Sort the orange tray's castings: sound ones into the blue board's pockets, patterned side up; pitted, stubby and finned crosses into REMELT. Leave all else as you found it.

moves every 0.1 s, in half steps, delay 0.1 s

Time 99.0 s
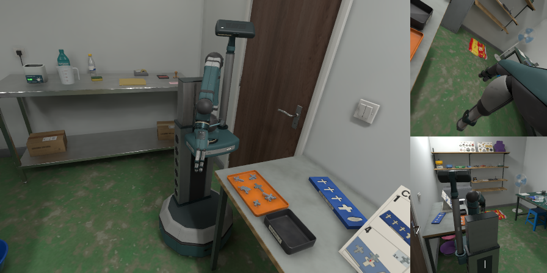C528 R505636450501600500486500401096t515488623i521606624m504606625e515549560

hold
Rm500498500
Ri498500500m500481499
Ri496500500m500456485
Ri495500500m501445462
Rm502459456
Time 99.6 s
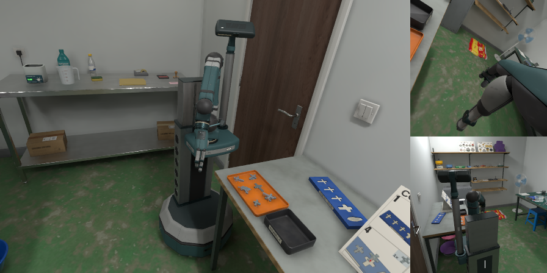C528 R505636450501600500486500401086t515488623i518605624m504572617e515549560

Ri498500500m502482469
Rm501496487
Rm500499494
Rm500500495
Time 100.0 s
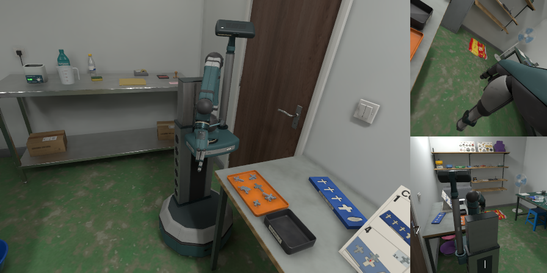C528 R505636450501600500486500401071t515488623i516605624m506544578e515549560

R500498500
R500492500e500492500
R500482500e500482500
R500474500e500472500
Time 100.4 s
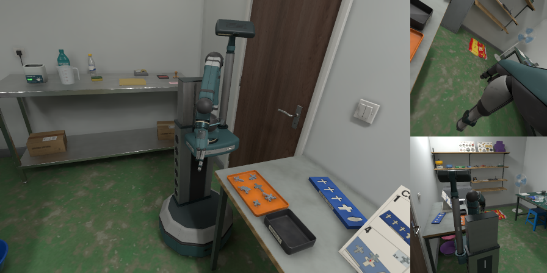C528 R505635450501600500486500401072t515488623i516605624m506544574e515549560

R500468500e499466498
R500460500e500460500
R500454500e501458502
R500446500e501458504
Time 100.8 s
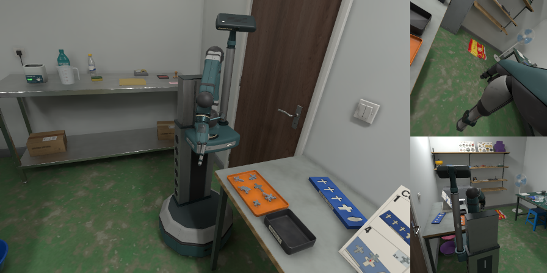C528 R505627450501600500486500401072t515488623i516605624m506544574e515542560

R500448500e501458504
R500456500e500458500
R500460500e499458498
R500458500e500458500
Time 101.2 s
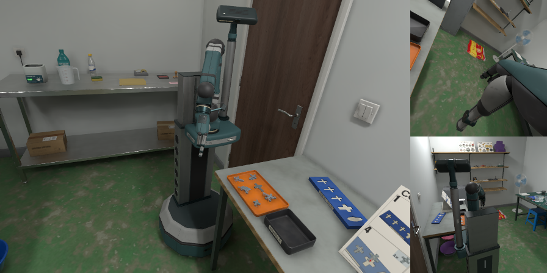C528 R505617450501600500486500401072t515488623i516605624m506544574e515533561

R500456500e500458500
R500458500e499458498
R500458500e500456500
R500456500e500456500
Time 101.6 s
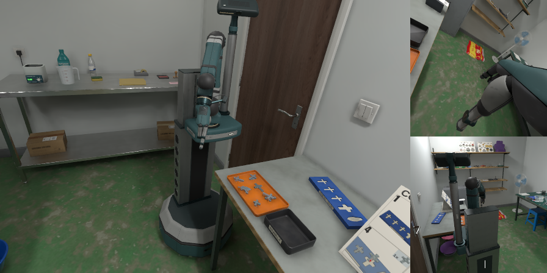C528 R505608450501600500486500401072t515488623i516605624m506544574e515524561

R500456500e500456500
R500456500e500456500
R500458500e499456498
R499456498e500456500
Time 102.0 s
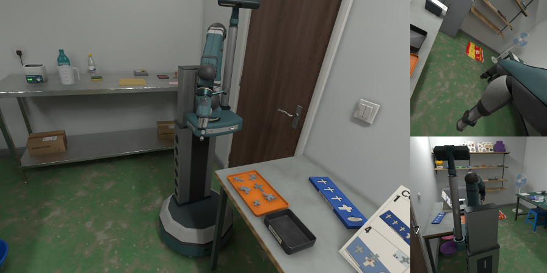C528 R505599450501600500486500401072t515488623i516605624m506544574e515515561

R500458500e500458500
R500460500e500458500
R500458500e500458500
R500458500e500458500
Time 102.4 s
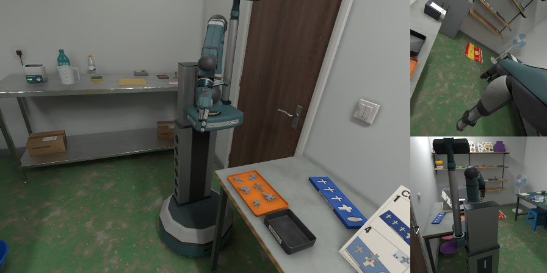C528 R505590450501600500486500401072t515488623i516605624m506544574e515506561

R500458500e500458500
R500458500e500458500
R500456500e500458500
R500458500e500458500
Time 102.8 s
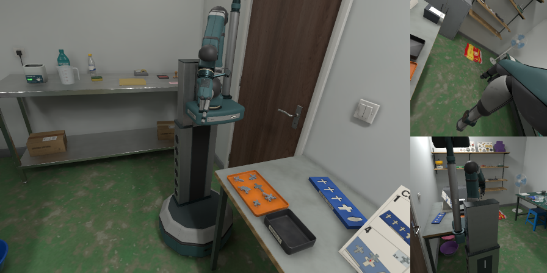C528 R505581450501600500486500401072t515488623i516605624m506544574e515497561

R500458500e500458500
R500460500e499458498
R500458500e500458500
R500458500e500458500
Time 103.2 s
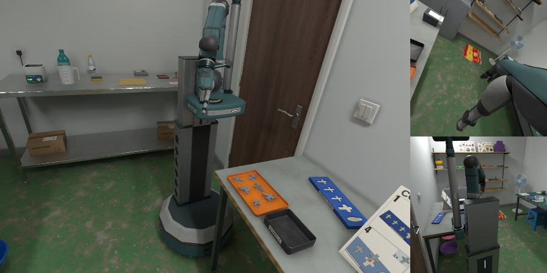C528 R505572450501600500486500401072t515488623i516605624m506544574e515488561

R500458500e500458500
R500460500e499458498
R500466500e500458496
R500474500e500460494
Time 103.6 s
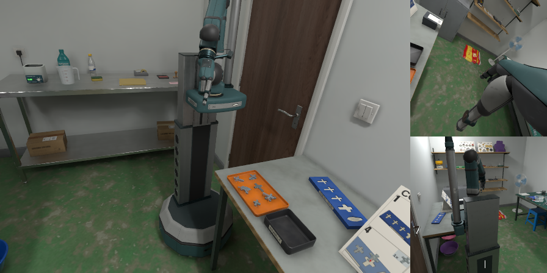C528 R505564450501600500486500401072t515488623i516605624m506544574e515479561

R500482500e500472496
R500490500e499488498
R500496500
hold
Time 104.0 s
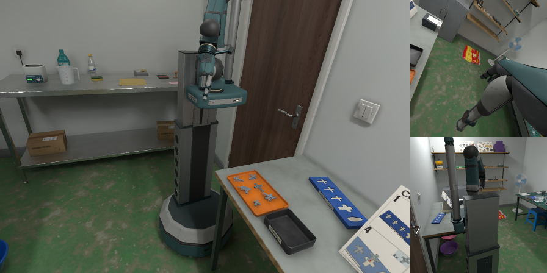C528 R505560450501600500486500401072t515488623i516605624m506544574e515473560

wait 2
B499500498
B498500493
B495500484
B492500475
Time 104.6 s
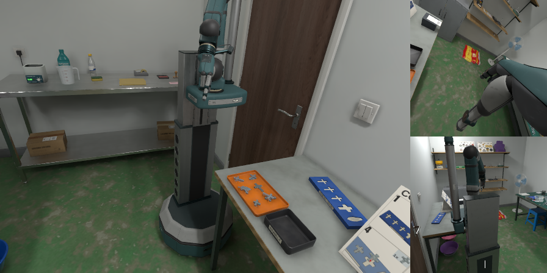C528 R504560451501600500486500401072t515488623i516605624m506544574e515473560

R498498501 B489500467
B487500460
R498500501 B485501452
B483501445
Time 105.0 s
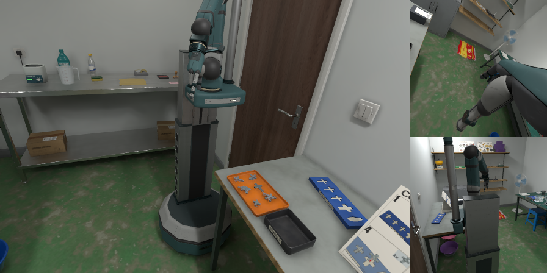C528 R493560455501600500477500403072t515488623i516605624m506544574e513473563

B480501440
B478501435
B477502428
B476502423
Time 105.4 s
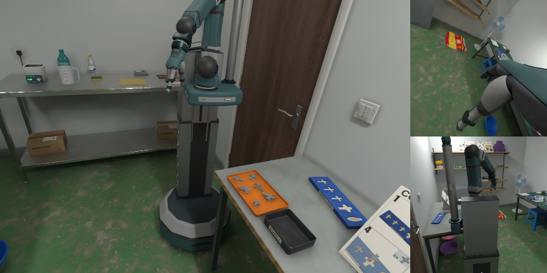C528 R472560467501600500460500408072t515488623i516605624m506544574e511473570

B474502421
R498498501 B473502419
B472502417
B472502415
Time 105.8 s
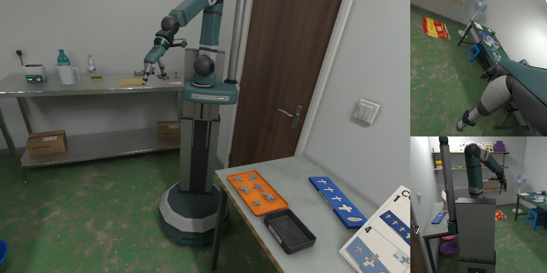C528 R447560487501600500440500420072t515488623i516605624m506544574e509473578

B472502415
B473502415
B473502416
B474502419
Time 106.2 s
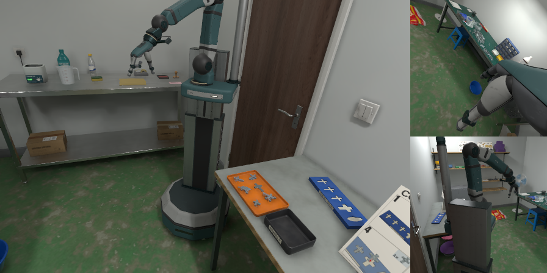C528 R427560516500600500422500437072t515488623i516605624m506544574e510473588

B474502423
B476502427
B477502430
R500500500 B479502436
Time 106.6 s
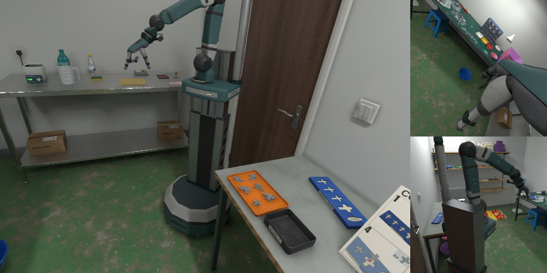C528 R416560545500600499410500457072t515488623i516605624m506544574e513473597

B481502443
B483501450
B486501457
B488501463
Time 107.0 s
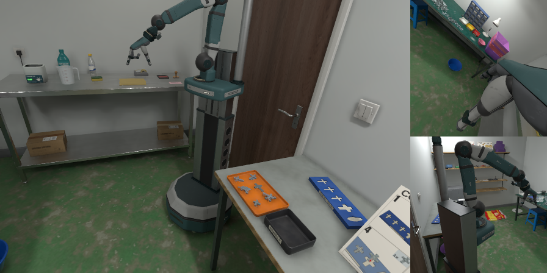C528 R412560569500600499404500473072t515488623i516605624m506544574e517473603

B491501470
R499500498 B493501479
B496501488
B500501495
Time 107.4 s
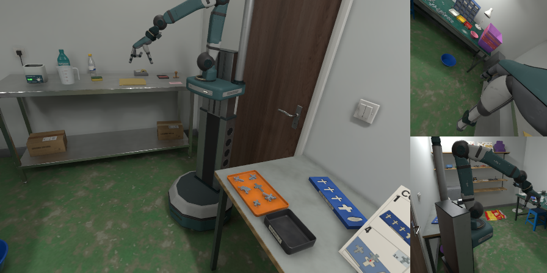C528 R411560581500600499402500482072t515488623i516605624m506544574e519473606

R500500500 B506501499
R499502498 B514501499
B523501498
B531500496
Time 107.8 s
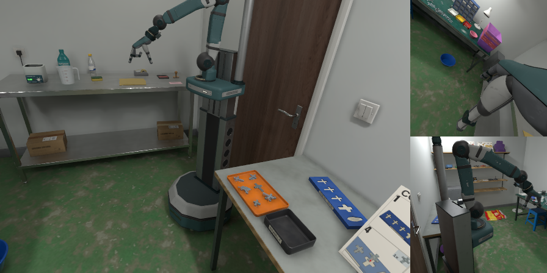C528 R410560580500600499402500482072t515488623i516605624m506544574e517473604

B539500494
B547500495
B554500496
B559500496
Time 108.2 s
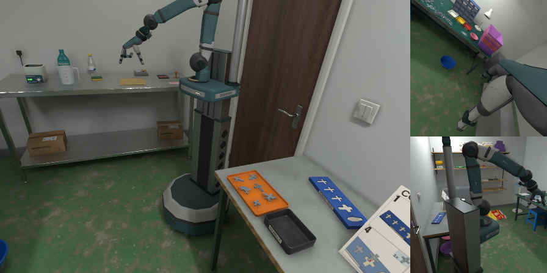C528 R399560569500600499402500482072t515488623i516605624m506544574e506473593

B563500497
B567500497
B571499496
B573499496
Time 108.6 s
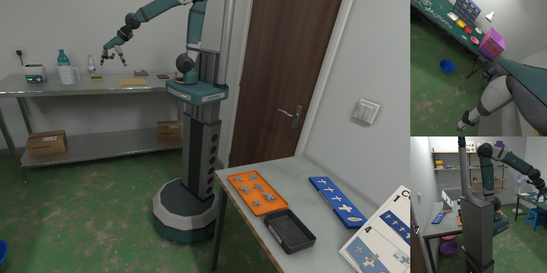C528 R380560551500600499402500482072t515488623i516605624m506544574e487473575

B573499498
B572499499
B571499499
B568499500
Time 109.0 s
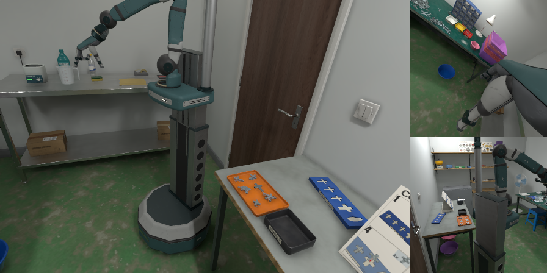C528 R357560530500600499401500483072t515488623i516605624m506544574e465473554

B564500501
B559500501
B553500500
B546500499
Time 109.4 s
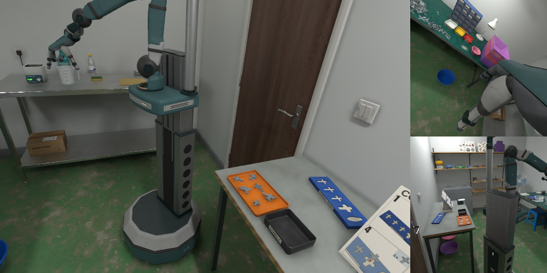C528 R337560511500600499401500483072t515488623i516605624m506544574e445473535

B539500500
B531500500
B523500500
B514500500
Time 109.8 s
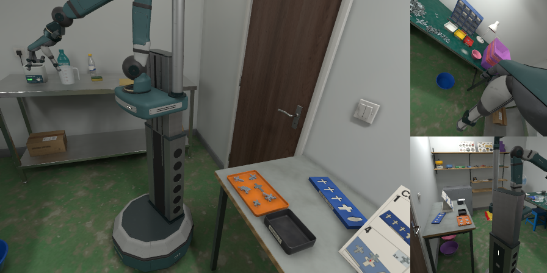C528 R325560499500600499401500483072t515488623i516605624m506544574e433473523

B506500501
B502500504
B504500509
B507500514
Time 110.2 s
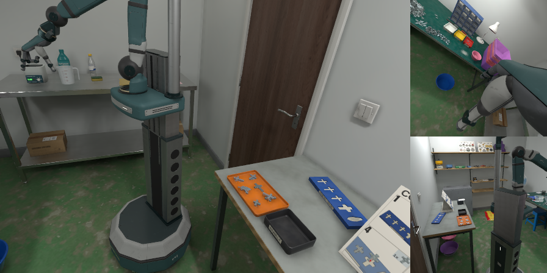C528 R322560497500600499401500483072t515488623i516605624m506544574e430473520

B510500519
B513500524
B516500529
B519500533
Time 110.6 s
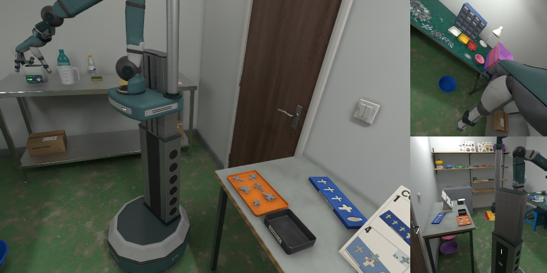C528 R321560489500600499402500478072t515488623i516605624m506544574e428473517

R499500498 B521500538
B524501543
B527501548
B529501551
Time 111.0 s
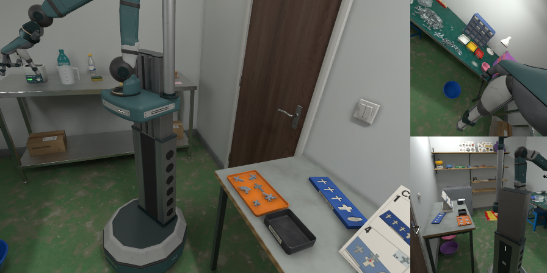C528 R320560471500600499405500468072t515488623i516605624m506544574e423473511

B531501555
R499500498 B534502560
B536502565
R501500497 B538502567
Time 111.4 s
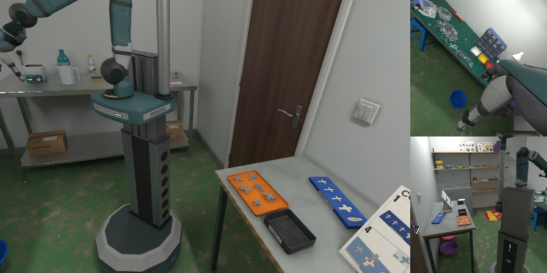C528 R322560445500600499412500453072t515488623i516605624m506544574e417473501

B540502570
B542503574
B543503578
R501500497 B544503578
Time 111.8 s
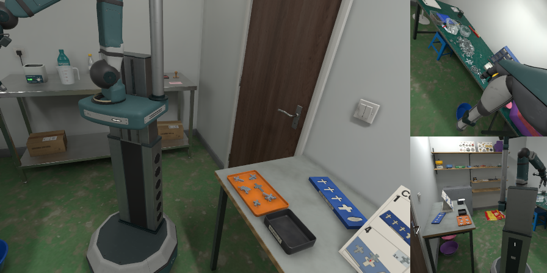C528 R329560417501600499422500438072t515488623i516605624m506544574e412473487

B546503580
B547504583
B548504585
B549504585
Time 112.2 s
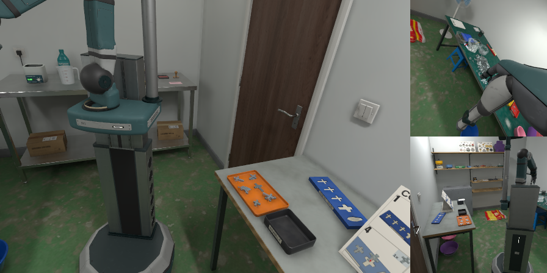C528 R349560378501600499441500419072t515488623i516605624m506544574e410473469

B550504587
B550505589
B550505588
B550505587
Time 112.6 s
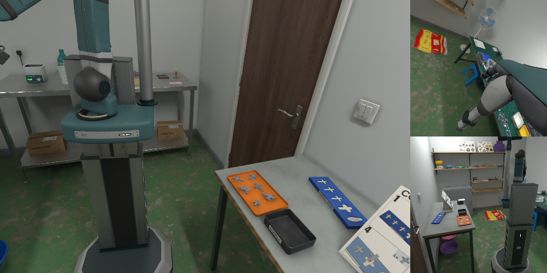C528 R377560346501600500464500407072t515488623i516605624m506544574e412473451

B550504586
B550504586
B550505587
B549505587
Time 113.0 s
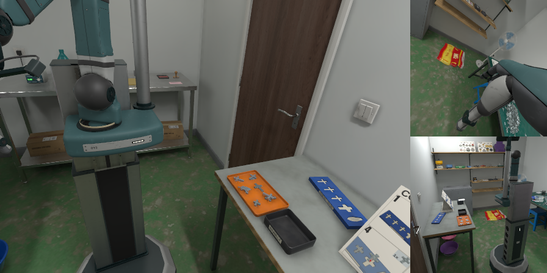C528 R412560323501600500489500401072t515488623i516605624m506544574e419473433

B549504584
B548504581
B546504582
B545504580
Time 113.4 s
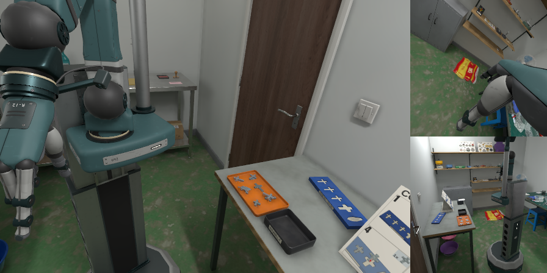C528 R452560309501600500514500401072t515488623i516605624m506544574e431473418

B544504576
B542504573
B540504570
B539503567
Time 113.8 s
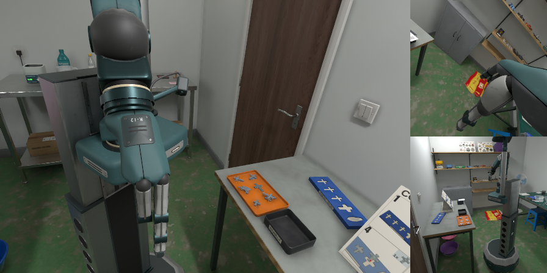C528 R490560307501600500537500407072t515488623i516605624m506544574e444473407

B537503562
R500500500 B535503559
B532503555
B530503550
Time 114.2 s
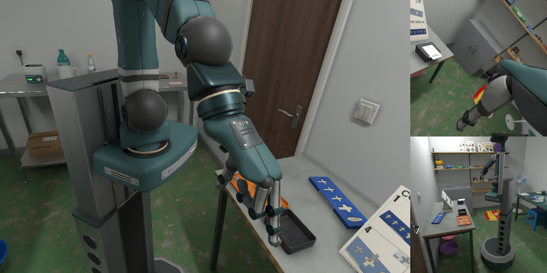C528 R518560310501600501553500415072t515488623i516605624m506544574e457473401

B527502545
B525502539
B523502535
B520502531
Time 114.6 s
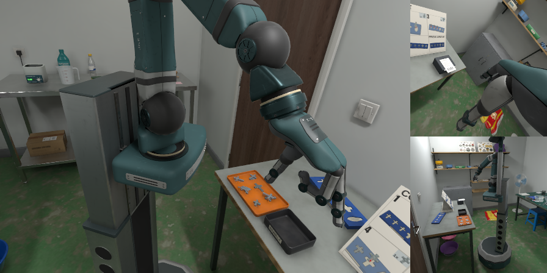C528 R545560319501600501567500425072t515488623i516605624m506544574e468473398

R500500500 B517501525
B514501521
B511501518
R497500499 B509501514
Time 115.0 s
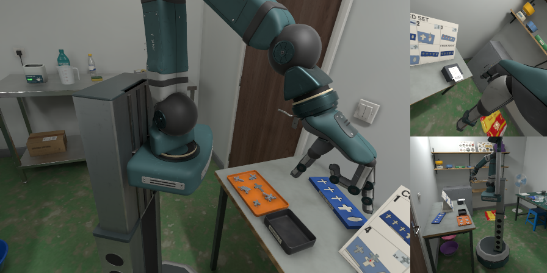C528 R557560324500600501572500431072t515488623i516605624m506544574e475473397

B506501510
R500500500 B503501505
hold
hold
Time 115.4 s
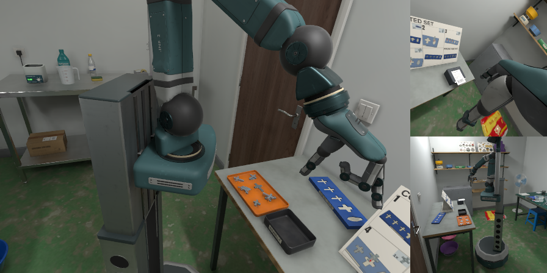C528 R563560327500600500575500433072t515488623i516605624m506544574e477473396

R503504509503500501500t500507502i500494502 B500500500
R508510521504498500500t500512501i500489501
R514516538509496501500i500488501
R519522557511496502500t500505500i499494500
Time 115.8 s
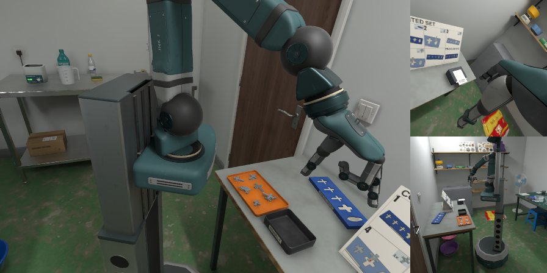C528 R563561329500600502575501434062t515494625i516599626m506544574e477473396

R523530575516494503500t500505501i500496501m500500499
R530536587519492506500t500504500i500497499m500500501
R530540593520492508500t500503500i500497500m500499500
R529542596520494508500t500505500i500495500m500500497
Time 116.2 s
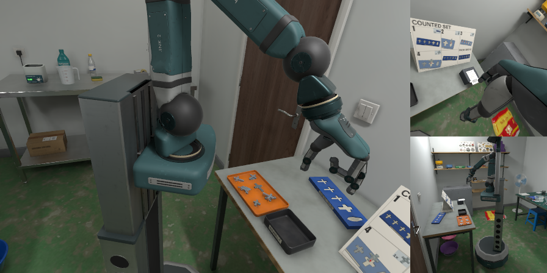C528 R567567343497599512578510438050t515502625i515591626m506544574e478473394

R523544598518494508500t500500499i500500499m500501500
R522544601517492511500t500501500i500497500m500500501
R520546601517494511500t500499499i500502499m500500502
R518548600516494513500
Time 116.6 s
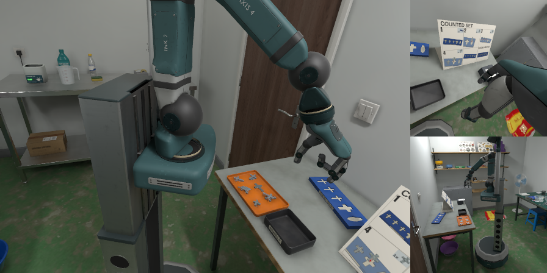C528 R572576362489596524579523444046t515504624i515588625m506544574e482472389

R514548601514494514500
R512550602512494515500
R511552600509494514500
R510552601507494514500
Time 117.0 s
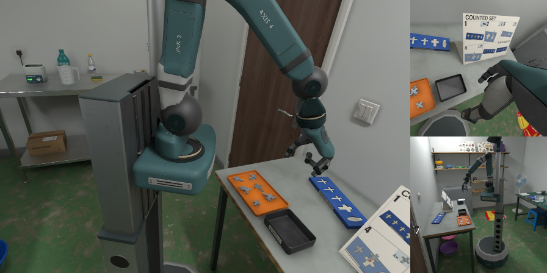C528 R574585380480593532579535449047t515504624i515589625m506544574e493472386

R505552600507494514500
R501552600506496515500
R498554599504496516500
R496552598502494516500
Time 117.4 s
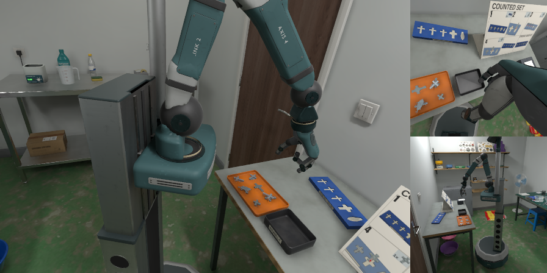C528 R574597402467587535576547455047t515504624i515589625m506544574e507474388

R494546588500496513500
R495538572500496511500
R495528551500498506500
R497518533500500504500
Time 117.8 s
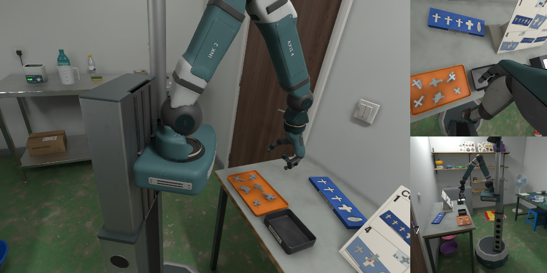C528 R573606419456583534572555458047t515504624i515589625m506544574e520478395

R499508515
hold
hold
hold
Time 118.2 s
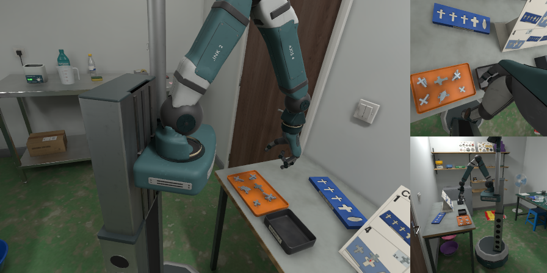C528 R573609423455582534571557458047t515504624i515589625m506544574e522480398

R501510504500494496500t500501499i500497496
R504522505503488490500t501508492i501488483
R507540508504482482500t500511484
R513556512506476475500t500509485i501491489
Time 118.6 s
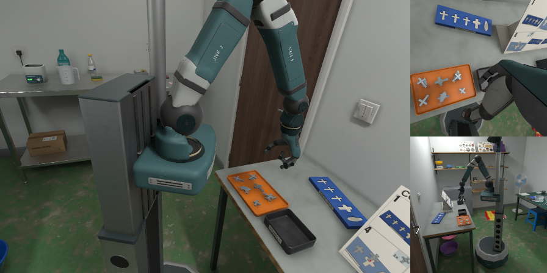C528 R573611424456584533574555462041t516507622i516583619m506544574e523480399

R514576514505468468500t500509490i501491497
R516590515503464463500t501510496i500494499
R514598516503466463500t501507499i500498500
R514598516501468463500t500500499i500497499m500500499
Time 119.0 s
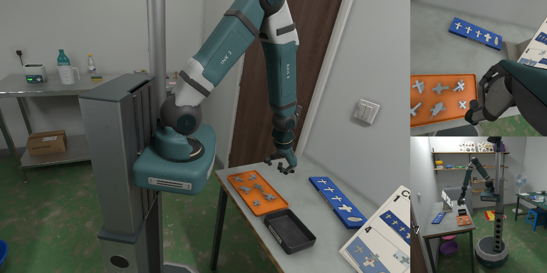C528 R576626426468591527591537481022t516520607i517571608m506544574e534487403

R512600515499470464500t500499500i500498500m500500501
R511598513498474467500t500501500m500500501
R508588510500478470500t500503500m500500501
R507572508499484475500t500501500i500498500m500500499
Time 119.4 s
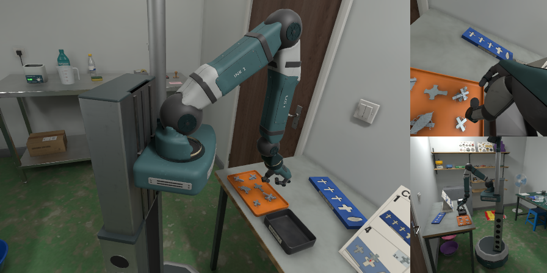C528 R580647429486597521599514502019t517522606i517569607m506543575e551505411

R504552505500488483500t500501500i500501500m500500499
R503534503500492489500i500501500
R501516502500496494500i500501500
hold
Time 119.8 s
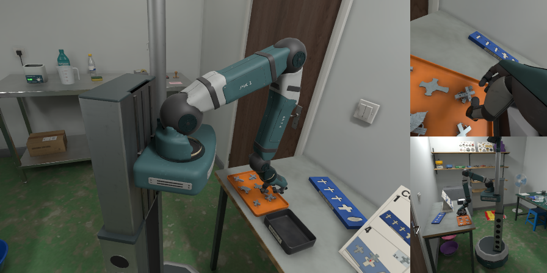C528 R581659431497598520599501511017t517524606i517569608m506543574e559520415

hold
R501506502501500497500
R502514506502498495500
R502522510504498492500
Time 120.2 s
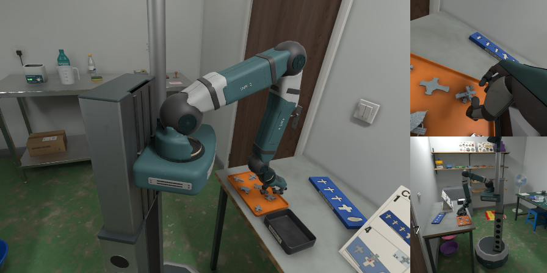C528 R581660431498598520599500512017t517525606i517569608m506543574e560521416

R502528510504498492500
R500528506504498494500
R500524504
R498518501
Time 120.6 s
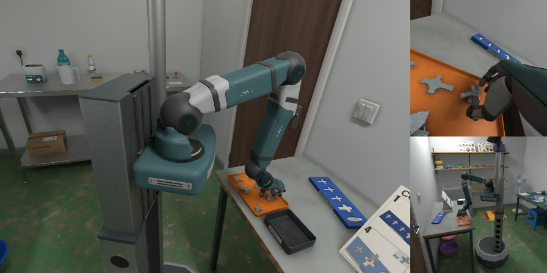C528 R582665433503597522599494513017t517525606i517569608m506543574e562529418

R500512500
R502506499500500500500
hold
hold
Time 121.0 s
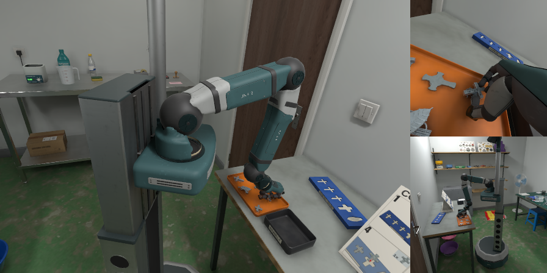C528 R582668433503597522599494513016t517525606i517569608m506543574e563532418

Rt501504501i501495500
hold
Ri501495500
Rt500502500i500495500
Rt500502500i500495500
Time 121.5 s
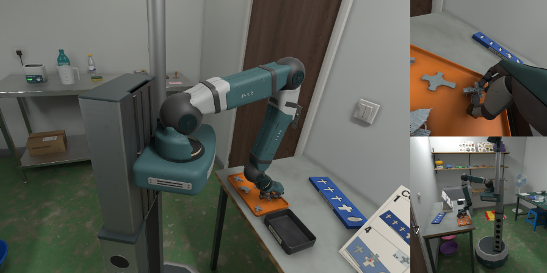C528 R582668433503597522599494513011t518528606i518565608m506543574e563532418

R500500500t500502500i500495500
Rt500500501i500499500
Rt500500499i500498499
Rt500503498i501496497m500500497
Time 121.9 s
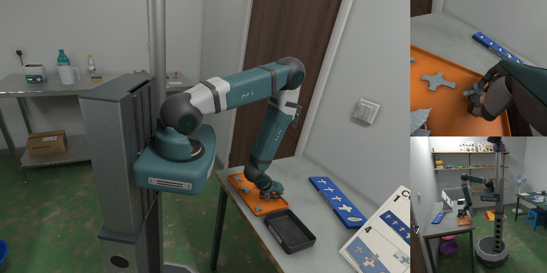C528 R582668433503597522599494513007t517530606i518561608m506543574e563532418

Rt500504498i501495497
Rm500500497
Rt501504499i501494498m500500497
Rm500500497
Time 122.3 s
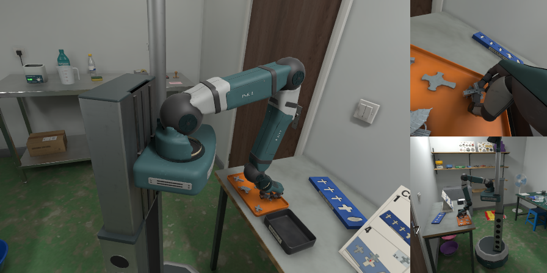C528 R582668433503597522599494513006t517531606i518561608m506543571e563532418

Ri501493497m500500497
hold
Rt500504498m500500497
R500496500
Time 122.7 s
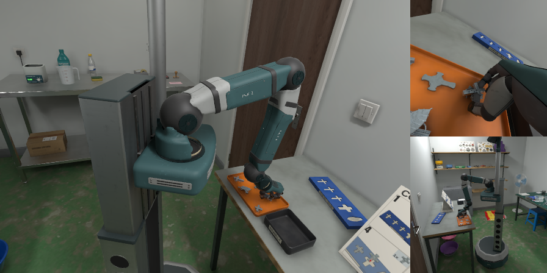C528 R582668433503597522599494513006t518531606i518561608m506543567e563532418

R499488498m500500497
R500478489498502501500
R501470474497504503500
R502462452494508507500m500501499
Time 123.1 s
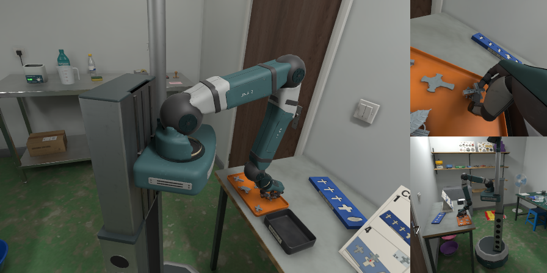C528 R582666432503598522599494513006t518531606i518561608m506544564e562529418

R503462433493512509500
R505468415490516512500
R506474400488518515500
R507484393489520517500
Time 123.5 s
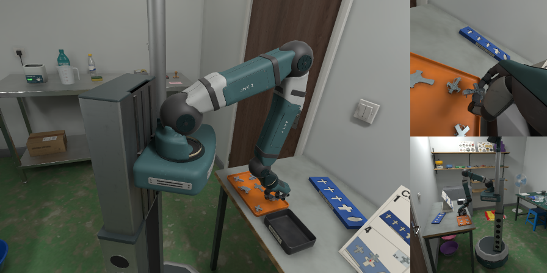C528 R582658419499599517600501505006t518531606i518561608m506544563e561519407

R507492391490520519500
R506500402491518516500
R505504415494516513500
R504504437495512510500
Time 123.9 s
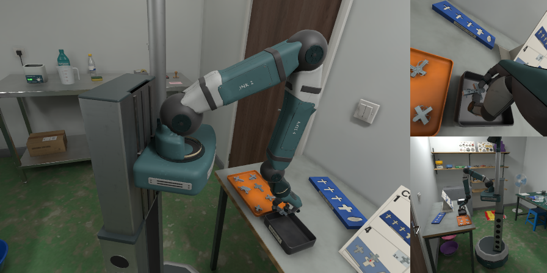C528 R583656399489599511599512491006t518531606i518561608m506544563e561513392

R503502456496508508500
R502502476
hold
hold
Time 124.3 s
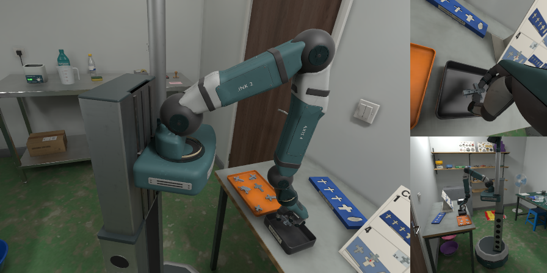C528 R584657389484598510597517484006t518531606i518561608m506544563e560512385

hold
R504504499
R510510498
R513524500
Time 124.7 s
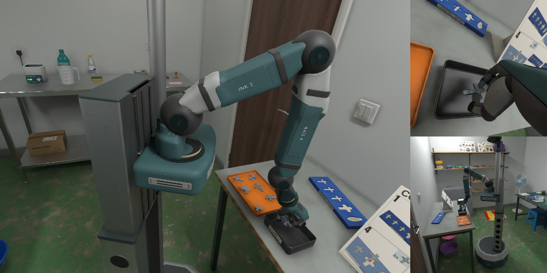C528 R584658389484598510597517484006t518531606i518561608m506544563e561513385

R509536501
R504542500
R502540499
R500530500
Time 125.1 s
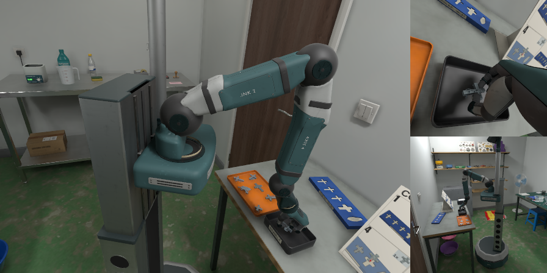C528 R586664389484598510597518484006t518531606i518561608m506544563e564519385

R500516500t500503498i501495497
R500506500t500501499i500498499
Rt500499500i500501500
Rt500496500i500503500
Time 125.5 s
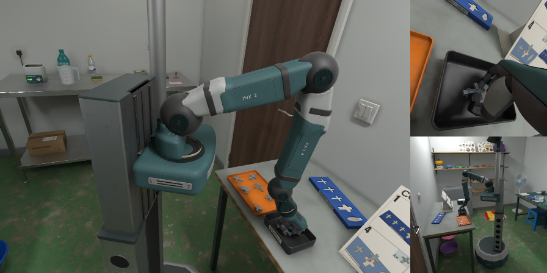C528 R586668389484598510597518484006t518531606i518562608m506544563e566524384

Rt500494502i500505500
Rt500496500
Rt500499500m500499505
Ri500501499m500500506
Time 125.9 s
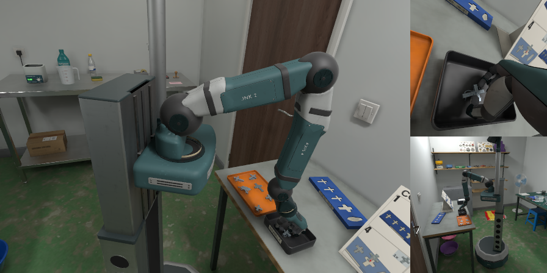C528 R586668389484598510597517484014t518526607i518566609m506544563e566524384

Rm500500506
Rm500500506
Rm500499505
hold
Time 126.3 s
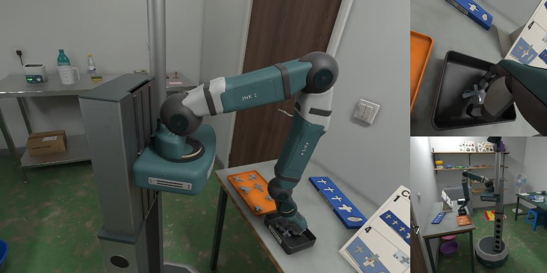C528 R586668389484598510597517484013t518527607i518567608m506544572e566524384

Rm500500502
hold
R500492500
R500482500
R500468500
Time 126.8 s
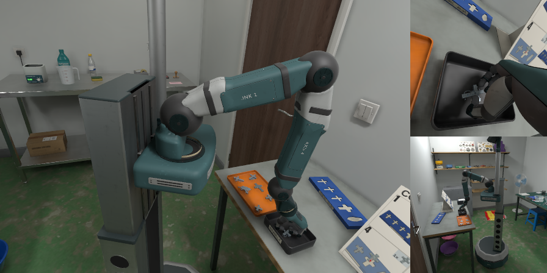C528 R586667389484598510597517484013t518527607i518567608m506543574e566523384

R497456499
R498448501
R500450500
R500462500
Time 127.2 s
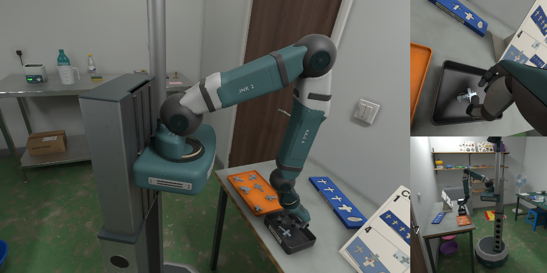C528 R586658389484598510597517484013t518527607i518567608m506543574e562515385

R500474500
hold
R500496500
hold
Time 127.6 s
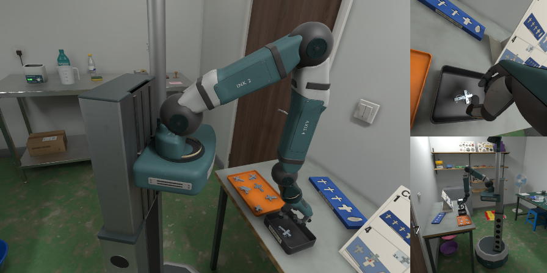C528 R586653389484598510597517484013t518527607i518567608m506543574e558509385

hold
Rt499500501i499501502
Rt500494509i498508511
Rt500480517i497523517
Rt499469515i498531513
Rt500470507i500525505
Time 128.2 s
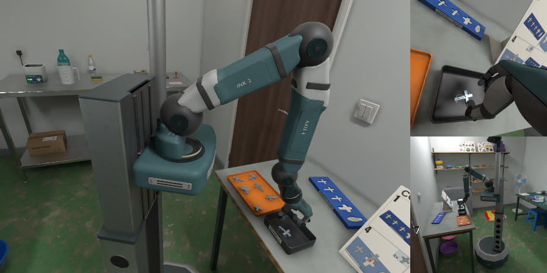C528 R586653389484598510597517484034t518514620i515584623m506543574e558509385

Rt498480500i501513500
Ri501506499
Rt498496499
hold
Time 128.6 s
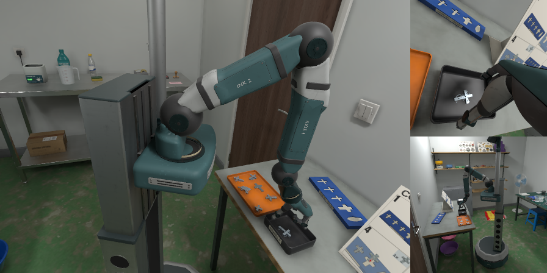C528 R586653389484598510597517484070t516489623i515604624m506543574e558509385

hold
R493498511499496498500t500508501i500493501
R484496525499490496500t500516501i500484501
R470496545497482492500t500515501i500484501
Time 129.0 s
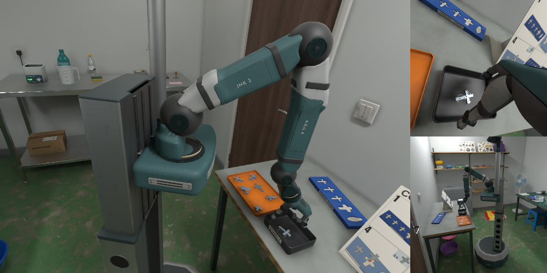C528 R585653390485598509598517486064t515493624i515600625m506543574e558509385

R460498564496474489500t500512500i500487500
R448506583497466486500t500513500i500487500
R442512592497460486500t500514500i500487500
R445518587497462486500t500512500i500488500
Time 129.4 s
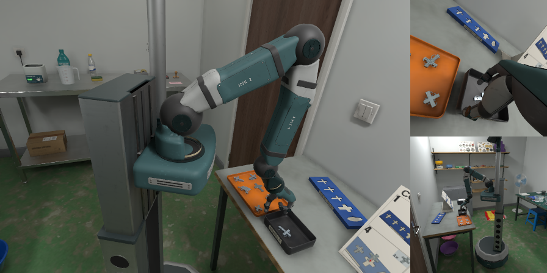C528 R576653404491600504599508506037t515510624i515581625m506543574e559510395

R451522576500466487500t500510500i500489500
R464520558501476491500t500509500i500495500
R478514538500484496500t500503500i500496500
R488506519501492497500t500501499i500496499m500500499
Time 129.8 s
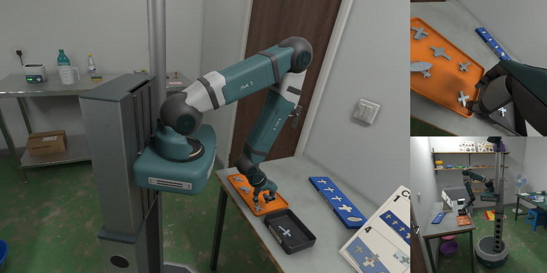C528 R568657417499600502596501528018t515523625i516570625m506543574e560518409

Rt500502500i499498500m500501500
R499500503t500504499i500498499m500500499
Rt501507499i501495499m500500498
Rt500501500i500499500m500500501
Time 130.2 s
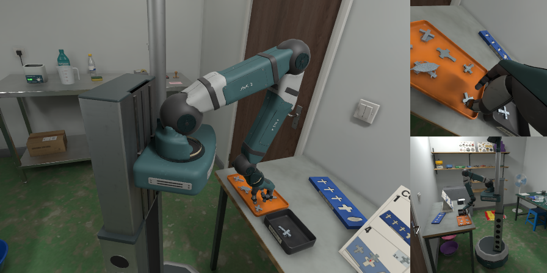C528 R567658418499600502595500530016t515525624i515567625m506544574e560519412

Rt500503500i500497500m500500499
Rt499499501i499502501m500500501
Rt499498501i499503501m500500501
hold
Rt500499500
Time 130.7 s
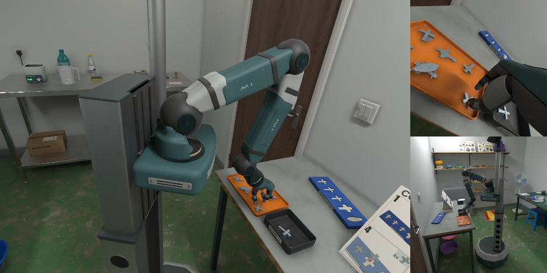C528 R567658419499600502596500530013t515527624i515566625m506543573e560519412

hold
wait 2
R499510498495496504500t500503499i500496499
R499520496492492507500t501507498i501492498m500500498
R499528496492492507500t500502500i500497500m499500500
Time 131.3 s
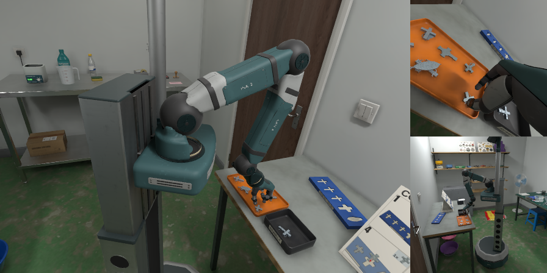C528 R567659418498600500595502532012t515528624i515566625m506543574e560520412

R499532496494494507500t501504499i501496499m500500499
R499526498t500506499i501494499m500500497
R500516500t500498501i500502501m500500501
R500508500i499504501
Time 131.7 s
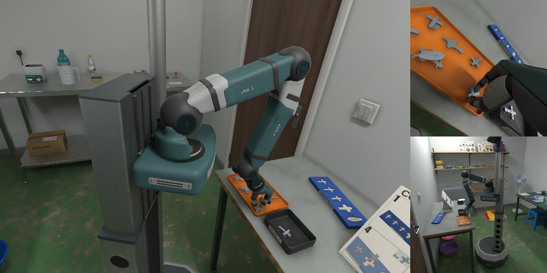C528 R566665418494600496594507534003t516533623i516560624m506543572e562524412

Ri499505501
Rt500497501
Rt500505500i500498501
Rt500506500
Rt500507500i500497501
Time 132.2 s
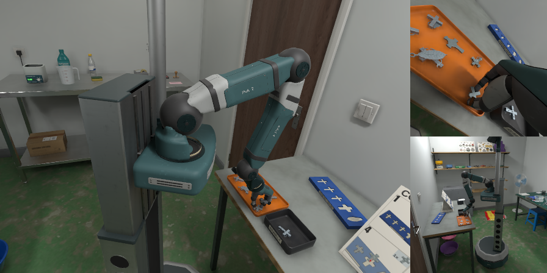C528 R566665418494600496594507534009t515528625i516563625m506543574e563525413

Rt500502499i500498499
Rt500506498i500494498m500500499
Rt501510496i501490496m500500497
Rt501511497
Ri502490497m500500497
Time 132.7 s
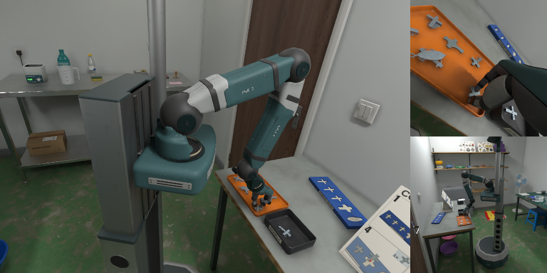C528 R566665418495600496594506534005t515532624i515560625m506543574e563525413

Rm500500497
Rm500500497
Rm500500497
hold
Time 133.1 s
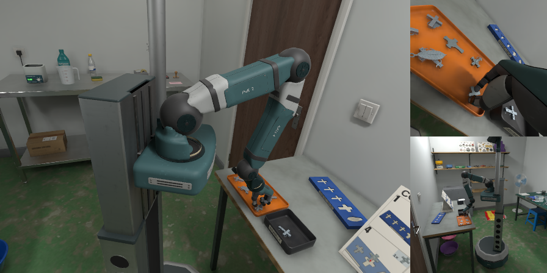C528 R566665418494600496594507534003t515533624i516560625m506544569e563525413

R497496499m500500497
R499488498
R507472491500504500500m500500497
R516460479500508500500
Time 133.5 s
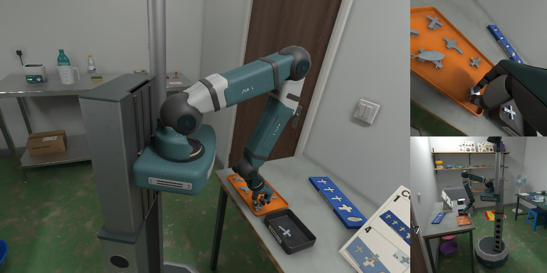C528 R566663417494600496594507534000t516536624i517557624m506544566e562524412

R528452460501516497500t501508498i501493498m500501498
R539448443501522497500
R550452428501528497500
R557462417500530496500
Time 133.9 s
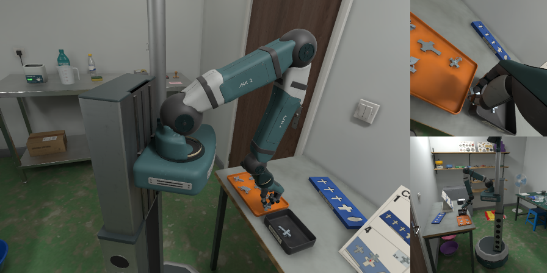C528 R573653409495600498597505522000t516536624i517556625m506545564e559513404

R560480409500530496500
R562496409500530496500
R556510415500526496500
R548516427500520496500
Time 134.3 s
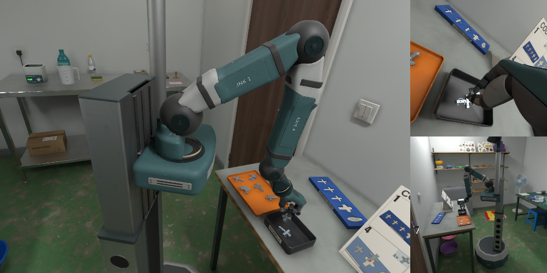C528 R586650391498600500600502500000t516536624i517556625m506545564e558508389

R534516447499514496500
R521512465499508496500
R510508481499504498500
R504502492
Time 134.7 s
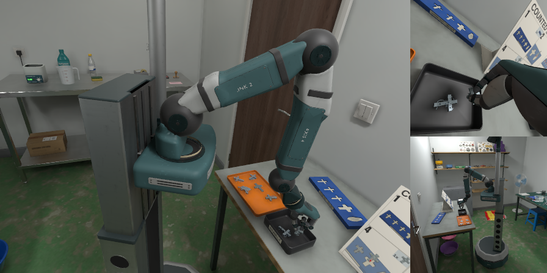C528 R592653382500600500600500491000t516536624i517556625m506545564e560512381

hold
hold
R501506497
R505512496
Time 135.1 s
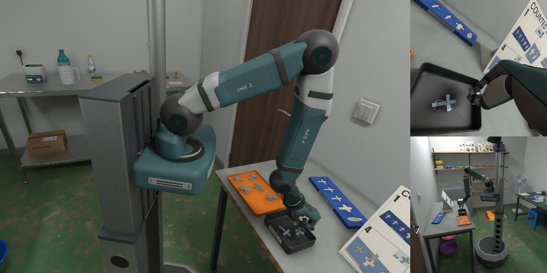C528 R592653381500600500600500491000t516536624i517556625m506545564e560512380

R506526498
R506538498
R502542499
R502538499
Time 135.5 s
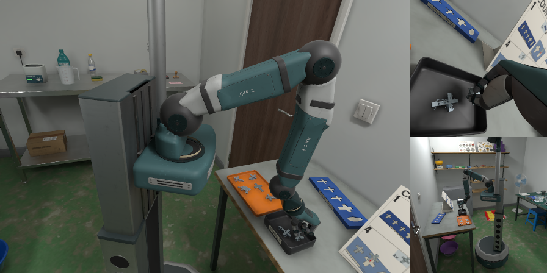C528 R594659381500600500600500491000t516536624i517556625m506545564e563518380

R500526500
R500516500t500508497m500500499
Rt500504498i500497498m500500502
Rt500497500i499504500m500499505
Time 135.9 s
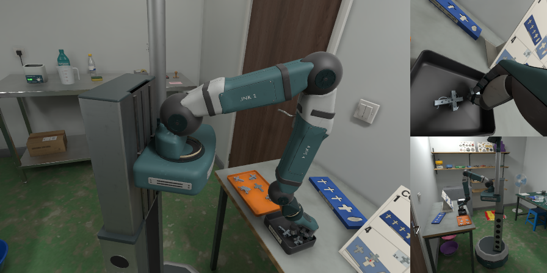C528 R594664381500600500600500491000t516537624i517557625m506545563e566523380

Rt500492501i499508501m500500507
Rt500491501i499508501m500499504
Rt500491501m500500502
Rm500500502
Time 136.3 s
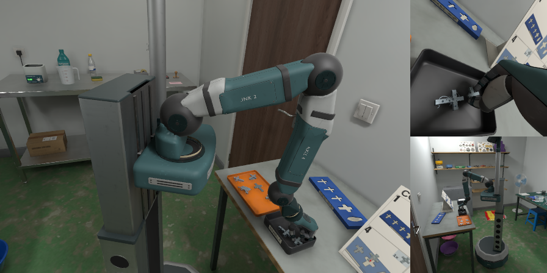C528 R594665381500600500600500491009t515530624i516565625m506544570e566524380

Rt500499500i499500500m500500502
Rt500501500i500499500m500500502
Rm500500502
Rm500500502
hold
Rm500500502
hold
R500494500
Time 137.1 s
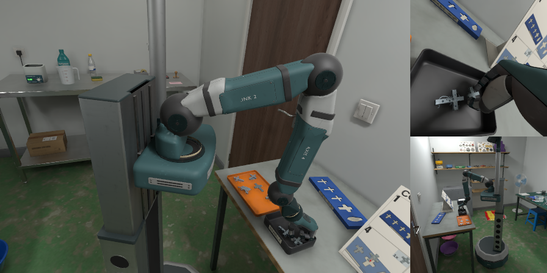C528 R594665381500600500600500491011t515528624i515565626m507544574e566524380

R500486500
R499476503
R496468508502500499500
R494462524506502498500
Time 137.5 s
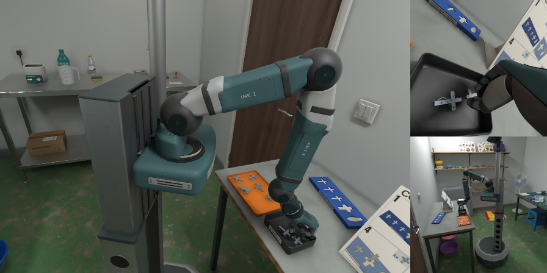C528 R594661381500600500600500491011t515528624i515565626m507544575e565521380

R487460541509500495500
R481464565512500493500
R476470584517500494500
R474478597521498492500
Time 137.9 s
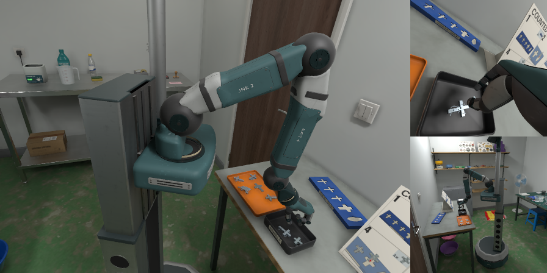C528 R591653392504600507599497490011t515528624i515565626m507544575e562514385

R474484603521498494500
R471492607524496495500
R471498607524496495500
R471502607526496497500
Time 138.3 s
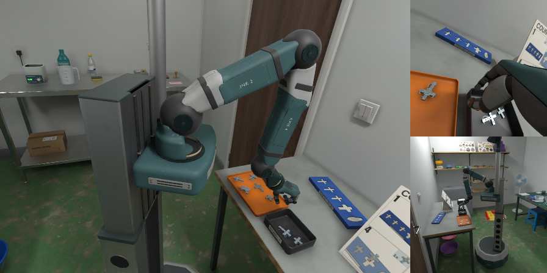C528 R585650413508597523599494492011t515528624i515565626m507544575e560513399

R472504608526494497500
R472510608527494498500
R471516607526494501500
R471522607527494503500
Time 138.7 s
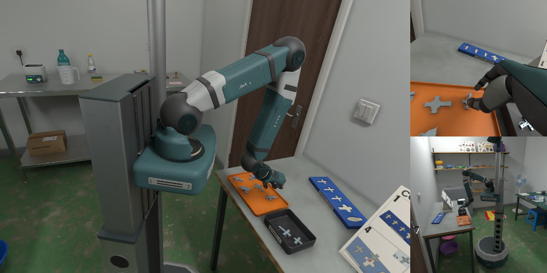C528 R579651435508591541600494494011t515528624i515565626m507544575e558518415

R472524602527494503500
R474526591523496504500
R480524578519496506500
R485518557515498505500
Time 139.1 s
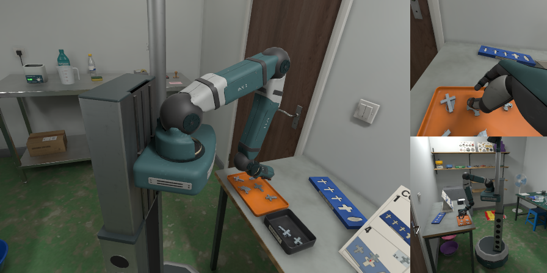C528 R574656456503583556600498497011t515528624i515565626m507544575e555527431

R490512536510498503500
R494504517
hold
hold
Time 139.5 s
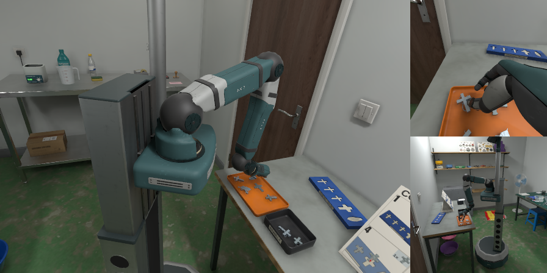C528 R572658463501580560600500498011t515528624i515565626m507544575e552531436

hold
R500504511
R499506522502496499500
R500514528502496499500
R500520528500496500500
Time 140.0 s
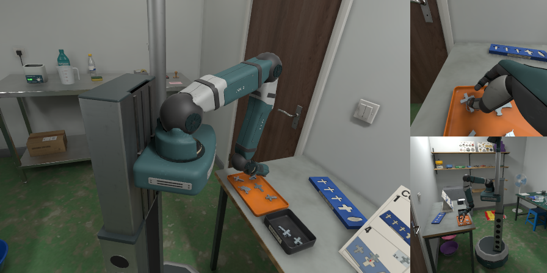C528 R572659466501579561600500500011t515528624i515565626m507544575e552532438

R499526520500496500500
R498526507
R501522502
R500514500
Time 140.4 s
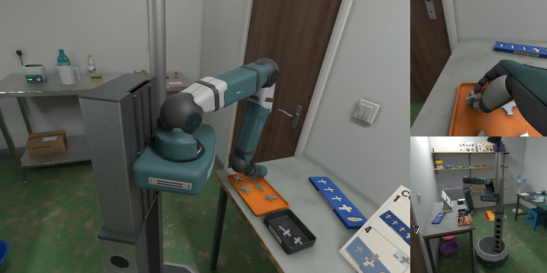C528 R571664469499579561600500502011t515528624i515565626m507544575e551537440

R500506500
R499502498
Rt500504500i500495500
hold
Rt499504500i500494500
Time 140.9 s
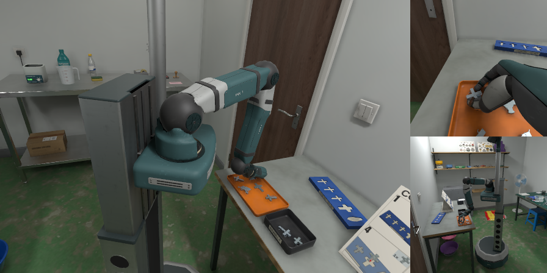C528 R571666469499579561600500502010t516529624i516564626m507544575e552539441

Rt499504500i500494500
Rt500503499i501496498m500500499
Rt500507498i501492497m500500497
Rt501510497i502490496
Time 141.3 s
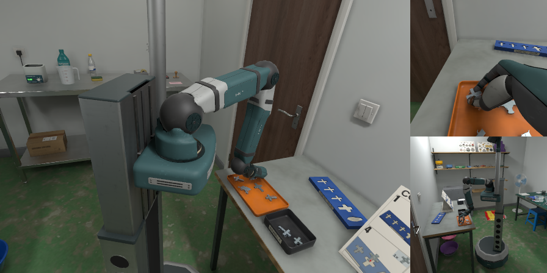C528 R572666469499579561600500502006t516531625i515560626m507544575e552539441

Rt500507498i501494498m500500497
Rt500505499i501495499m500500497
Rt499503499i500497499m500500497
Rm500500497
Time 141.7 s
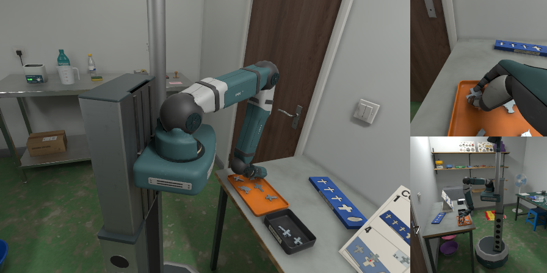C528 R571666469499579561600500502005t516532624i516560625m507544571e552539441

Rm500500497
R500496500
R501488497
R503478490498502501500
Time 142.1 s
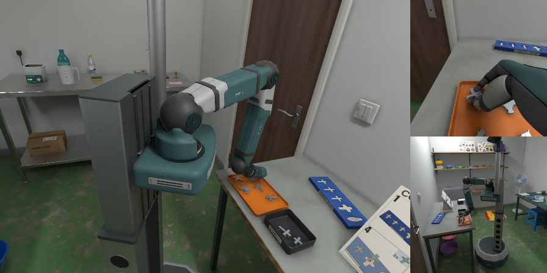C528 R571665469499579561600500502005t515531624i516560625m507544567e552538441

R504470477496504501500
R510464458494506500500
R515460441490506497500
R519462425489508498500
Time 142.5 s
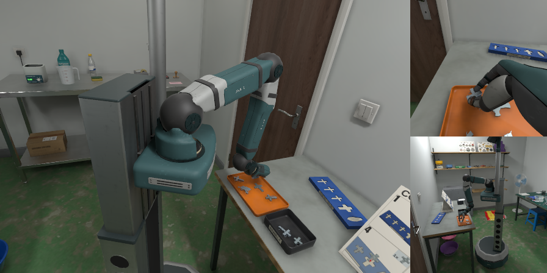C528 R573659462501581558600500499005t515531624i516560625m507544567e552532437

R522466411487512499500t501505499
R524472404485514499500
R525478401485514501500t501506499i501495499m500500499
R526484399484514502500t501506498i501494498m500500498
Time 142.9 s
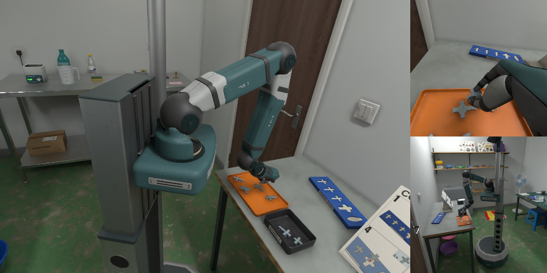C528 R578652444506587550600498490005t516532624i516560625m507544567e556522425

R526486397484516502500t501507498i501492498m500500497
R526492397484516504500t501508497
R526498397484516504500t501509497i501491497m500501498
R528502398486516503500
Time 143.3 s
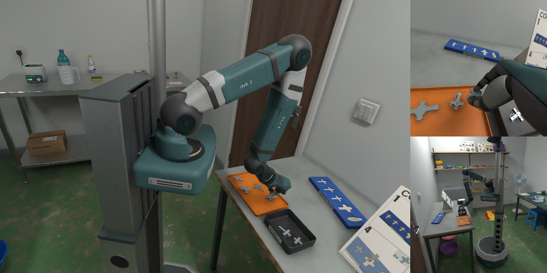C528 R583650423509592539598499480004t516532624i516559625m507544564e559516409

R526508399487514505500t501509498
R524510408487512505500t500504499i501496498
R520510422489510504500i500498499
R515508443492508503500t498497503i499503503m499498511
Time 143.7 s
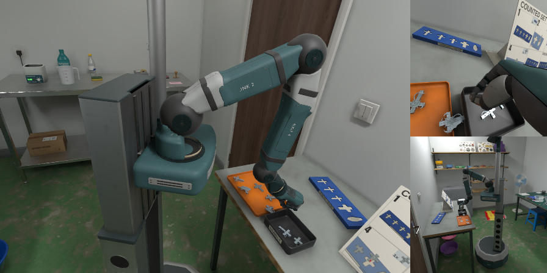C528 R588652403510595530595499470000t517539622i517552623m507545563e562515395

R510506462i499504503
R503502480498502501500t499500502i500501502
R501500491t500505500i500496500
Rt500506500
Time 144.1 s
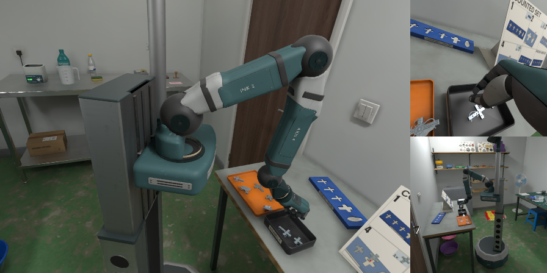C528 R590653397510596527594500467000t515537625i516555626m506543573e562515389

R500500500500500500500t500503499i500498499
Rt500507498i501493498m500500499
Rt501508497i502492497m500500498
R495498508496494500500t500500499i500499499
R489498517492484501500t500486501i499514501m501500500
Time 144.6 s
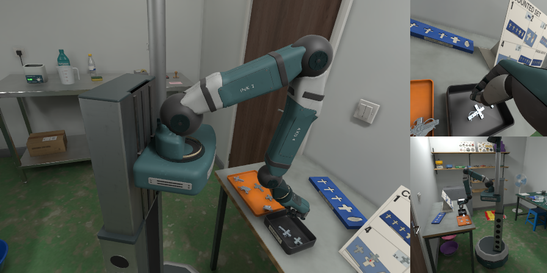C528 R590653397510596527594500467000t515541624i516552626m506543574e562515389

R480498533484470502500t500477500i498523500m500500502
R471500547477458502500t500479500i499522500
R462506559473448502500
R458510567470440500500
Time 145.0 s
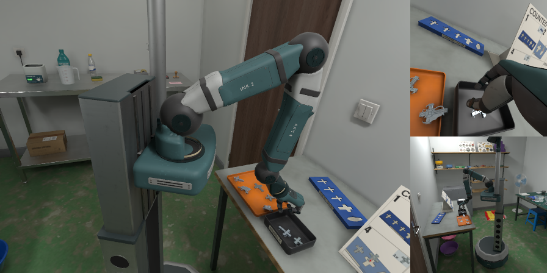C528 R587653401505598519598498482015t515526625i516568626m506543574e561514394

R460514564472442500500
R465516556476450498500
R475516541485464499500
R483512528491476499500
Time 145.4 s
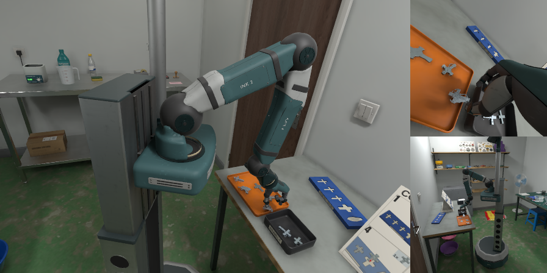C528 R578655413502600498596499527027t515517624i515577625m506543574e560516405

R490506514496488500500
R496500506
hold
hold
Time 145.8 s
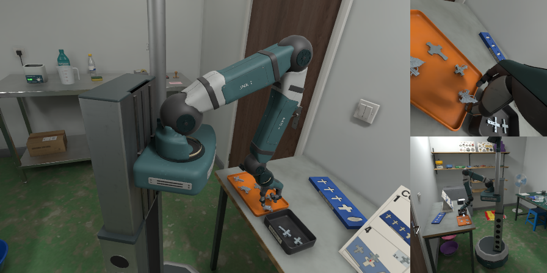C528 R576657417503600493592500538027t515517624i515577625m506543574e560517409

hold
R499510503503504503500
R497522503508510504500
R496530501508510504500
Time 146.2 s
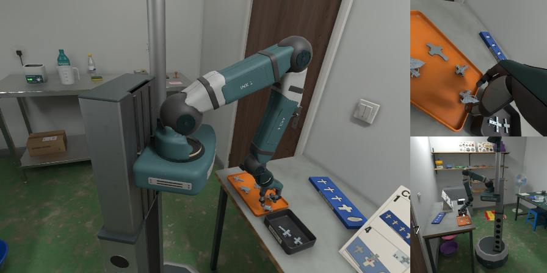C528 R575658417502600495593500536027t515517624i515577625m506543574e560517409

R496534501505508502500
R498528501
R498518501502502499500
R500508500
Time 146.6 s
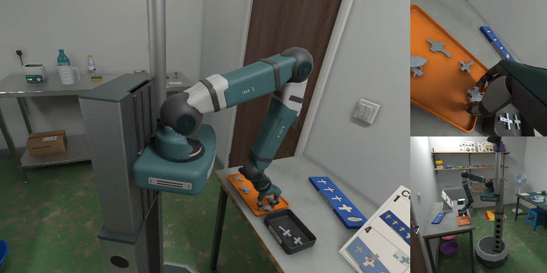C528 R575665418500600498595501532027t515517624i515577625m506543574e563524410

hold
hold
Rt500505500i499495500
hold
Rt500505500i500495500
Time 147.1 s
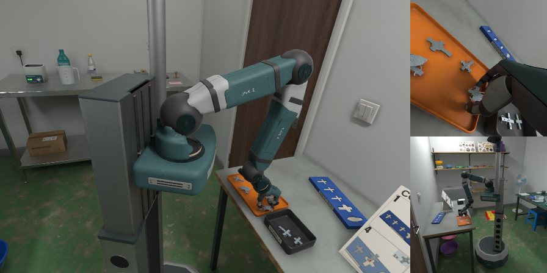C528 R575665418500600499595500531024t515519624i515574625m506543574e564526410

Rt500504500i500495500
Rt500503500i500495500
Rt500499500i500499500
Rt501503499i501496499m500500499
Rt501508498i501492498m500500497
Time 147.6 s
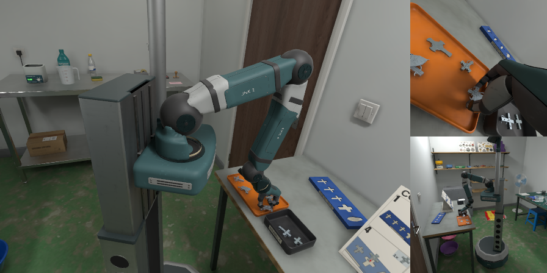C528 R575665418500600499595500531020t515522624i515571626m506543574e564526410

Rt501510498i501490498
Rm500500497
Rt500510498i501490498m500500497
Rm500500497
Rm500500497
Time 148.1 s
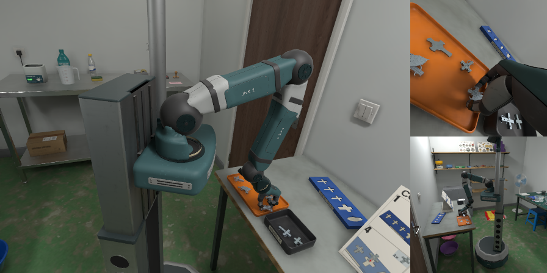C528 R575665418500600499595500531018t515523624i515569625m506543571e564526410

Rm500500497
R500494500
R500488500m500500497
R502478495501502502500
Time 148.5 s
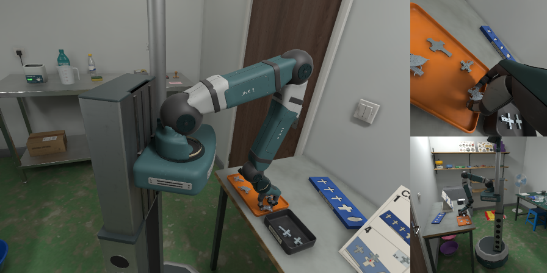C528 R575665418500600499595500531018t515523624i515569625m506543566e563525410

R506468487499504503500
R514456474498510507500m500501498
R521452460499514509500
R529458445499520513500
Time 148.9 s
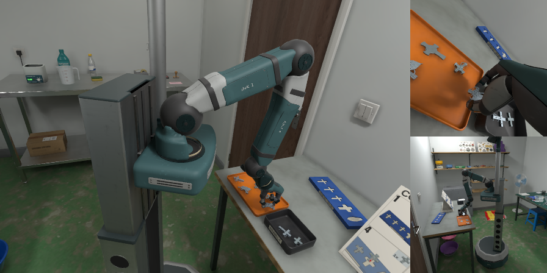C528 R576658415498600498596503528018t515523624i515569625m506543564e561517407

R533472432497524516500
R533486434499522515500
R530498442499518513500
R522506456499514509500
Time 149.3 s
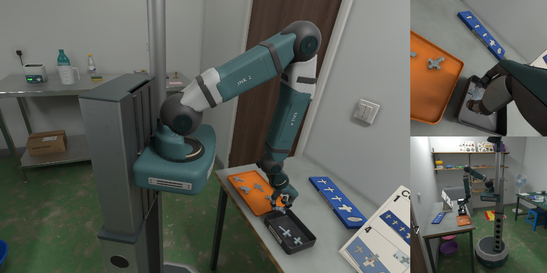C528 R581652405489599498598511514018t515524624i515569625m506544563e557508396

R514508469500508504500
R506506483499504503500
R502502493
hold
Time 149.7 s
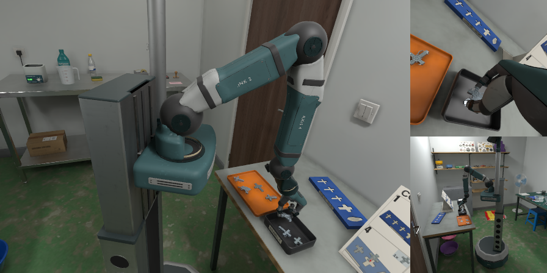C528 R585653397483599499598517506018t515524624i515569625m506544563e558509391

hold
R498506501
R498514501
R499526503
R501536502500498500500
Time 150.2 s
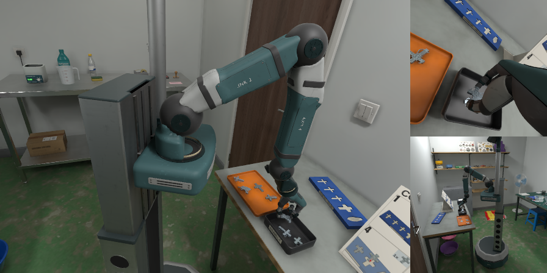C528 R585655397482598499598518506018t515524624i515569625m506544563e559510391

R498540501
R498534501
R500524500
R500514500t501507499i501493499m500501500
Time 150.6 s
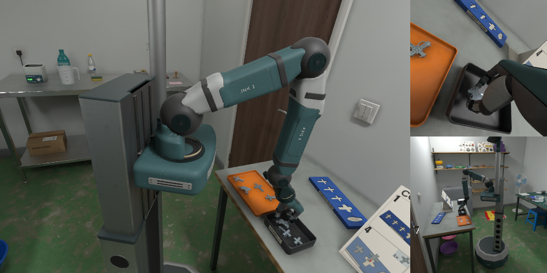C528 R585662397482598499598518506018t515524624i515569625m506544563e563518392

Rt500502500i500498500m500501500
Rt500499500i500501500m500499500
Rt500497500i500503500m500499500
Rt500496500i500504500
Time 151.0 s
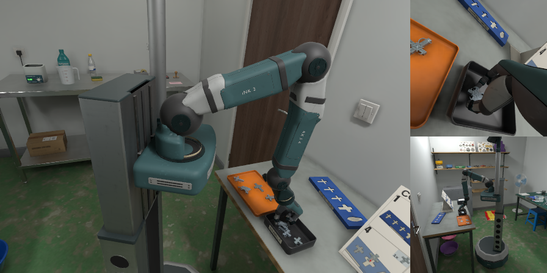C528 R585664397482598499598518506020t515522624i515570626m506545563e564519392

hold
Rt500499500
hold
Ri500501500
hold
Ri500502500
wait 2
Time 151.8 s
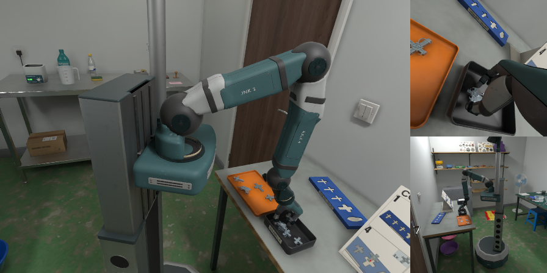C528 R585664397482598499598518506025t515519624i515575625m506544563e564519392

R500496500
R500488500t500504501i500496500m500500512
R501476502i500495500
R498468507500498500500t500504500i500495500m500500509
R499464522500494500500t500504499i500496499m500500502
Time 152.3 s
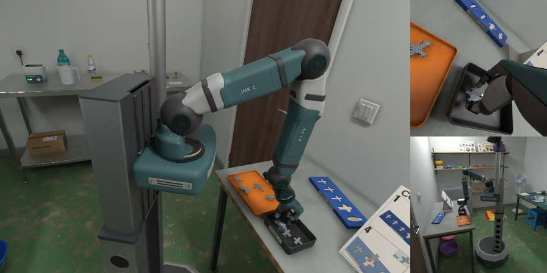C528 R585662397483598499598517506022t515521625i515573625m506543569e563517392

R501464542500488500500t500501500i500499500
R502470568501480502500i500499500
R500480587499476503500
R501492600501474502500
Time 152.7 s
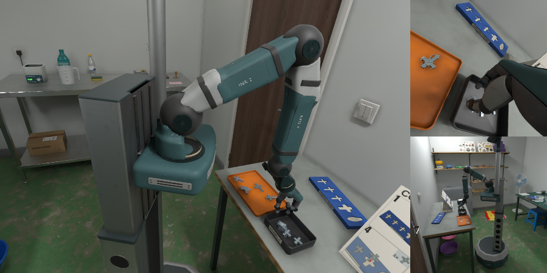C528 R585654405483598497597518515017t515524625i515570625m506543574e558510398

R500502604501472502500
R500510598500476500500
R499512584500480500500
R499510562500486500500
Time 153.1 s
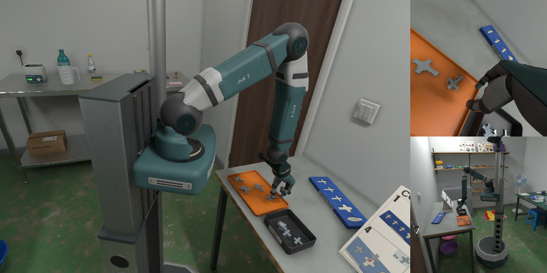C528 R585654425482598493593519533017t515524625i515569625m506543574e555510411

R498508541501492502500
hold
R498502507
hold
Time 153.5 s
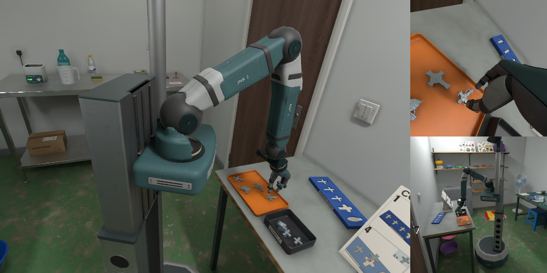C528 R585656434482598492590520539017t515524625i515569625m506543574e554512416

hold
R496508506499498498500
R493518511499496498500
R493528511499496498500
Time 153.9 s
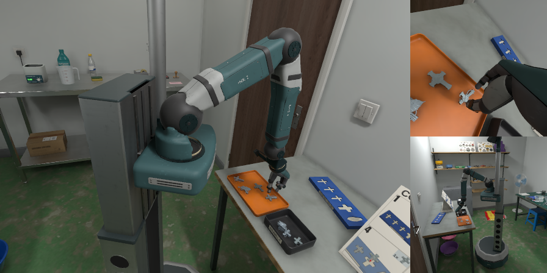C528 R585657435483598492589519540017t515524625i515569625m506543574e555513417

R496532508
R499526498
R500516489500502500500
R502508478500506500500
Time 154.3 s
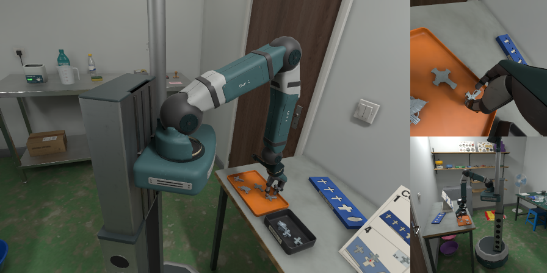C528 R584663436483598492589519542017t515524625i515569625m506543574e557518419

R504502471500508500500
R502500465500510500500
R497498463500508500500
R491498463500508500500
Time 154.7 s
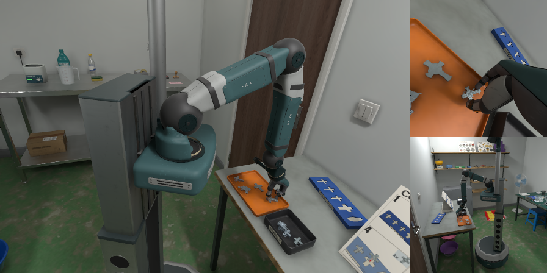C528 R584664431482598493591519537017t515524625i515569625m506543574e559519416

R485500465500508500500
R480500469500506500500
R475500473500504500500
R470500477
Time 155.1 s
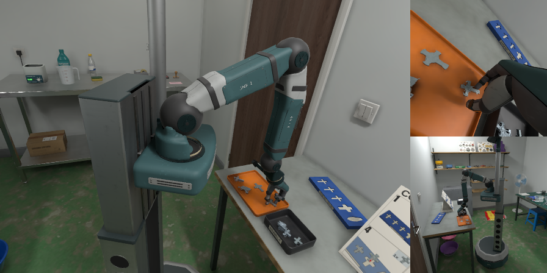C528 R581663423482598494593519532017t515524625i515569625m506543574e560519412

R468500482500502500500
R467500487500500500500
R466500494
R463500499500496500500
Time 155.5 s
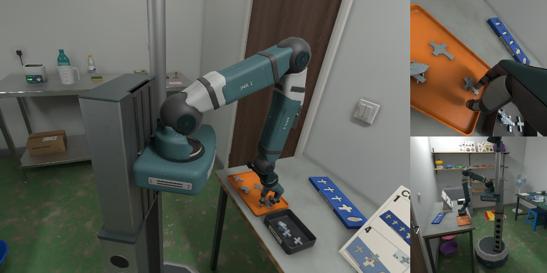C528 R574663420483598494593518531017t515524625i515569625m506543574e560518411

R463500505500494500500
R466502512500492500500
R468502516500492500500
R477500517500492500500
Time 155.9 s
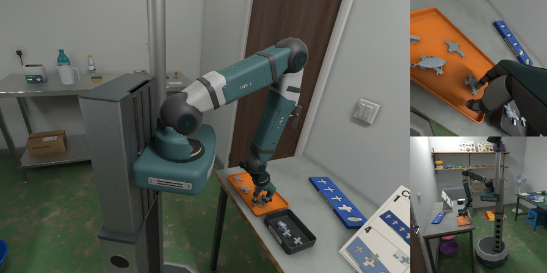C528 R568663421483598493592518535017t515524625i515569625m506543574e559519414

R484498514501494502500
hold
R497500503
R502498499500500500500
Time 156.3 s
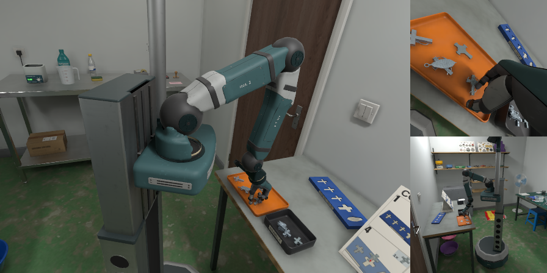C528 R564663423483598493591519538017t515524625i515569625m506543574e558519417

R505496496500502500500
R503488497
R501482497
R499486498
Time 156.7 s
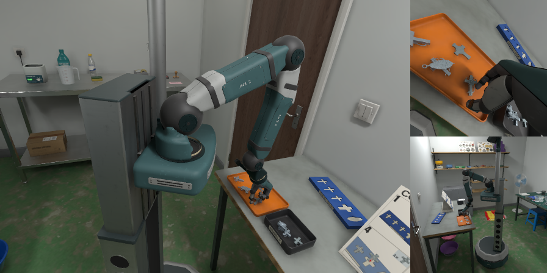C528 R564662423483598493591519537017t515524625i515569625m506543574e558518416

R500494500
hold
hold
R499494498499500503500
R499488496498500505500
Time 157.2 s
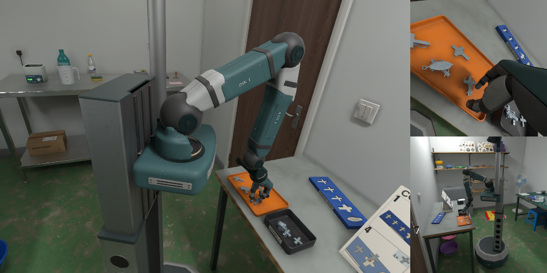C528 R565660423483598493591519537017t515524625i515569625m506543574e557516415

R499484492495502510500
R500482489495504515500
R500482489495504515500
R498486490494502513500
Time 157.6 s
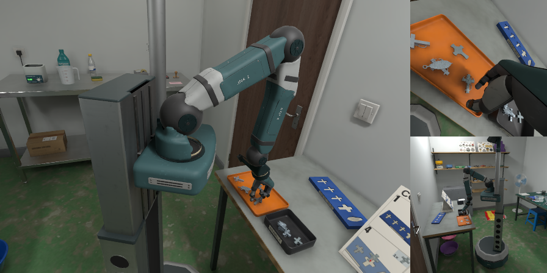C528 R564657421476597490590526535017t515524625i515569625m506543574e555511413

R500492494496502508500
hold
hold
R497510499
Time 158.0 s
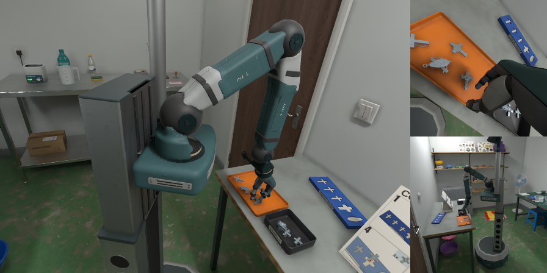C528 R564655420470595489589532533017t515524625i515569625m506543574e553508412

R497522499
R497530499499500503500
R498532501
R494526502500498500500
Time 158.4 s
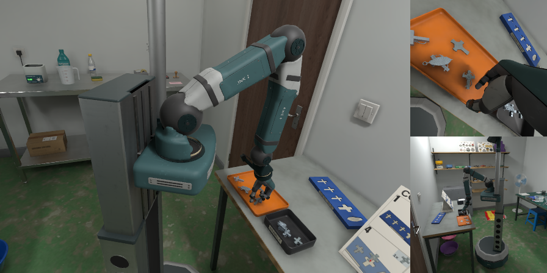C528 R563659420469594488588533533017t515524625i515569625m506543574e556512413

R489516506500496500500
R486506507500496500500
R482500509500494500500
R479498512500494500500
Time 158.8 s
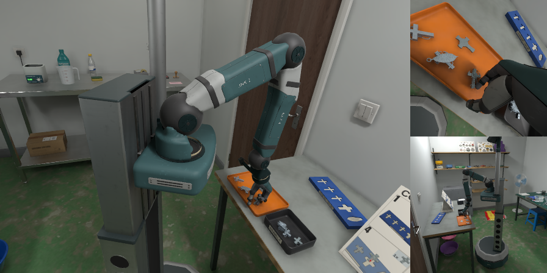C528 R561663421469594488587533535017t515524625i515569625m506543574e557516415

R480500516500492500500
R482500520500492500500
R484500519500492500500
R487498516500494500500
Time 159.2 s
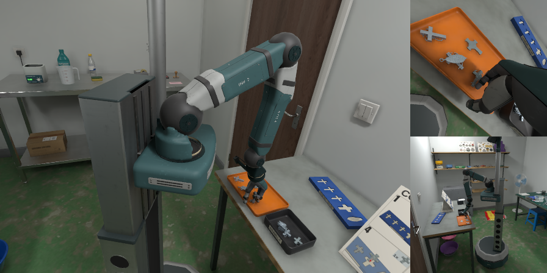C528 R557663424470594486585533540017t515524625i515569625m506543574e556516419

R492498512500496500500
hold
R499500503
R501498497
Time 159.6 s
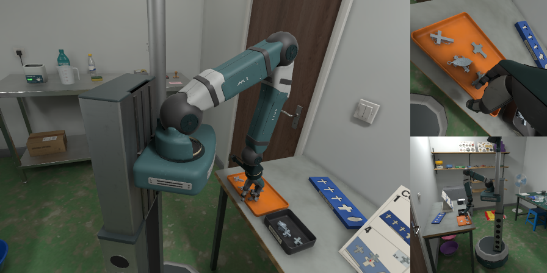C528 R556663426470594485584533543017t515524625i515569625m506543574e554516421

R502496495500502500500
R502488495
R501482497
R500486500
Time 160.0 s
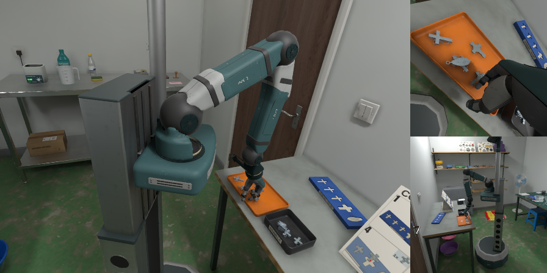C528 R556662425470594485584533542017t515524625i515569625m506543574e554515420

hold
hold
hold
R500492500
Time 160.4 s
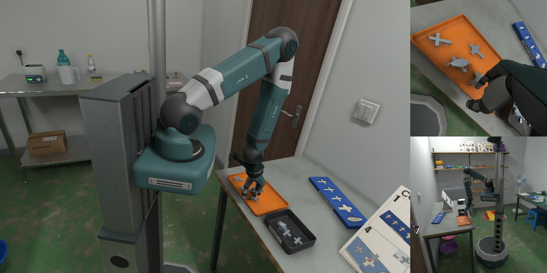C528 R556660425470594485584533542017t515524625i515569625m506543574e553513420

R500486500
R500484500
R499486498
R499490498
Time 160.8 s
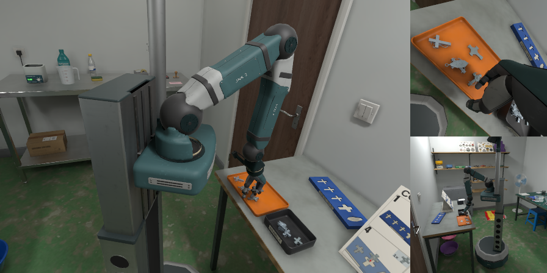C528 R556658425470594485585533542017t515524625i515569625m506543574e552511419

hold
R500500500
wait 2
Rt500497500i499505501
Rt500486502i499517502
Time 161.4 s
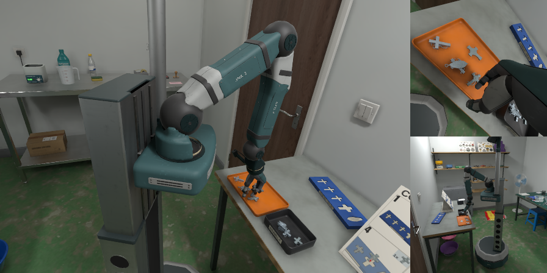C528 R556657425470594485584533542017t515524625i515569625m506543574e551509419

Rt501477501i500525501
Rt500469498i500529497
Rt500477497
Rt500486497i501511497
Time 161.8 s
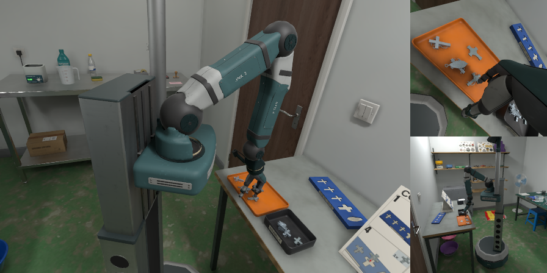C528 R556657425470594485584533542052t515502626i515595627m506543574e551509419

hold
hold
hold
hold
R503500503500494496500t500509502i500485502
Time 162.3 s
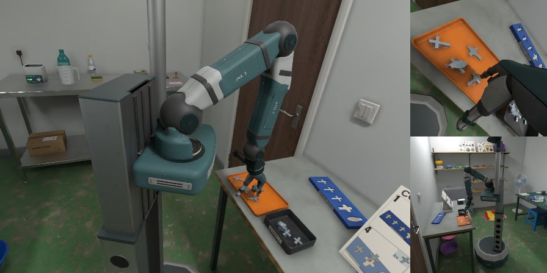C528 R556657425470594485584533542071t515488623i516606624m506543574e551509419

R508500504500486489500t500511501i500483499
R514504508501476480500t500513501i500485496
R517506513500466472500t500510497i500487485
R523510515497456463500t500510492i501488485
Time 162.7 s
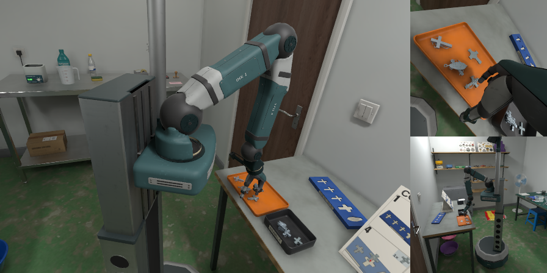C528 R559657426482597483581524553049t515501625i516587622m506543574e552510419

R525516516495452457500t500512484i501490489
R523518515495456457500t500510485i501491496
R520518514495464463500t501511490i501493499
R514514510496476472500t501508497i500499499
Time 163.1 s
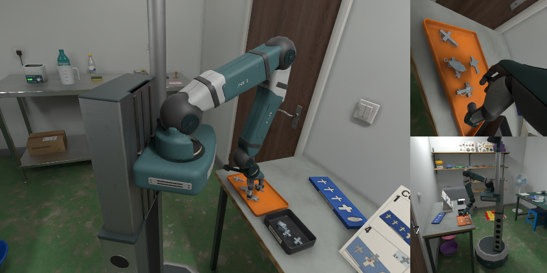C528 R565660430517596479564505576027t516515609i517572608m506543574e555519424

R508510505498484482500t500502499i500498499
R503506503t500502499
R503502501t500503499i500498500
R500500500500500500500
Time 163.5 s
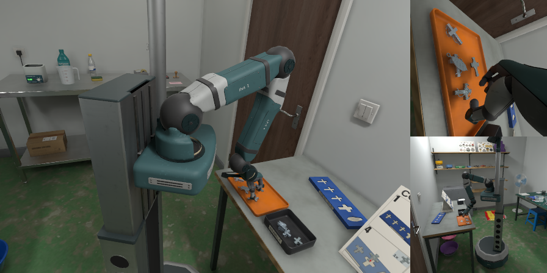C528 R567662431530593479557500582020t516521607i517570607m506543574e557526426

Rt500501499i500499500
Rt500502499i500497499m500500499
Rt501500500i500499500m500501500
Rt500502500i500497500m500500499
Ri500501501m500500501
Rt500501500
hold
Ri500501500
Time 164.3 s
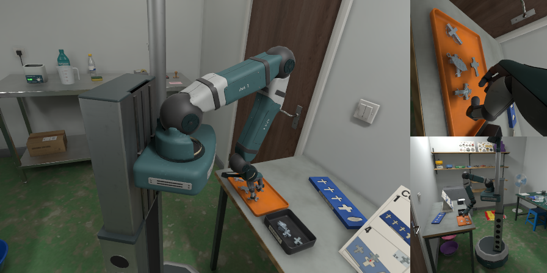C528 R567662431530593479557500582016t517525606i517568608m506543574e557526426

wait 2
R499510498
R497520499499498498500
R497530499
R498532501499498498500
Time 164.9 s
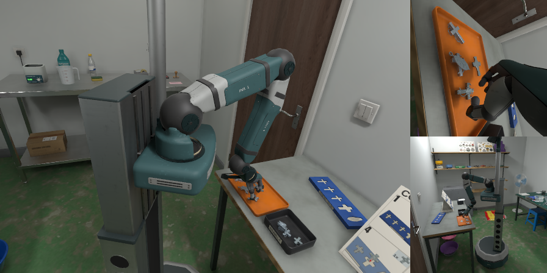C528 R567664431530593479556500583016t517525606i517569608m506543574e557528427

R500526500
R500516500
R500508500
hold
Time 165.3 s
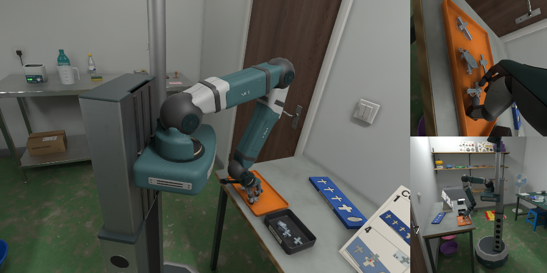C528 R567669431531593479556500583016t517525606i517569608m506543574e559534428

hold
Rt501505500i501495500
hold
Ri500495500
Ri500495500
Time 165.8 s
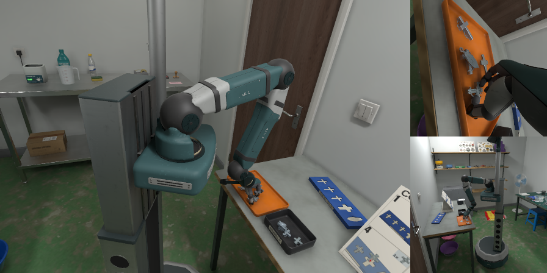C528 R567670431531593479556500583011t517528606i518565607m506543574e559535428

Rt500501500i500495500
Rt500498500i500500501
Rt499500499i500499499m500500499
Rt500503498i501497498m500500497
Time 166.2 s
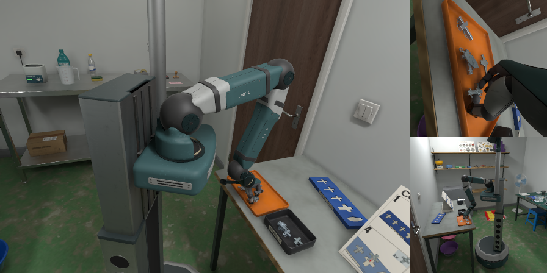C528 R567669431531593479556500583008t518529606i518562608m506543574e559534428

hold
Rt500501500i500498499m500500497
R500498500m500500497
R500494500i500497499m500500497
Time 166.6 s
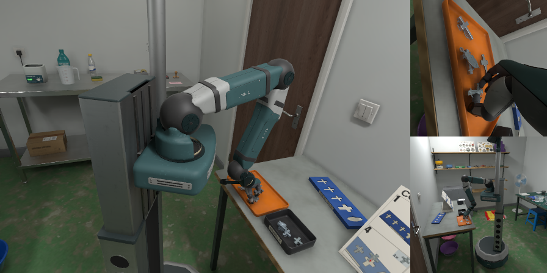C528 R567670431531593479556500583007t518530606i518562607m506543571e559535428

R500486500t500501500m500500497
R500476500
R500470500
R499470498
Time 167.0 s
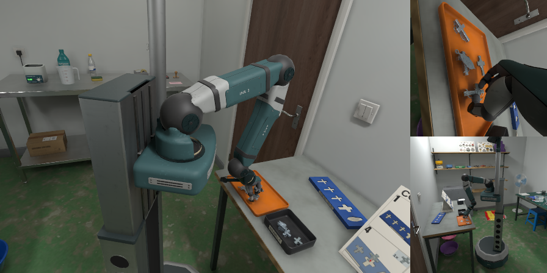C528 R567667431531593479556500583007t518530606i518561607m506543567e558532428

R499478498
hold
hold
hold
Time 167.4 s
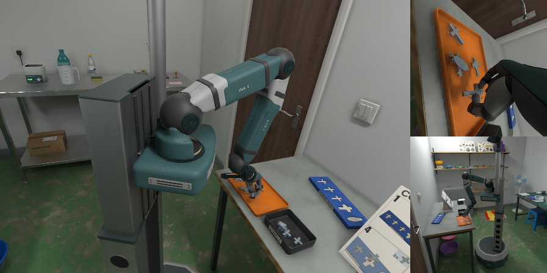C528 R567662431531593479556500583007t518530606i518561607m506543567e557527427

R510496505t500502499i500498500m500501500
R522492509500502500500
R542486514
R559482521501504502500
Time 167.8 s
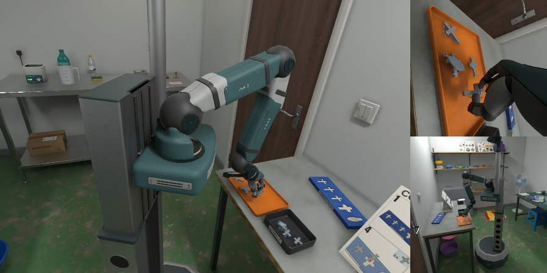C528 R570661432531593479556500583007t518531606i518561608m506544567e557525426

R579476528499504503500
R591472532499504503500
R596474535i501496499
R597478537500504500500t500502498i501496498m500500499
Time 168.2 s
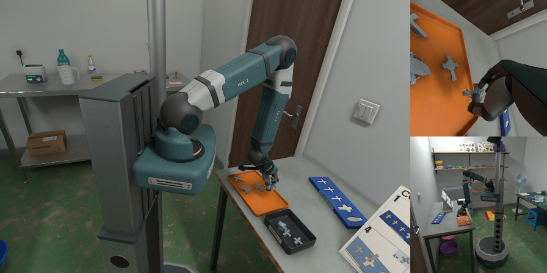C528 R587656438529593478559501581006t518531606i518561608m506544567e555518423

R599484536t500503498i501495498m500500498
R600490535500502500500m500500497
R599494536499502503500t500504497i501494497
R599496538499502503500m500501498
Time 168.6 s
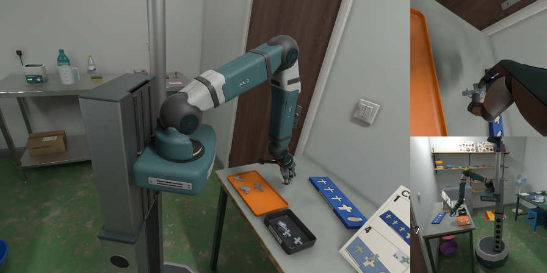C528 R608654446528593477560502580006t518531606i518561608m506544565e555518421

R599498538500502500500
R599502536500502500500
R599506536500502500500
R597512537500502500500
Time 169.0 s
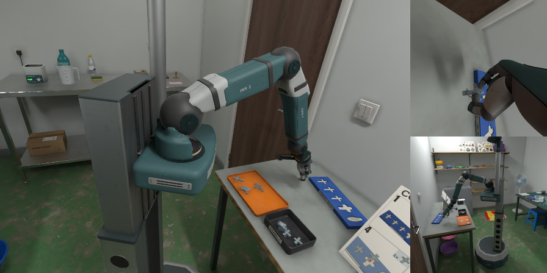C528 R629654454526593475561504579007t518531606i518561608m506545563e559525422

R597518537500502500500
R594522536500502500500
R584520531
R569518526
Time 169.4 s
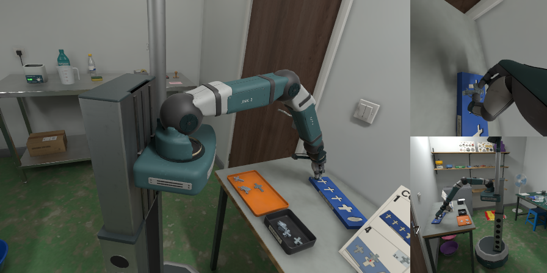C528 R647657460524594475562505578006t518532606i518561608m506545563e564542423

R548514521
R530510512502500499500
R514504508
R505500502t500502499i501496498
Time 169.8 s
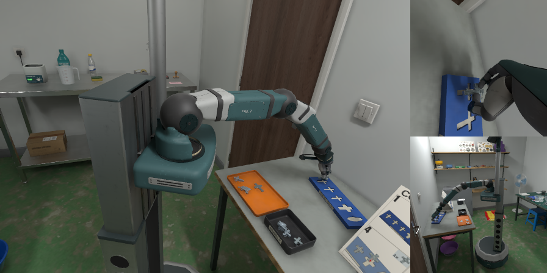C528 R658660465524594474563505578006t518532606i518561608m506545563e565556423

Rt499500500i500497499
Rt499500499m500499502
hold
R500504500500498496500m500499503
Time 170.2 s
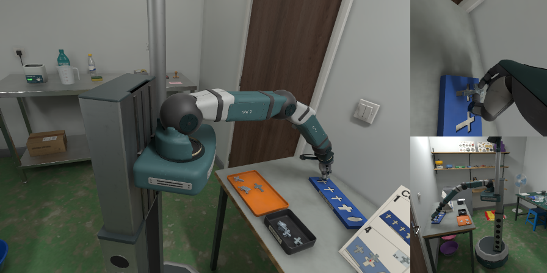C528 R659660465524594475563505578007t518531606i518561608m506545564e565557423

R500510500501496491500
R500514500501496491500
R499518498501496491500
R499516498
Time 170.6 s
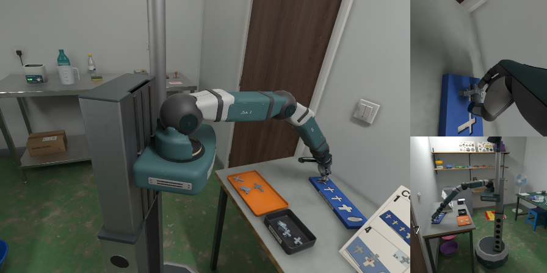C528 R659663465530592476561501579006t518531606i518561608m506544566e565558423

R500514500
R500512500
R500510500i501496498
Rt500502499
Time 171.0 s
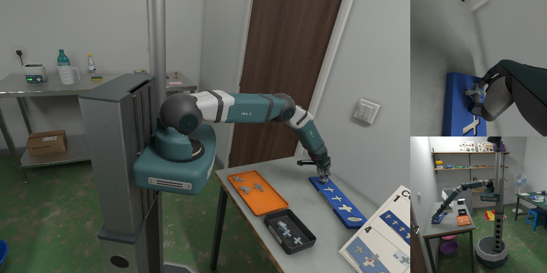C528 R659665465532592476561500580007t517531606i518561608m506544567e565560423

Rm500500499
Rt500501500i500499500m500500499
Rt500499500i500501500m500500501
Rt500496501i500503500m500500501
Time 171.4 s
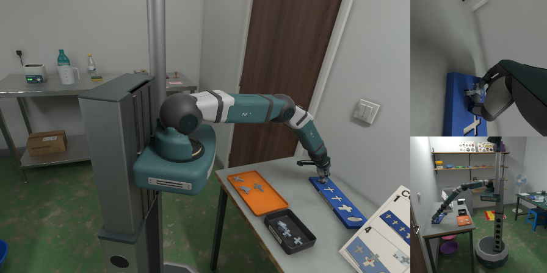C528 R659665465532592476561500579007t518531606i518562608m506544566e565561423

hold
Rt500497500
Ri499502501
Rt500499499i499502501
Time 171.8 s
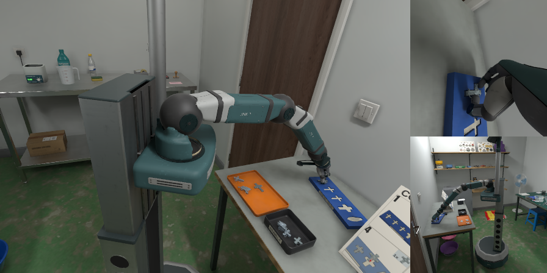C528 R659665465532592476561500580011t517527606i518563607m506544567e565561423

hold
Rt500501500
Rt500502500i499503501
hold
R499496498i499503502
R497490497
R486482497503502501500
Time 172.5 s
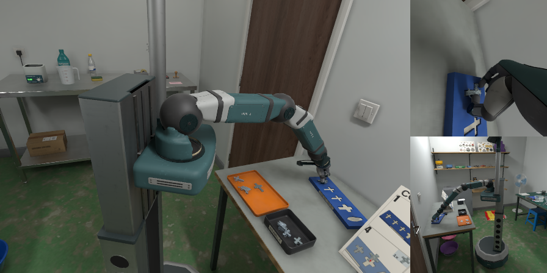C528 R659665465532592476561500580011t518529606i517566609m506544567e565560423

R470474494506506504500i500500499m500500503
R450466491508510505500i500499499m500500505
R431466485512512508500t500499501i500499499m500500506
R413468483512514510500
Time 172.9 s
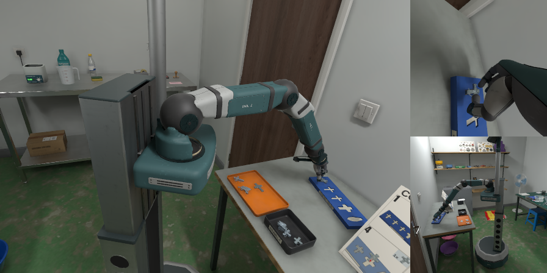C528 R651659464528594479564498576011t518529606i517566608m506544571e565549423

R403472480513516512500
R399478482515518512500m500500501
R398484482516518513500m500500501
R397490481516518513500
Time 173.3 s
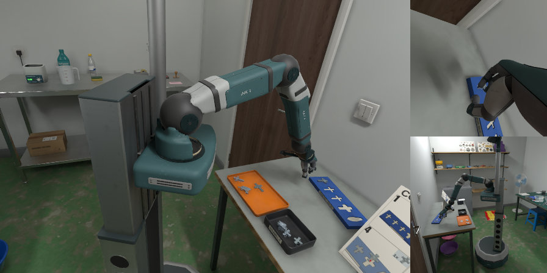C528 R630654460519597487573495568011t518528607i517566608m506544573e560531423

R397496481516518513500
R395500481514518514500
R395502481514516514500
R395506481513516512500
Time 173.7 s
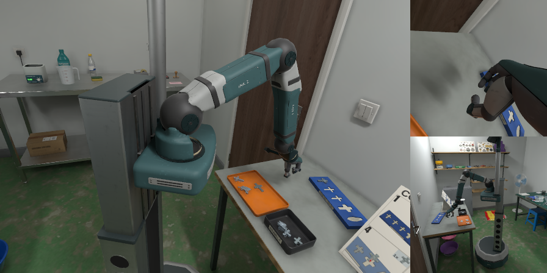C528 R608653456509599496582495557012t518528607i517566608m506544574e555520424

R397512481513516512500
R398518482514516514500
R401520485513514512500
R412522486510512511500
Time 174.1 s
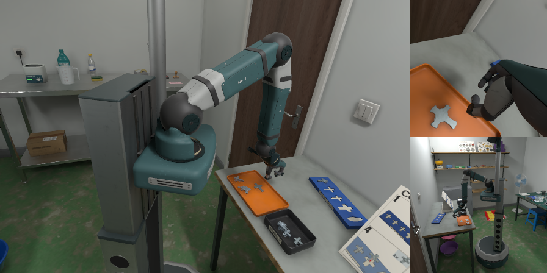C528 R586656452500600506588497547012t518528607i517566608m506544574e552517426

R425520487510510509500
R448514492507508506500
R466510495504504505500
R482504498
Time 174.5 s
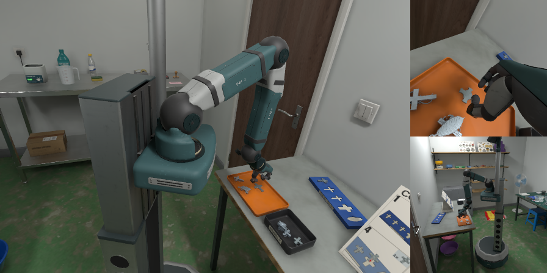C528 R573659450496599512591499541012t518528607i517566608m506544574e552519429

hold
hold
hold
R503508509
R505516519500498500500
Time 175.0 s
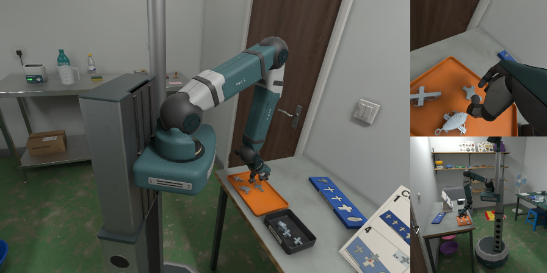C528 R570659450495599512591500541012t518528607i517566608m506544574e551520430

R507526525500496500500
R508534527500496500500
R505534519
R501530508
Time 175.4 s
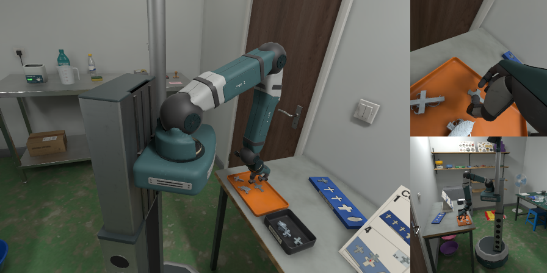C528 R572665454494599512590500543012t518528607i517566608m506544574e552525433

R499524503500500500500
R500516500
R500508500
hold
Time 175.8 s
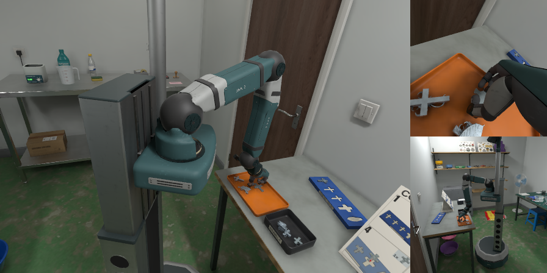C528 R572670456494599512590500543012t518528607i517566608m506544574e553530435

hold
Rt500505500i501495500
hold
Ri501495500
Ri500495500
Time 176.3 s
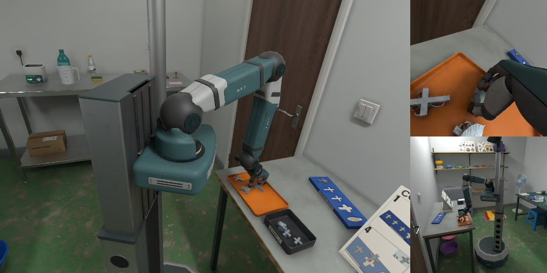C528 R572670456494599512590500543006t518531607i518562608m506544574e553530435

Rt500501500i500495500
Rt500502500i500495500
Rt500499499i500499499
Rt500501498i500498498m500500499
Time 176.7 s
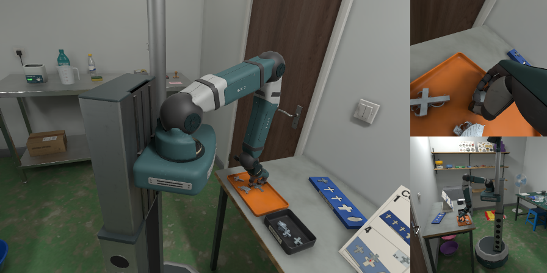C528 R572670456494599512590500543003t518533607i518558608m506544574e553530435

Rt501504497i501496497m500500497
hold
Rt501505498i501494497m500500497
R500496500t500505498m500500497
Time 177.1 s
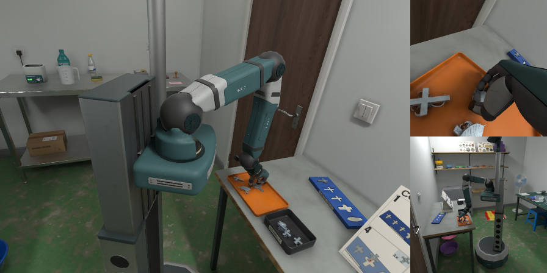C528 R572670456494599512590500543002t518534606i519557608m506544572e553530435

R500490500m500500497
R499480498m500500497
R499470498
R500458500i501494497m500500497
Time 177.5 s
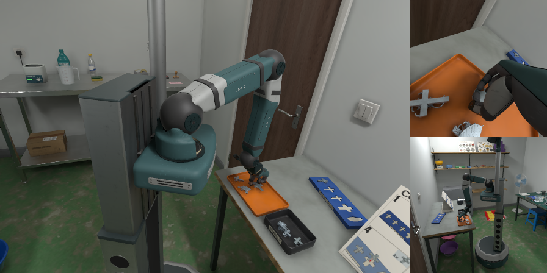C528 R572669456494599512590500543002t518534606i518557608m507544568e553528434

R500452500
R500458500m500500497
R500470500
R500482500
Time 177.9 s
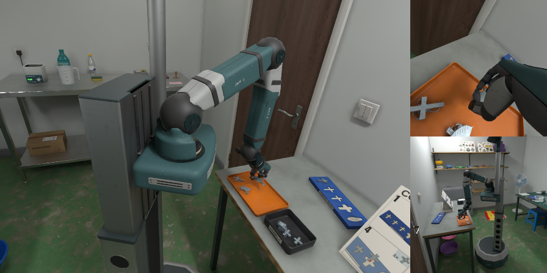C528 R572659455494599512590500543002t518534606i518557608m507544565e550520432

R500494500m500501499
hold
hold
R512492504506506500500
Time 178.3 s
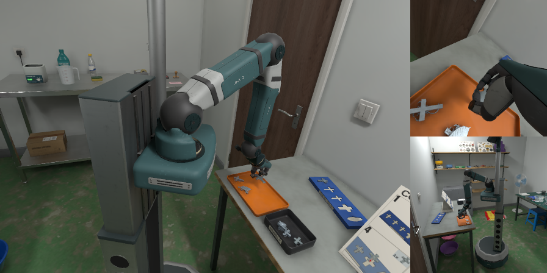C528 R572657456494599512590500543002t518534606i518557608m507545563e549517432

R526482507515516499500t500503498i501495498
R550476514526528497500
R570476521538538494500i501496498
R584484526547544495500t500502499m500500501
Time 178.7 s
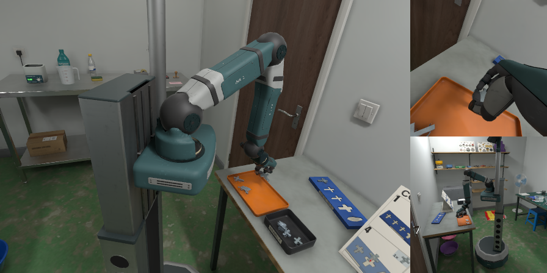C528 R580653459498596526595494529002t518534606i519557608m507545563e550517430

R591494526554544495500
R593500527556542494500m500500502
R595502527560540495500t499502499i500497498
R595502527562536494500m500499502
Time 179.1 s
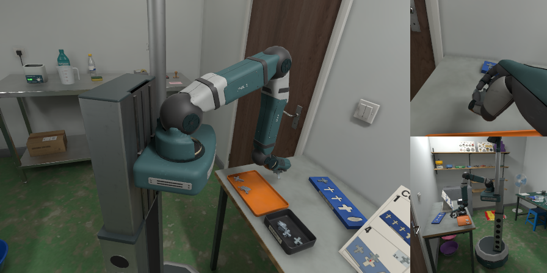C528 R599651466514579559599487494002t518533607i519557608m507545565e555526429

R595506527563532496500
R593514525561526497500
R587522523558522496500m500500501
R569532519548516497500
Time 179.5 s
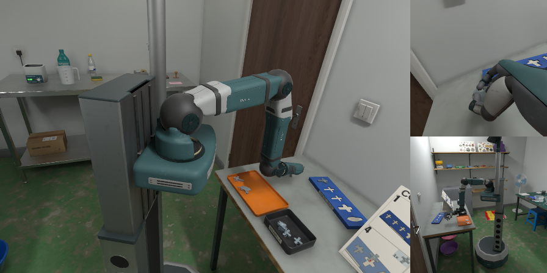C528 R619652474531547583595494469002t517534607i518557608m507544566e561543429

R549538512533510498500
R527532503518506498500
R510522498
R500512494
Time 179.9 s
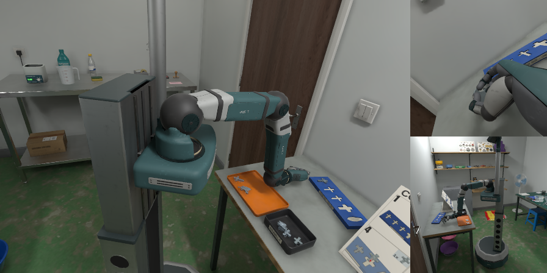C528 R628657477536529589593500462002t517534607i518557608m507544567e562560429

R498506490
R494506483500502500500
R490504478
R488504473501504502500
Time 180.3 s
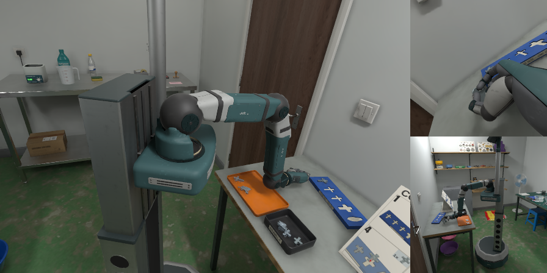C528 R628659475538527588592500461002t518533607i518557608m507544567e562562428

R486508469499504503500
R486510469498504501500
R484514469500504500500
R487520471500504500500
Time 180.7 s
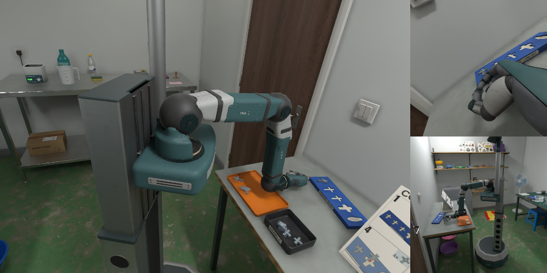C528 R625659469540528588591500459002t519533607i518557608m507544567e563561427

R491522476
R494514483500502500500t500502499i500498500m500500501
R494508489t500501499
R498504494i500499500m500500501
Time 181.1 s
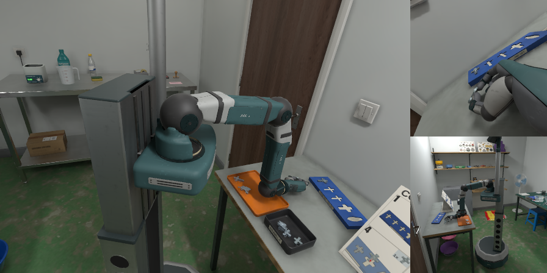C528 R623663464542528587590500457001t517534606i519556608m507544567e564564425

Rt500499500i500501499m500500499
R499500498500500500500t500496500i500504499m500500499
Rt500494501i499506500
Rt500493502i499508501m500500502
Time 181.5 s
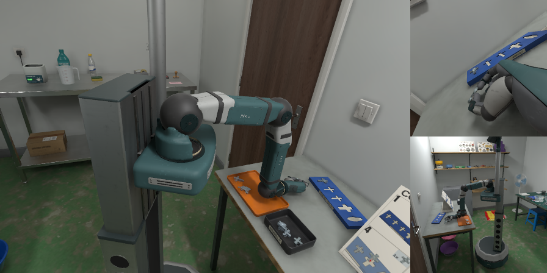C528 R623663463542528586590500456003t517533606i519558607m507544567e564564424

Rt500497500i499506500m500500505
Rt500500499m500500506
R500498500i500501500m500500505
R499496496
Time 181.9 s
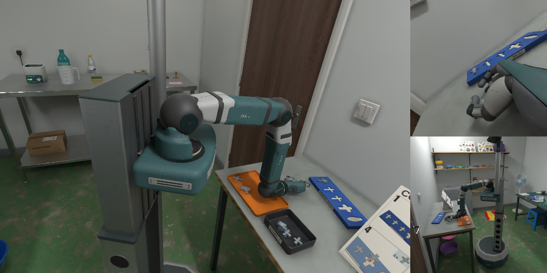C528 R623663463542528586590500456012t517527607i517566607m507544572e564564424

R497492492
R497484491500502500500
R497480492
R498486494
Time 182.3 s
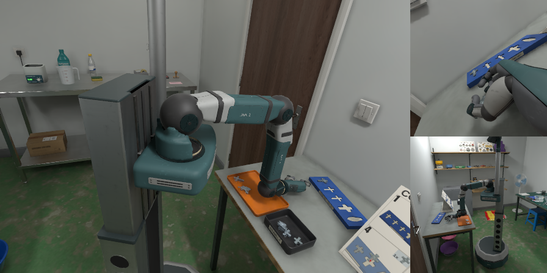C528 R622661462542528586590500456012t517528606i518566608m507544574e565562424

hold
hold
hold
R499498503492498503500t499490501i499512500
R501496502484496504500t498484509i498521513
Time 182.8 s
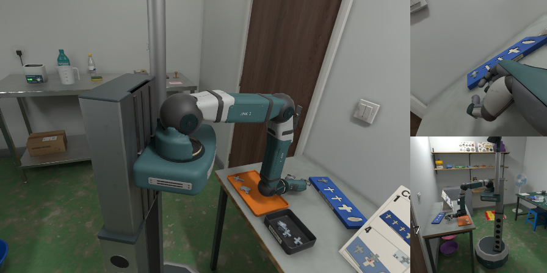C528 R622660461543528586590500456012t517528606i518566608m507544574e565560424

R501492502470494507500t498481516i498519517
R501488504459488509500t500484515
R500486506447482511500t500491508i500504504
R501484508441476513500
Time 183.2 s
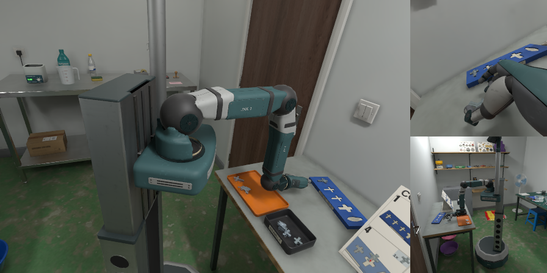C528 R622659462537546581592496460043t516508621i515588624m507544574e565552424

R502484510440472516500
R503486509440468518500t499499500
R503488509441464520500
R504488511443460519500
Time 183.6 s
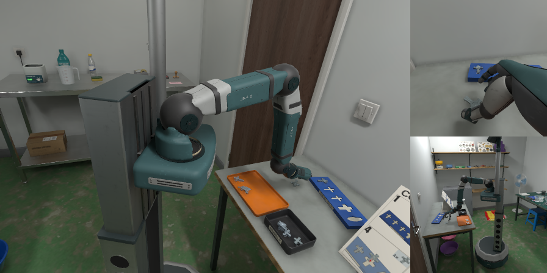C528 R622658462517580558598493482047t516504624i515589624m507544574e562536423

R502490512447458519500
R503490509450456521500
R503492509453454522500
R502494510457452522500
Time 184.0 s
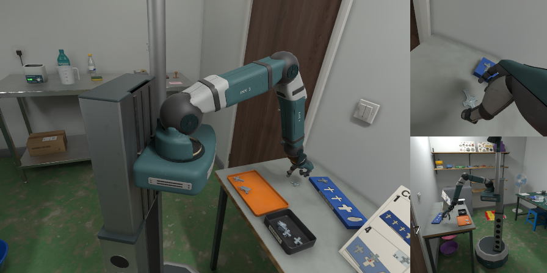C528 R622656463492597524599505513048t515504624i515589624m507544574e559528424

R501496508463456522500
R501498508471460519500
R500498506480470514500
R499498503487482511500
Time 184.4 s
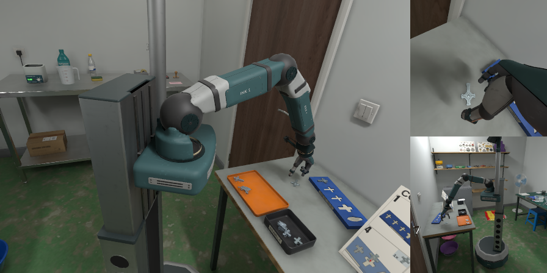C528 R621655464475597492588526539048t515504624i515589624m507544574e559531426

R500498500493492505500
hold
R498500501500500500500
R498500501
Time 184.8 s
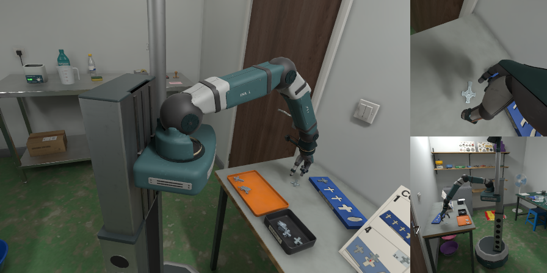C528 R621655464472595484583533545048t515504624i515589624m507544574e560533426

R499502498501500497500
R498512494505502492500
R494522489508502486500
R491530488509502484500
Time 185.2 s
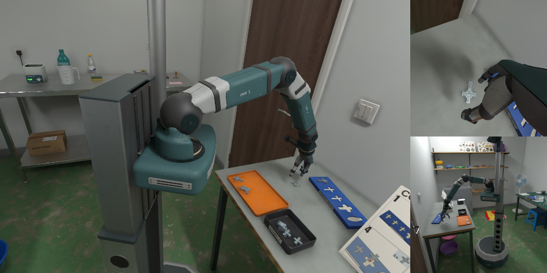C528 R621656464473595485583531546048t515504624i515589624m507544574e560533426

R492534490507502485500
R494530496505500492500
R492524503
R487512511500496500500
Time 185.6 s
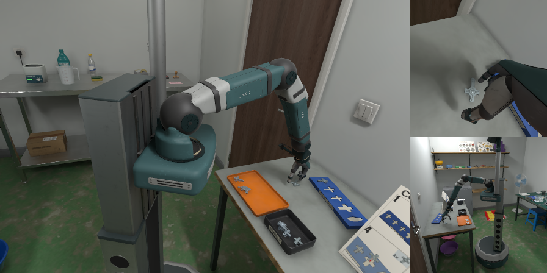C528 R620663462483598491587520546048t515504624i515589624m507544574e560534426

R480504514500496500500
R471500515500494500500
R469500514500494500500
R466498512
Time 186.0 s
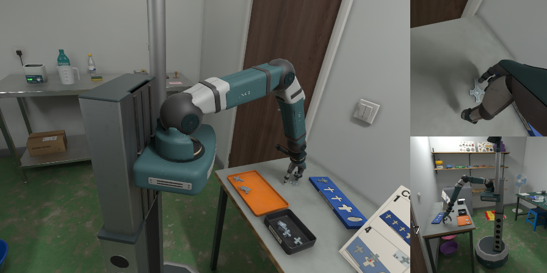C528 R617664464483598491586519548048t515504624i515590624m507544574e559534428

R465500509500496500500i500500501
R465500502500496500500
R463500499500496500500
R463500492
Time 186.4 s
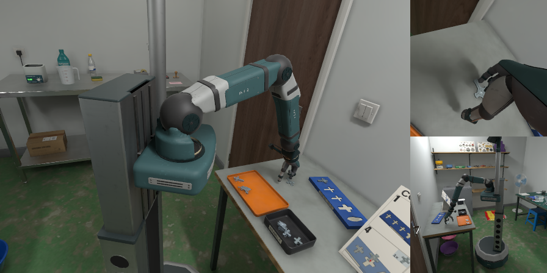C528 R609664466484598490584519551048t515504624i515591625m507544574e557531430

R465500487
R468500484i500498500
R472500481
R474500476
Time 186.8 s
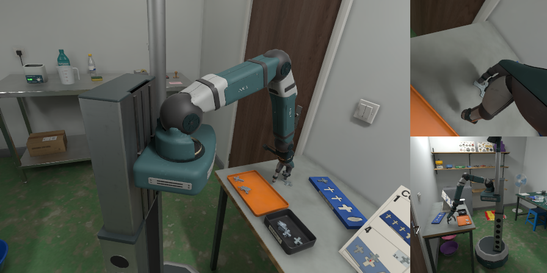C528 R602664464484598490583519552048t515504624i515590625m507544574e556528430

R479500472498502501500
R483500470500504500500
R486500469500506500500i500500499
R490500474
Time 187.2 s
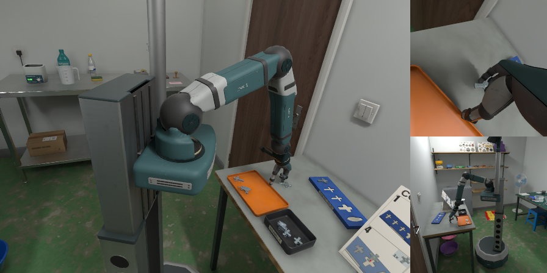C528 R597664458484598490584519551048t515504624i515589625m507544574e555525428

R494500479
R498500488498502501500
hold
R503498503500500500500
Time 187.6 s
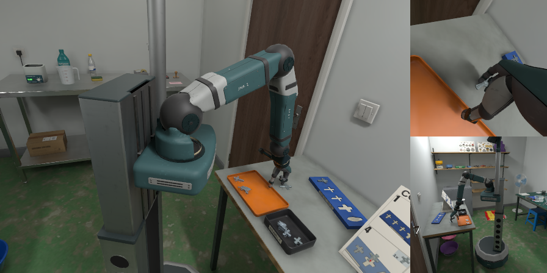C528 R596664454484598491585519549048t515504624i515589624m507544574e556524427

R503494508i500501501
R502486506
R501482502
R499486498i500499500
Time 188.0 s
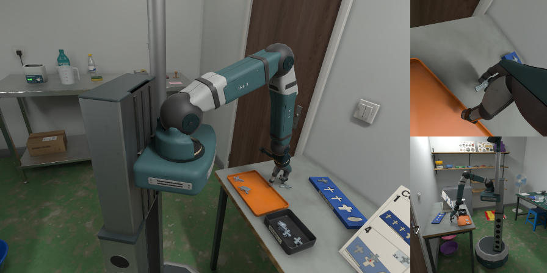C528 R596663455484598491585519549048t515504624i515591625m507544574e555523427

hold
hold
hold
R503498501502502499500
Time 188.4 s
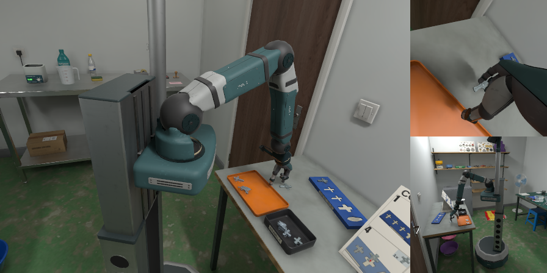C528 R596661455484598491585519549048t515504624i515590625m507544574e555522426

R507496502504504499500t501502498i500497495
R516496503509510495500t501508492i500489483
R525500506514516491500t501511484i501491484
R532506505519520487500t500508494i500501502
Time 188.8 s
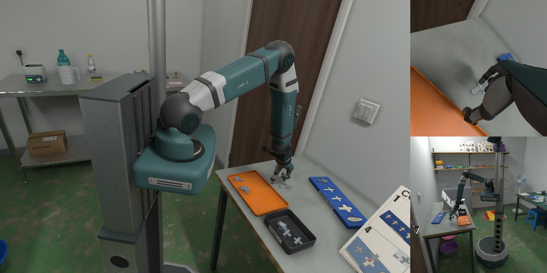C528 R598660456486599496588515545037t516510619i515580614m507544574e555522426

R534510505520520486500t499499497i500501498
R527512503517516489500t499499498i500499498
R518510502512512491500t499501497i500495494m500500499
R509506501507506495500t500501496i500499497m500500501
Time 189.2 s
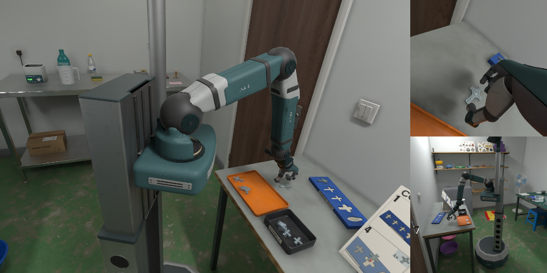C528 R605662457494599510594502535033t515513612i515579611m507544574e557526425

Rt500500501i500499500m499500500
Rt500501501i500499500m500500498
Rt500499501i500501500m500500501
R500502500t500502499i500498499m500500499
R499510498t500505498i500496498m500500497
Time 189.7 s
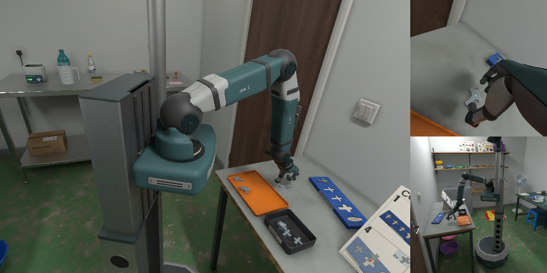C528 R606663458496599512594500533031t515515611i516578610m506544573e558527425

R499520498i501495499m500500497
R497530499t500504499i500496499m500500497
R498534501t501497498i500504500m500500504
R497528499m500500504
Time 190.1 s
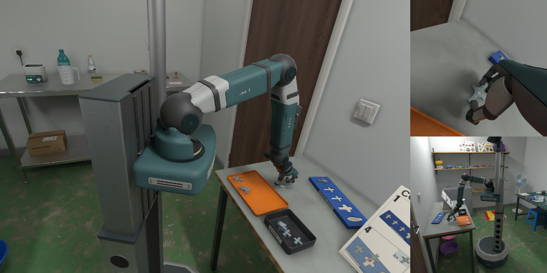C528 R605668458496599512594500533024t515519609i516573608m506544570e559531426

R500516500i499505500
R499508498
Ri499504502
Ri499505502
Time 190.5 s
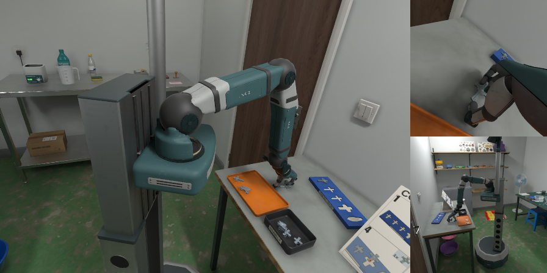C528 R605670458496599512594499533029t516515608i516576607m506544574e560534427

Rt500503499i500497502
Rt500504499i500496501
Ri500496501
Rt500505500i500496501
R497506499t500500499i500496501
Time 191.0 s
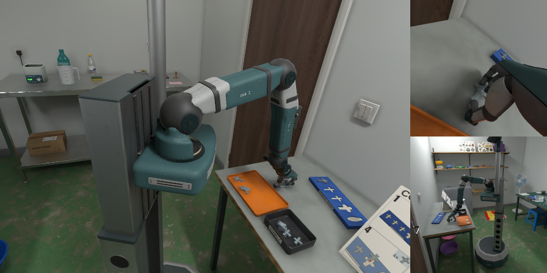C528 R606670458497599512594499533025t516518607i517574607m506544574e560534426

Ri500496501
Ri501496501
Ri500496501
Ri500496501
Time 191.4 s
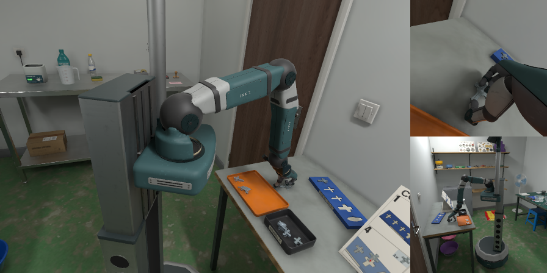C528 R606670458497599512594499533023t517518606i517569606m506544574e560534426

Ri500496501
Ri500496501
hold
Ri500497501
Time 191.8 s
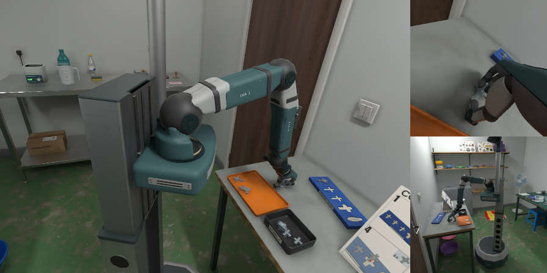C528 R606670458497599512594499533021t517518606i518565606m506544574e560534426

Ri500497501
Ri500497501
Ri500497501
R497506499498498501500i500497501
Ri500499501
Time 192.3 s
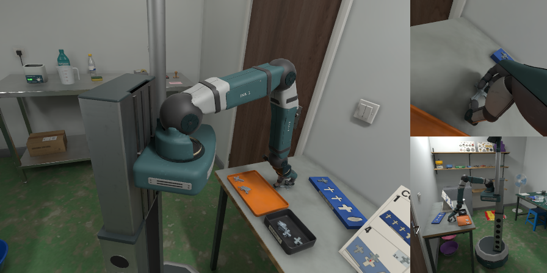C528 R606670458497599512594499533019t517518606i518561606m506544574e560534426

Rt500502500
Rt500504500i500499500m500500497
R497504499t500506499i501497499
R497500499i500497499m500500497
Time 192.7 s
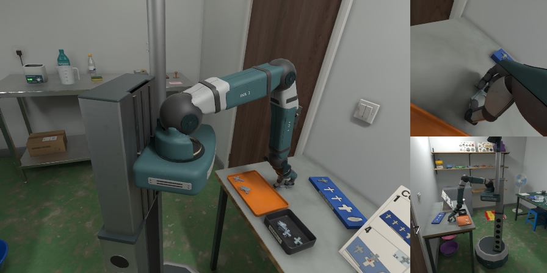C528 R606670458497599511594499534017t517519607i518559606m506544573e560534426

R500494500t500506498i501496499m500500497
R503482501t500505499i500496500m500500497
R500470500m500500497
R499470498t500503500i500496500m500500497
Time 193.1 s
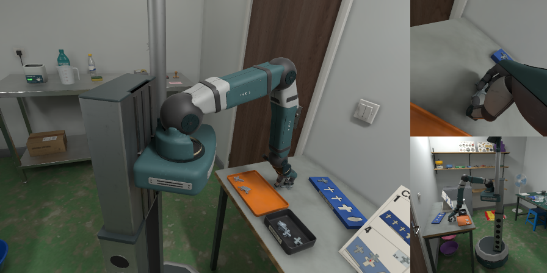C528 R605670457496599511594500534009t517525605i519556605m506544570e560533426

R500482500t501504501i500498502m500500506
Ri500498502
Rt501504501
Rt500505501
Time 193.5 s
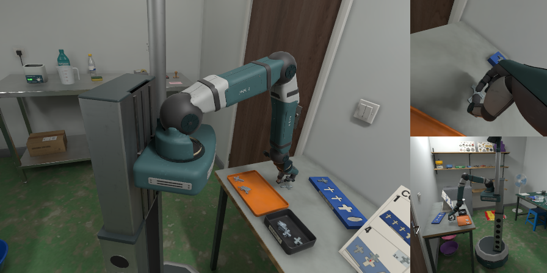C528 R605665457496599511594500534002t518530606i519552607m507543572e559529426

Rt500505500
R500496500t500505500
R500492500t500501500i500504501
R502490499497496499500t499488500i498518500
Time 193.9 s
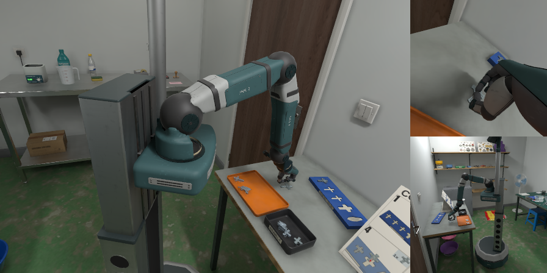C528 R605665458496599511594500534000t518536607i519551607m507544574e558529426

R506490500495494498500t497480502i497525501
R508494499495494498500i497522500
R506498500496494500500t498489501i498512500
R504500500496496500500
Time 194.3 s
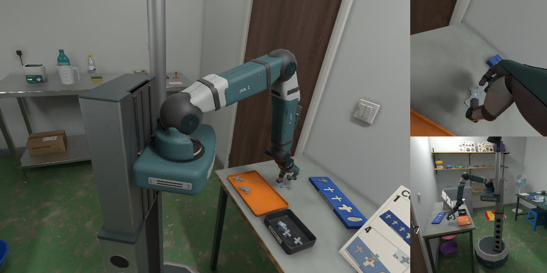C528 R607663457497600509593500537024t516520608i517575609m507544574e558527425

Rt500498499
Rt501499499
R500500500500500500500
hold
hold
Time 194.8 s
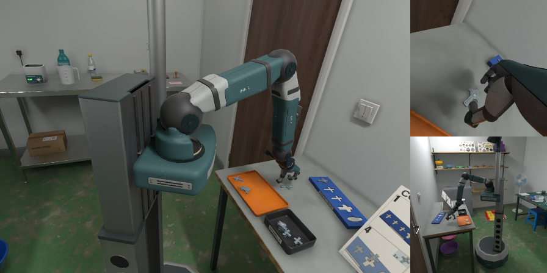C528 R607663457497600507592500539031t516515608i516579608m507544574e558527425

hold
R497510499
R496522500
R496532500
R498534501
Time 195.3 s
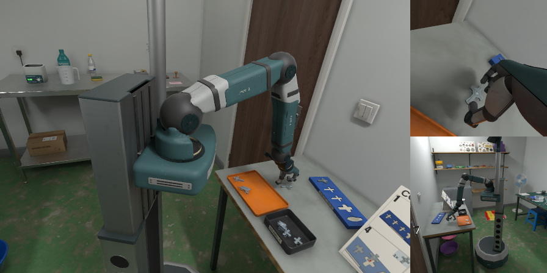C528 R607666457497600507592500539031t516515607i516579608m507544574e559529426

R500528500
R500516500
R499508498
hold
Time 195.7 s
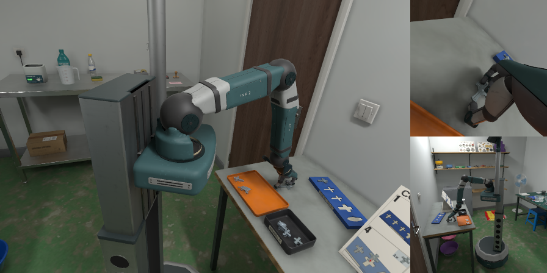C528 R607671458497600507592500539031t516515607i516579608m507544574e560534427

hold
Rt500505499i501495499
hold
hold
Rt500501500i500499500
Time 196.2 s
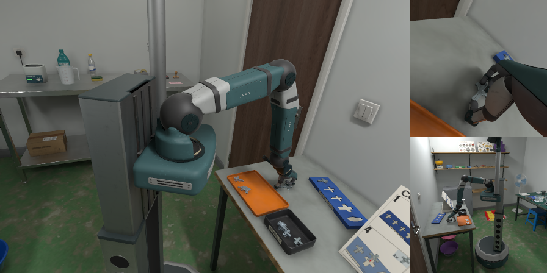C528 R606671457497600507592500539028t516517607i516577608m507544574e560535426

Rt500503499i500497499m500500499
Rt500505499i500495499m500500497
R500498500i501494499
R500494500t500506499i501493499m500500497
R500486500m500500497
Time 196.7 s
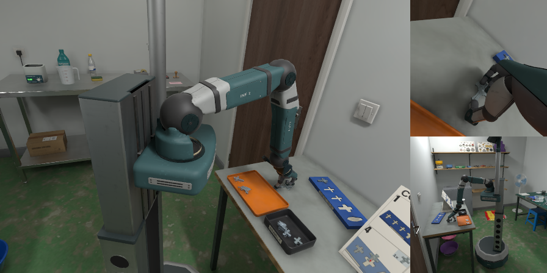C528 R606671457497600507592500539026t516518607i516576607m507544572e560535426

R500474500i501494498m500500497
R498468501t501507499m500500497
R498470501
R500478500m500500497
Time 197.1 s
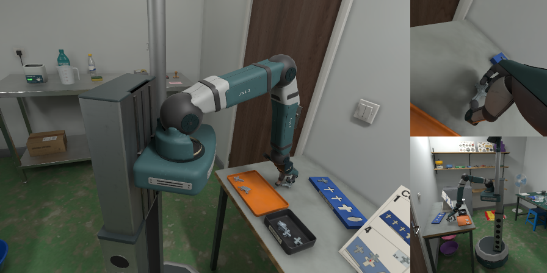C528 R606666457497600507592500539026t516518607i517575608m507544568e559530426

hold
Rt500507498m500500497
hold
hold
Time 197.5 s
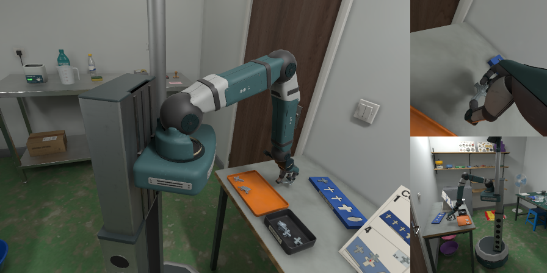C528 R606664457497600507592500539026t517518607i517575608m507544565e558528425

R509496495m500501498
R519492487497500499500
R534486477495500498500
R548482467494500496500
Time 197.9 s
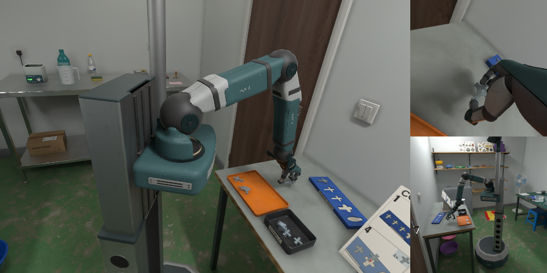C528 R608663456497600506592500539026t517518607i517575608m507545563e559528424

R565478457492500495500
R577478448490498495500
R584480444488498496500
R585486441487498494500
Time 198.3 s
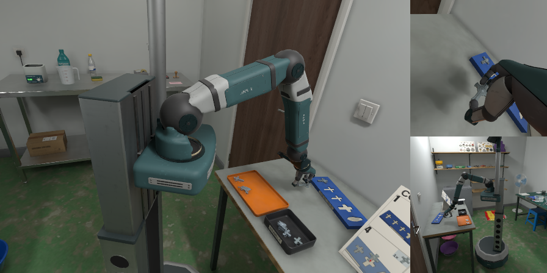C528 R621659448500600500592500539026t517519607i517575608m507545562e561527418

R584494439487498494500
R584500439488496496500
R585504441488496496500
R582508444488496496500
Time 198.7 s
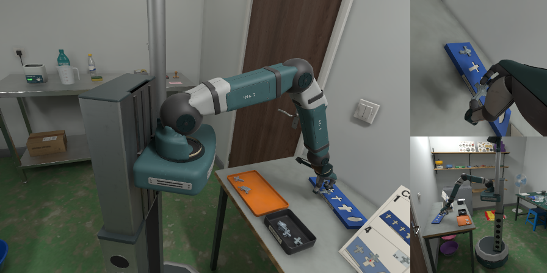C528 R639657436503600491591501541026t517519607i517575608m507545562e566531411

R571512450490496495500
R559512457492496495500
R540510470494496496500
R527506480495498498500
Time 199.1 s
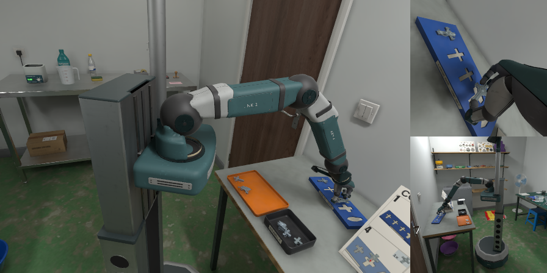C528 R654660425506598483590502544026t517519607i517575608m507545562e570541405

R513504489
hold
hold
R500498500
hold
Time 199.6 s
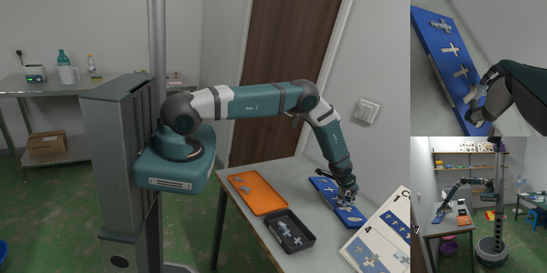C528 R658661423507598481589502545026t517519607i517575608m507545562e570544404

hold
R500502500504506500500
R500504500509512501500
R500506500511516502500
R501508502512516504500
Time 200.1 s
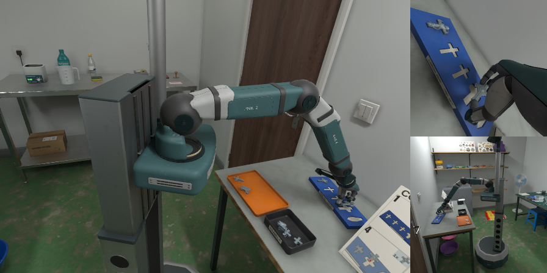C528 R658661423506599484591501541026t517519607i517575608m507545562e571544404

R501512502508512504500
R500514500504506500500
R499514498
R499512498
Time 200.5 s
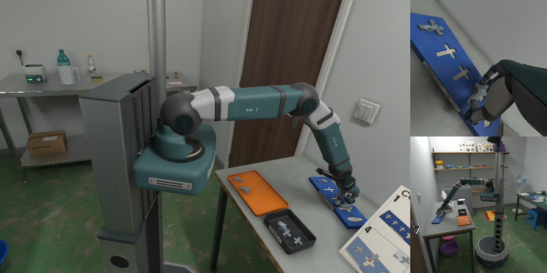C528 R658663423503599490594500533026t517519607i517575608m507545562e571547404

R500510500
R500506500
R500504500
Rt500505499i500495499
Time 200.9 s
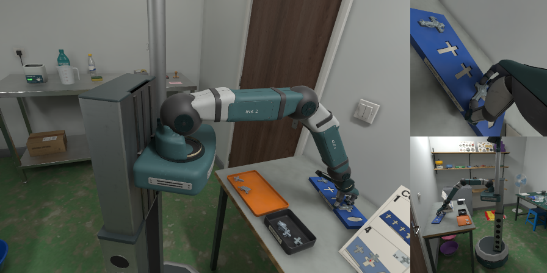C528 R658665423504599490594500533026t516519607i517575608m507545562e571548404

R500500500t500502500i500498500
R500498500t499499500i500501500
R500496500t499497501i500503500
Rt499495503i499505502
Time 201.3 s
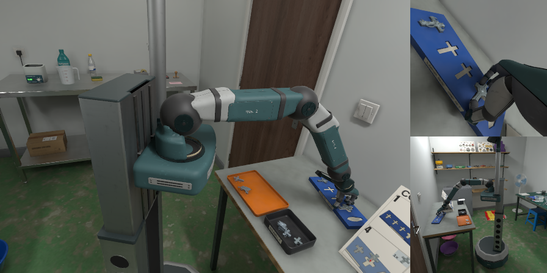C528 R658666423504599490594500533026t516518607i516575608m507545562e571549404

R499496498i499505503m500499504
Rm500498507
Rt500499500m500498507
R500500500m500500505
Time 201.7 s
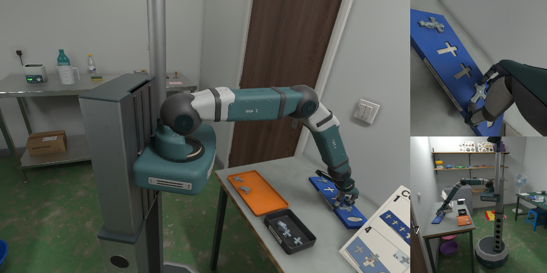C528 R658665423504599490594500533033t515514610i515580610m507544566e571548404

hold
hold
R498496501
R496488501t501504497i501495497m500500504
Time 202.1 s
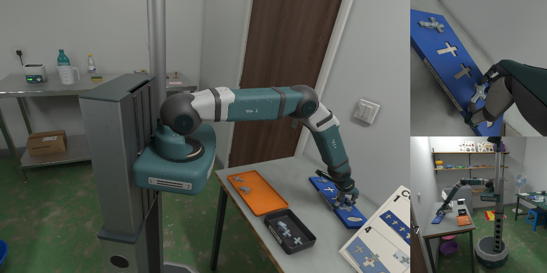C528 R658665423504599490594500533033t515514610i515580611m507543571e571548404

R486480503500498500500
R469474507497496499500t501504497
R447470511497492499500t500504499i500495499
R429468516496488500500t500505500i500495500
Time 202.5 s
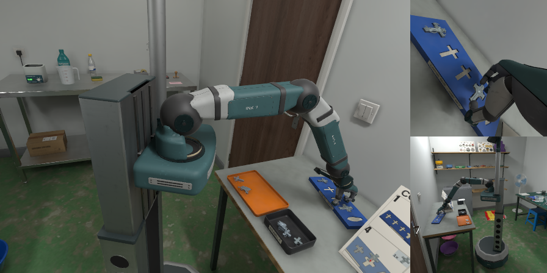C528 R655661424504599490594500534027t516517607i516576608m507543574e570542404

R414470521495486498500
R404472523495484498500t500500499i500499500m500500499
R398478523493482498500t500501499i500497499m500500498
R396484524493482498500t500497500i500499500m499500500
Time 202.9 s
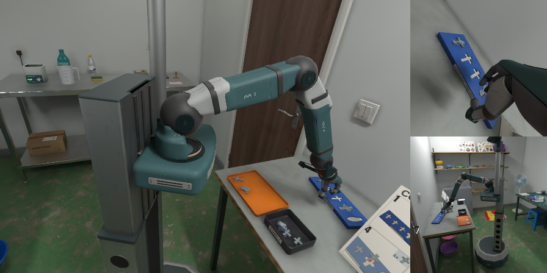C528 R640656427507599487591499542020t516522607i517571608m507543575e565527407

R395490526495482498500t500501500i500497499m500500499
R395494526495480498500i500501500m500500501
R395498526493478498500
R394502524493478498500
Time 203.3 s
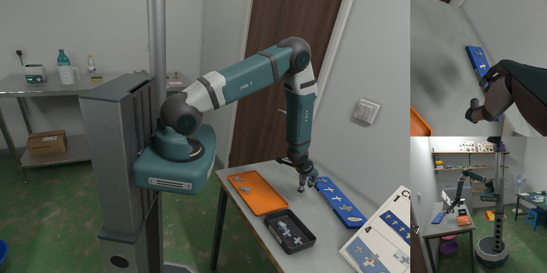C528 R616652432513598484583498555019t516522606i517569607m506543573e559517412

R394504524495478498500
R395506526495476498500
R395510526494476496500
R395516526496474495500
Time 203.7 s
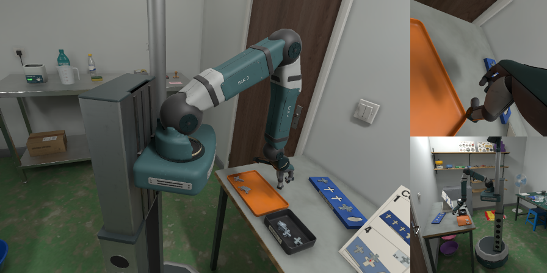C528 R594652437518597482573499569019t516522606i517571607m506543574e554514418

R395522526497474497500
R398524525495472498500
R410524521495474498500
R423520518497478497500
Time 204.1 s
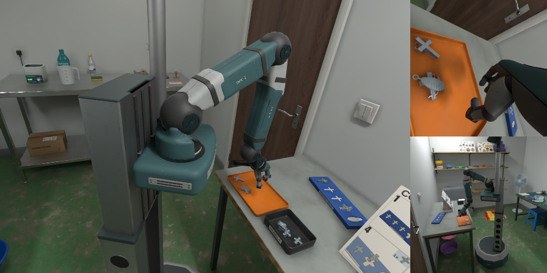C528 R572656441524595483558500581019t516522606i517571607m506543574e551517428

R445516514499484498500
R465510509499490498500
R481504505500494500500
hold
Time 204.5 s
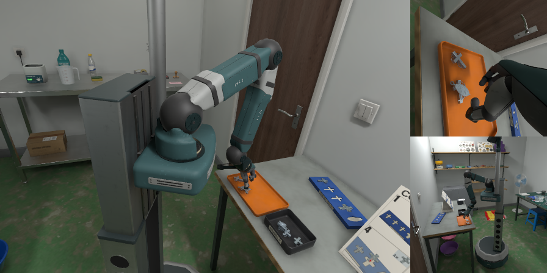C528 R561659444528595485548500588019t516522606i517571607m506543574e549522435

hold
hold
R500502500505510507500t500498500i499503500
R502504499508520516500
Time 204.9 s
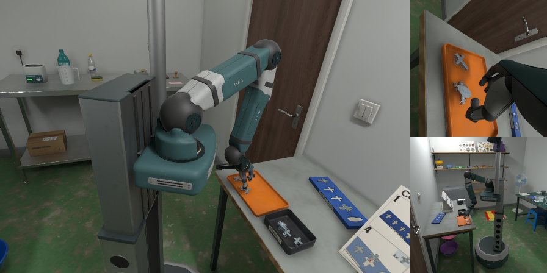C528 R560660444529595485546500589019t516522606i517571607m506543574e548522436

R502506499513536525500
R502508499518548532500
R502512499516548532500
R502516499512540526500
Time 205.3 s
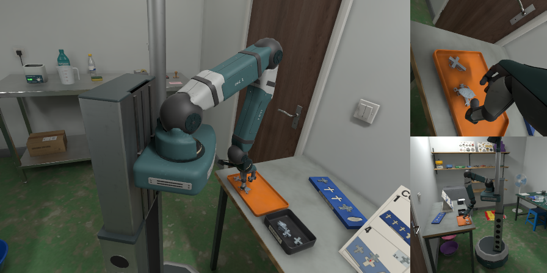C528 R559661444509599489566502575023t516521606i516574607m506543574e549521434

R499522498508524516500
R499526498505512507500
R499524498
R499518498500500500500
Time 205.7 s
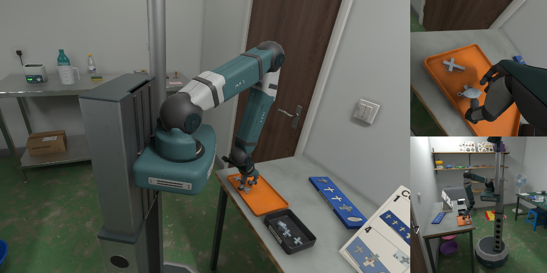C528 R559666445495600495579507560023t516521606i516574607m506543574e551524434

R500508500
Rt501505500i501495500
hold
hold
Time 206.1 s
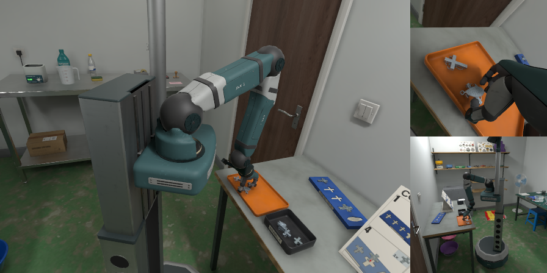C528 R559668445495600495580507560021t517521606i517573607m506543574e552526435

Ri500496500
Rt500501500i500496500
Rt500502500i500496500
Rt500503500i500496500
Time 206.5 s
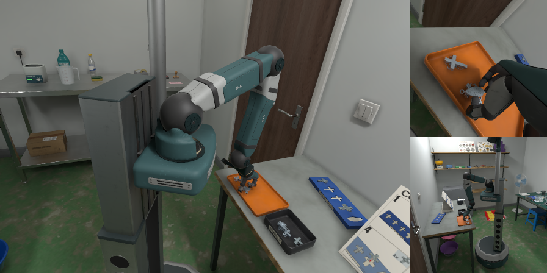C528 R559668445495600495579507560014t517526606i517567607m506543574e552526435

Rt500504500i500496500
Ri500495500
Ri500500501
Rt500500499i500499499m500500499
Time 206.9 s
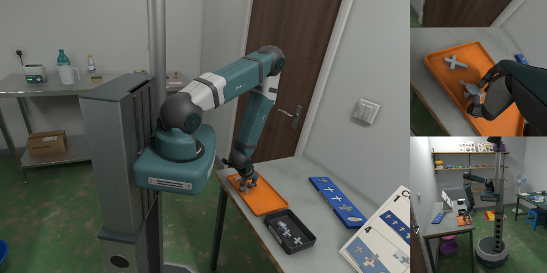C528 R559668445495600495579507560009t517529606i518563608m506543574e552526435

Rt500501499i500498498m500500497
Rt501502499i501496498
R500496500m500500497
R500490500m500500497
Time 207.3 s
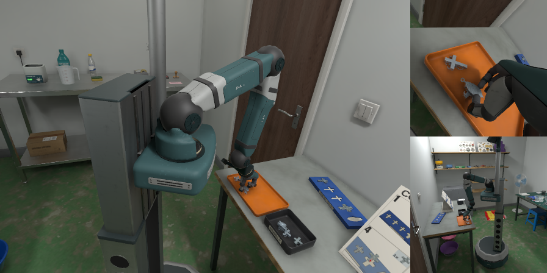C528 R559668445495600495579507560008t517530606i518562607m506543572e552526435

R500480500t499502499m500500497
R500472500m500500497
R500470500m500500497
R499474498t500502499i500496499m500500497
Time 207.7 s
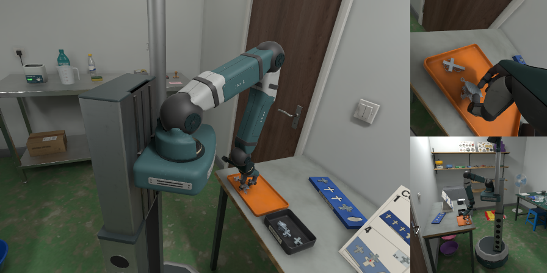C528 R559664445495600495579507560007t518530606i518562607m506544568e550522434

R500484500
R500494500
Rm500501499
hold
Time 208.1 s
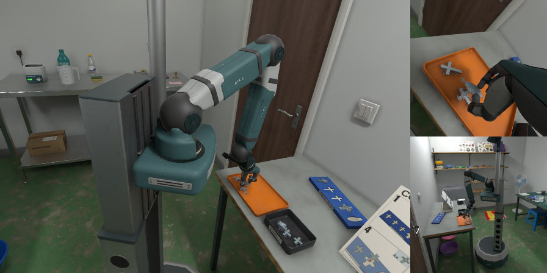C528 R559661445495600495579507560007t518531607i518562608m506544565e549518433

hold
R504498499500508506500
R505498496500518513500
R510498492502530523500
R514498491503544531500
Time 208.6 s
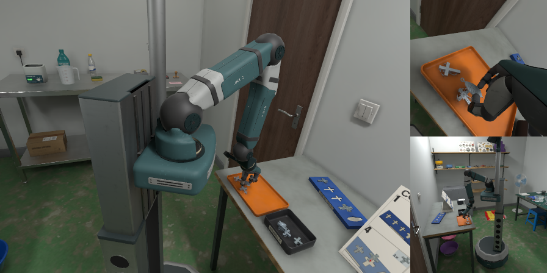C528 R559660444490599496583511555007t518531607i518562608m506545565e549517432

R517496489501554536500
R516498486499556537500
R518498485498558535500
R518500485496560536500
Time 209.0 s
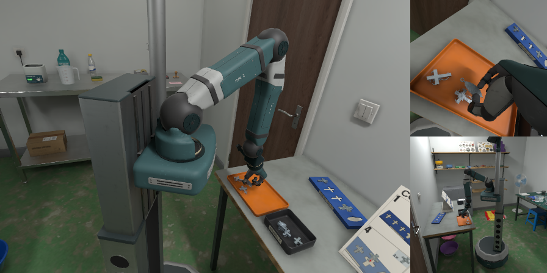C528 R561660443466594505592532523007t518531607i518562608m506545565e549514427

R515500484494562534500
R515500484491562533500
R513502484488560530500
R513502484485560529500
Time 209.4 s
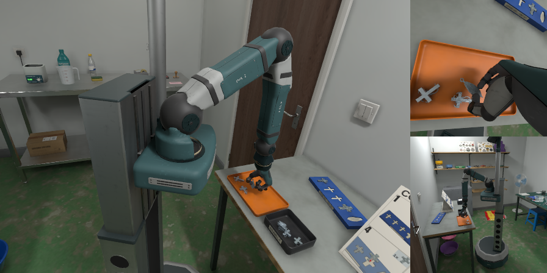C528 R563660440449584521582554481007t518531607i518562608m506545565e551514424

R512502487483560528500
R512502487480560527500
R510504488477560525500
R508504488475558524500
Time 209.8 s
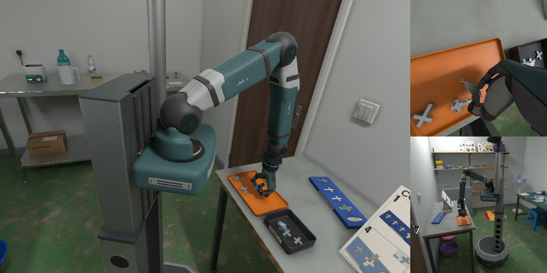C528 R566660438445576535552564443007t518531607i518562608m506545565e554516421

R508506493474552522500
R506508493475546518500
R505512496481532513500
R503516497488518509500
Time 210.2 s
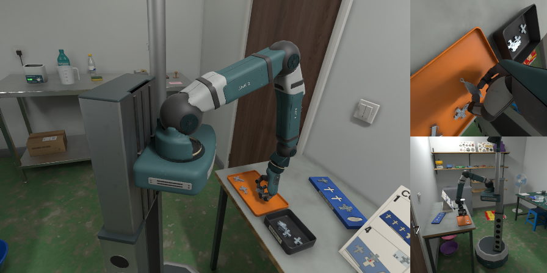C528 R568661436449575542515556418007t518531607i518562608m506545565e558522421

R500516500495508504500
R500512500i500497499
Rt500501500i500499500
Rt500499500i500501500
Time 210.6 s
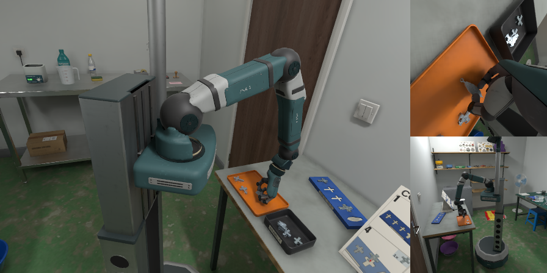C528 R568664435450575542506551414007t518531607i518562608m506545565e559526422

Rt500496500i500503500
R500500500500500500500t499494500i499506500
Ri499506500m500499504
Rm500500506
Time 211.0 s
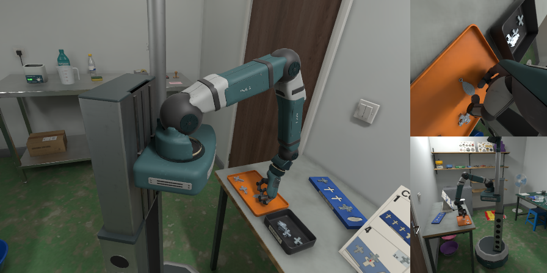C528 R568664435450575542506552415010t518529607i518564608m506545565e559526422

Rm500500506
Rm500500505
Rm500499504
hold
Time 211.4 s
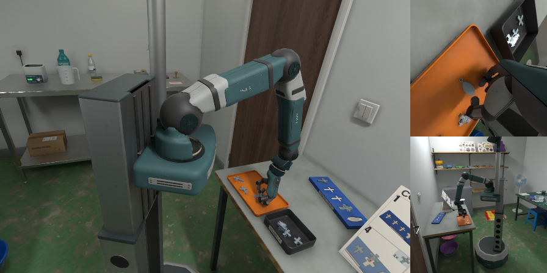C528 R568664435450575542506552415016t517525607i517569608m506544571e559527422

hold
R500494500
R500488500502498499500t499495500i499506499
R500482500507492495500t498487506i498516509
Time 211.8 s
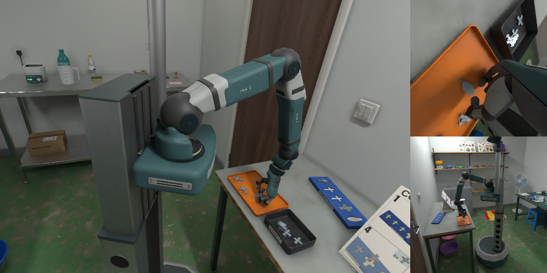C528 R568664435450575542506552415016t517525607i517569608m506543574e559526422

R500478500511486490500t498486509i499513509
R502474499518476485500i499509507
R504474499522466479500t499496504i500503502
R504480499526458471500t500498502
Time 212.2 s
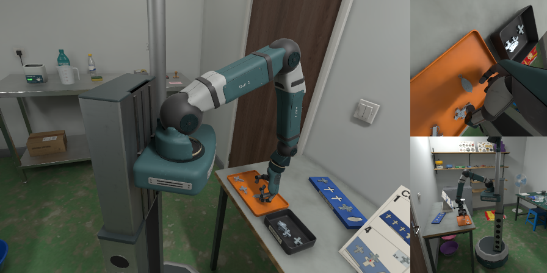C528 R569659435450575543522559422038t515510615i515584617m506543574e557520420

R504484499526452467500
R504488499523448464500t501499501
R504492500518448463500
R503496501515448460500
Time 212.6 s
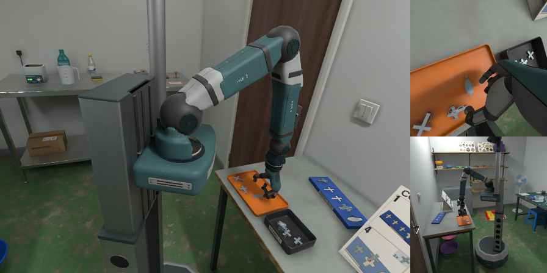C528 R570656435453579540556561444040t515509617i515585618m506543574e554512417

R501498502511448460500
R501500502508448459500
R501504502505450456500
R501508502502450454500
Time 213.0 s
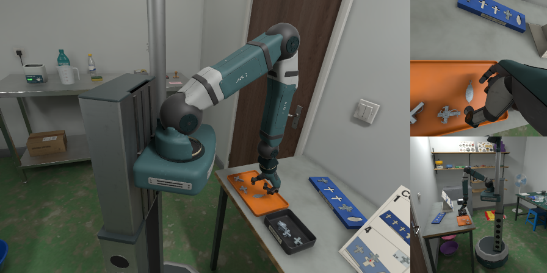C528 R571656435464588531587544477040t515509617i515585618m506543574e553510417

R499512503498452454500
R499512503496460459500
R498512501496468465500
R498510501497476474500
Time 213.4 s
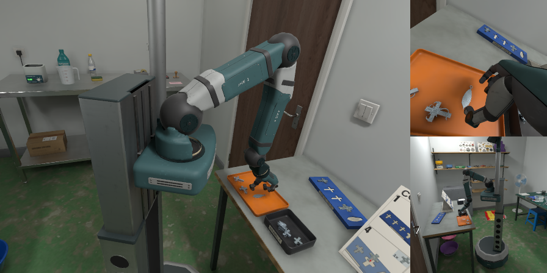C528 R572658435487597520599511512040t515509617i515585618m506543574e555516419

R499506503498486482500
R499502503499494492500
R498502501
hold
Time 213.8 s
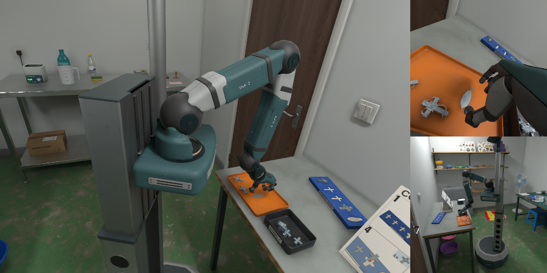C528 R572660435496598518598500522040t515509617i515585618m506543574e557521421

hold
R500510504500498500500
R499520509500496500500
R500530511
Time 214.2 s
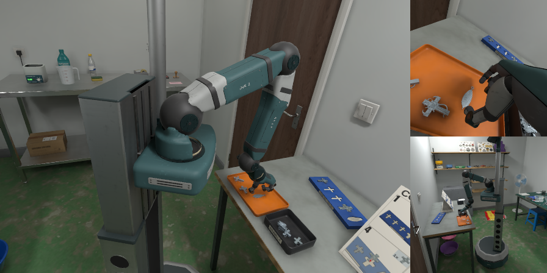C528 R571661435496598517597500523040t515509617i515585618m506543574e558522422

R499536509500498500500
R500528504
R498518501
hold
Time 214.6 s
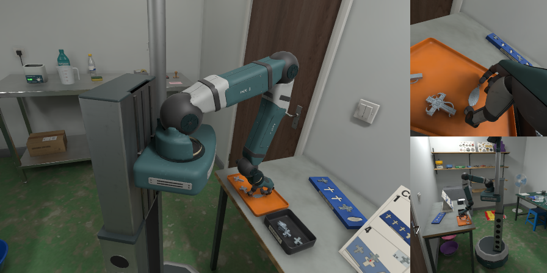C528 R571667437496598517597500524040t515509617i515585618m506543574e559529424

R500506500
Rt500504493i500495493
Rt500505492
R501506497t500505493i500496493
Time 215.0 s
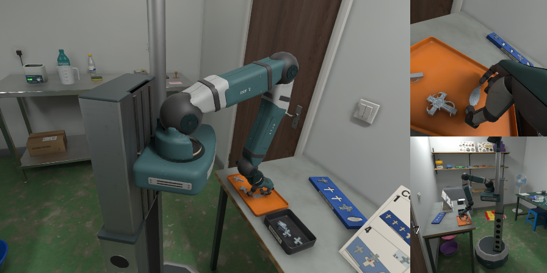C528 R571668437495598517597501524035t515511613i515581614m506543574e559529424

Rt500502499i500501500
Rt500502502i501496501m500500499
Rt500503502i501494501m500500497
hold
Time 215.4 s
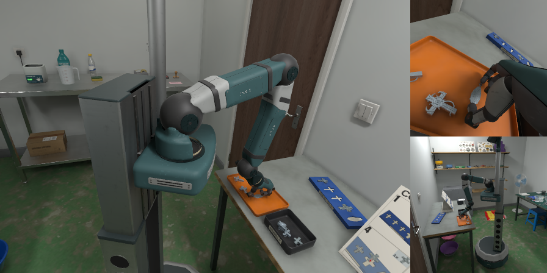C528 R571668437496598517597500524034t515513611i515582612m506543573e560530424

Ri500495499m500500497
Rt500504499m500500497
Rm500500497
R500498500m500500497
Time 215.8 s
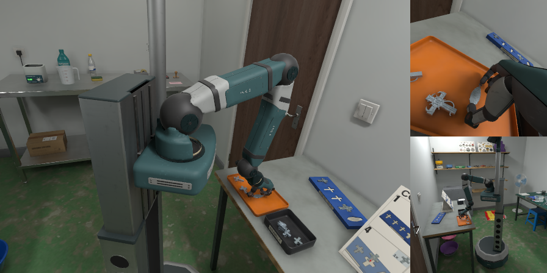C528 R571668437496598517597500524034t516512611i515581612m506543569e560530424

R500494500
R500484500m500500497
R500474500
R500470500
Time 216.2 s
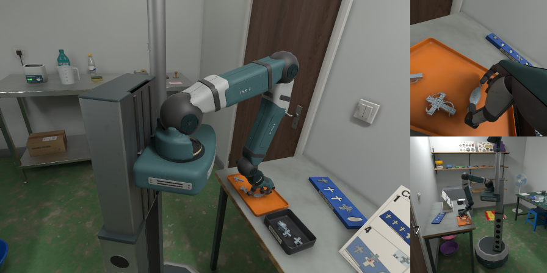C528 R571666437496598517597500524035t516512611i515581612m506543566e559529424

R500470500m500501499
R500478500
hold
hold
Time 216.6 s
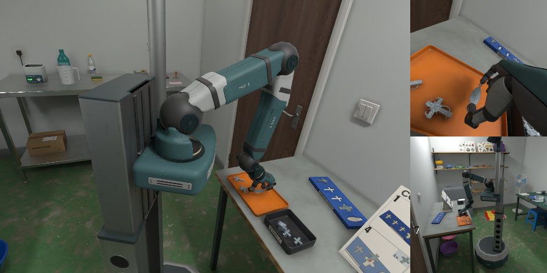C528 R571661437496598517597500524035t516512611i515581612m506544565e557522423

hold
R512496498
R527490492497502499500
R548484485497506499500
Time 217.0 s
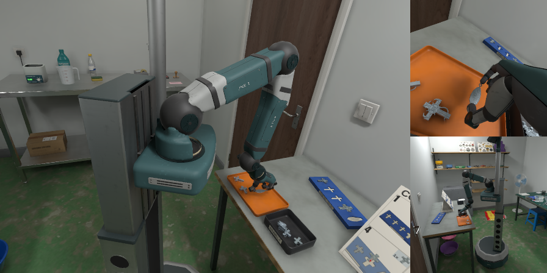C528 R573660437496598517597500523035t516512611i515581612m506544565e557522422

R568480477497508499500
R587476470495510498500
R600472465493510498500
R606474463493508498500
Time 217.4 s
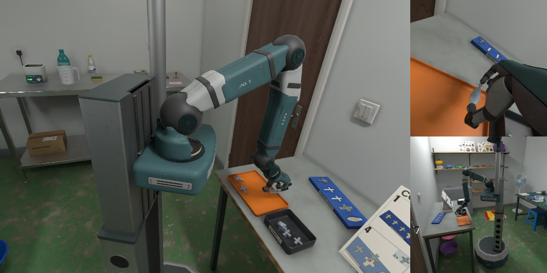C528 R586657433498599515598499518035t516512611i515581612m506544565e558517415

R606480463493508498500
R608488462493506498500
R609494462493506498500
R609496462493504498500
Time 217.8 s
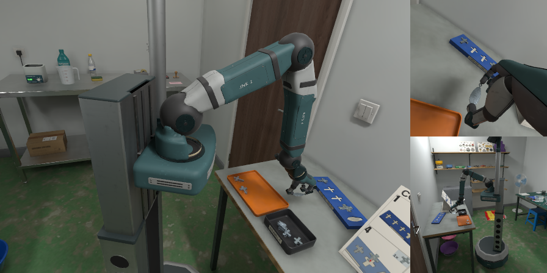C528 R611652425499600510599500513035t516512611i515581612m506544565e560515407

R609498462493504498500
R609502462493502498500
R608510462493502498500
R606516463493502498500
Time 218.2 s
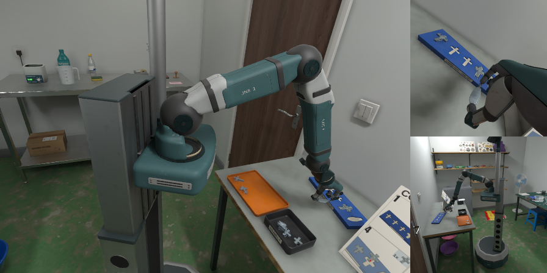C528 R634653417499600505599500511035t516512611i515581612m506544565e564522401

R604520464495500498500
R593522468495500498500
R579522471495500498500
R558516478
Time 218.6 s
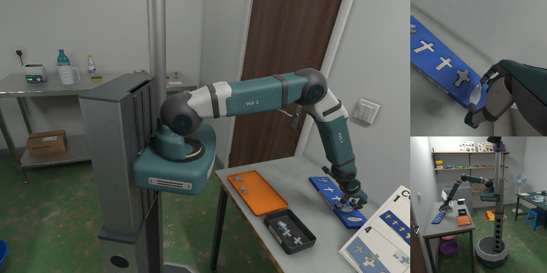C528 R653656411499600501599501510035t516512611i515581612m506544565e570535397

R538510486497500499500
R517504494
hold
Rt498505500i501495499
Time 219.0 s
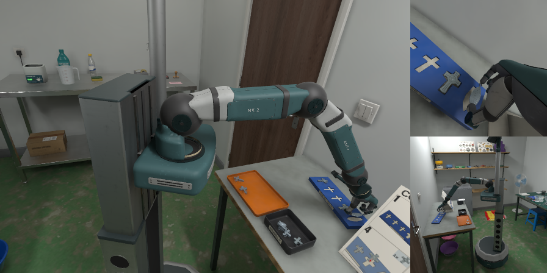C528 R662659408499600499599501510035t516512611i515581612m506544565e572544395

hold
hold
R499504498
R497510499502502499500t501505499
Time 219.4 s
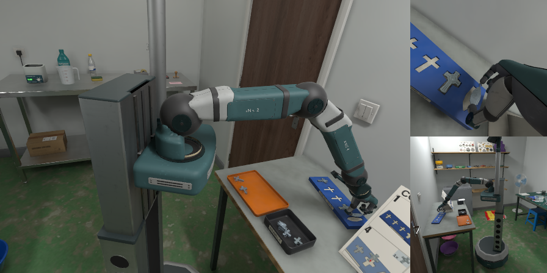C528 R662659408500600500599500510035t514512612i515581612m506544565e572544395

R496516501
R496518501502502499500
R500516500
R500512500
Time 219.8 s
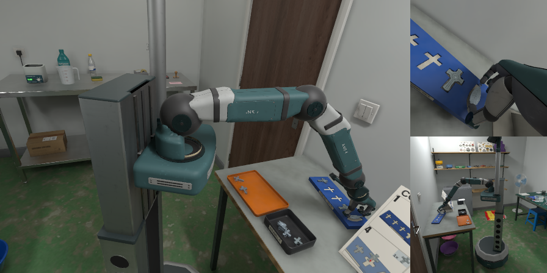C528 R661662408500600501600500509035t514512611i515581612m506544565e572546395

R500510500
R500506500
hold
Rt500503499i500496499
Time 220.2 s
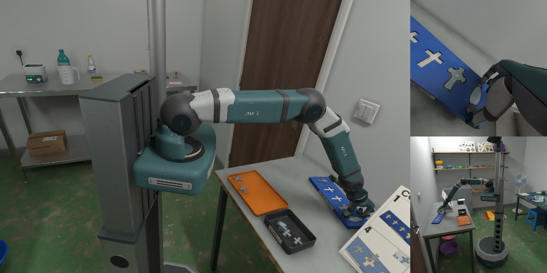C528 R661664408500600501600500509035t514512611i515581612m506544565e572548395

R499498498t500501500i500499500
R500494500t500499502i500501502
R500492500t500497505i500504505
R500492500t500496508i500503508m500500501
Ri500505507m500499505
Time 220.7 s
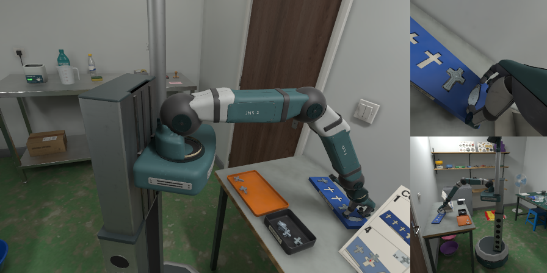C528 R661663408500600501600500509039t514510615i515584616m506544565e572547395

R500498500m500500506
Rt500498501m500500506
Rt499498501
Rt499497501
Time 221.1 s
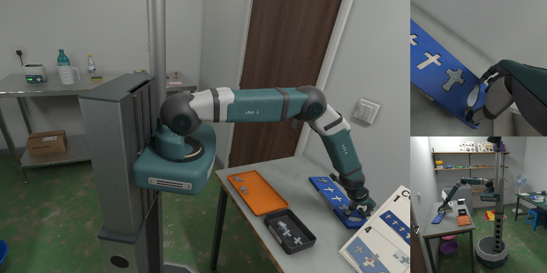C528 R661662408500600501600500509042t514509620i515587621m506544571e572546395

Rt500497500
Rt499497500
R497498499
R496490500t501495502i500502503m500500501
R486480503t504496503
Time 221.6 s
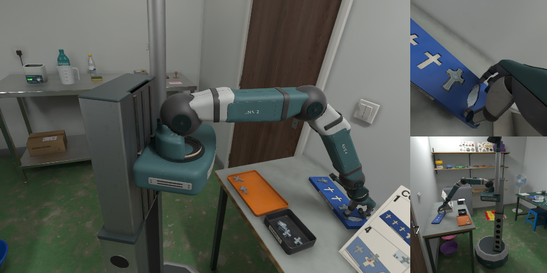C528 R661662408500600501600500509045t513506620i515588621m506544572e572546395

R471472509501498502500t503498503m500500502
R449468517499496503500i500500501
R431466521500494504500t499501501
R415468525500494504500
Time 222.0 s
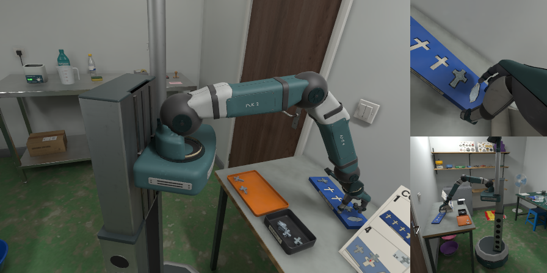C528 R653656410499600500599501511049t516503624i515590624m506544574e570537396

R406470528500494504500
R400472530500492506500
R400476530498490507500
R400480530498490507500
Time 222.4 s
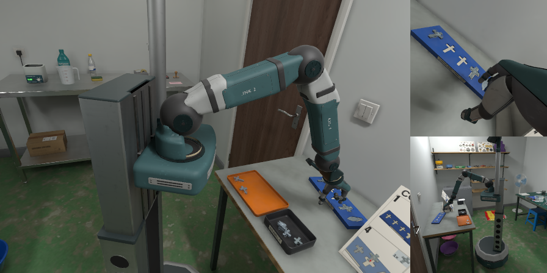C528 R633650416497600500599503516048t515503624i515590625m506544574e564522399

R399486533498490507500
R397492534498488507500
R397496534498488507500
R397498532498488507500
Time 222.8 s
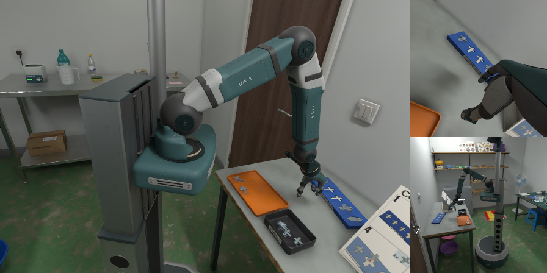C528 R612647421493600498597507524048t515503624i515590625m506544574e558511404

R397498532498486507500
R397498534498484505500
R397500534500484504500
R397506534500484504500
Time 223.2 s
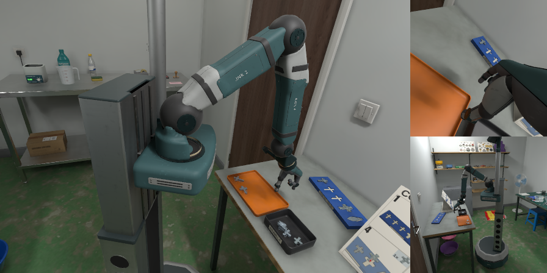C528 R590647427490599496594511534048t515503624i515590625m506544574e552506409

R397510534498482507500
R399516533498480507500
R399520533498478505500
R399524533498476505500
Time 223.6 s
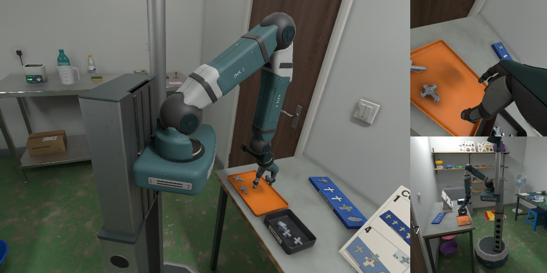C528 R571649433487599494589514544048t515503624i515590625m506544574e548505417

R402524534498474505500
R411522531498476505500
R424518526499480503500
R446514520499484503500
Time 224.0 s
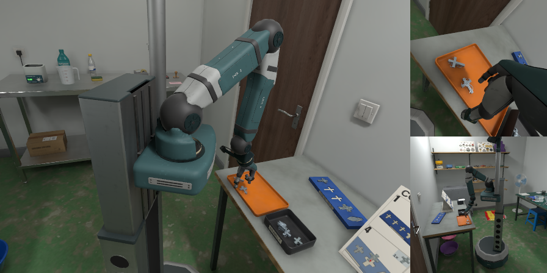C528 R550654439486598489578518560048t515503624i515590625m506544574e545509429

R462510514499490503500
R479504508
hold
R499500503500500500500
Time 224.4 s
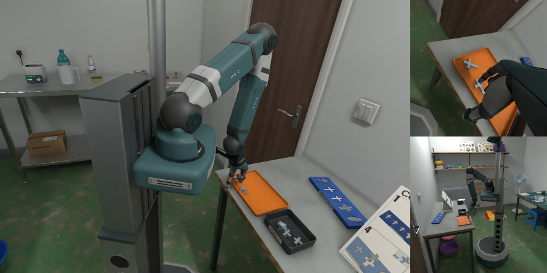C528 R543655441486598487574519565048t515503624i515590625m506544574e542511435

hold
R500500500
hold
R499506498
R498516501
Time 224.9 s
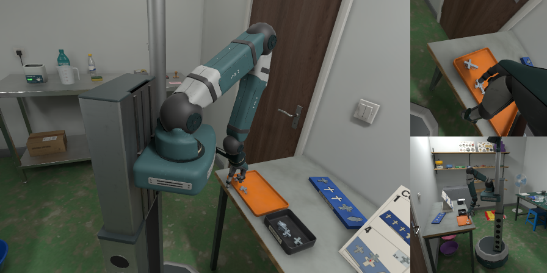C528 R543656441486598487573519565048t515503624i515590625m506544574e542511435

R498526501
R500530500
R504526500
R510516505
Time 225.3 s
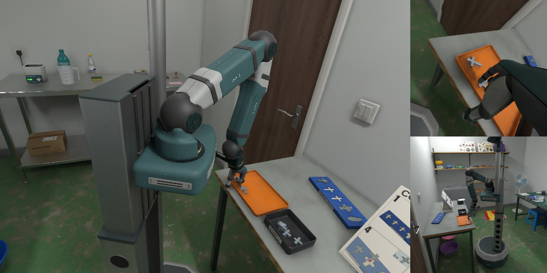C528 R543661441486598487573519565048t515503624i515590625m506544574e544516437

R518508508500502500500
R525502510500504500500
R531500510500506500500
R534498506500506500500
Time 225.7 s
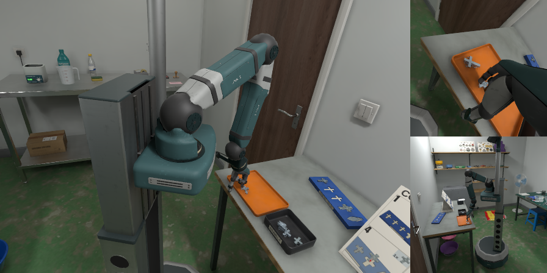C528 R547663443485598488575519564048t515503624i515590625m506544574e545518437

R534498500500506500500
R537498495500508500500
R534500489500510500500
R532500484500510500500
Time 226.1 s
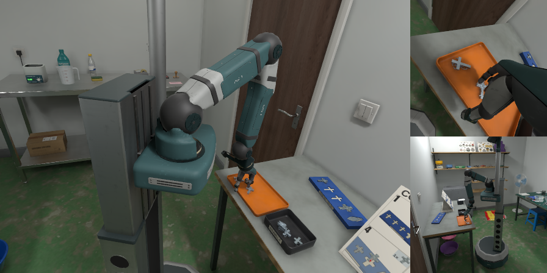C528 R554662443484598488578520559048t515503624i515590625m506544574e547517434

R527498481499508498500
R519498482499506498500
R510500488500504500500
R506500493
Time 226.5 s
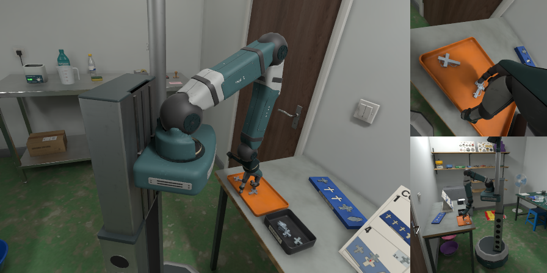C528 R559662440484598489581519555048t515503624i515590625m506544574e550517430

R502498499
R497496503
R495492504500498500500
R497484503
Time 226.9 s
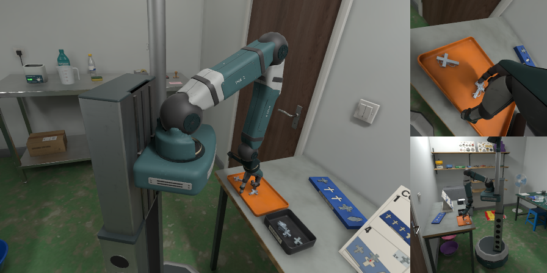C528 R559662440484598489581519555048t515503624i515590625m506544574e550517429

R498484501
hold
hold
hold
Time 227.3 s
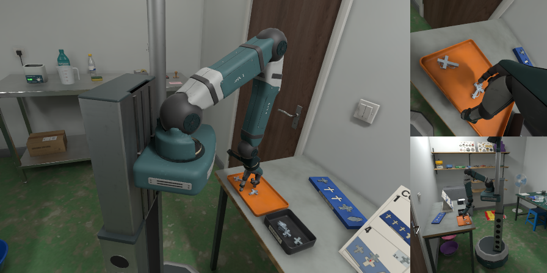C528 R559659440484598489581519555048t515503624i515590625m506544574e549514429

R502498499501500497500
R506496500502500495500t500502498i500497495
R513498500505502492500t501508492i501490484
R518504498508502486500t500510485i500493489
R522508496509502484500i500497492
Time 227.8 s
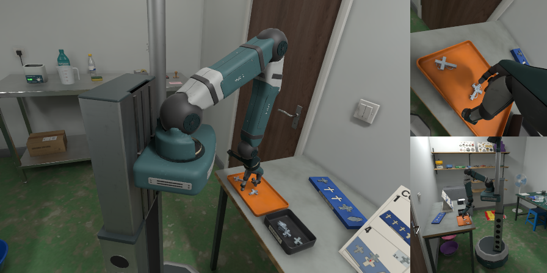C528 R560659441487599491582515555042t516507622i515584619m506544574e549515428

R522508496509502484500i500499497
R518510498508502486500t500500501i501497497
R515510499507502489500t500500499i500499498
R510506498
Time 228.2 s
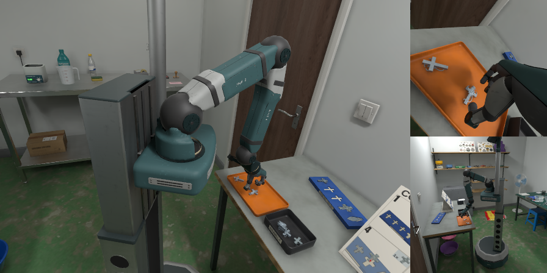C528 R565661440498600497584503555032t515514610i516579610m506544574e553520428

R504502499501500497500
hold
hold
R497510499
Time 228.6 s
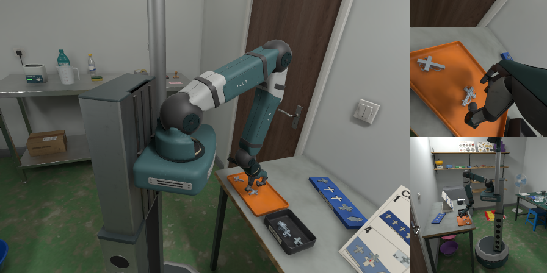C528 R567662440501600499584500554032t516514608i516579609m506544574e554522428

R496522500
R496530500
R497534499
R500528500
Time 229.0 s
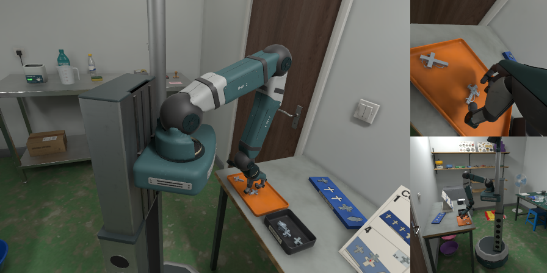C528 R566665440501600499584500554032t516514608i516579609m506544574e555526429

R500518500
hold
hold
Rt501504498i501495499
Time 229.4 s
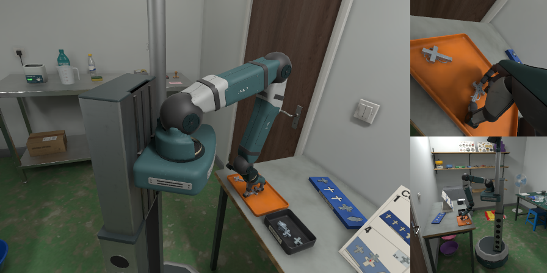C528 R566670440501600499584500554032t515514608i516579609m506544574e556530430

Rt501505498
Rt500501500i500501500
Rt499501501i500498500m500500499
R500502500t499503500i500495499m500500497
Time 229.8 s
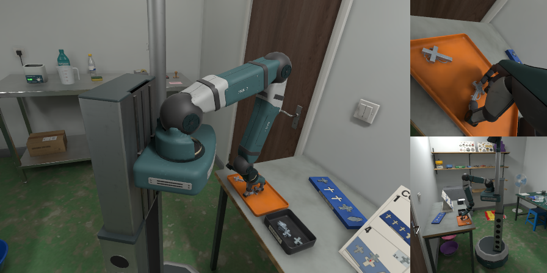C528 R566670440501600499584500554029t516516607i516578609m506544574e556530430

Rt500505499i501493498
Rm500500497
Rt501506499i501495499m500500497
Rt501507498i501494498m500500497
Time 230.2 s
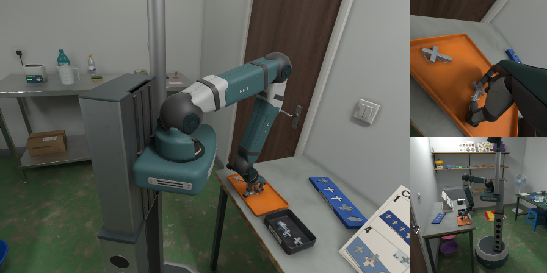C528 R566670440501600499584500554029t515516608i516577608m506544571e556530430

Rm500500497
R499498498m500500497
R499494498
R500490500t500505499m500500497
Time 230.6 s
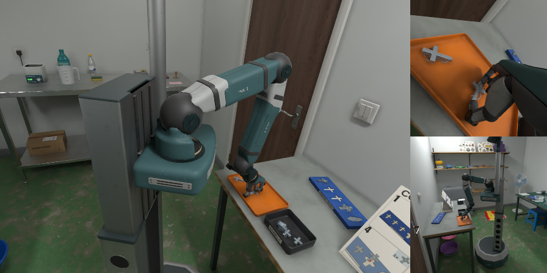C528 R566670440501600499584500554028t516517607i516578608m506544567e557530430

R500480500
R500472500
R498470501m500501498
R500472500
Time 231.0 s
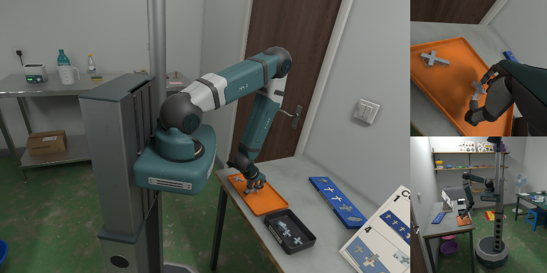C528 R566665440501600499584500554028t516517607i516578608m506544564e555526429

R500484500
R500494500
hold
hold
R513496500500502500500
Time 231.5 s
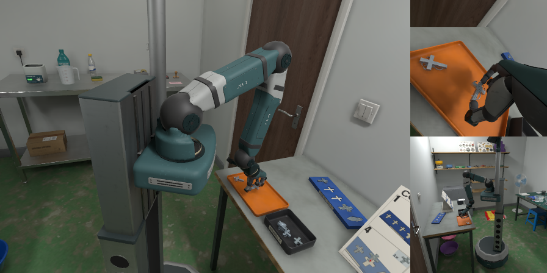C528 R566662440501600499584500554029t516517607i516577608m506545563e554522428

R527492498500506500500
R550486496501510502500
R569480496503514501500
R590474495503518501500
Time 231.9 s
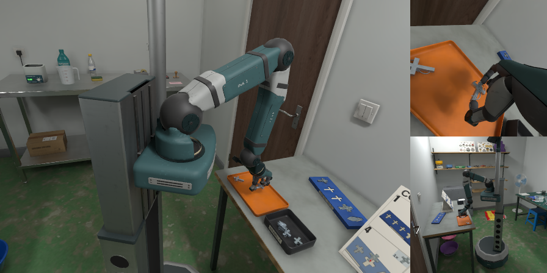C528 R571661440500600499586500551029t516517607i516577608m506545563e554520426

R604472492503520501500
R610476491504520500500
R612480491504518500500
R612488491503516501500
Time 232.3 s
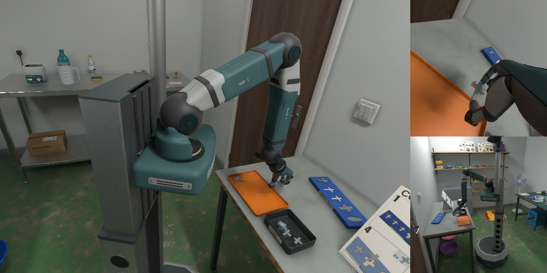C528 R595655439499600503593500537029t516517607i516577608m506545563e556516418

R614492490504516500500
R614496490504516500500
R613498488504514499500
R611504489504514499500
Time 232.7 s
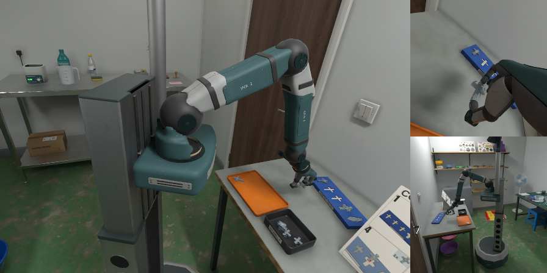C528 R618654438498600505596501526029t516517607i516577608m506545563e560519413

R612508491504514500500
R610516491504514500500
R607520490504512499500
R596522490504510499500
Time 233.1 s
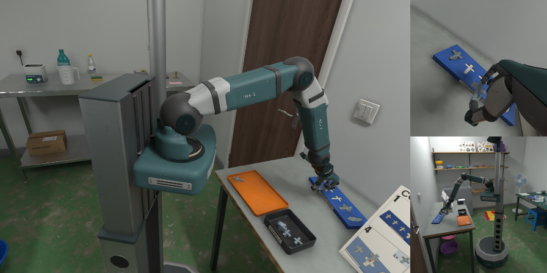C528 R639656437498600508598501518029t516517607i516577608m506545563e565530410

R583518493504508499500
R560514495501506497500
R537510497501504497500
R516506498
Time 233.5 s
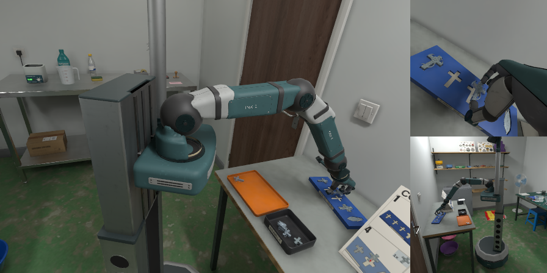C528 R657660436498599510599501511029t516517607i516577608m506545563e570544408

R506500498
hold
hold
R498506501
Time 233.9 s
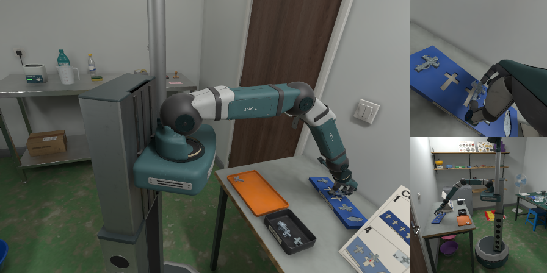C528 R659660435499599510599500511029t516517607i516577608m506545563e570547408

R498510501
R497514499
R497516499502502499500
R498518501
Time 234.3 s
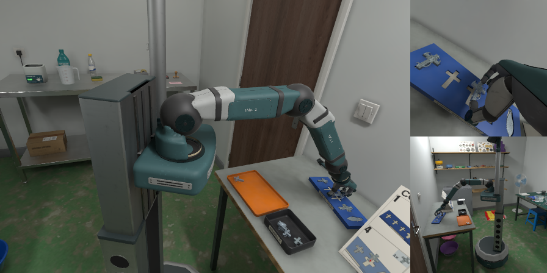C528 R658663435499599510599500511029t516517607i516577608m506545563e570548408

R498516501
R500510500
R500504500
R500502500
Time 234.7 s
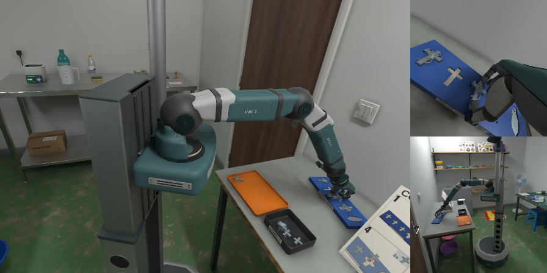C528 R658665436499599511599500510029t516517607i516577608m506545563e570551408

Rt500504499i500495499
R500498500t500501500i500498500
R500494500t500499500i500501500
R500492500t499497502i499503503
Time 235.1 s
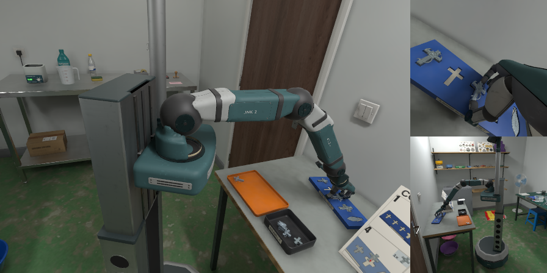C528 R658665436499599511599500510030t516517607i516578608m506545563e570551408

R499492498t499495504i500504506
R499494498t499494506i500505507m500499505
Rt500496504i500502503m500499506
Rt500499502m500500506
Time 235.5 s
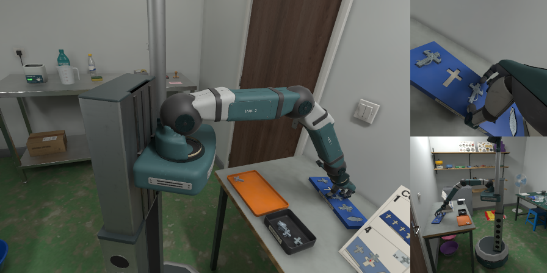C528 R658664435499599511599500510038t515511612i515584615m506544565e570550408

Rt499501500i500499499m500500506
Rm500500505
Rt500501500
Rm500500502
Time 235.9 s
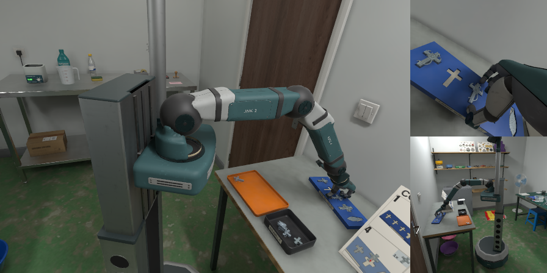C528 R658664436499599511599500510037t515511613i515583614m506544573e570549408

R500496500
R496488501500498500500t501505495i501494494
R483480506497496499500t502512494i501488494
R466472511497492499500i501489495
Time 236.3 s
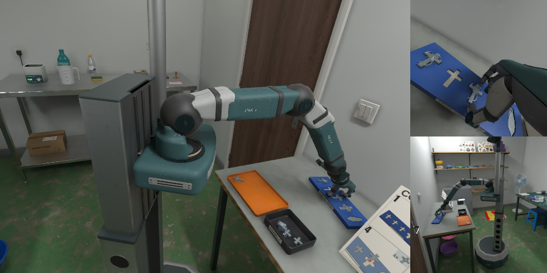C528 R657663436499599511599500511031t515514610i516578610m506544574e570548408

R442470515495488498500t501508497i501492498
R422468520492482496500t502508499i501495500
R407472526490478497500i501495500
R400474529490476497500t500498500i500499500
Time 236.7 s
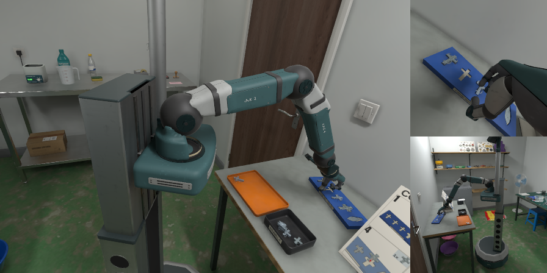C528 R644656439501600507598498521014t517526607i517568608m506544574e567536410

R394480531490474497500t499497499i500496499m500500499
R392486531490474497500t500501500i500498500m500500501
R390494532490472497500
R390498532490472497500t501504500m500500501
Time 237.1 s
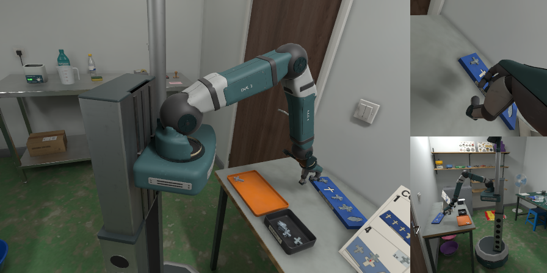C528 R625653444503600501593497537014t517525606i518565607m506544574e561522415

R388502533490470497500t500501499i500498499m500500499
R391504534490470497500t500501500i500499500m500500499
R390506532490468495500i500501500
R390508532490468495500i500501500m500500501
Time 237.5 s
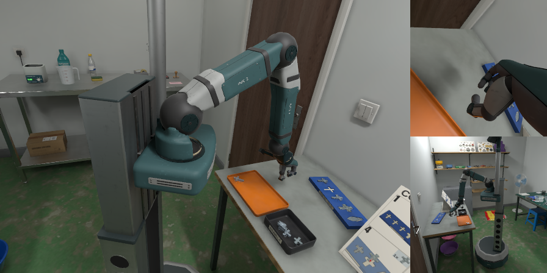C528 R600653450508599494581497558009t518529606i518564607m507544574e554516422

R390514532492466495500
R390520532492466495500
R390526532492464495500
R394530531492464495500
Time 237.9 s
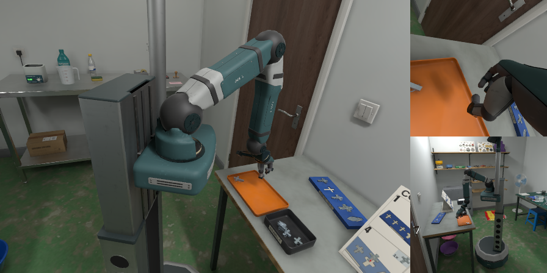C528 R580655455514599490567498574010t518529606i518565607m507544575e548516431

R405528526493466494500
R418524522496472495500
R440518516497480497500
R459512511497486499500
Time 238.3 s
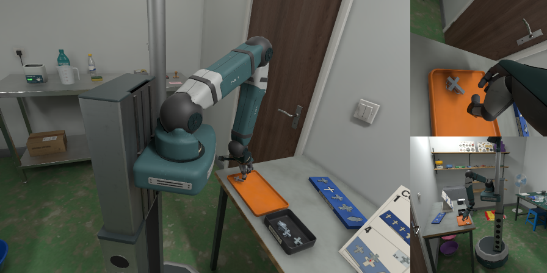C528 R559661460522597490545500589010t518529606i518565607m507544575e543521441

R479504508
R493500505500498500500
R499500503
hold
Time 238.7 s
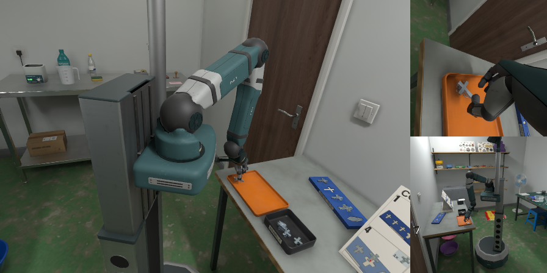C528 R555662461523597490541500591010t518529606i518565607m507544575e540522445

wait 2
R498508501
R498518501
R496528500
R496532500500500500500
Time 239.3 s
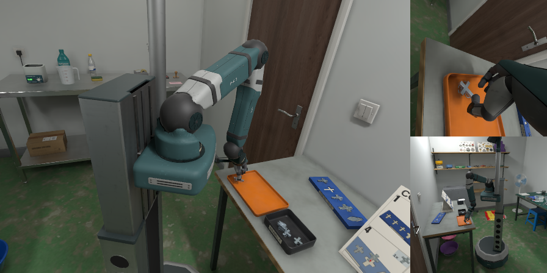C528 R555664462522597490541500591010t518529606i518565607m507544575e541524445

R497526499
R500516500
R500508500
hold
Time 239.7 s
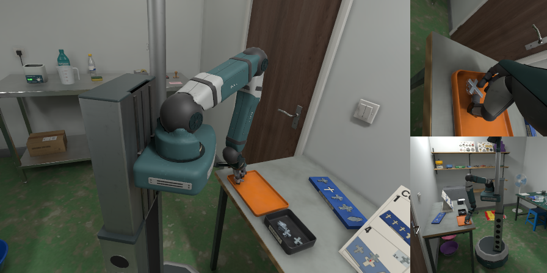C528 R555669461522597490541500591010t518529606i518565607m507544575e542530447

hold
Rt500505500i500496501
hold
Ri501495500
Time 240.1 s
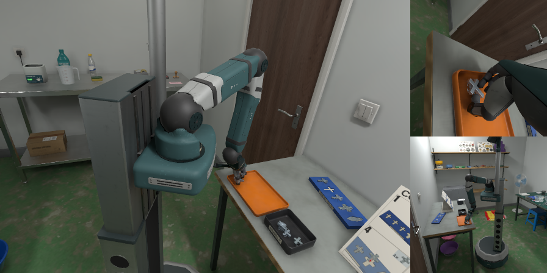C528 R555670462522597490541500591008t518530607i518564608m507544575e542530447

Rt500502500i501495500
Ri501495500
Rt500501500i500495500
Rt500502500i500495500
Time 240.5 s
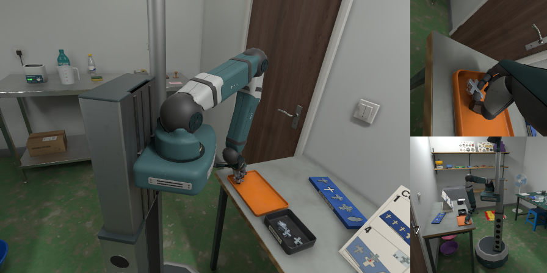C528 R555670462522597490541500591001t518535607i519557608m507544575e542530447

Rt500499500i500499500
Rt500501499i500499499m500500499
Rt501503497i501497497m500500497
Rt501505497i501495497
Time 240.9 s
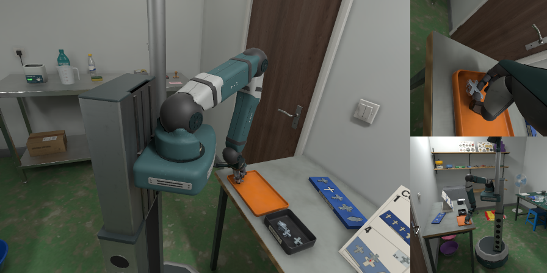C528 R555670461522597490541500591000t518535606i519555608m507544574e542530447

R500496500m500500497
R500490500t500505498i501495498m500500497
R500480500m500500497
R500470500m500500497
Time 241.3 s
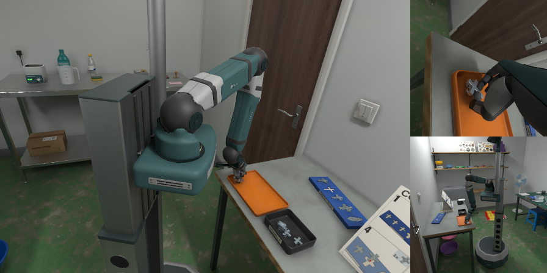C528 R555668462522597490541500591000t518535606i519555608m507544570e542529447

R500458500i501494498m500500497
R500452500
R499458498t501506498i501494497m500500497
R499468498
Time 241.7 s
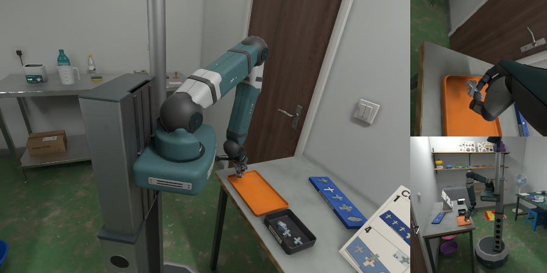C528 R555660462522597490541500591000t517535606i519554608m507544567e540521444

R500482500m500500497
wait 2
Rm500501499
R502500499
R509498490500506500500
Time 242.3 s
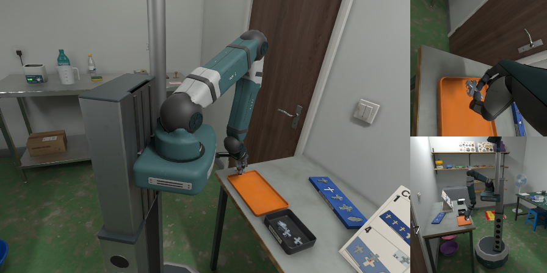C528 R555657461522597490541500591000t518535606i520554608m507544563e538517443

R521496475501512502500
R536496455503520501500
R553498436503528503500
R561506424501534504500
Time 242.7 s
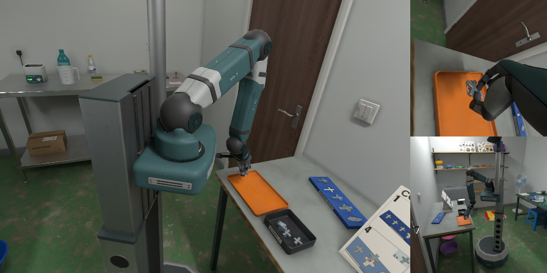C528 R559656457521597489548500588000t518535606i520554608m507545563e542516439

R563514421502534506500
R552524434503530503500
R541526451503522501500
R526526467500514500500
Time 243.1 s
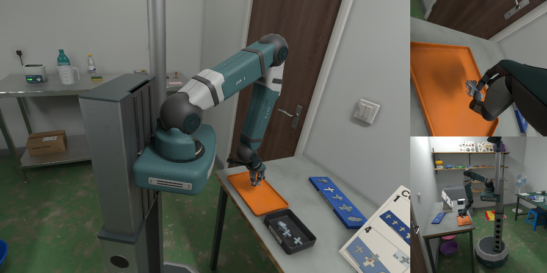C528 R569658443515598487566500575000t518535606i520554608m507545563e552519429

R518522479
R516520481500506500500
R518518480500506500500
R516518481500506500500
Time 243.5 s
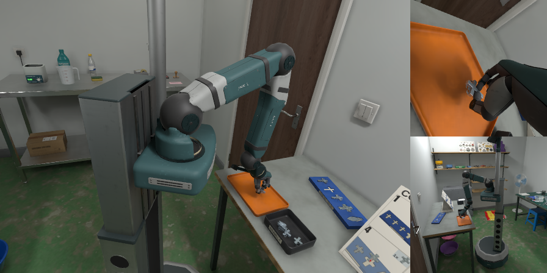C528 R575664437513598486573500569000t518535606i520554608m507545563e556524425

R513518484500506500500
R509516490
R506512493t501504498i500496497
Rt500501499i500498499
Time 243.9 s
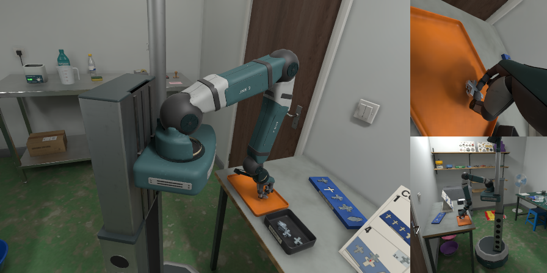C528 R578668434512598486575500566000t518535606i520554608m507545563e559528423

Rt500499500i500501500
Rt500497500i500503500
Rt500495500i500505500
Rt500493501i499509499m500499505
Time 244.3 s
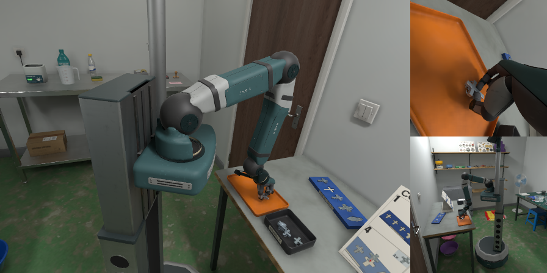C528 R578669434513598485575500566001t517534606i519556609m507545563e560528423

Rt500499500i499506499m500498507
Ri499503500m500499509
hold
Rm500501504
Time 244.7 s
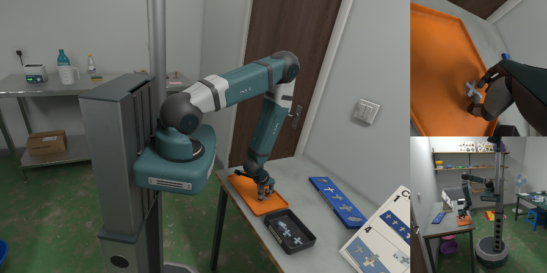C528 R578668434513598485575500566008t517529607i518563608m507543568e560528423

hold
hold
R499494498
R500488500t500498500i499502499
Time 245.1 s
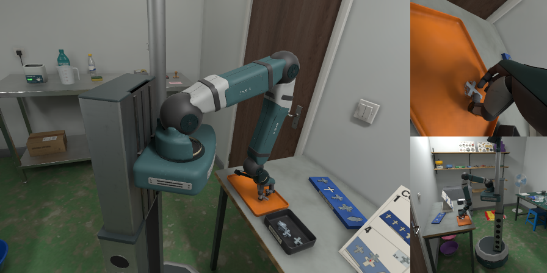C528 R578668434513598485575500566007t518531606i518563608m507544574e560528423

R495474504500498500500
R488464509500496500500i500501500
R483458513500494500500
R482458515499492498500
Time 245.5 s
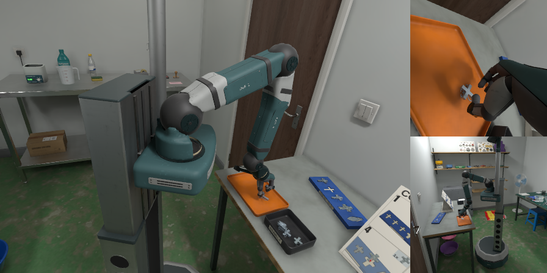C528 R577662435513598486574500567010t518529606i518565608m507544574e557523423

R484464514499492498500
R487476511500494500500
R492488507
hold
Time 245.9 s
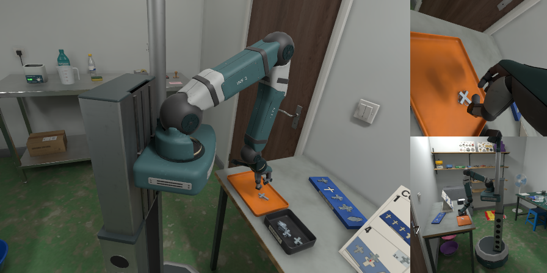C528 R574656437515598486571500571010t518529606i518564608m507544574e553516424

hold
hold
R500510500
R500522500
R497538499
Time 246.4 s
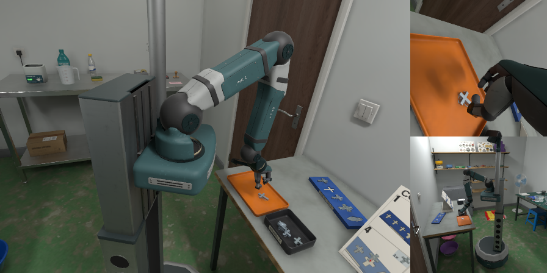C528 R573656438514598486571500571010t518529606i518564608m507544574e553516425

R497550499
R498550501
R500540500
R500526500
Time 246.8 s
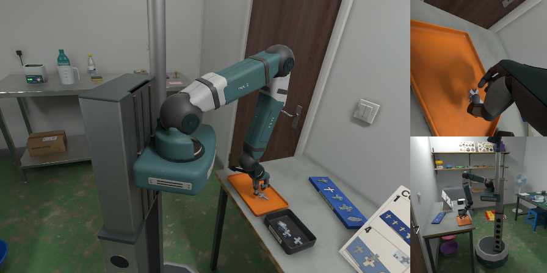C528 R573666438514598486571500571010t518529606i518564608m507544574e556526427

R500516500
hold
hold
hold
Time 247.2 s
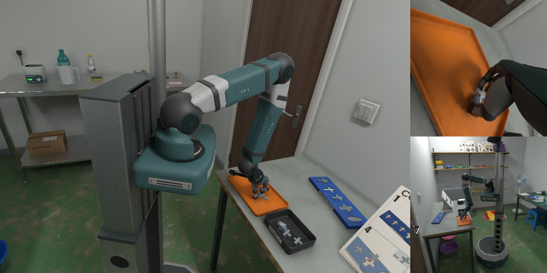C528 R573670438514598486571500571010t518529606i518564608m507544574e558530428

Rt500505500i500495500
hold
Ri500495500
Rt500502500i501495500
Ri501495500
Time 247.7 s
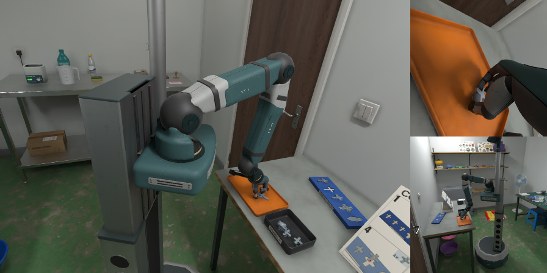C528 R573670438514598486571500571003t518534606i518560608m507544574e558530428

Rt500497500i501495500m499500501
Ri500495500
Rt500501499i500499499
Rt500505499i500498498m500500498
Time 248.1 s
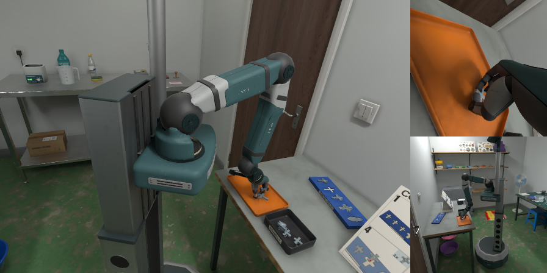C528 R573670438514598486571500571002t518532606i519554608m506544574e558530428

Rt501506498i501498497m500500497
R500498500t501505498i501496498m500500497
R499494498i501495498m500500497
R499486498m500500497
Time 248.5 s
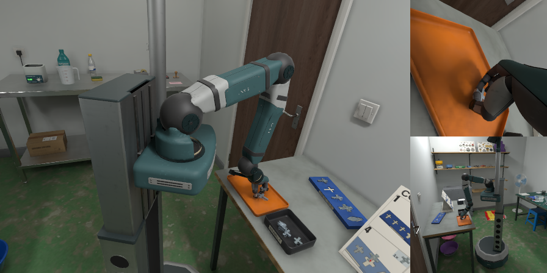C528 R573670438514598486571500571000t518535606i519554607m506544572e558530428

R500476500t500505498i501494497m500500497
R500464500m500500497
R500454500m500500497
R500454500t500506498m500500497
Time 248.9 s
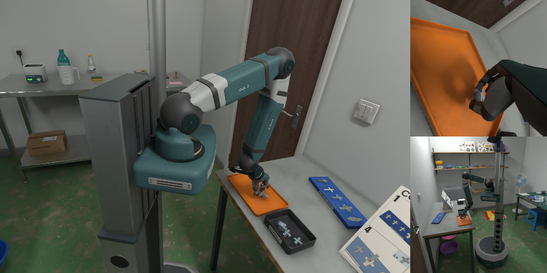C528 R573665438515598486571499571000t518535606i519554608m506544568e556525427

R500462500m500500497
R500476500498500501500
Rm500501498
hold
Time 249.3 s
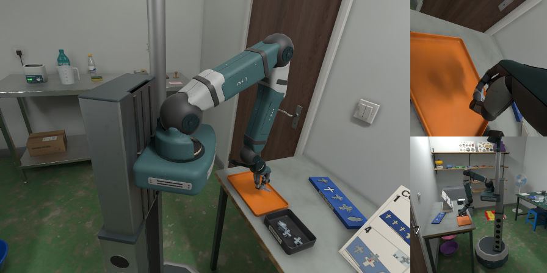C528 R573657438514598486571500571000t517535606i519554608m506544564e553517425

R500500500500500500500
hold
R506498504504504499500t501504498i501495497
R516494513511510500500i500496498
R532486529522520501500t501503499
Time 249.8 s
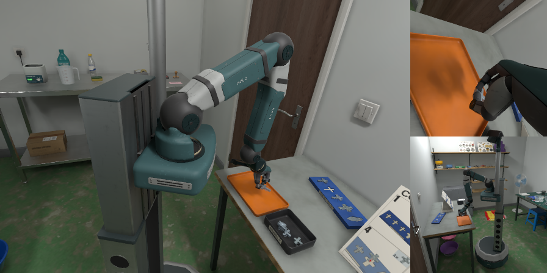C528 R573657438514598487571499570000t517535606i520554608m506545563e553517425

R549480546534530500500
R562476558545538500500m500500501
R569478564552542502500t500503499i501497498
R572482567555540503500m500499502
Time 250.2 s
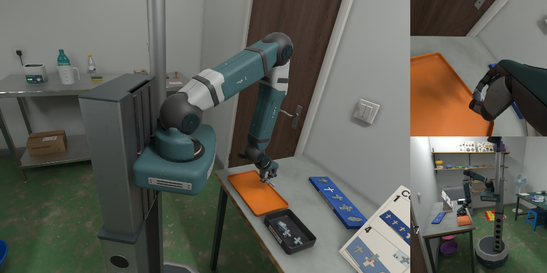C528 R583653448513599506584486552000t518535606i519554608m506545563e552517426

R572490567556538503500
R572496567559536504500t500502499m500500502
R572502567560534506500
R570506568562530507500m500500501
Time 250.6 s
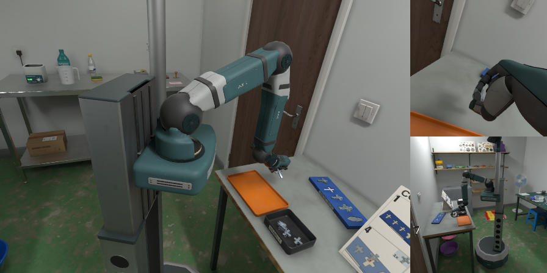C528 R598650463516590541595475518000t518535606i519554608m506544565e555524428

R570510568563528509500
R571518565563526509500
R571526565565522510500m500500501
R569532564564518511500
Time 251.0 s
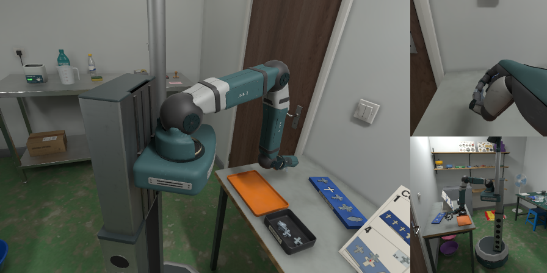C528 R613651480523565572597481487000t518535606i519554608m506544566e558539433

R562532558557514509500
R548532544545510507500
R531530525530506506500
R516524509514504503500
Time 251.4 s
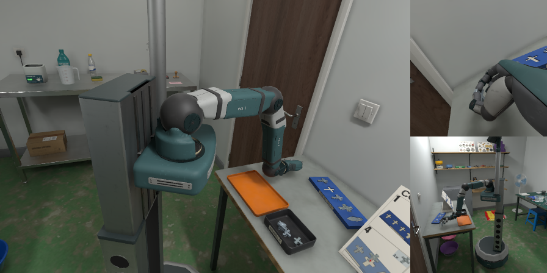C528 R626657493528534590596497472000t518535606i519554608m506544567e558560435

R506516500
R502510493
R500506487
R496506482500502500500
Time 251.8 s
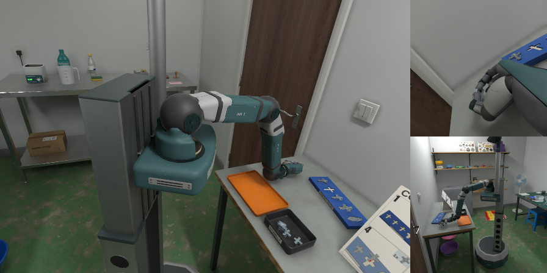C528 R628660495528528592596500470000t518535606i519554608m506544567e558567435

R493506475500502500500
R490510472500504500500
R490512474
R492514479500502500500
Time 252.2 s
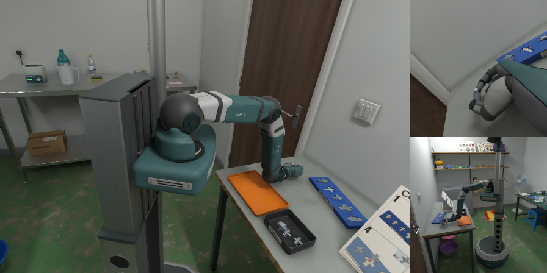C528 R627661490530528591595500469000t518535606i519554608m506544567e558567434

R494512485500502500500
R497508491t500501499i500499499
Rt501500500i500499500
Rt500498500i500502500
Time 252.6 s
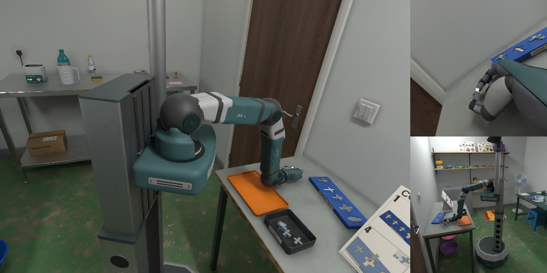C528 R625664486531528591595500467000t518535606i519554608m506544567e559568433

Rt500495501i500504500
Rt499492500i499511499m500500502
Rt499494501m500499504
Rt500499500i499506500m500499505
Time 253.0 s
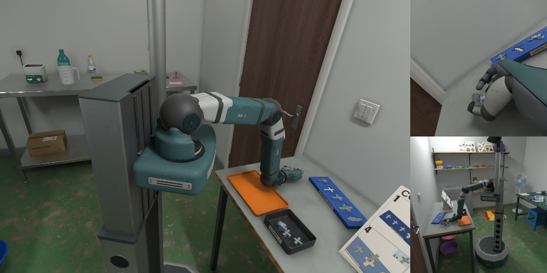C528 R625664486531528591595500467007t518530607i519559608m506544568e559568433

Rm500500504
R499498498t500502499i499500500m500500503
R498494494
R498488490i500499500
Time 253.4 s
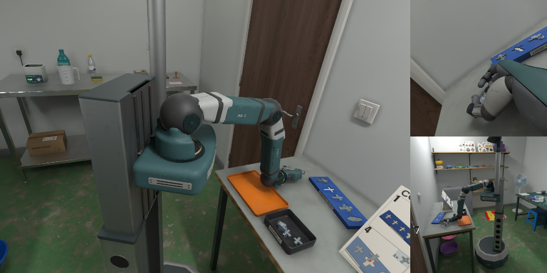C528 R625664486531528591594500467011t518528607i518565608m506543573e559568433

R497480491500502500500
R498480494
R499490496
hold
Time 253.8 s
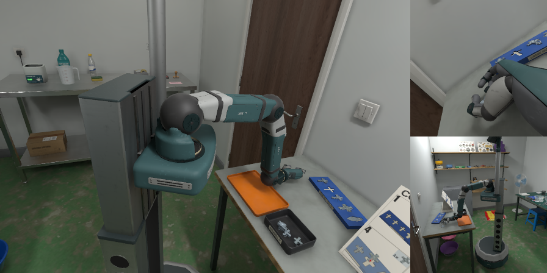C528 R625661485532528590594500467010t517529606i518565608m506543574e560564433

hold
hold
R498498501494498500500t499489501i498512500
R499496503485496501500t498483509i497522512
R501492502472494500500t498480516i497523517
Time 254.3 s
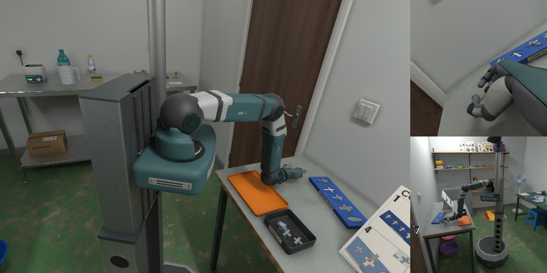C528 R625660484532530590594499467013t517527606i517567608m506543574e560563433

R499492503460490500500t500484515i499514513
R500488504448484502500t499491508
R498486505442480504500
R498486507439474503500t499499501
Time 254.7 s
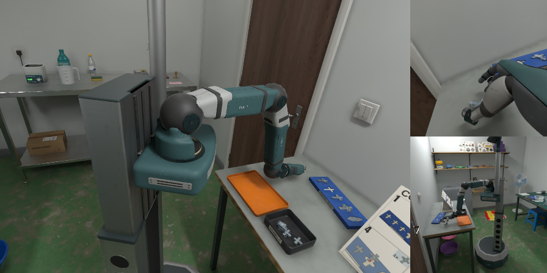C528 R624659485525553581597492475046t516505623i515590625m506543574e560553433

R500486506440470505500
R500488506441468507500t500499500
R500488506443464506500
R499490509445460507500
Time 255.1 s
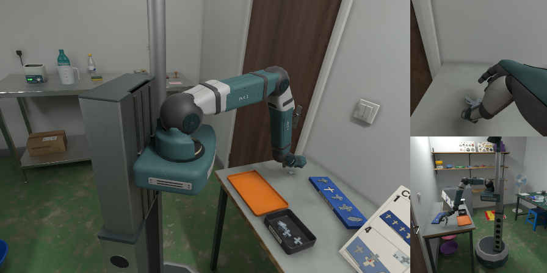C528 R624658485509583554599489500047t515504624i515590625m506543574e558540432

R499490509448458509500
R501492508450456510500
R498494507453456511500
R498496507461458510500
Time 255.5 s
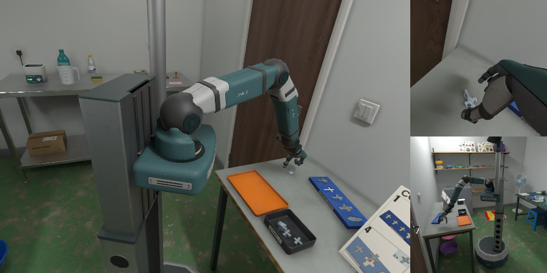C528 R623657485493598519595500532047t515504624i515590625m506543574e556536433

R498498505467464510500
R499498503477474508500
R501498502487484505500
R501500502494492502500
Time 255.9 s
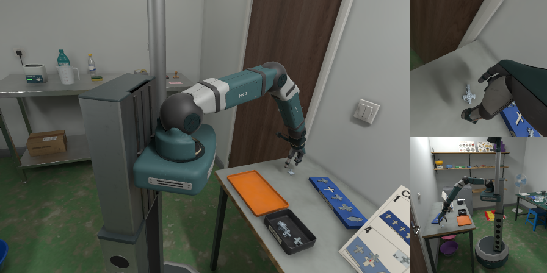C528 R622656485485599492583517554047t515504624i515590625m506543574e556538434

R498500501
hold
hold
R498510494
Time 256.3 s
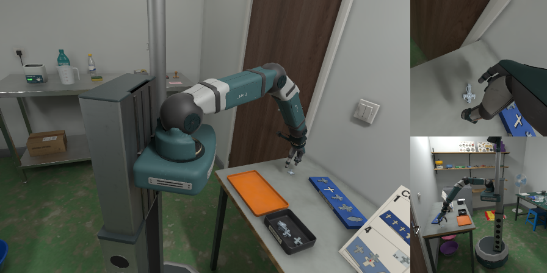C528 R622656485485598489581519556047t515504624i515590625m506543574e556539435

R497520491
R495528491
R495530493
R493526498
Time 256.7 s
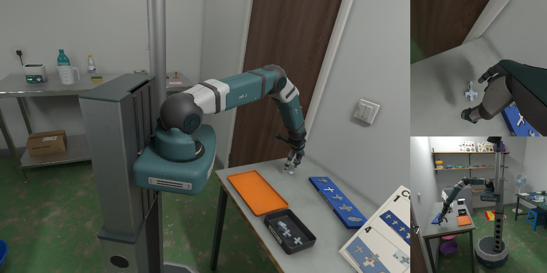C528 R622660484485598489581519556047t515504624i515590625m506543574e557541435

R490516502
R483506506500498500500
R474502510500496500500
R467500510500496500500
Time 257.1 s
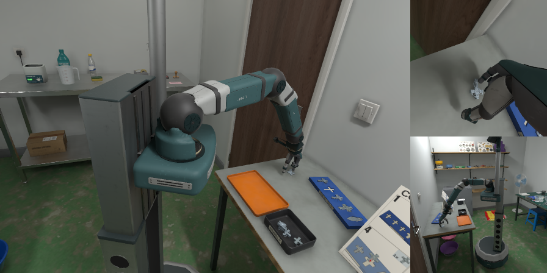C528 R620664484484598489581519556047t515504624i515590625m506543574e557543435

R467500508500496500500
R467500502498496501500
R466500495498496501500
R467498491
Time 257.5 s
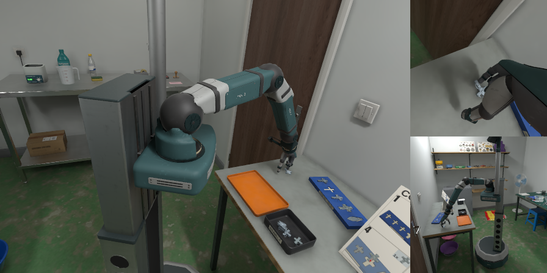C528 R613664485485598489579519559047t515504624i515590625m506543574e555539437

R467498487
R470498483
R473500478
R478500474
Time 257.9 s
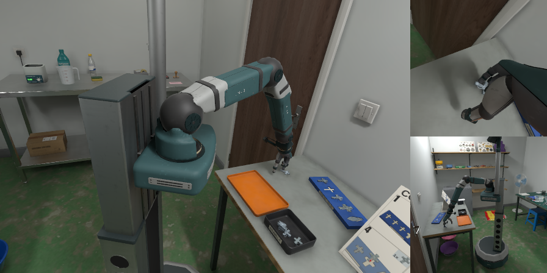C528 R606663483485598489578519560047t515504624i515590625m506543574e553535437

R483500470500502500500
R486500469500504500500
R491500469501504502500
R497500474498504501500
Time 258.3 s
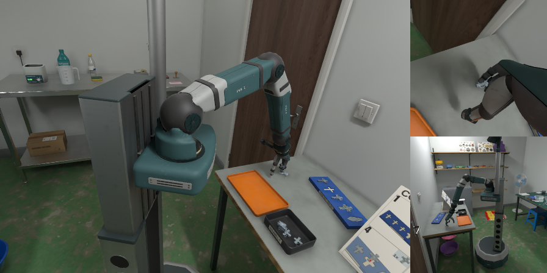C528 R602663477485598489579519559047t515504624i515590625m506543574e553531436

R499500479
R500500487500502500500
R500500496
R501498504
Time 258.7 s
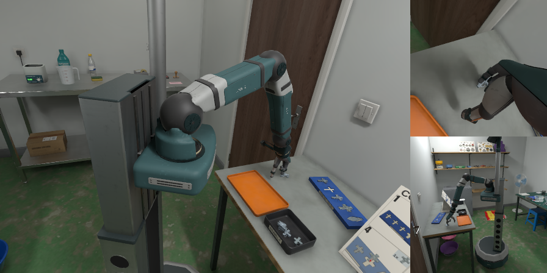C528 R602663473485598489580519557047t515504624i515590625m506543574e554529434

R500494506
R500488504
R499482503
R500486500
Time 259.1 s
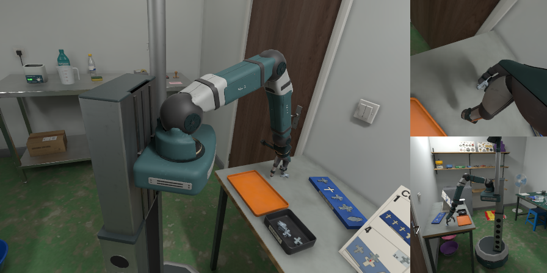C528 R602662474484598489580519557047t515504624i515590625m506543574e553529434

hold
hold
hold
R503496501502502499500
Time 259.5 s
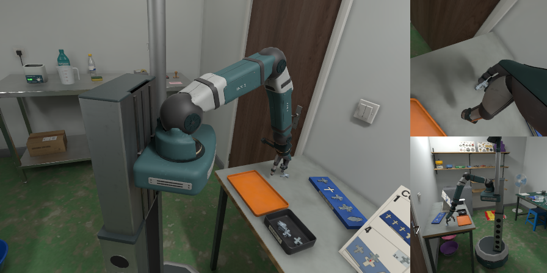C528 R602660474484598489580519557047t515504624i515590625m506543574e553527434

R507494502504506499500t500501498i500497495
R520494503511516496500t501507492i501490484
R534500506521526492500t500510485i500493489
R541508508526532490500t500507489i500497493
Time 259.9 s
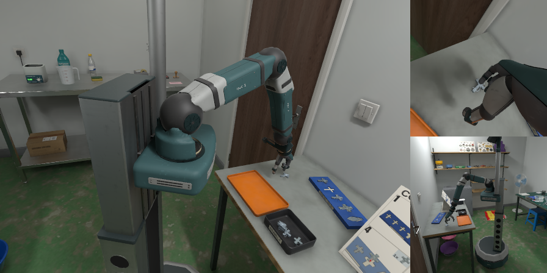C528 R604660474485599494583516553041t515507621i515584619m506543574e553527433

R543514507529534491500t500503492i500499497
R536514504525528493500t500500501i500497497
R524512502517518494500t500500498i500499498
R511506502509508497500t500502499i500499500
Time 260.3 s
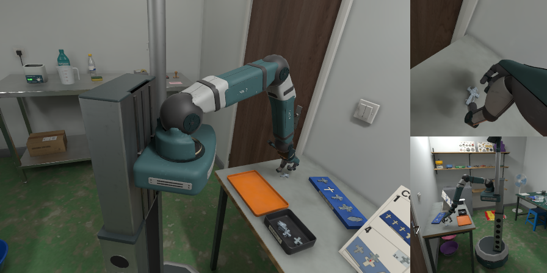C528 R613662477492598517594502533032t516514611i516579610m506543574e556532432

Rt500503498i500499501m500500497
Rt500500499i500501499m500500501
R499500498i500501499m500500501
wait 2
R499510498
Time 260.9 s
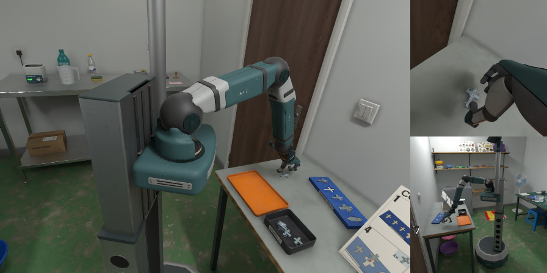C528 R614663477494598519595500531031t516515608i516579609m506543574e556534432

R497520499
R497530499
R498534501
R500528500
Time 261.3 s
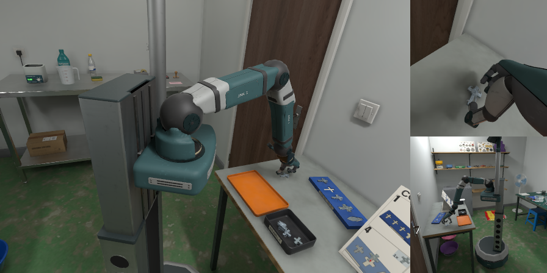C528 R613666477494598519595500531031t516515608i516579609m506543574e557537433

R499518498
hold
hold
Rt500504498
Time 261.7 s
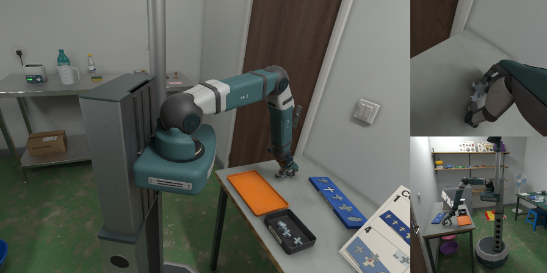C528 R613670477494598519595500531031t516515608i516579609m506543574e558541433

R500502500
R500502500t500502500
Rt500500501i501496500
Rt500502501i501494499m500500497
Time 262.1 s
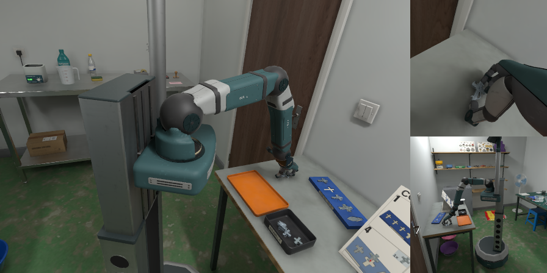C528 R613671477494598519595500531030t516517607i515580609m506543574e558541433

Rt500505500i501493499
Rm500500497
Rm500500497
Rm500500497
Rm500500497
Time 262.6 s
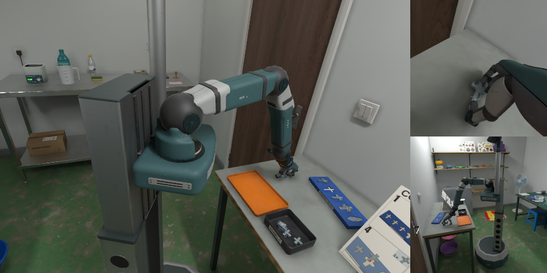C528 R613671477494598519595500531029t516517608i516578609m506543570e558541433

Rt501505499m500500497
R500498500
R500492500m500500497
R500480500
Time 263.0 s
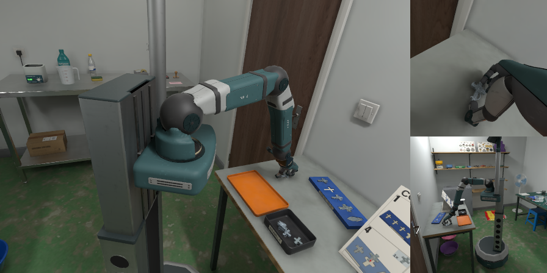C528 R613670477494598519595500531028t516517608i516578609m506543566e558541433

R500470500
R500466500m500501498
R499472498
R500482500
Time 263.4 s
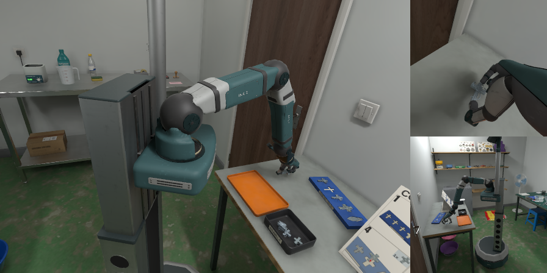C528 R613665477494598519595500531029t516517608i516578609m506544564e557536432

hold
hold
hold
R509496495500502500500
R521492488500504500500
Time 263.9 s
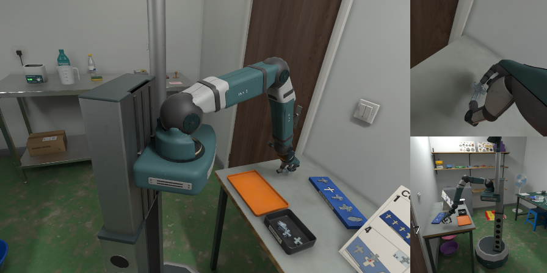C528 R613663477494598519595500531029t516517608i516578609m506544563e557534432

R537486478500506500500
R550484469500508500500
R568480458499510498500
R577482450497512499500
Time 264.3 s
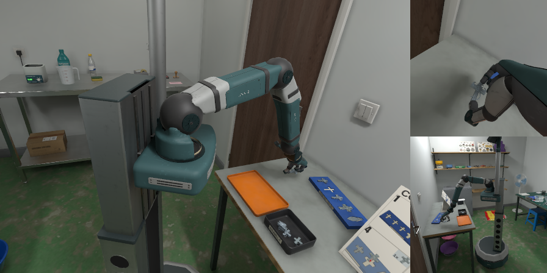C528 R622660472495598519596500526029t516517608i516578609m506544563e558534429

R584486445498514501500
R586492445498514501500
R588498444497512499500
R586504445497510499500
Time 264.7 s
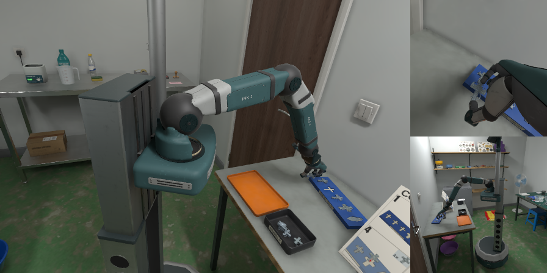C528 R637658463496598519598501518029t516517608i516578609m506544563e563537422

R575508449499510498500
R561510458499508498500
R544508469499506498500
R528506479
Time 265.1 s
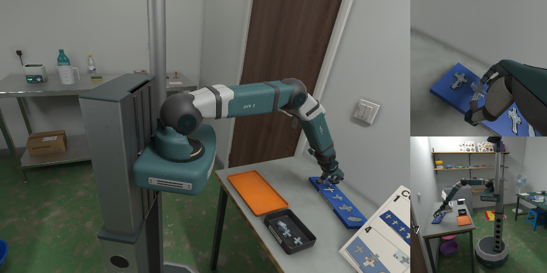C528 R654660452498598518599500511029t516517608i516578609m506544563e567546416

R514502491
hold
hold
R499500498
hold
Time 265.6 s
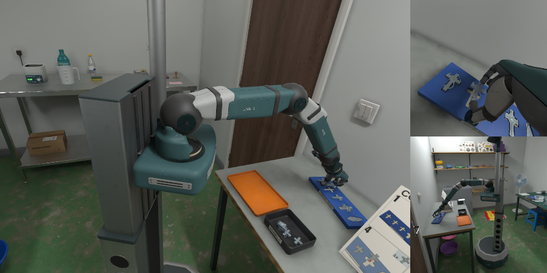C528 R657660450498598517600500510029t516517608i516578609m506544563e568549414

R499504498
R499508498
R497514499
R498516501
R500516500
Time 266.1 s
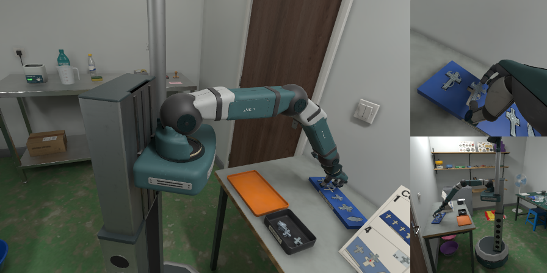C528 R657662450498598517600500510029t516517608i516578609m506544563e568551414

R500514500
R499510498
R500504500
R500502500
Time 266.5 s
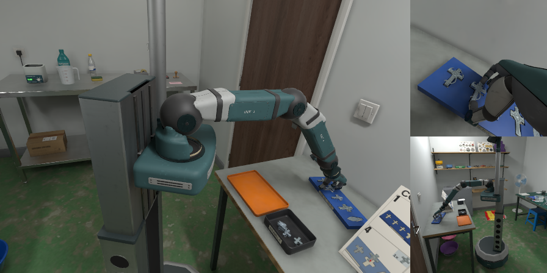C528 R657665450498598517600500510029t516517608i516578609m506544563e569553414

Rt500503500i500496499
R499496498t500501500i500499500
R499492498t500499502i500501502
R500488500t500498504i500503506
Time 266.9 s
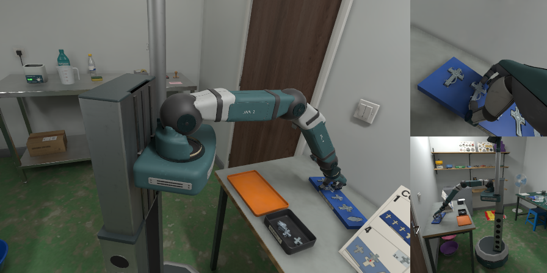C528 R657665450498598517600500510030t516516608i516578609m506544563e569553414

R500488500t499496508i500502507
Rt500496506i500503505m500500501
Rt500496504i500503503m500499505
Rt500497501m500498507
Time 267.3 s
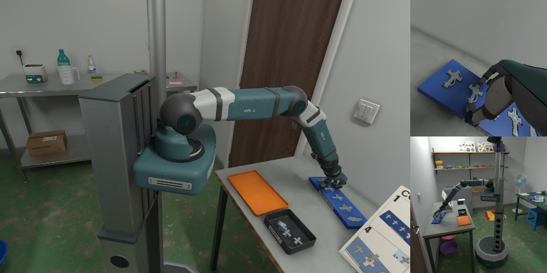C528 R657663450499598517600500510035t516513614i516581616m506544563e569551414

Rt499498500m500499507
Rt498498500
Rt499498500
hold
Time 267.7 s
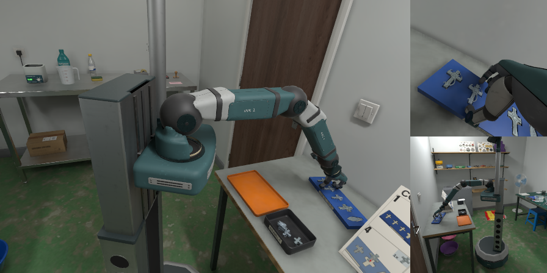C528 R657663450498598517600500510038t515510616i516584618m506543571e569551414

R500496500
R498490501t500496504i500504505m500500501
R494480502496496501500t500493508i500503507m500500502
R488470502491490505500t502497507i500504506
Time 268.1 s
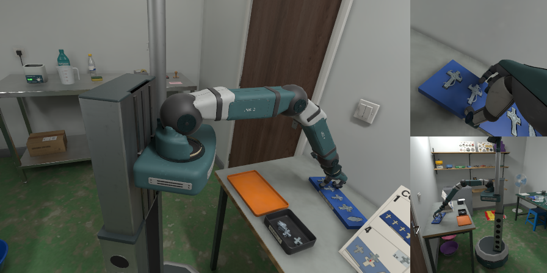C528 R656662450498599517599500510043t515507618i515587621m506543572e568551414

R478464504485482510500t501499504m500501502
R470462505480476514500t500500501
R467464508480474514500
R467472508481474513500
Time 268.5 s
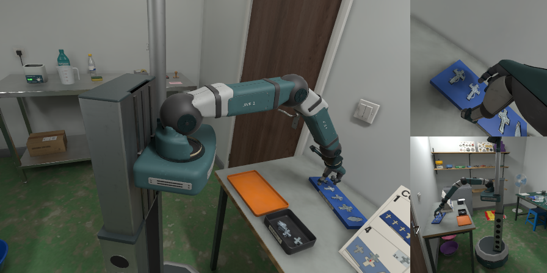C528 R652656451491599507597507521047t516505624i515590625m506544574e567543415

R476482505485480512500
R484490504491486510500
R492496503
hold
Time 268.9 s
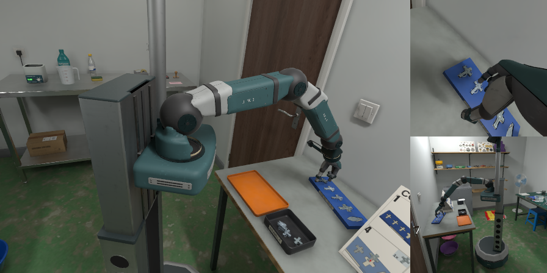C528 R646651451483598494592519534048t515504624i515589625m506544574e566539416

R500500500500500500500
R500500500
R500502500
R498512501
R498524501
R497530499
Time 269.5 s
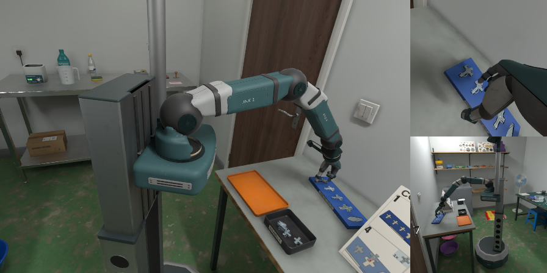C528 R646652451482598494592519535048t515504624i515589625m506544574e566540417

R497532499
R498524494
R501512491
R501504491
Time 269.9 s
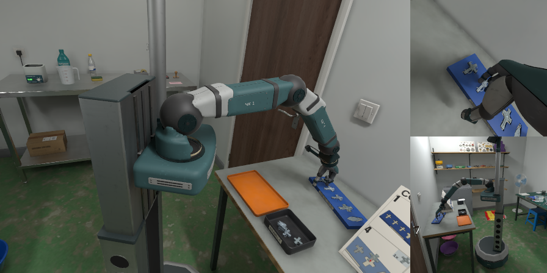C528 R646658451482598493592519535048t515504624i515589625m506544574e567544417

R500500494
hold
hold
R501498502
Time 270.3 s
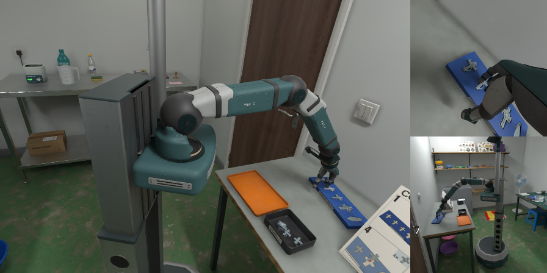C528 R646659450483598493592519534048t515504624i515589625m506544574e567544416

R500494506
R500486506
R499482503
R500486500
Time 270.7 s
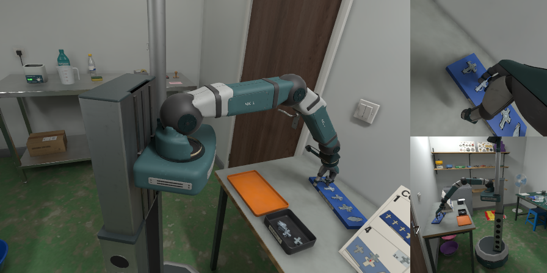C528 R646657451483598493592519534048t515504624i515589625m506544574e567543417

R500494500
hold
hold
R497492497501502502500
R495484493501506504500
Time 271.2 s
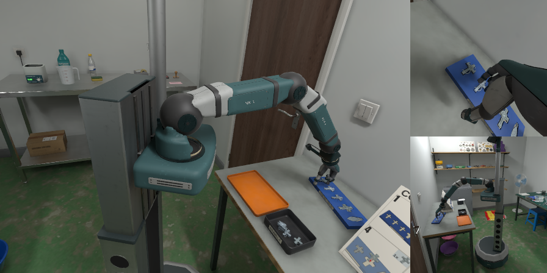C528 R646656451483598493592519535048t515504624i515589625m506544574e566542417

R488468485503514508500
R480452475505524513500
R469436462507536519500
R459428451509546524500
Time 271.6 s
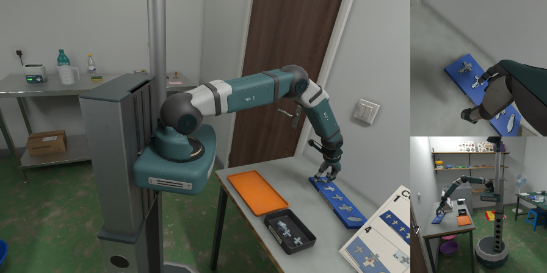C528 R643649448477597498594523526048t515504624i515589625m506544574e565535415

R453426447508554527500
R451428441508558527500
R448434440506560528500
R448442440504562528500
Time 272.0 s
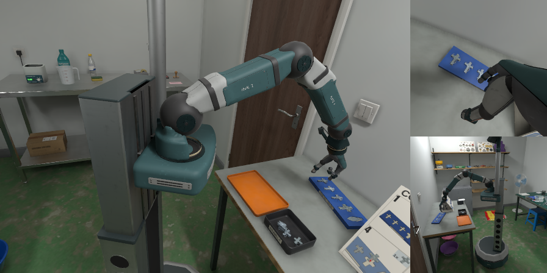C528 R633634438463592515592538492048t515504624i515589625m506544574e561519409

R452454445503556525500
R459464453501548521500
R471476468499534515500
R482486479500522511500
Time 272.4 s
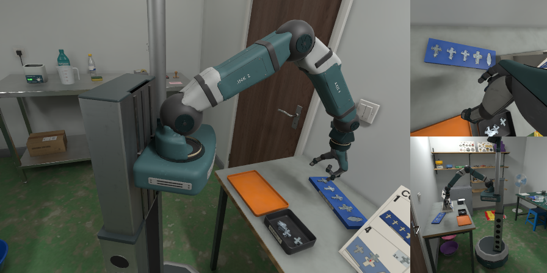C528 R623624428458584534574553459048t515504624i515589625m506544574e555507403

R491494488
hold
hold
hold
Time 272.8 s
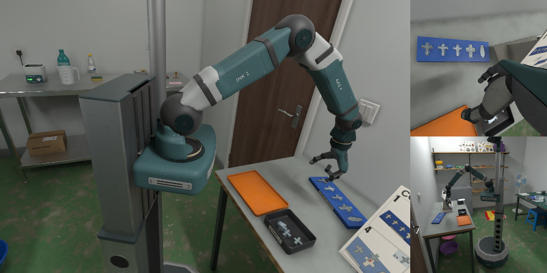C528 R620622425458583538568556452048t515504624i515589625m506544574e554506401

hold
hold
hold
hold
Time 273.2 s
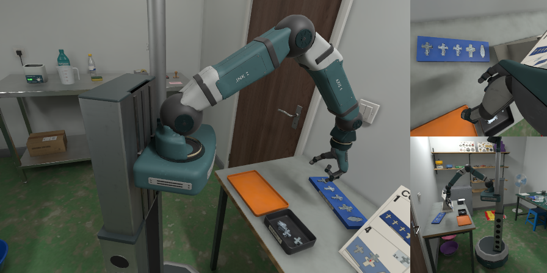C528 R620622425458583538568556452048t515504624i515589625m506544574e554506401

hold
hold
hold
hold
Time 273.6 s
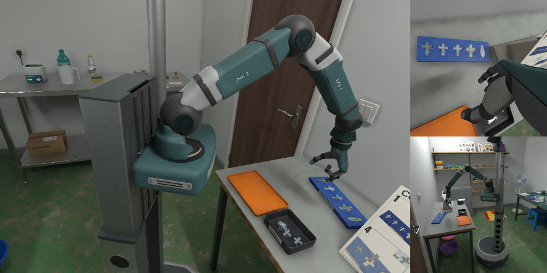C528 R620622425458583538568556452048t515504624i515589625m506544574e554506401

done
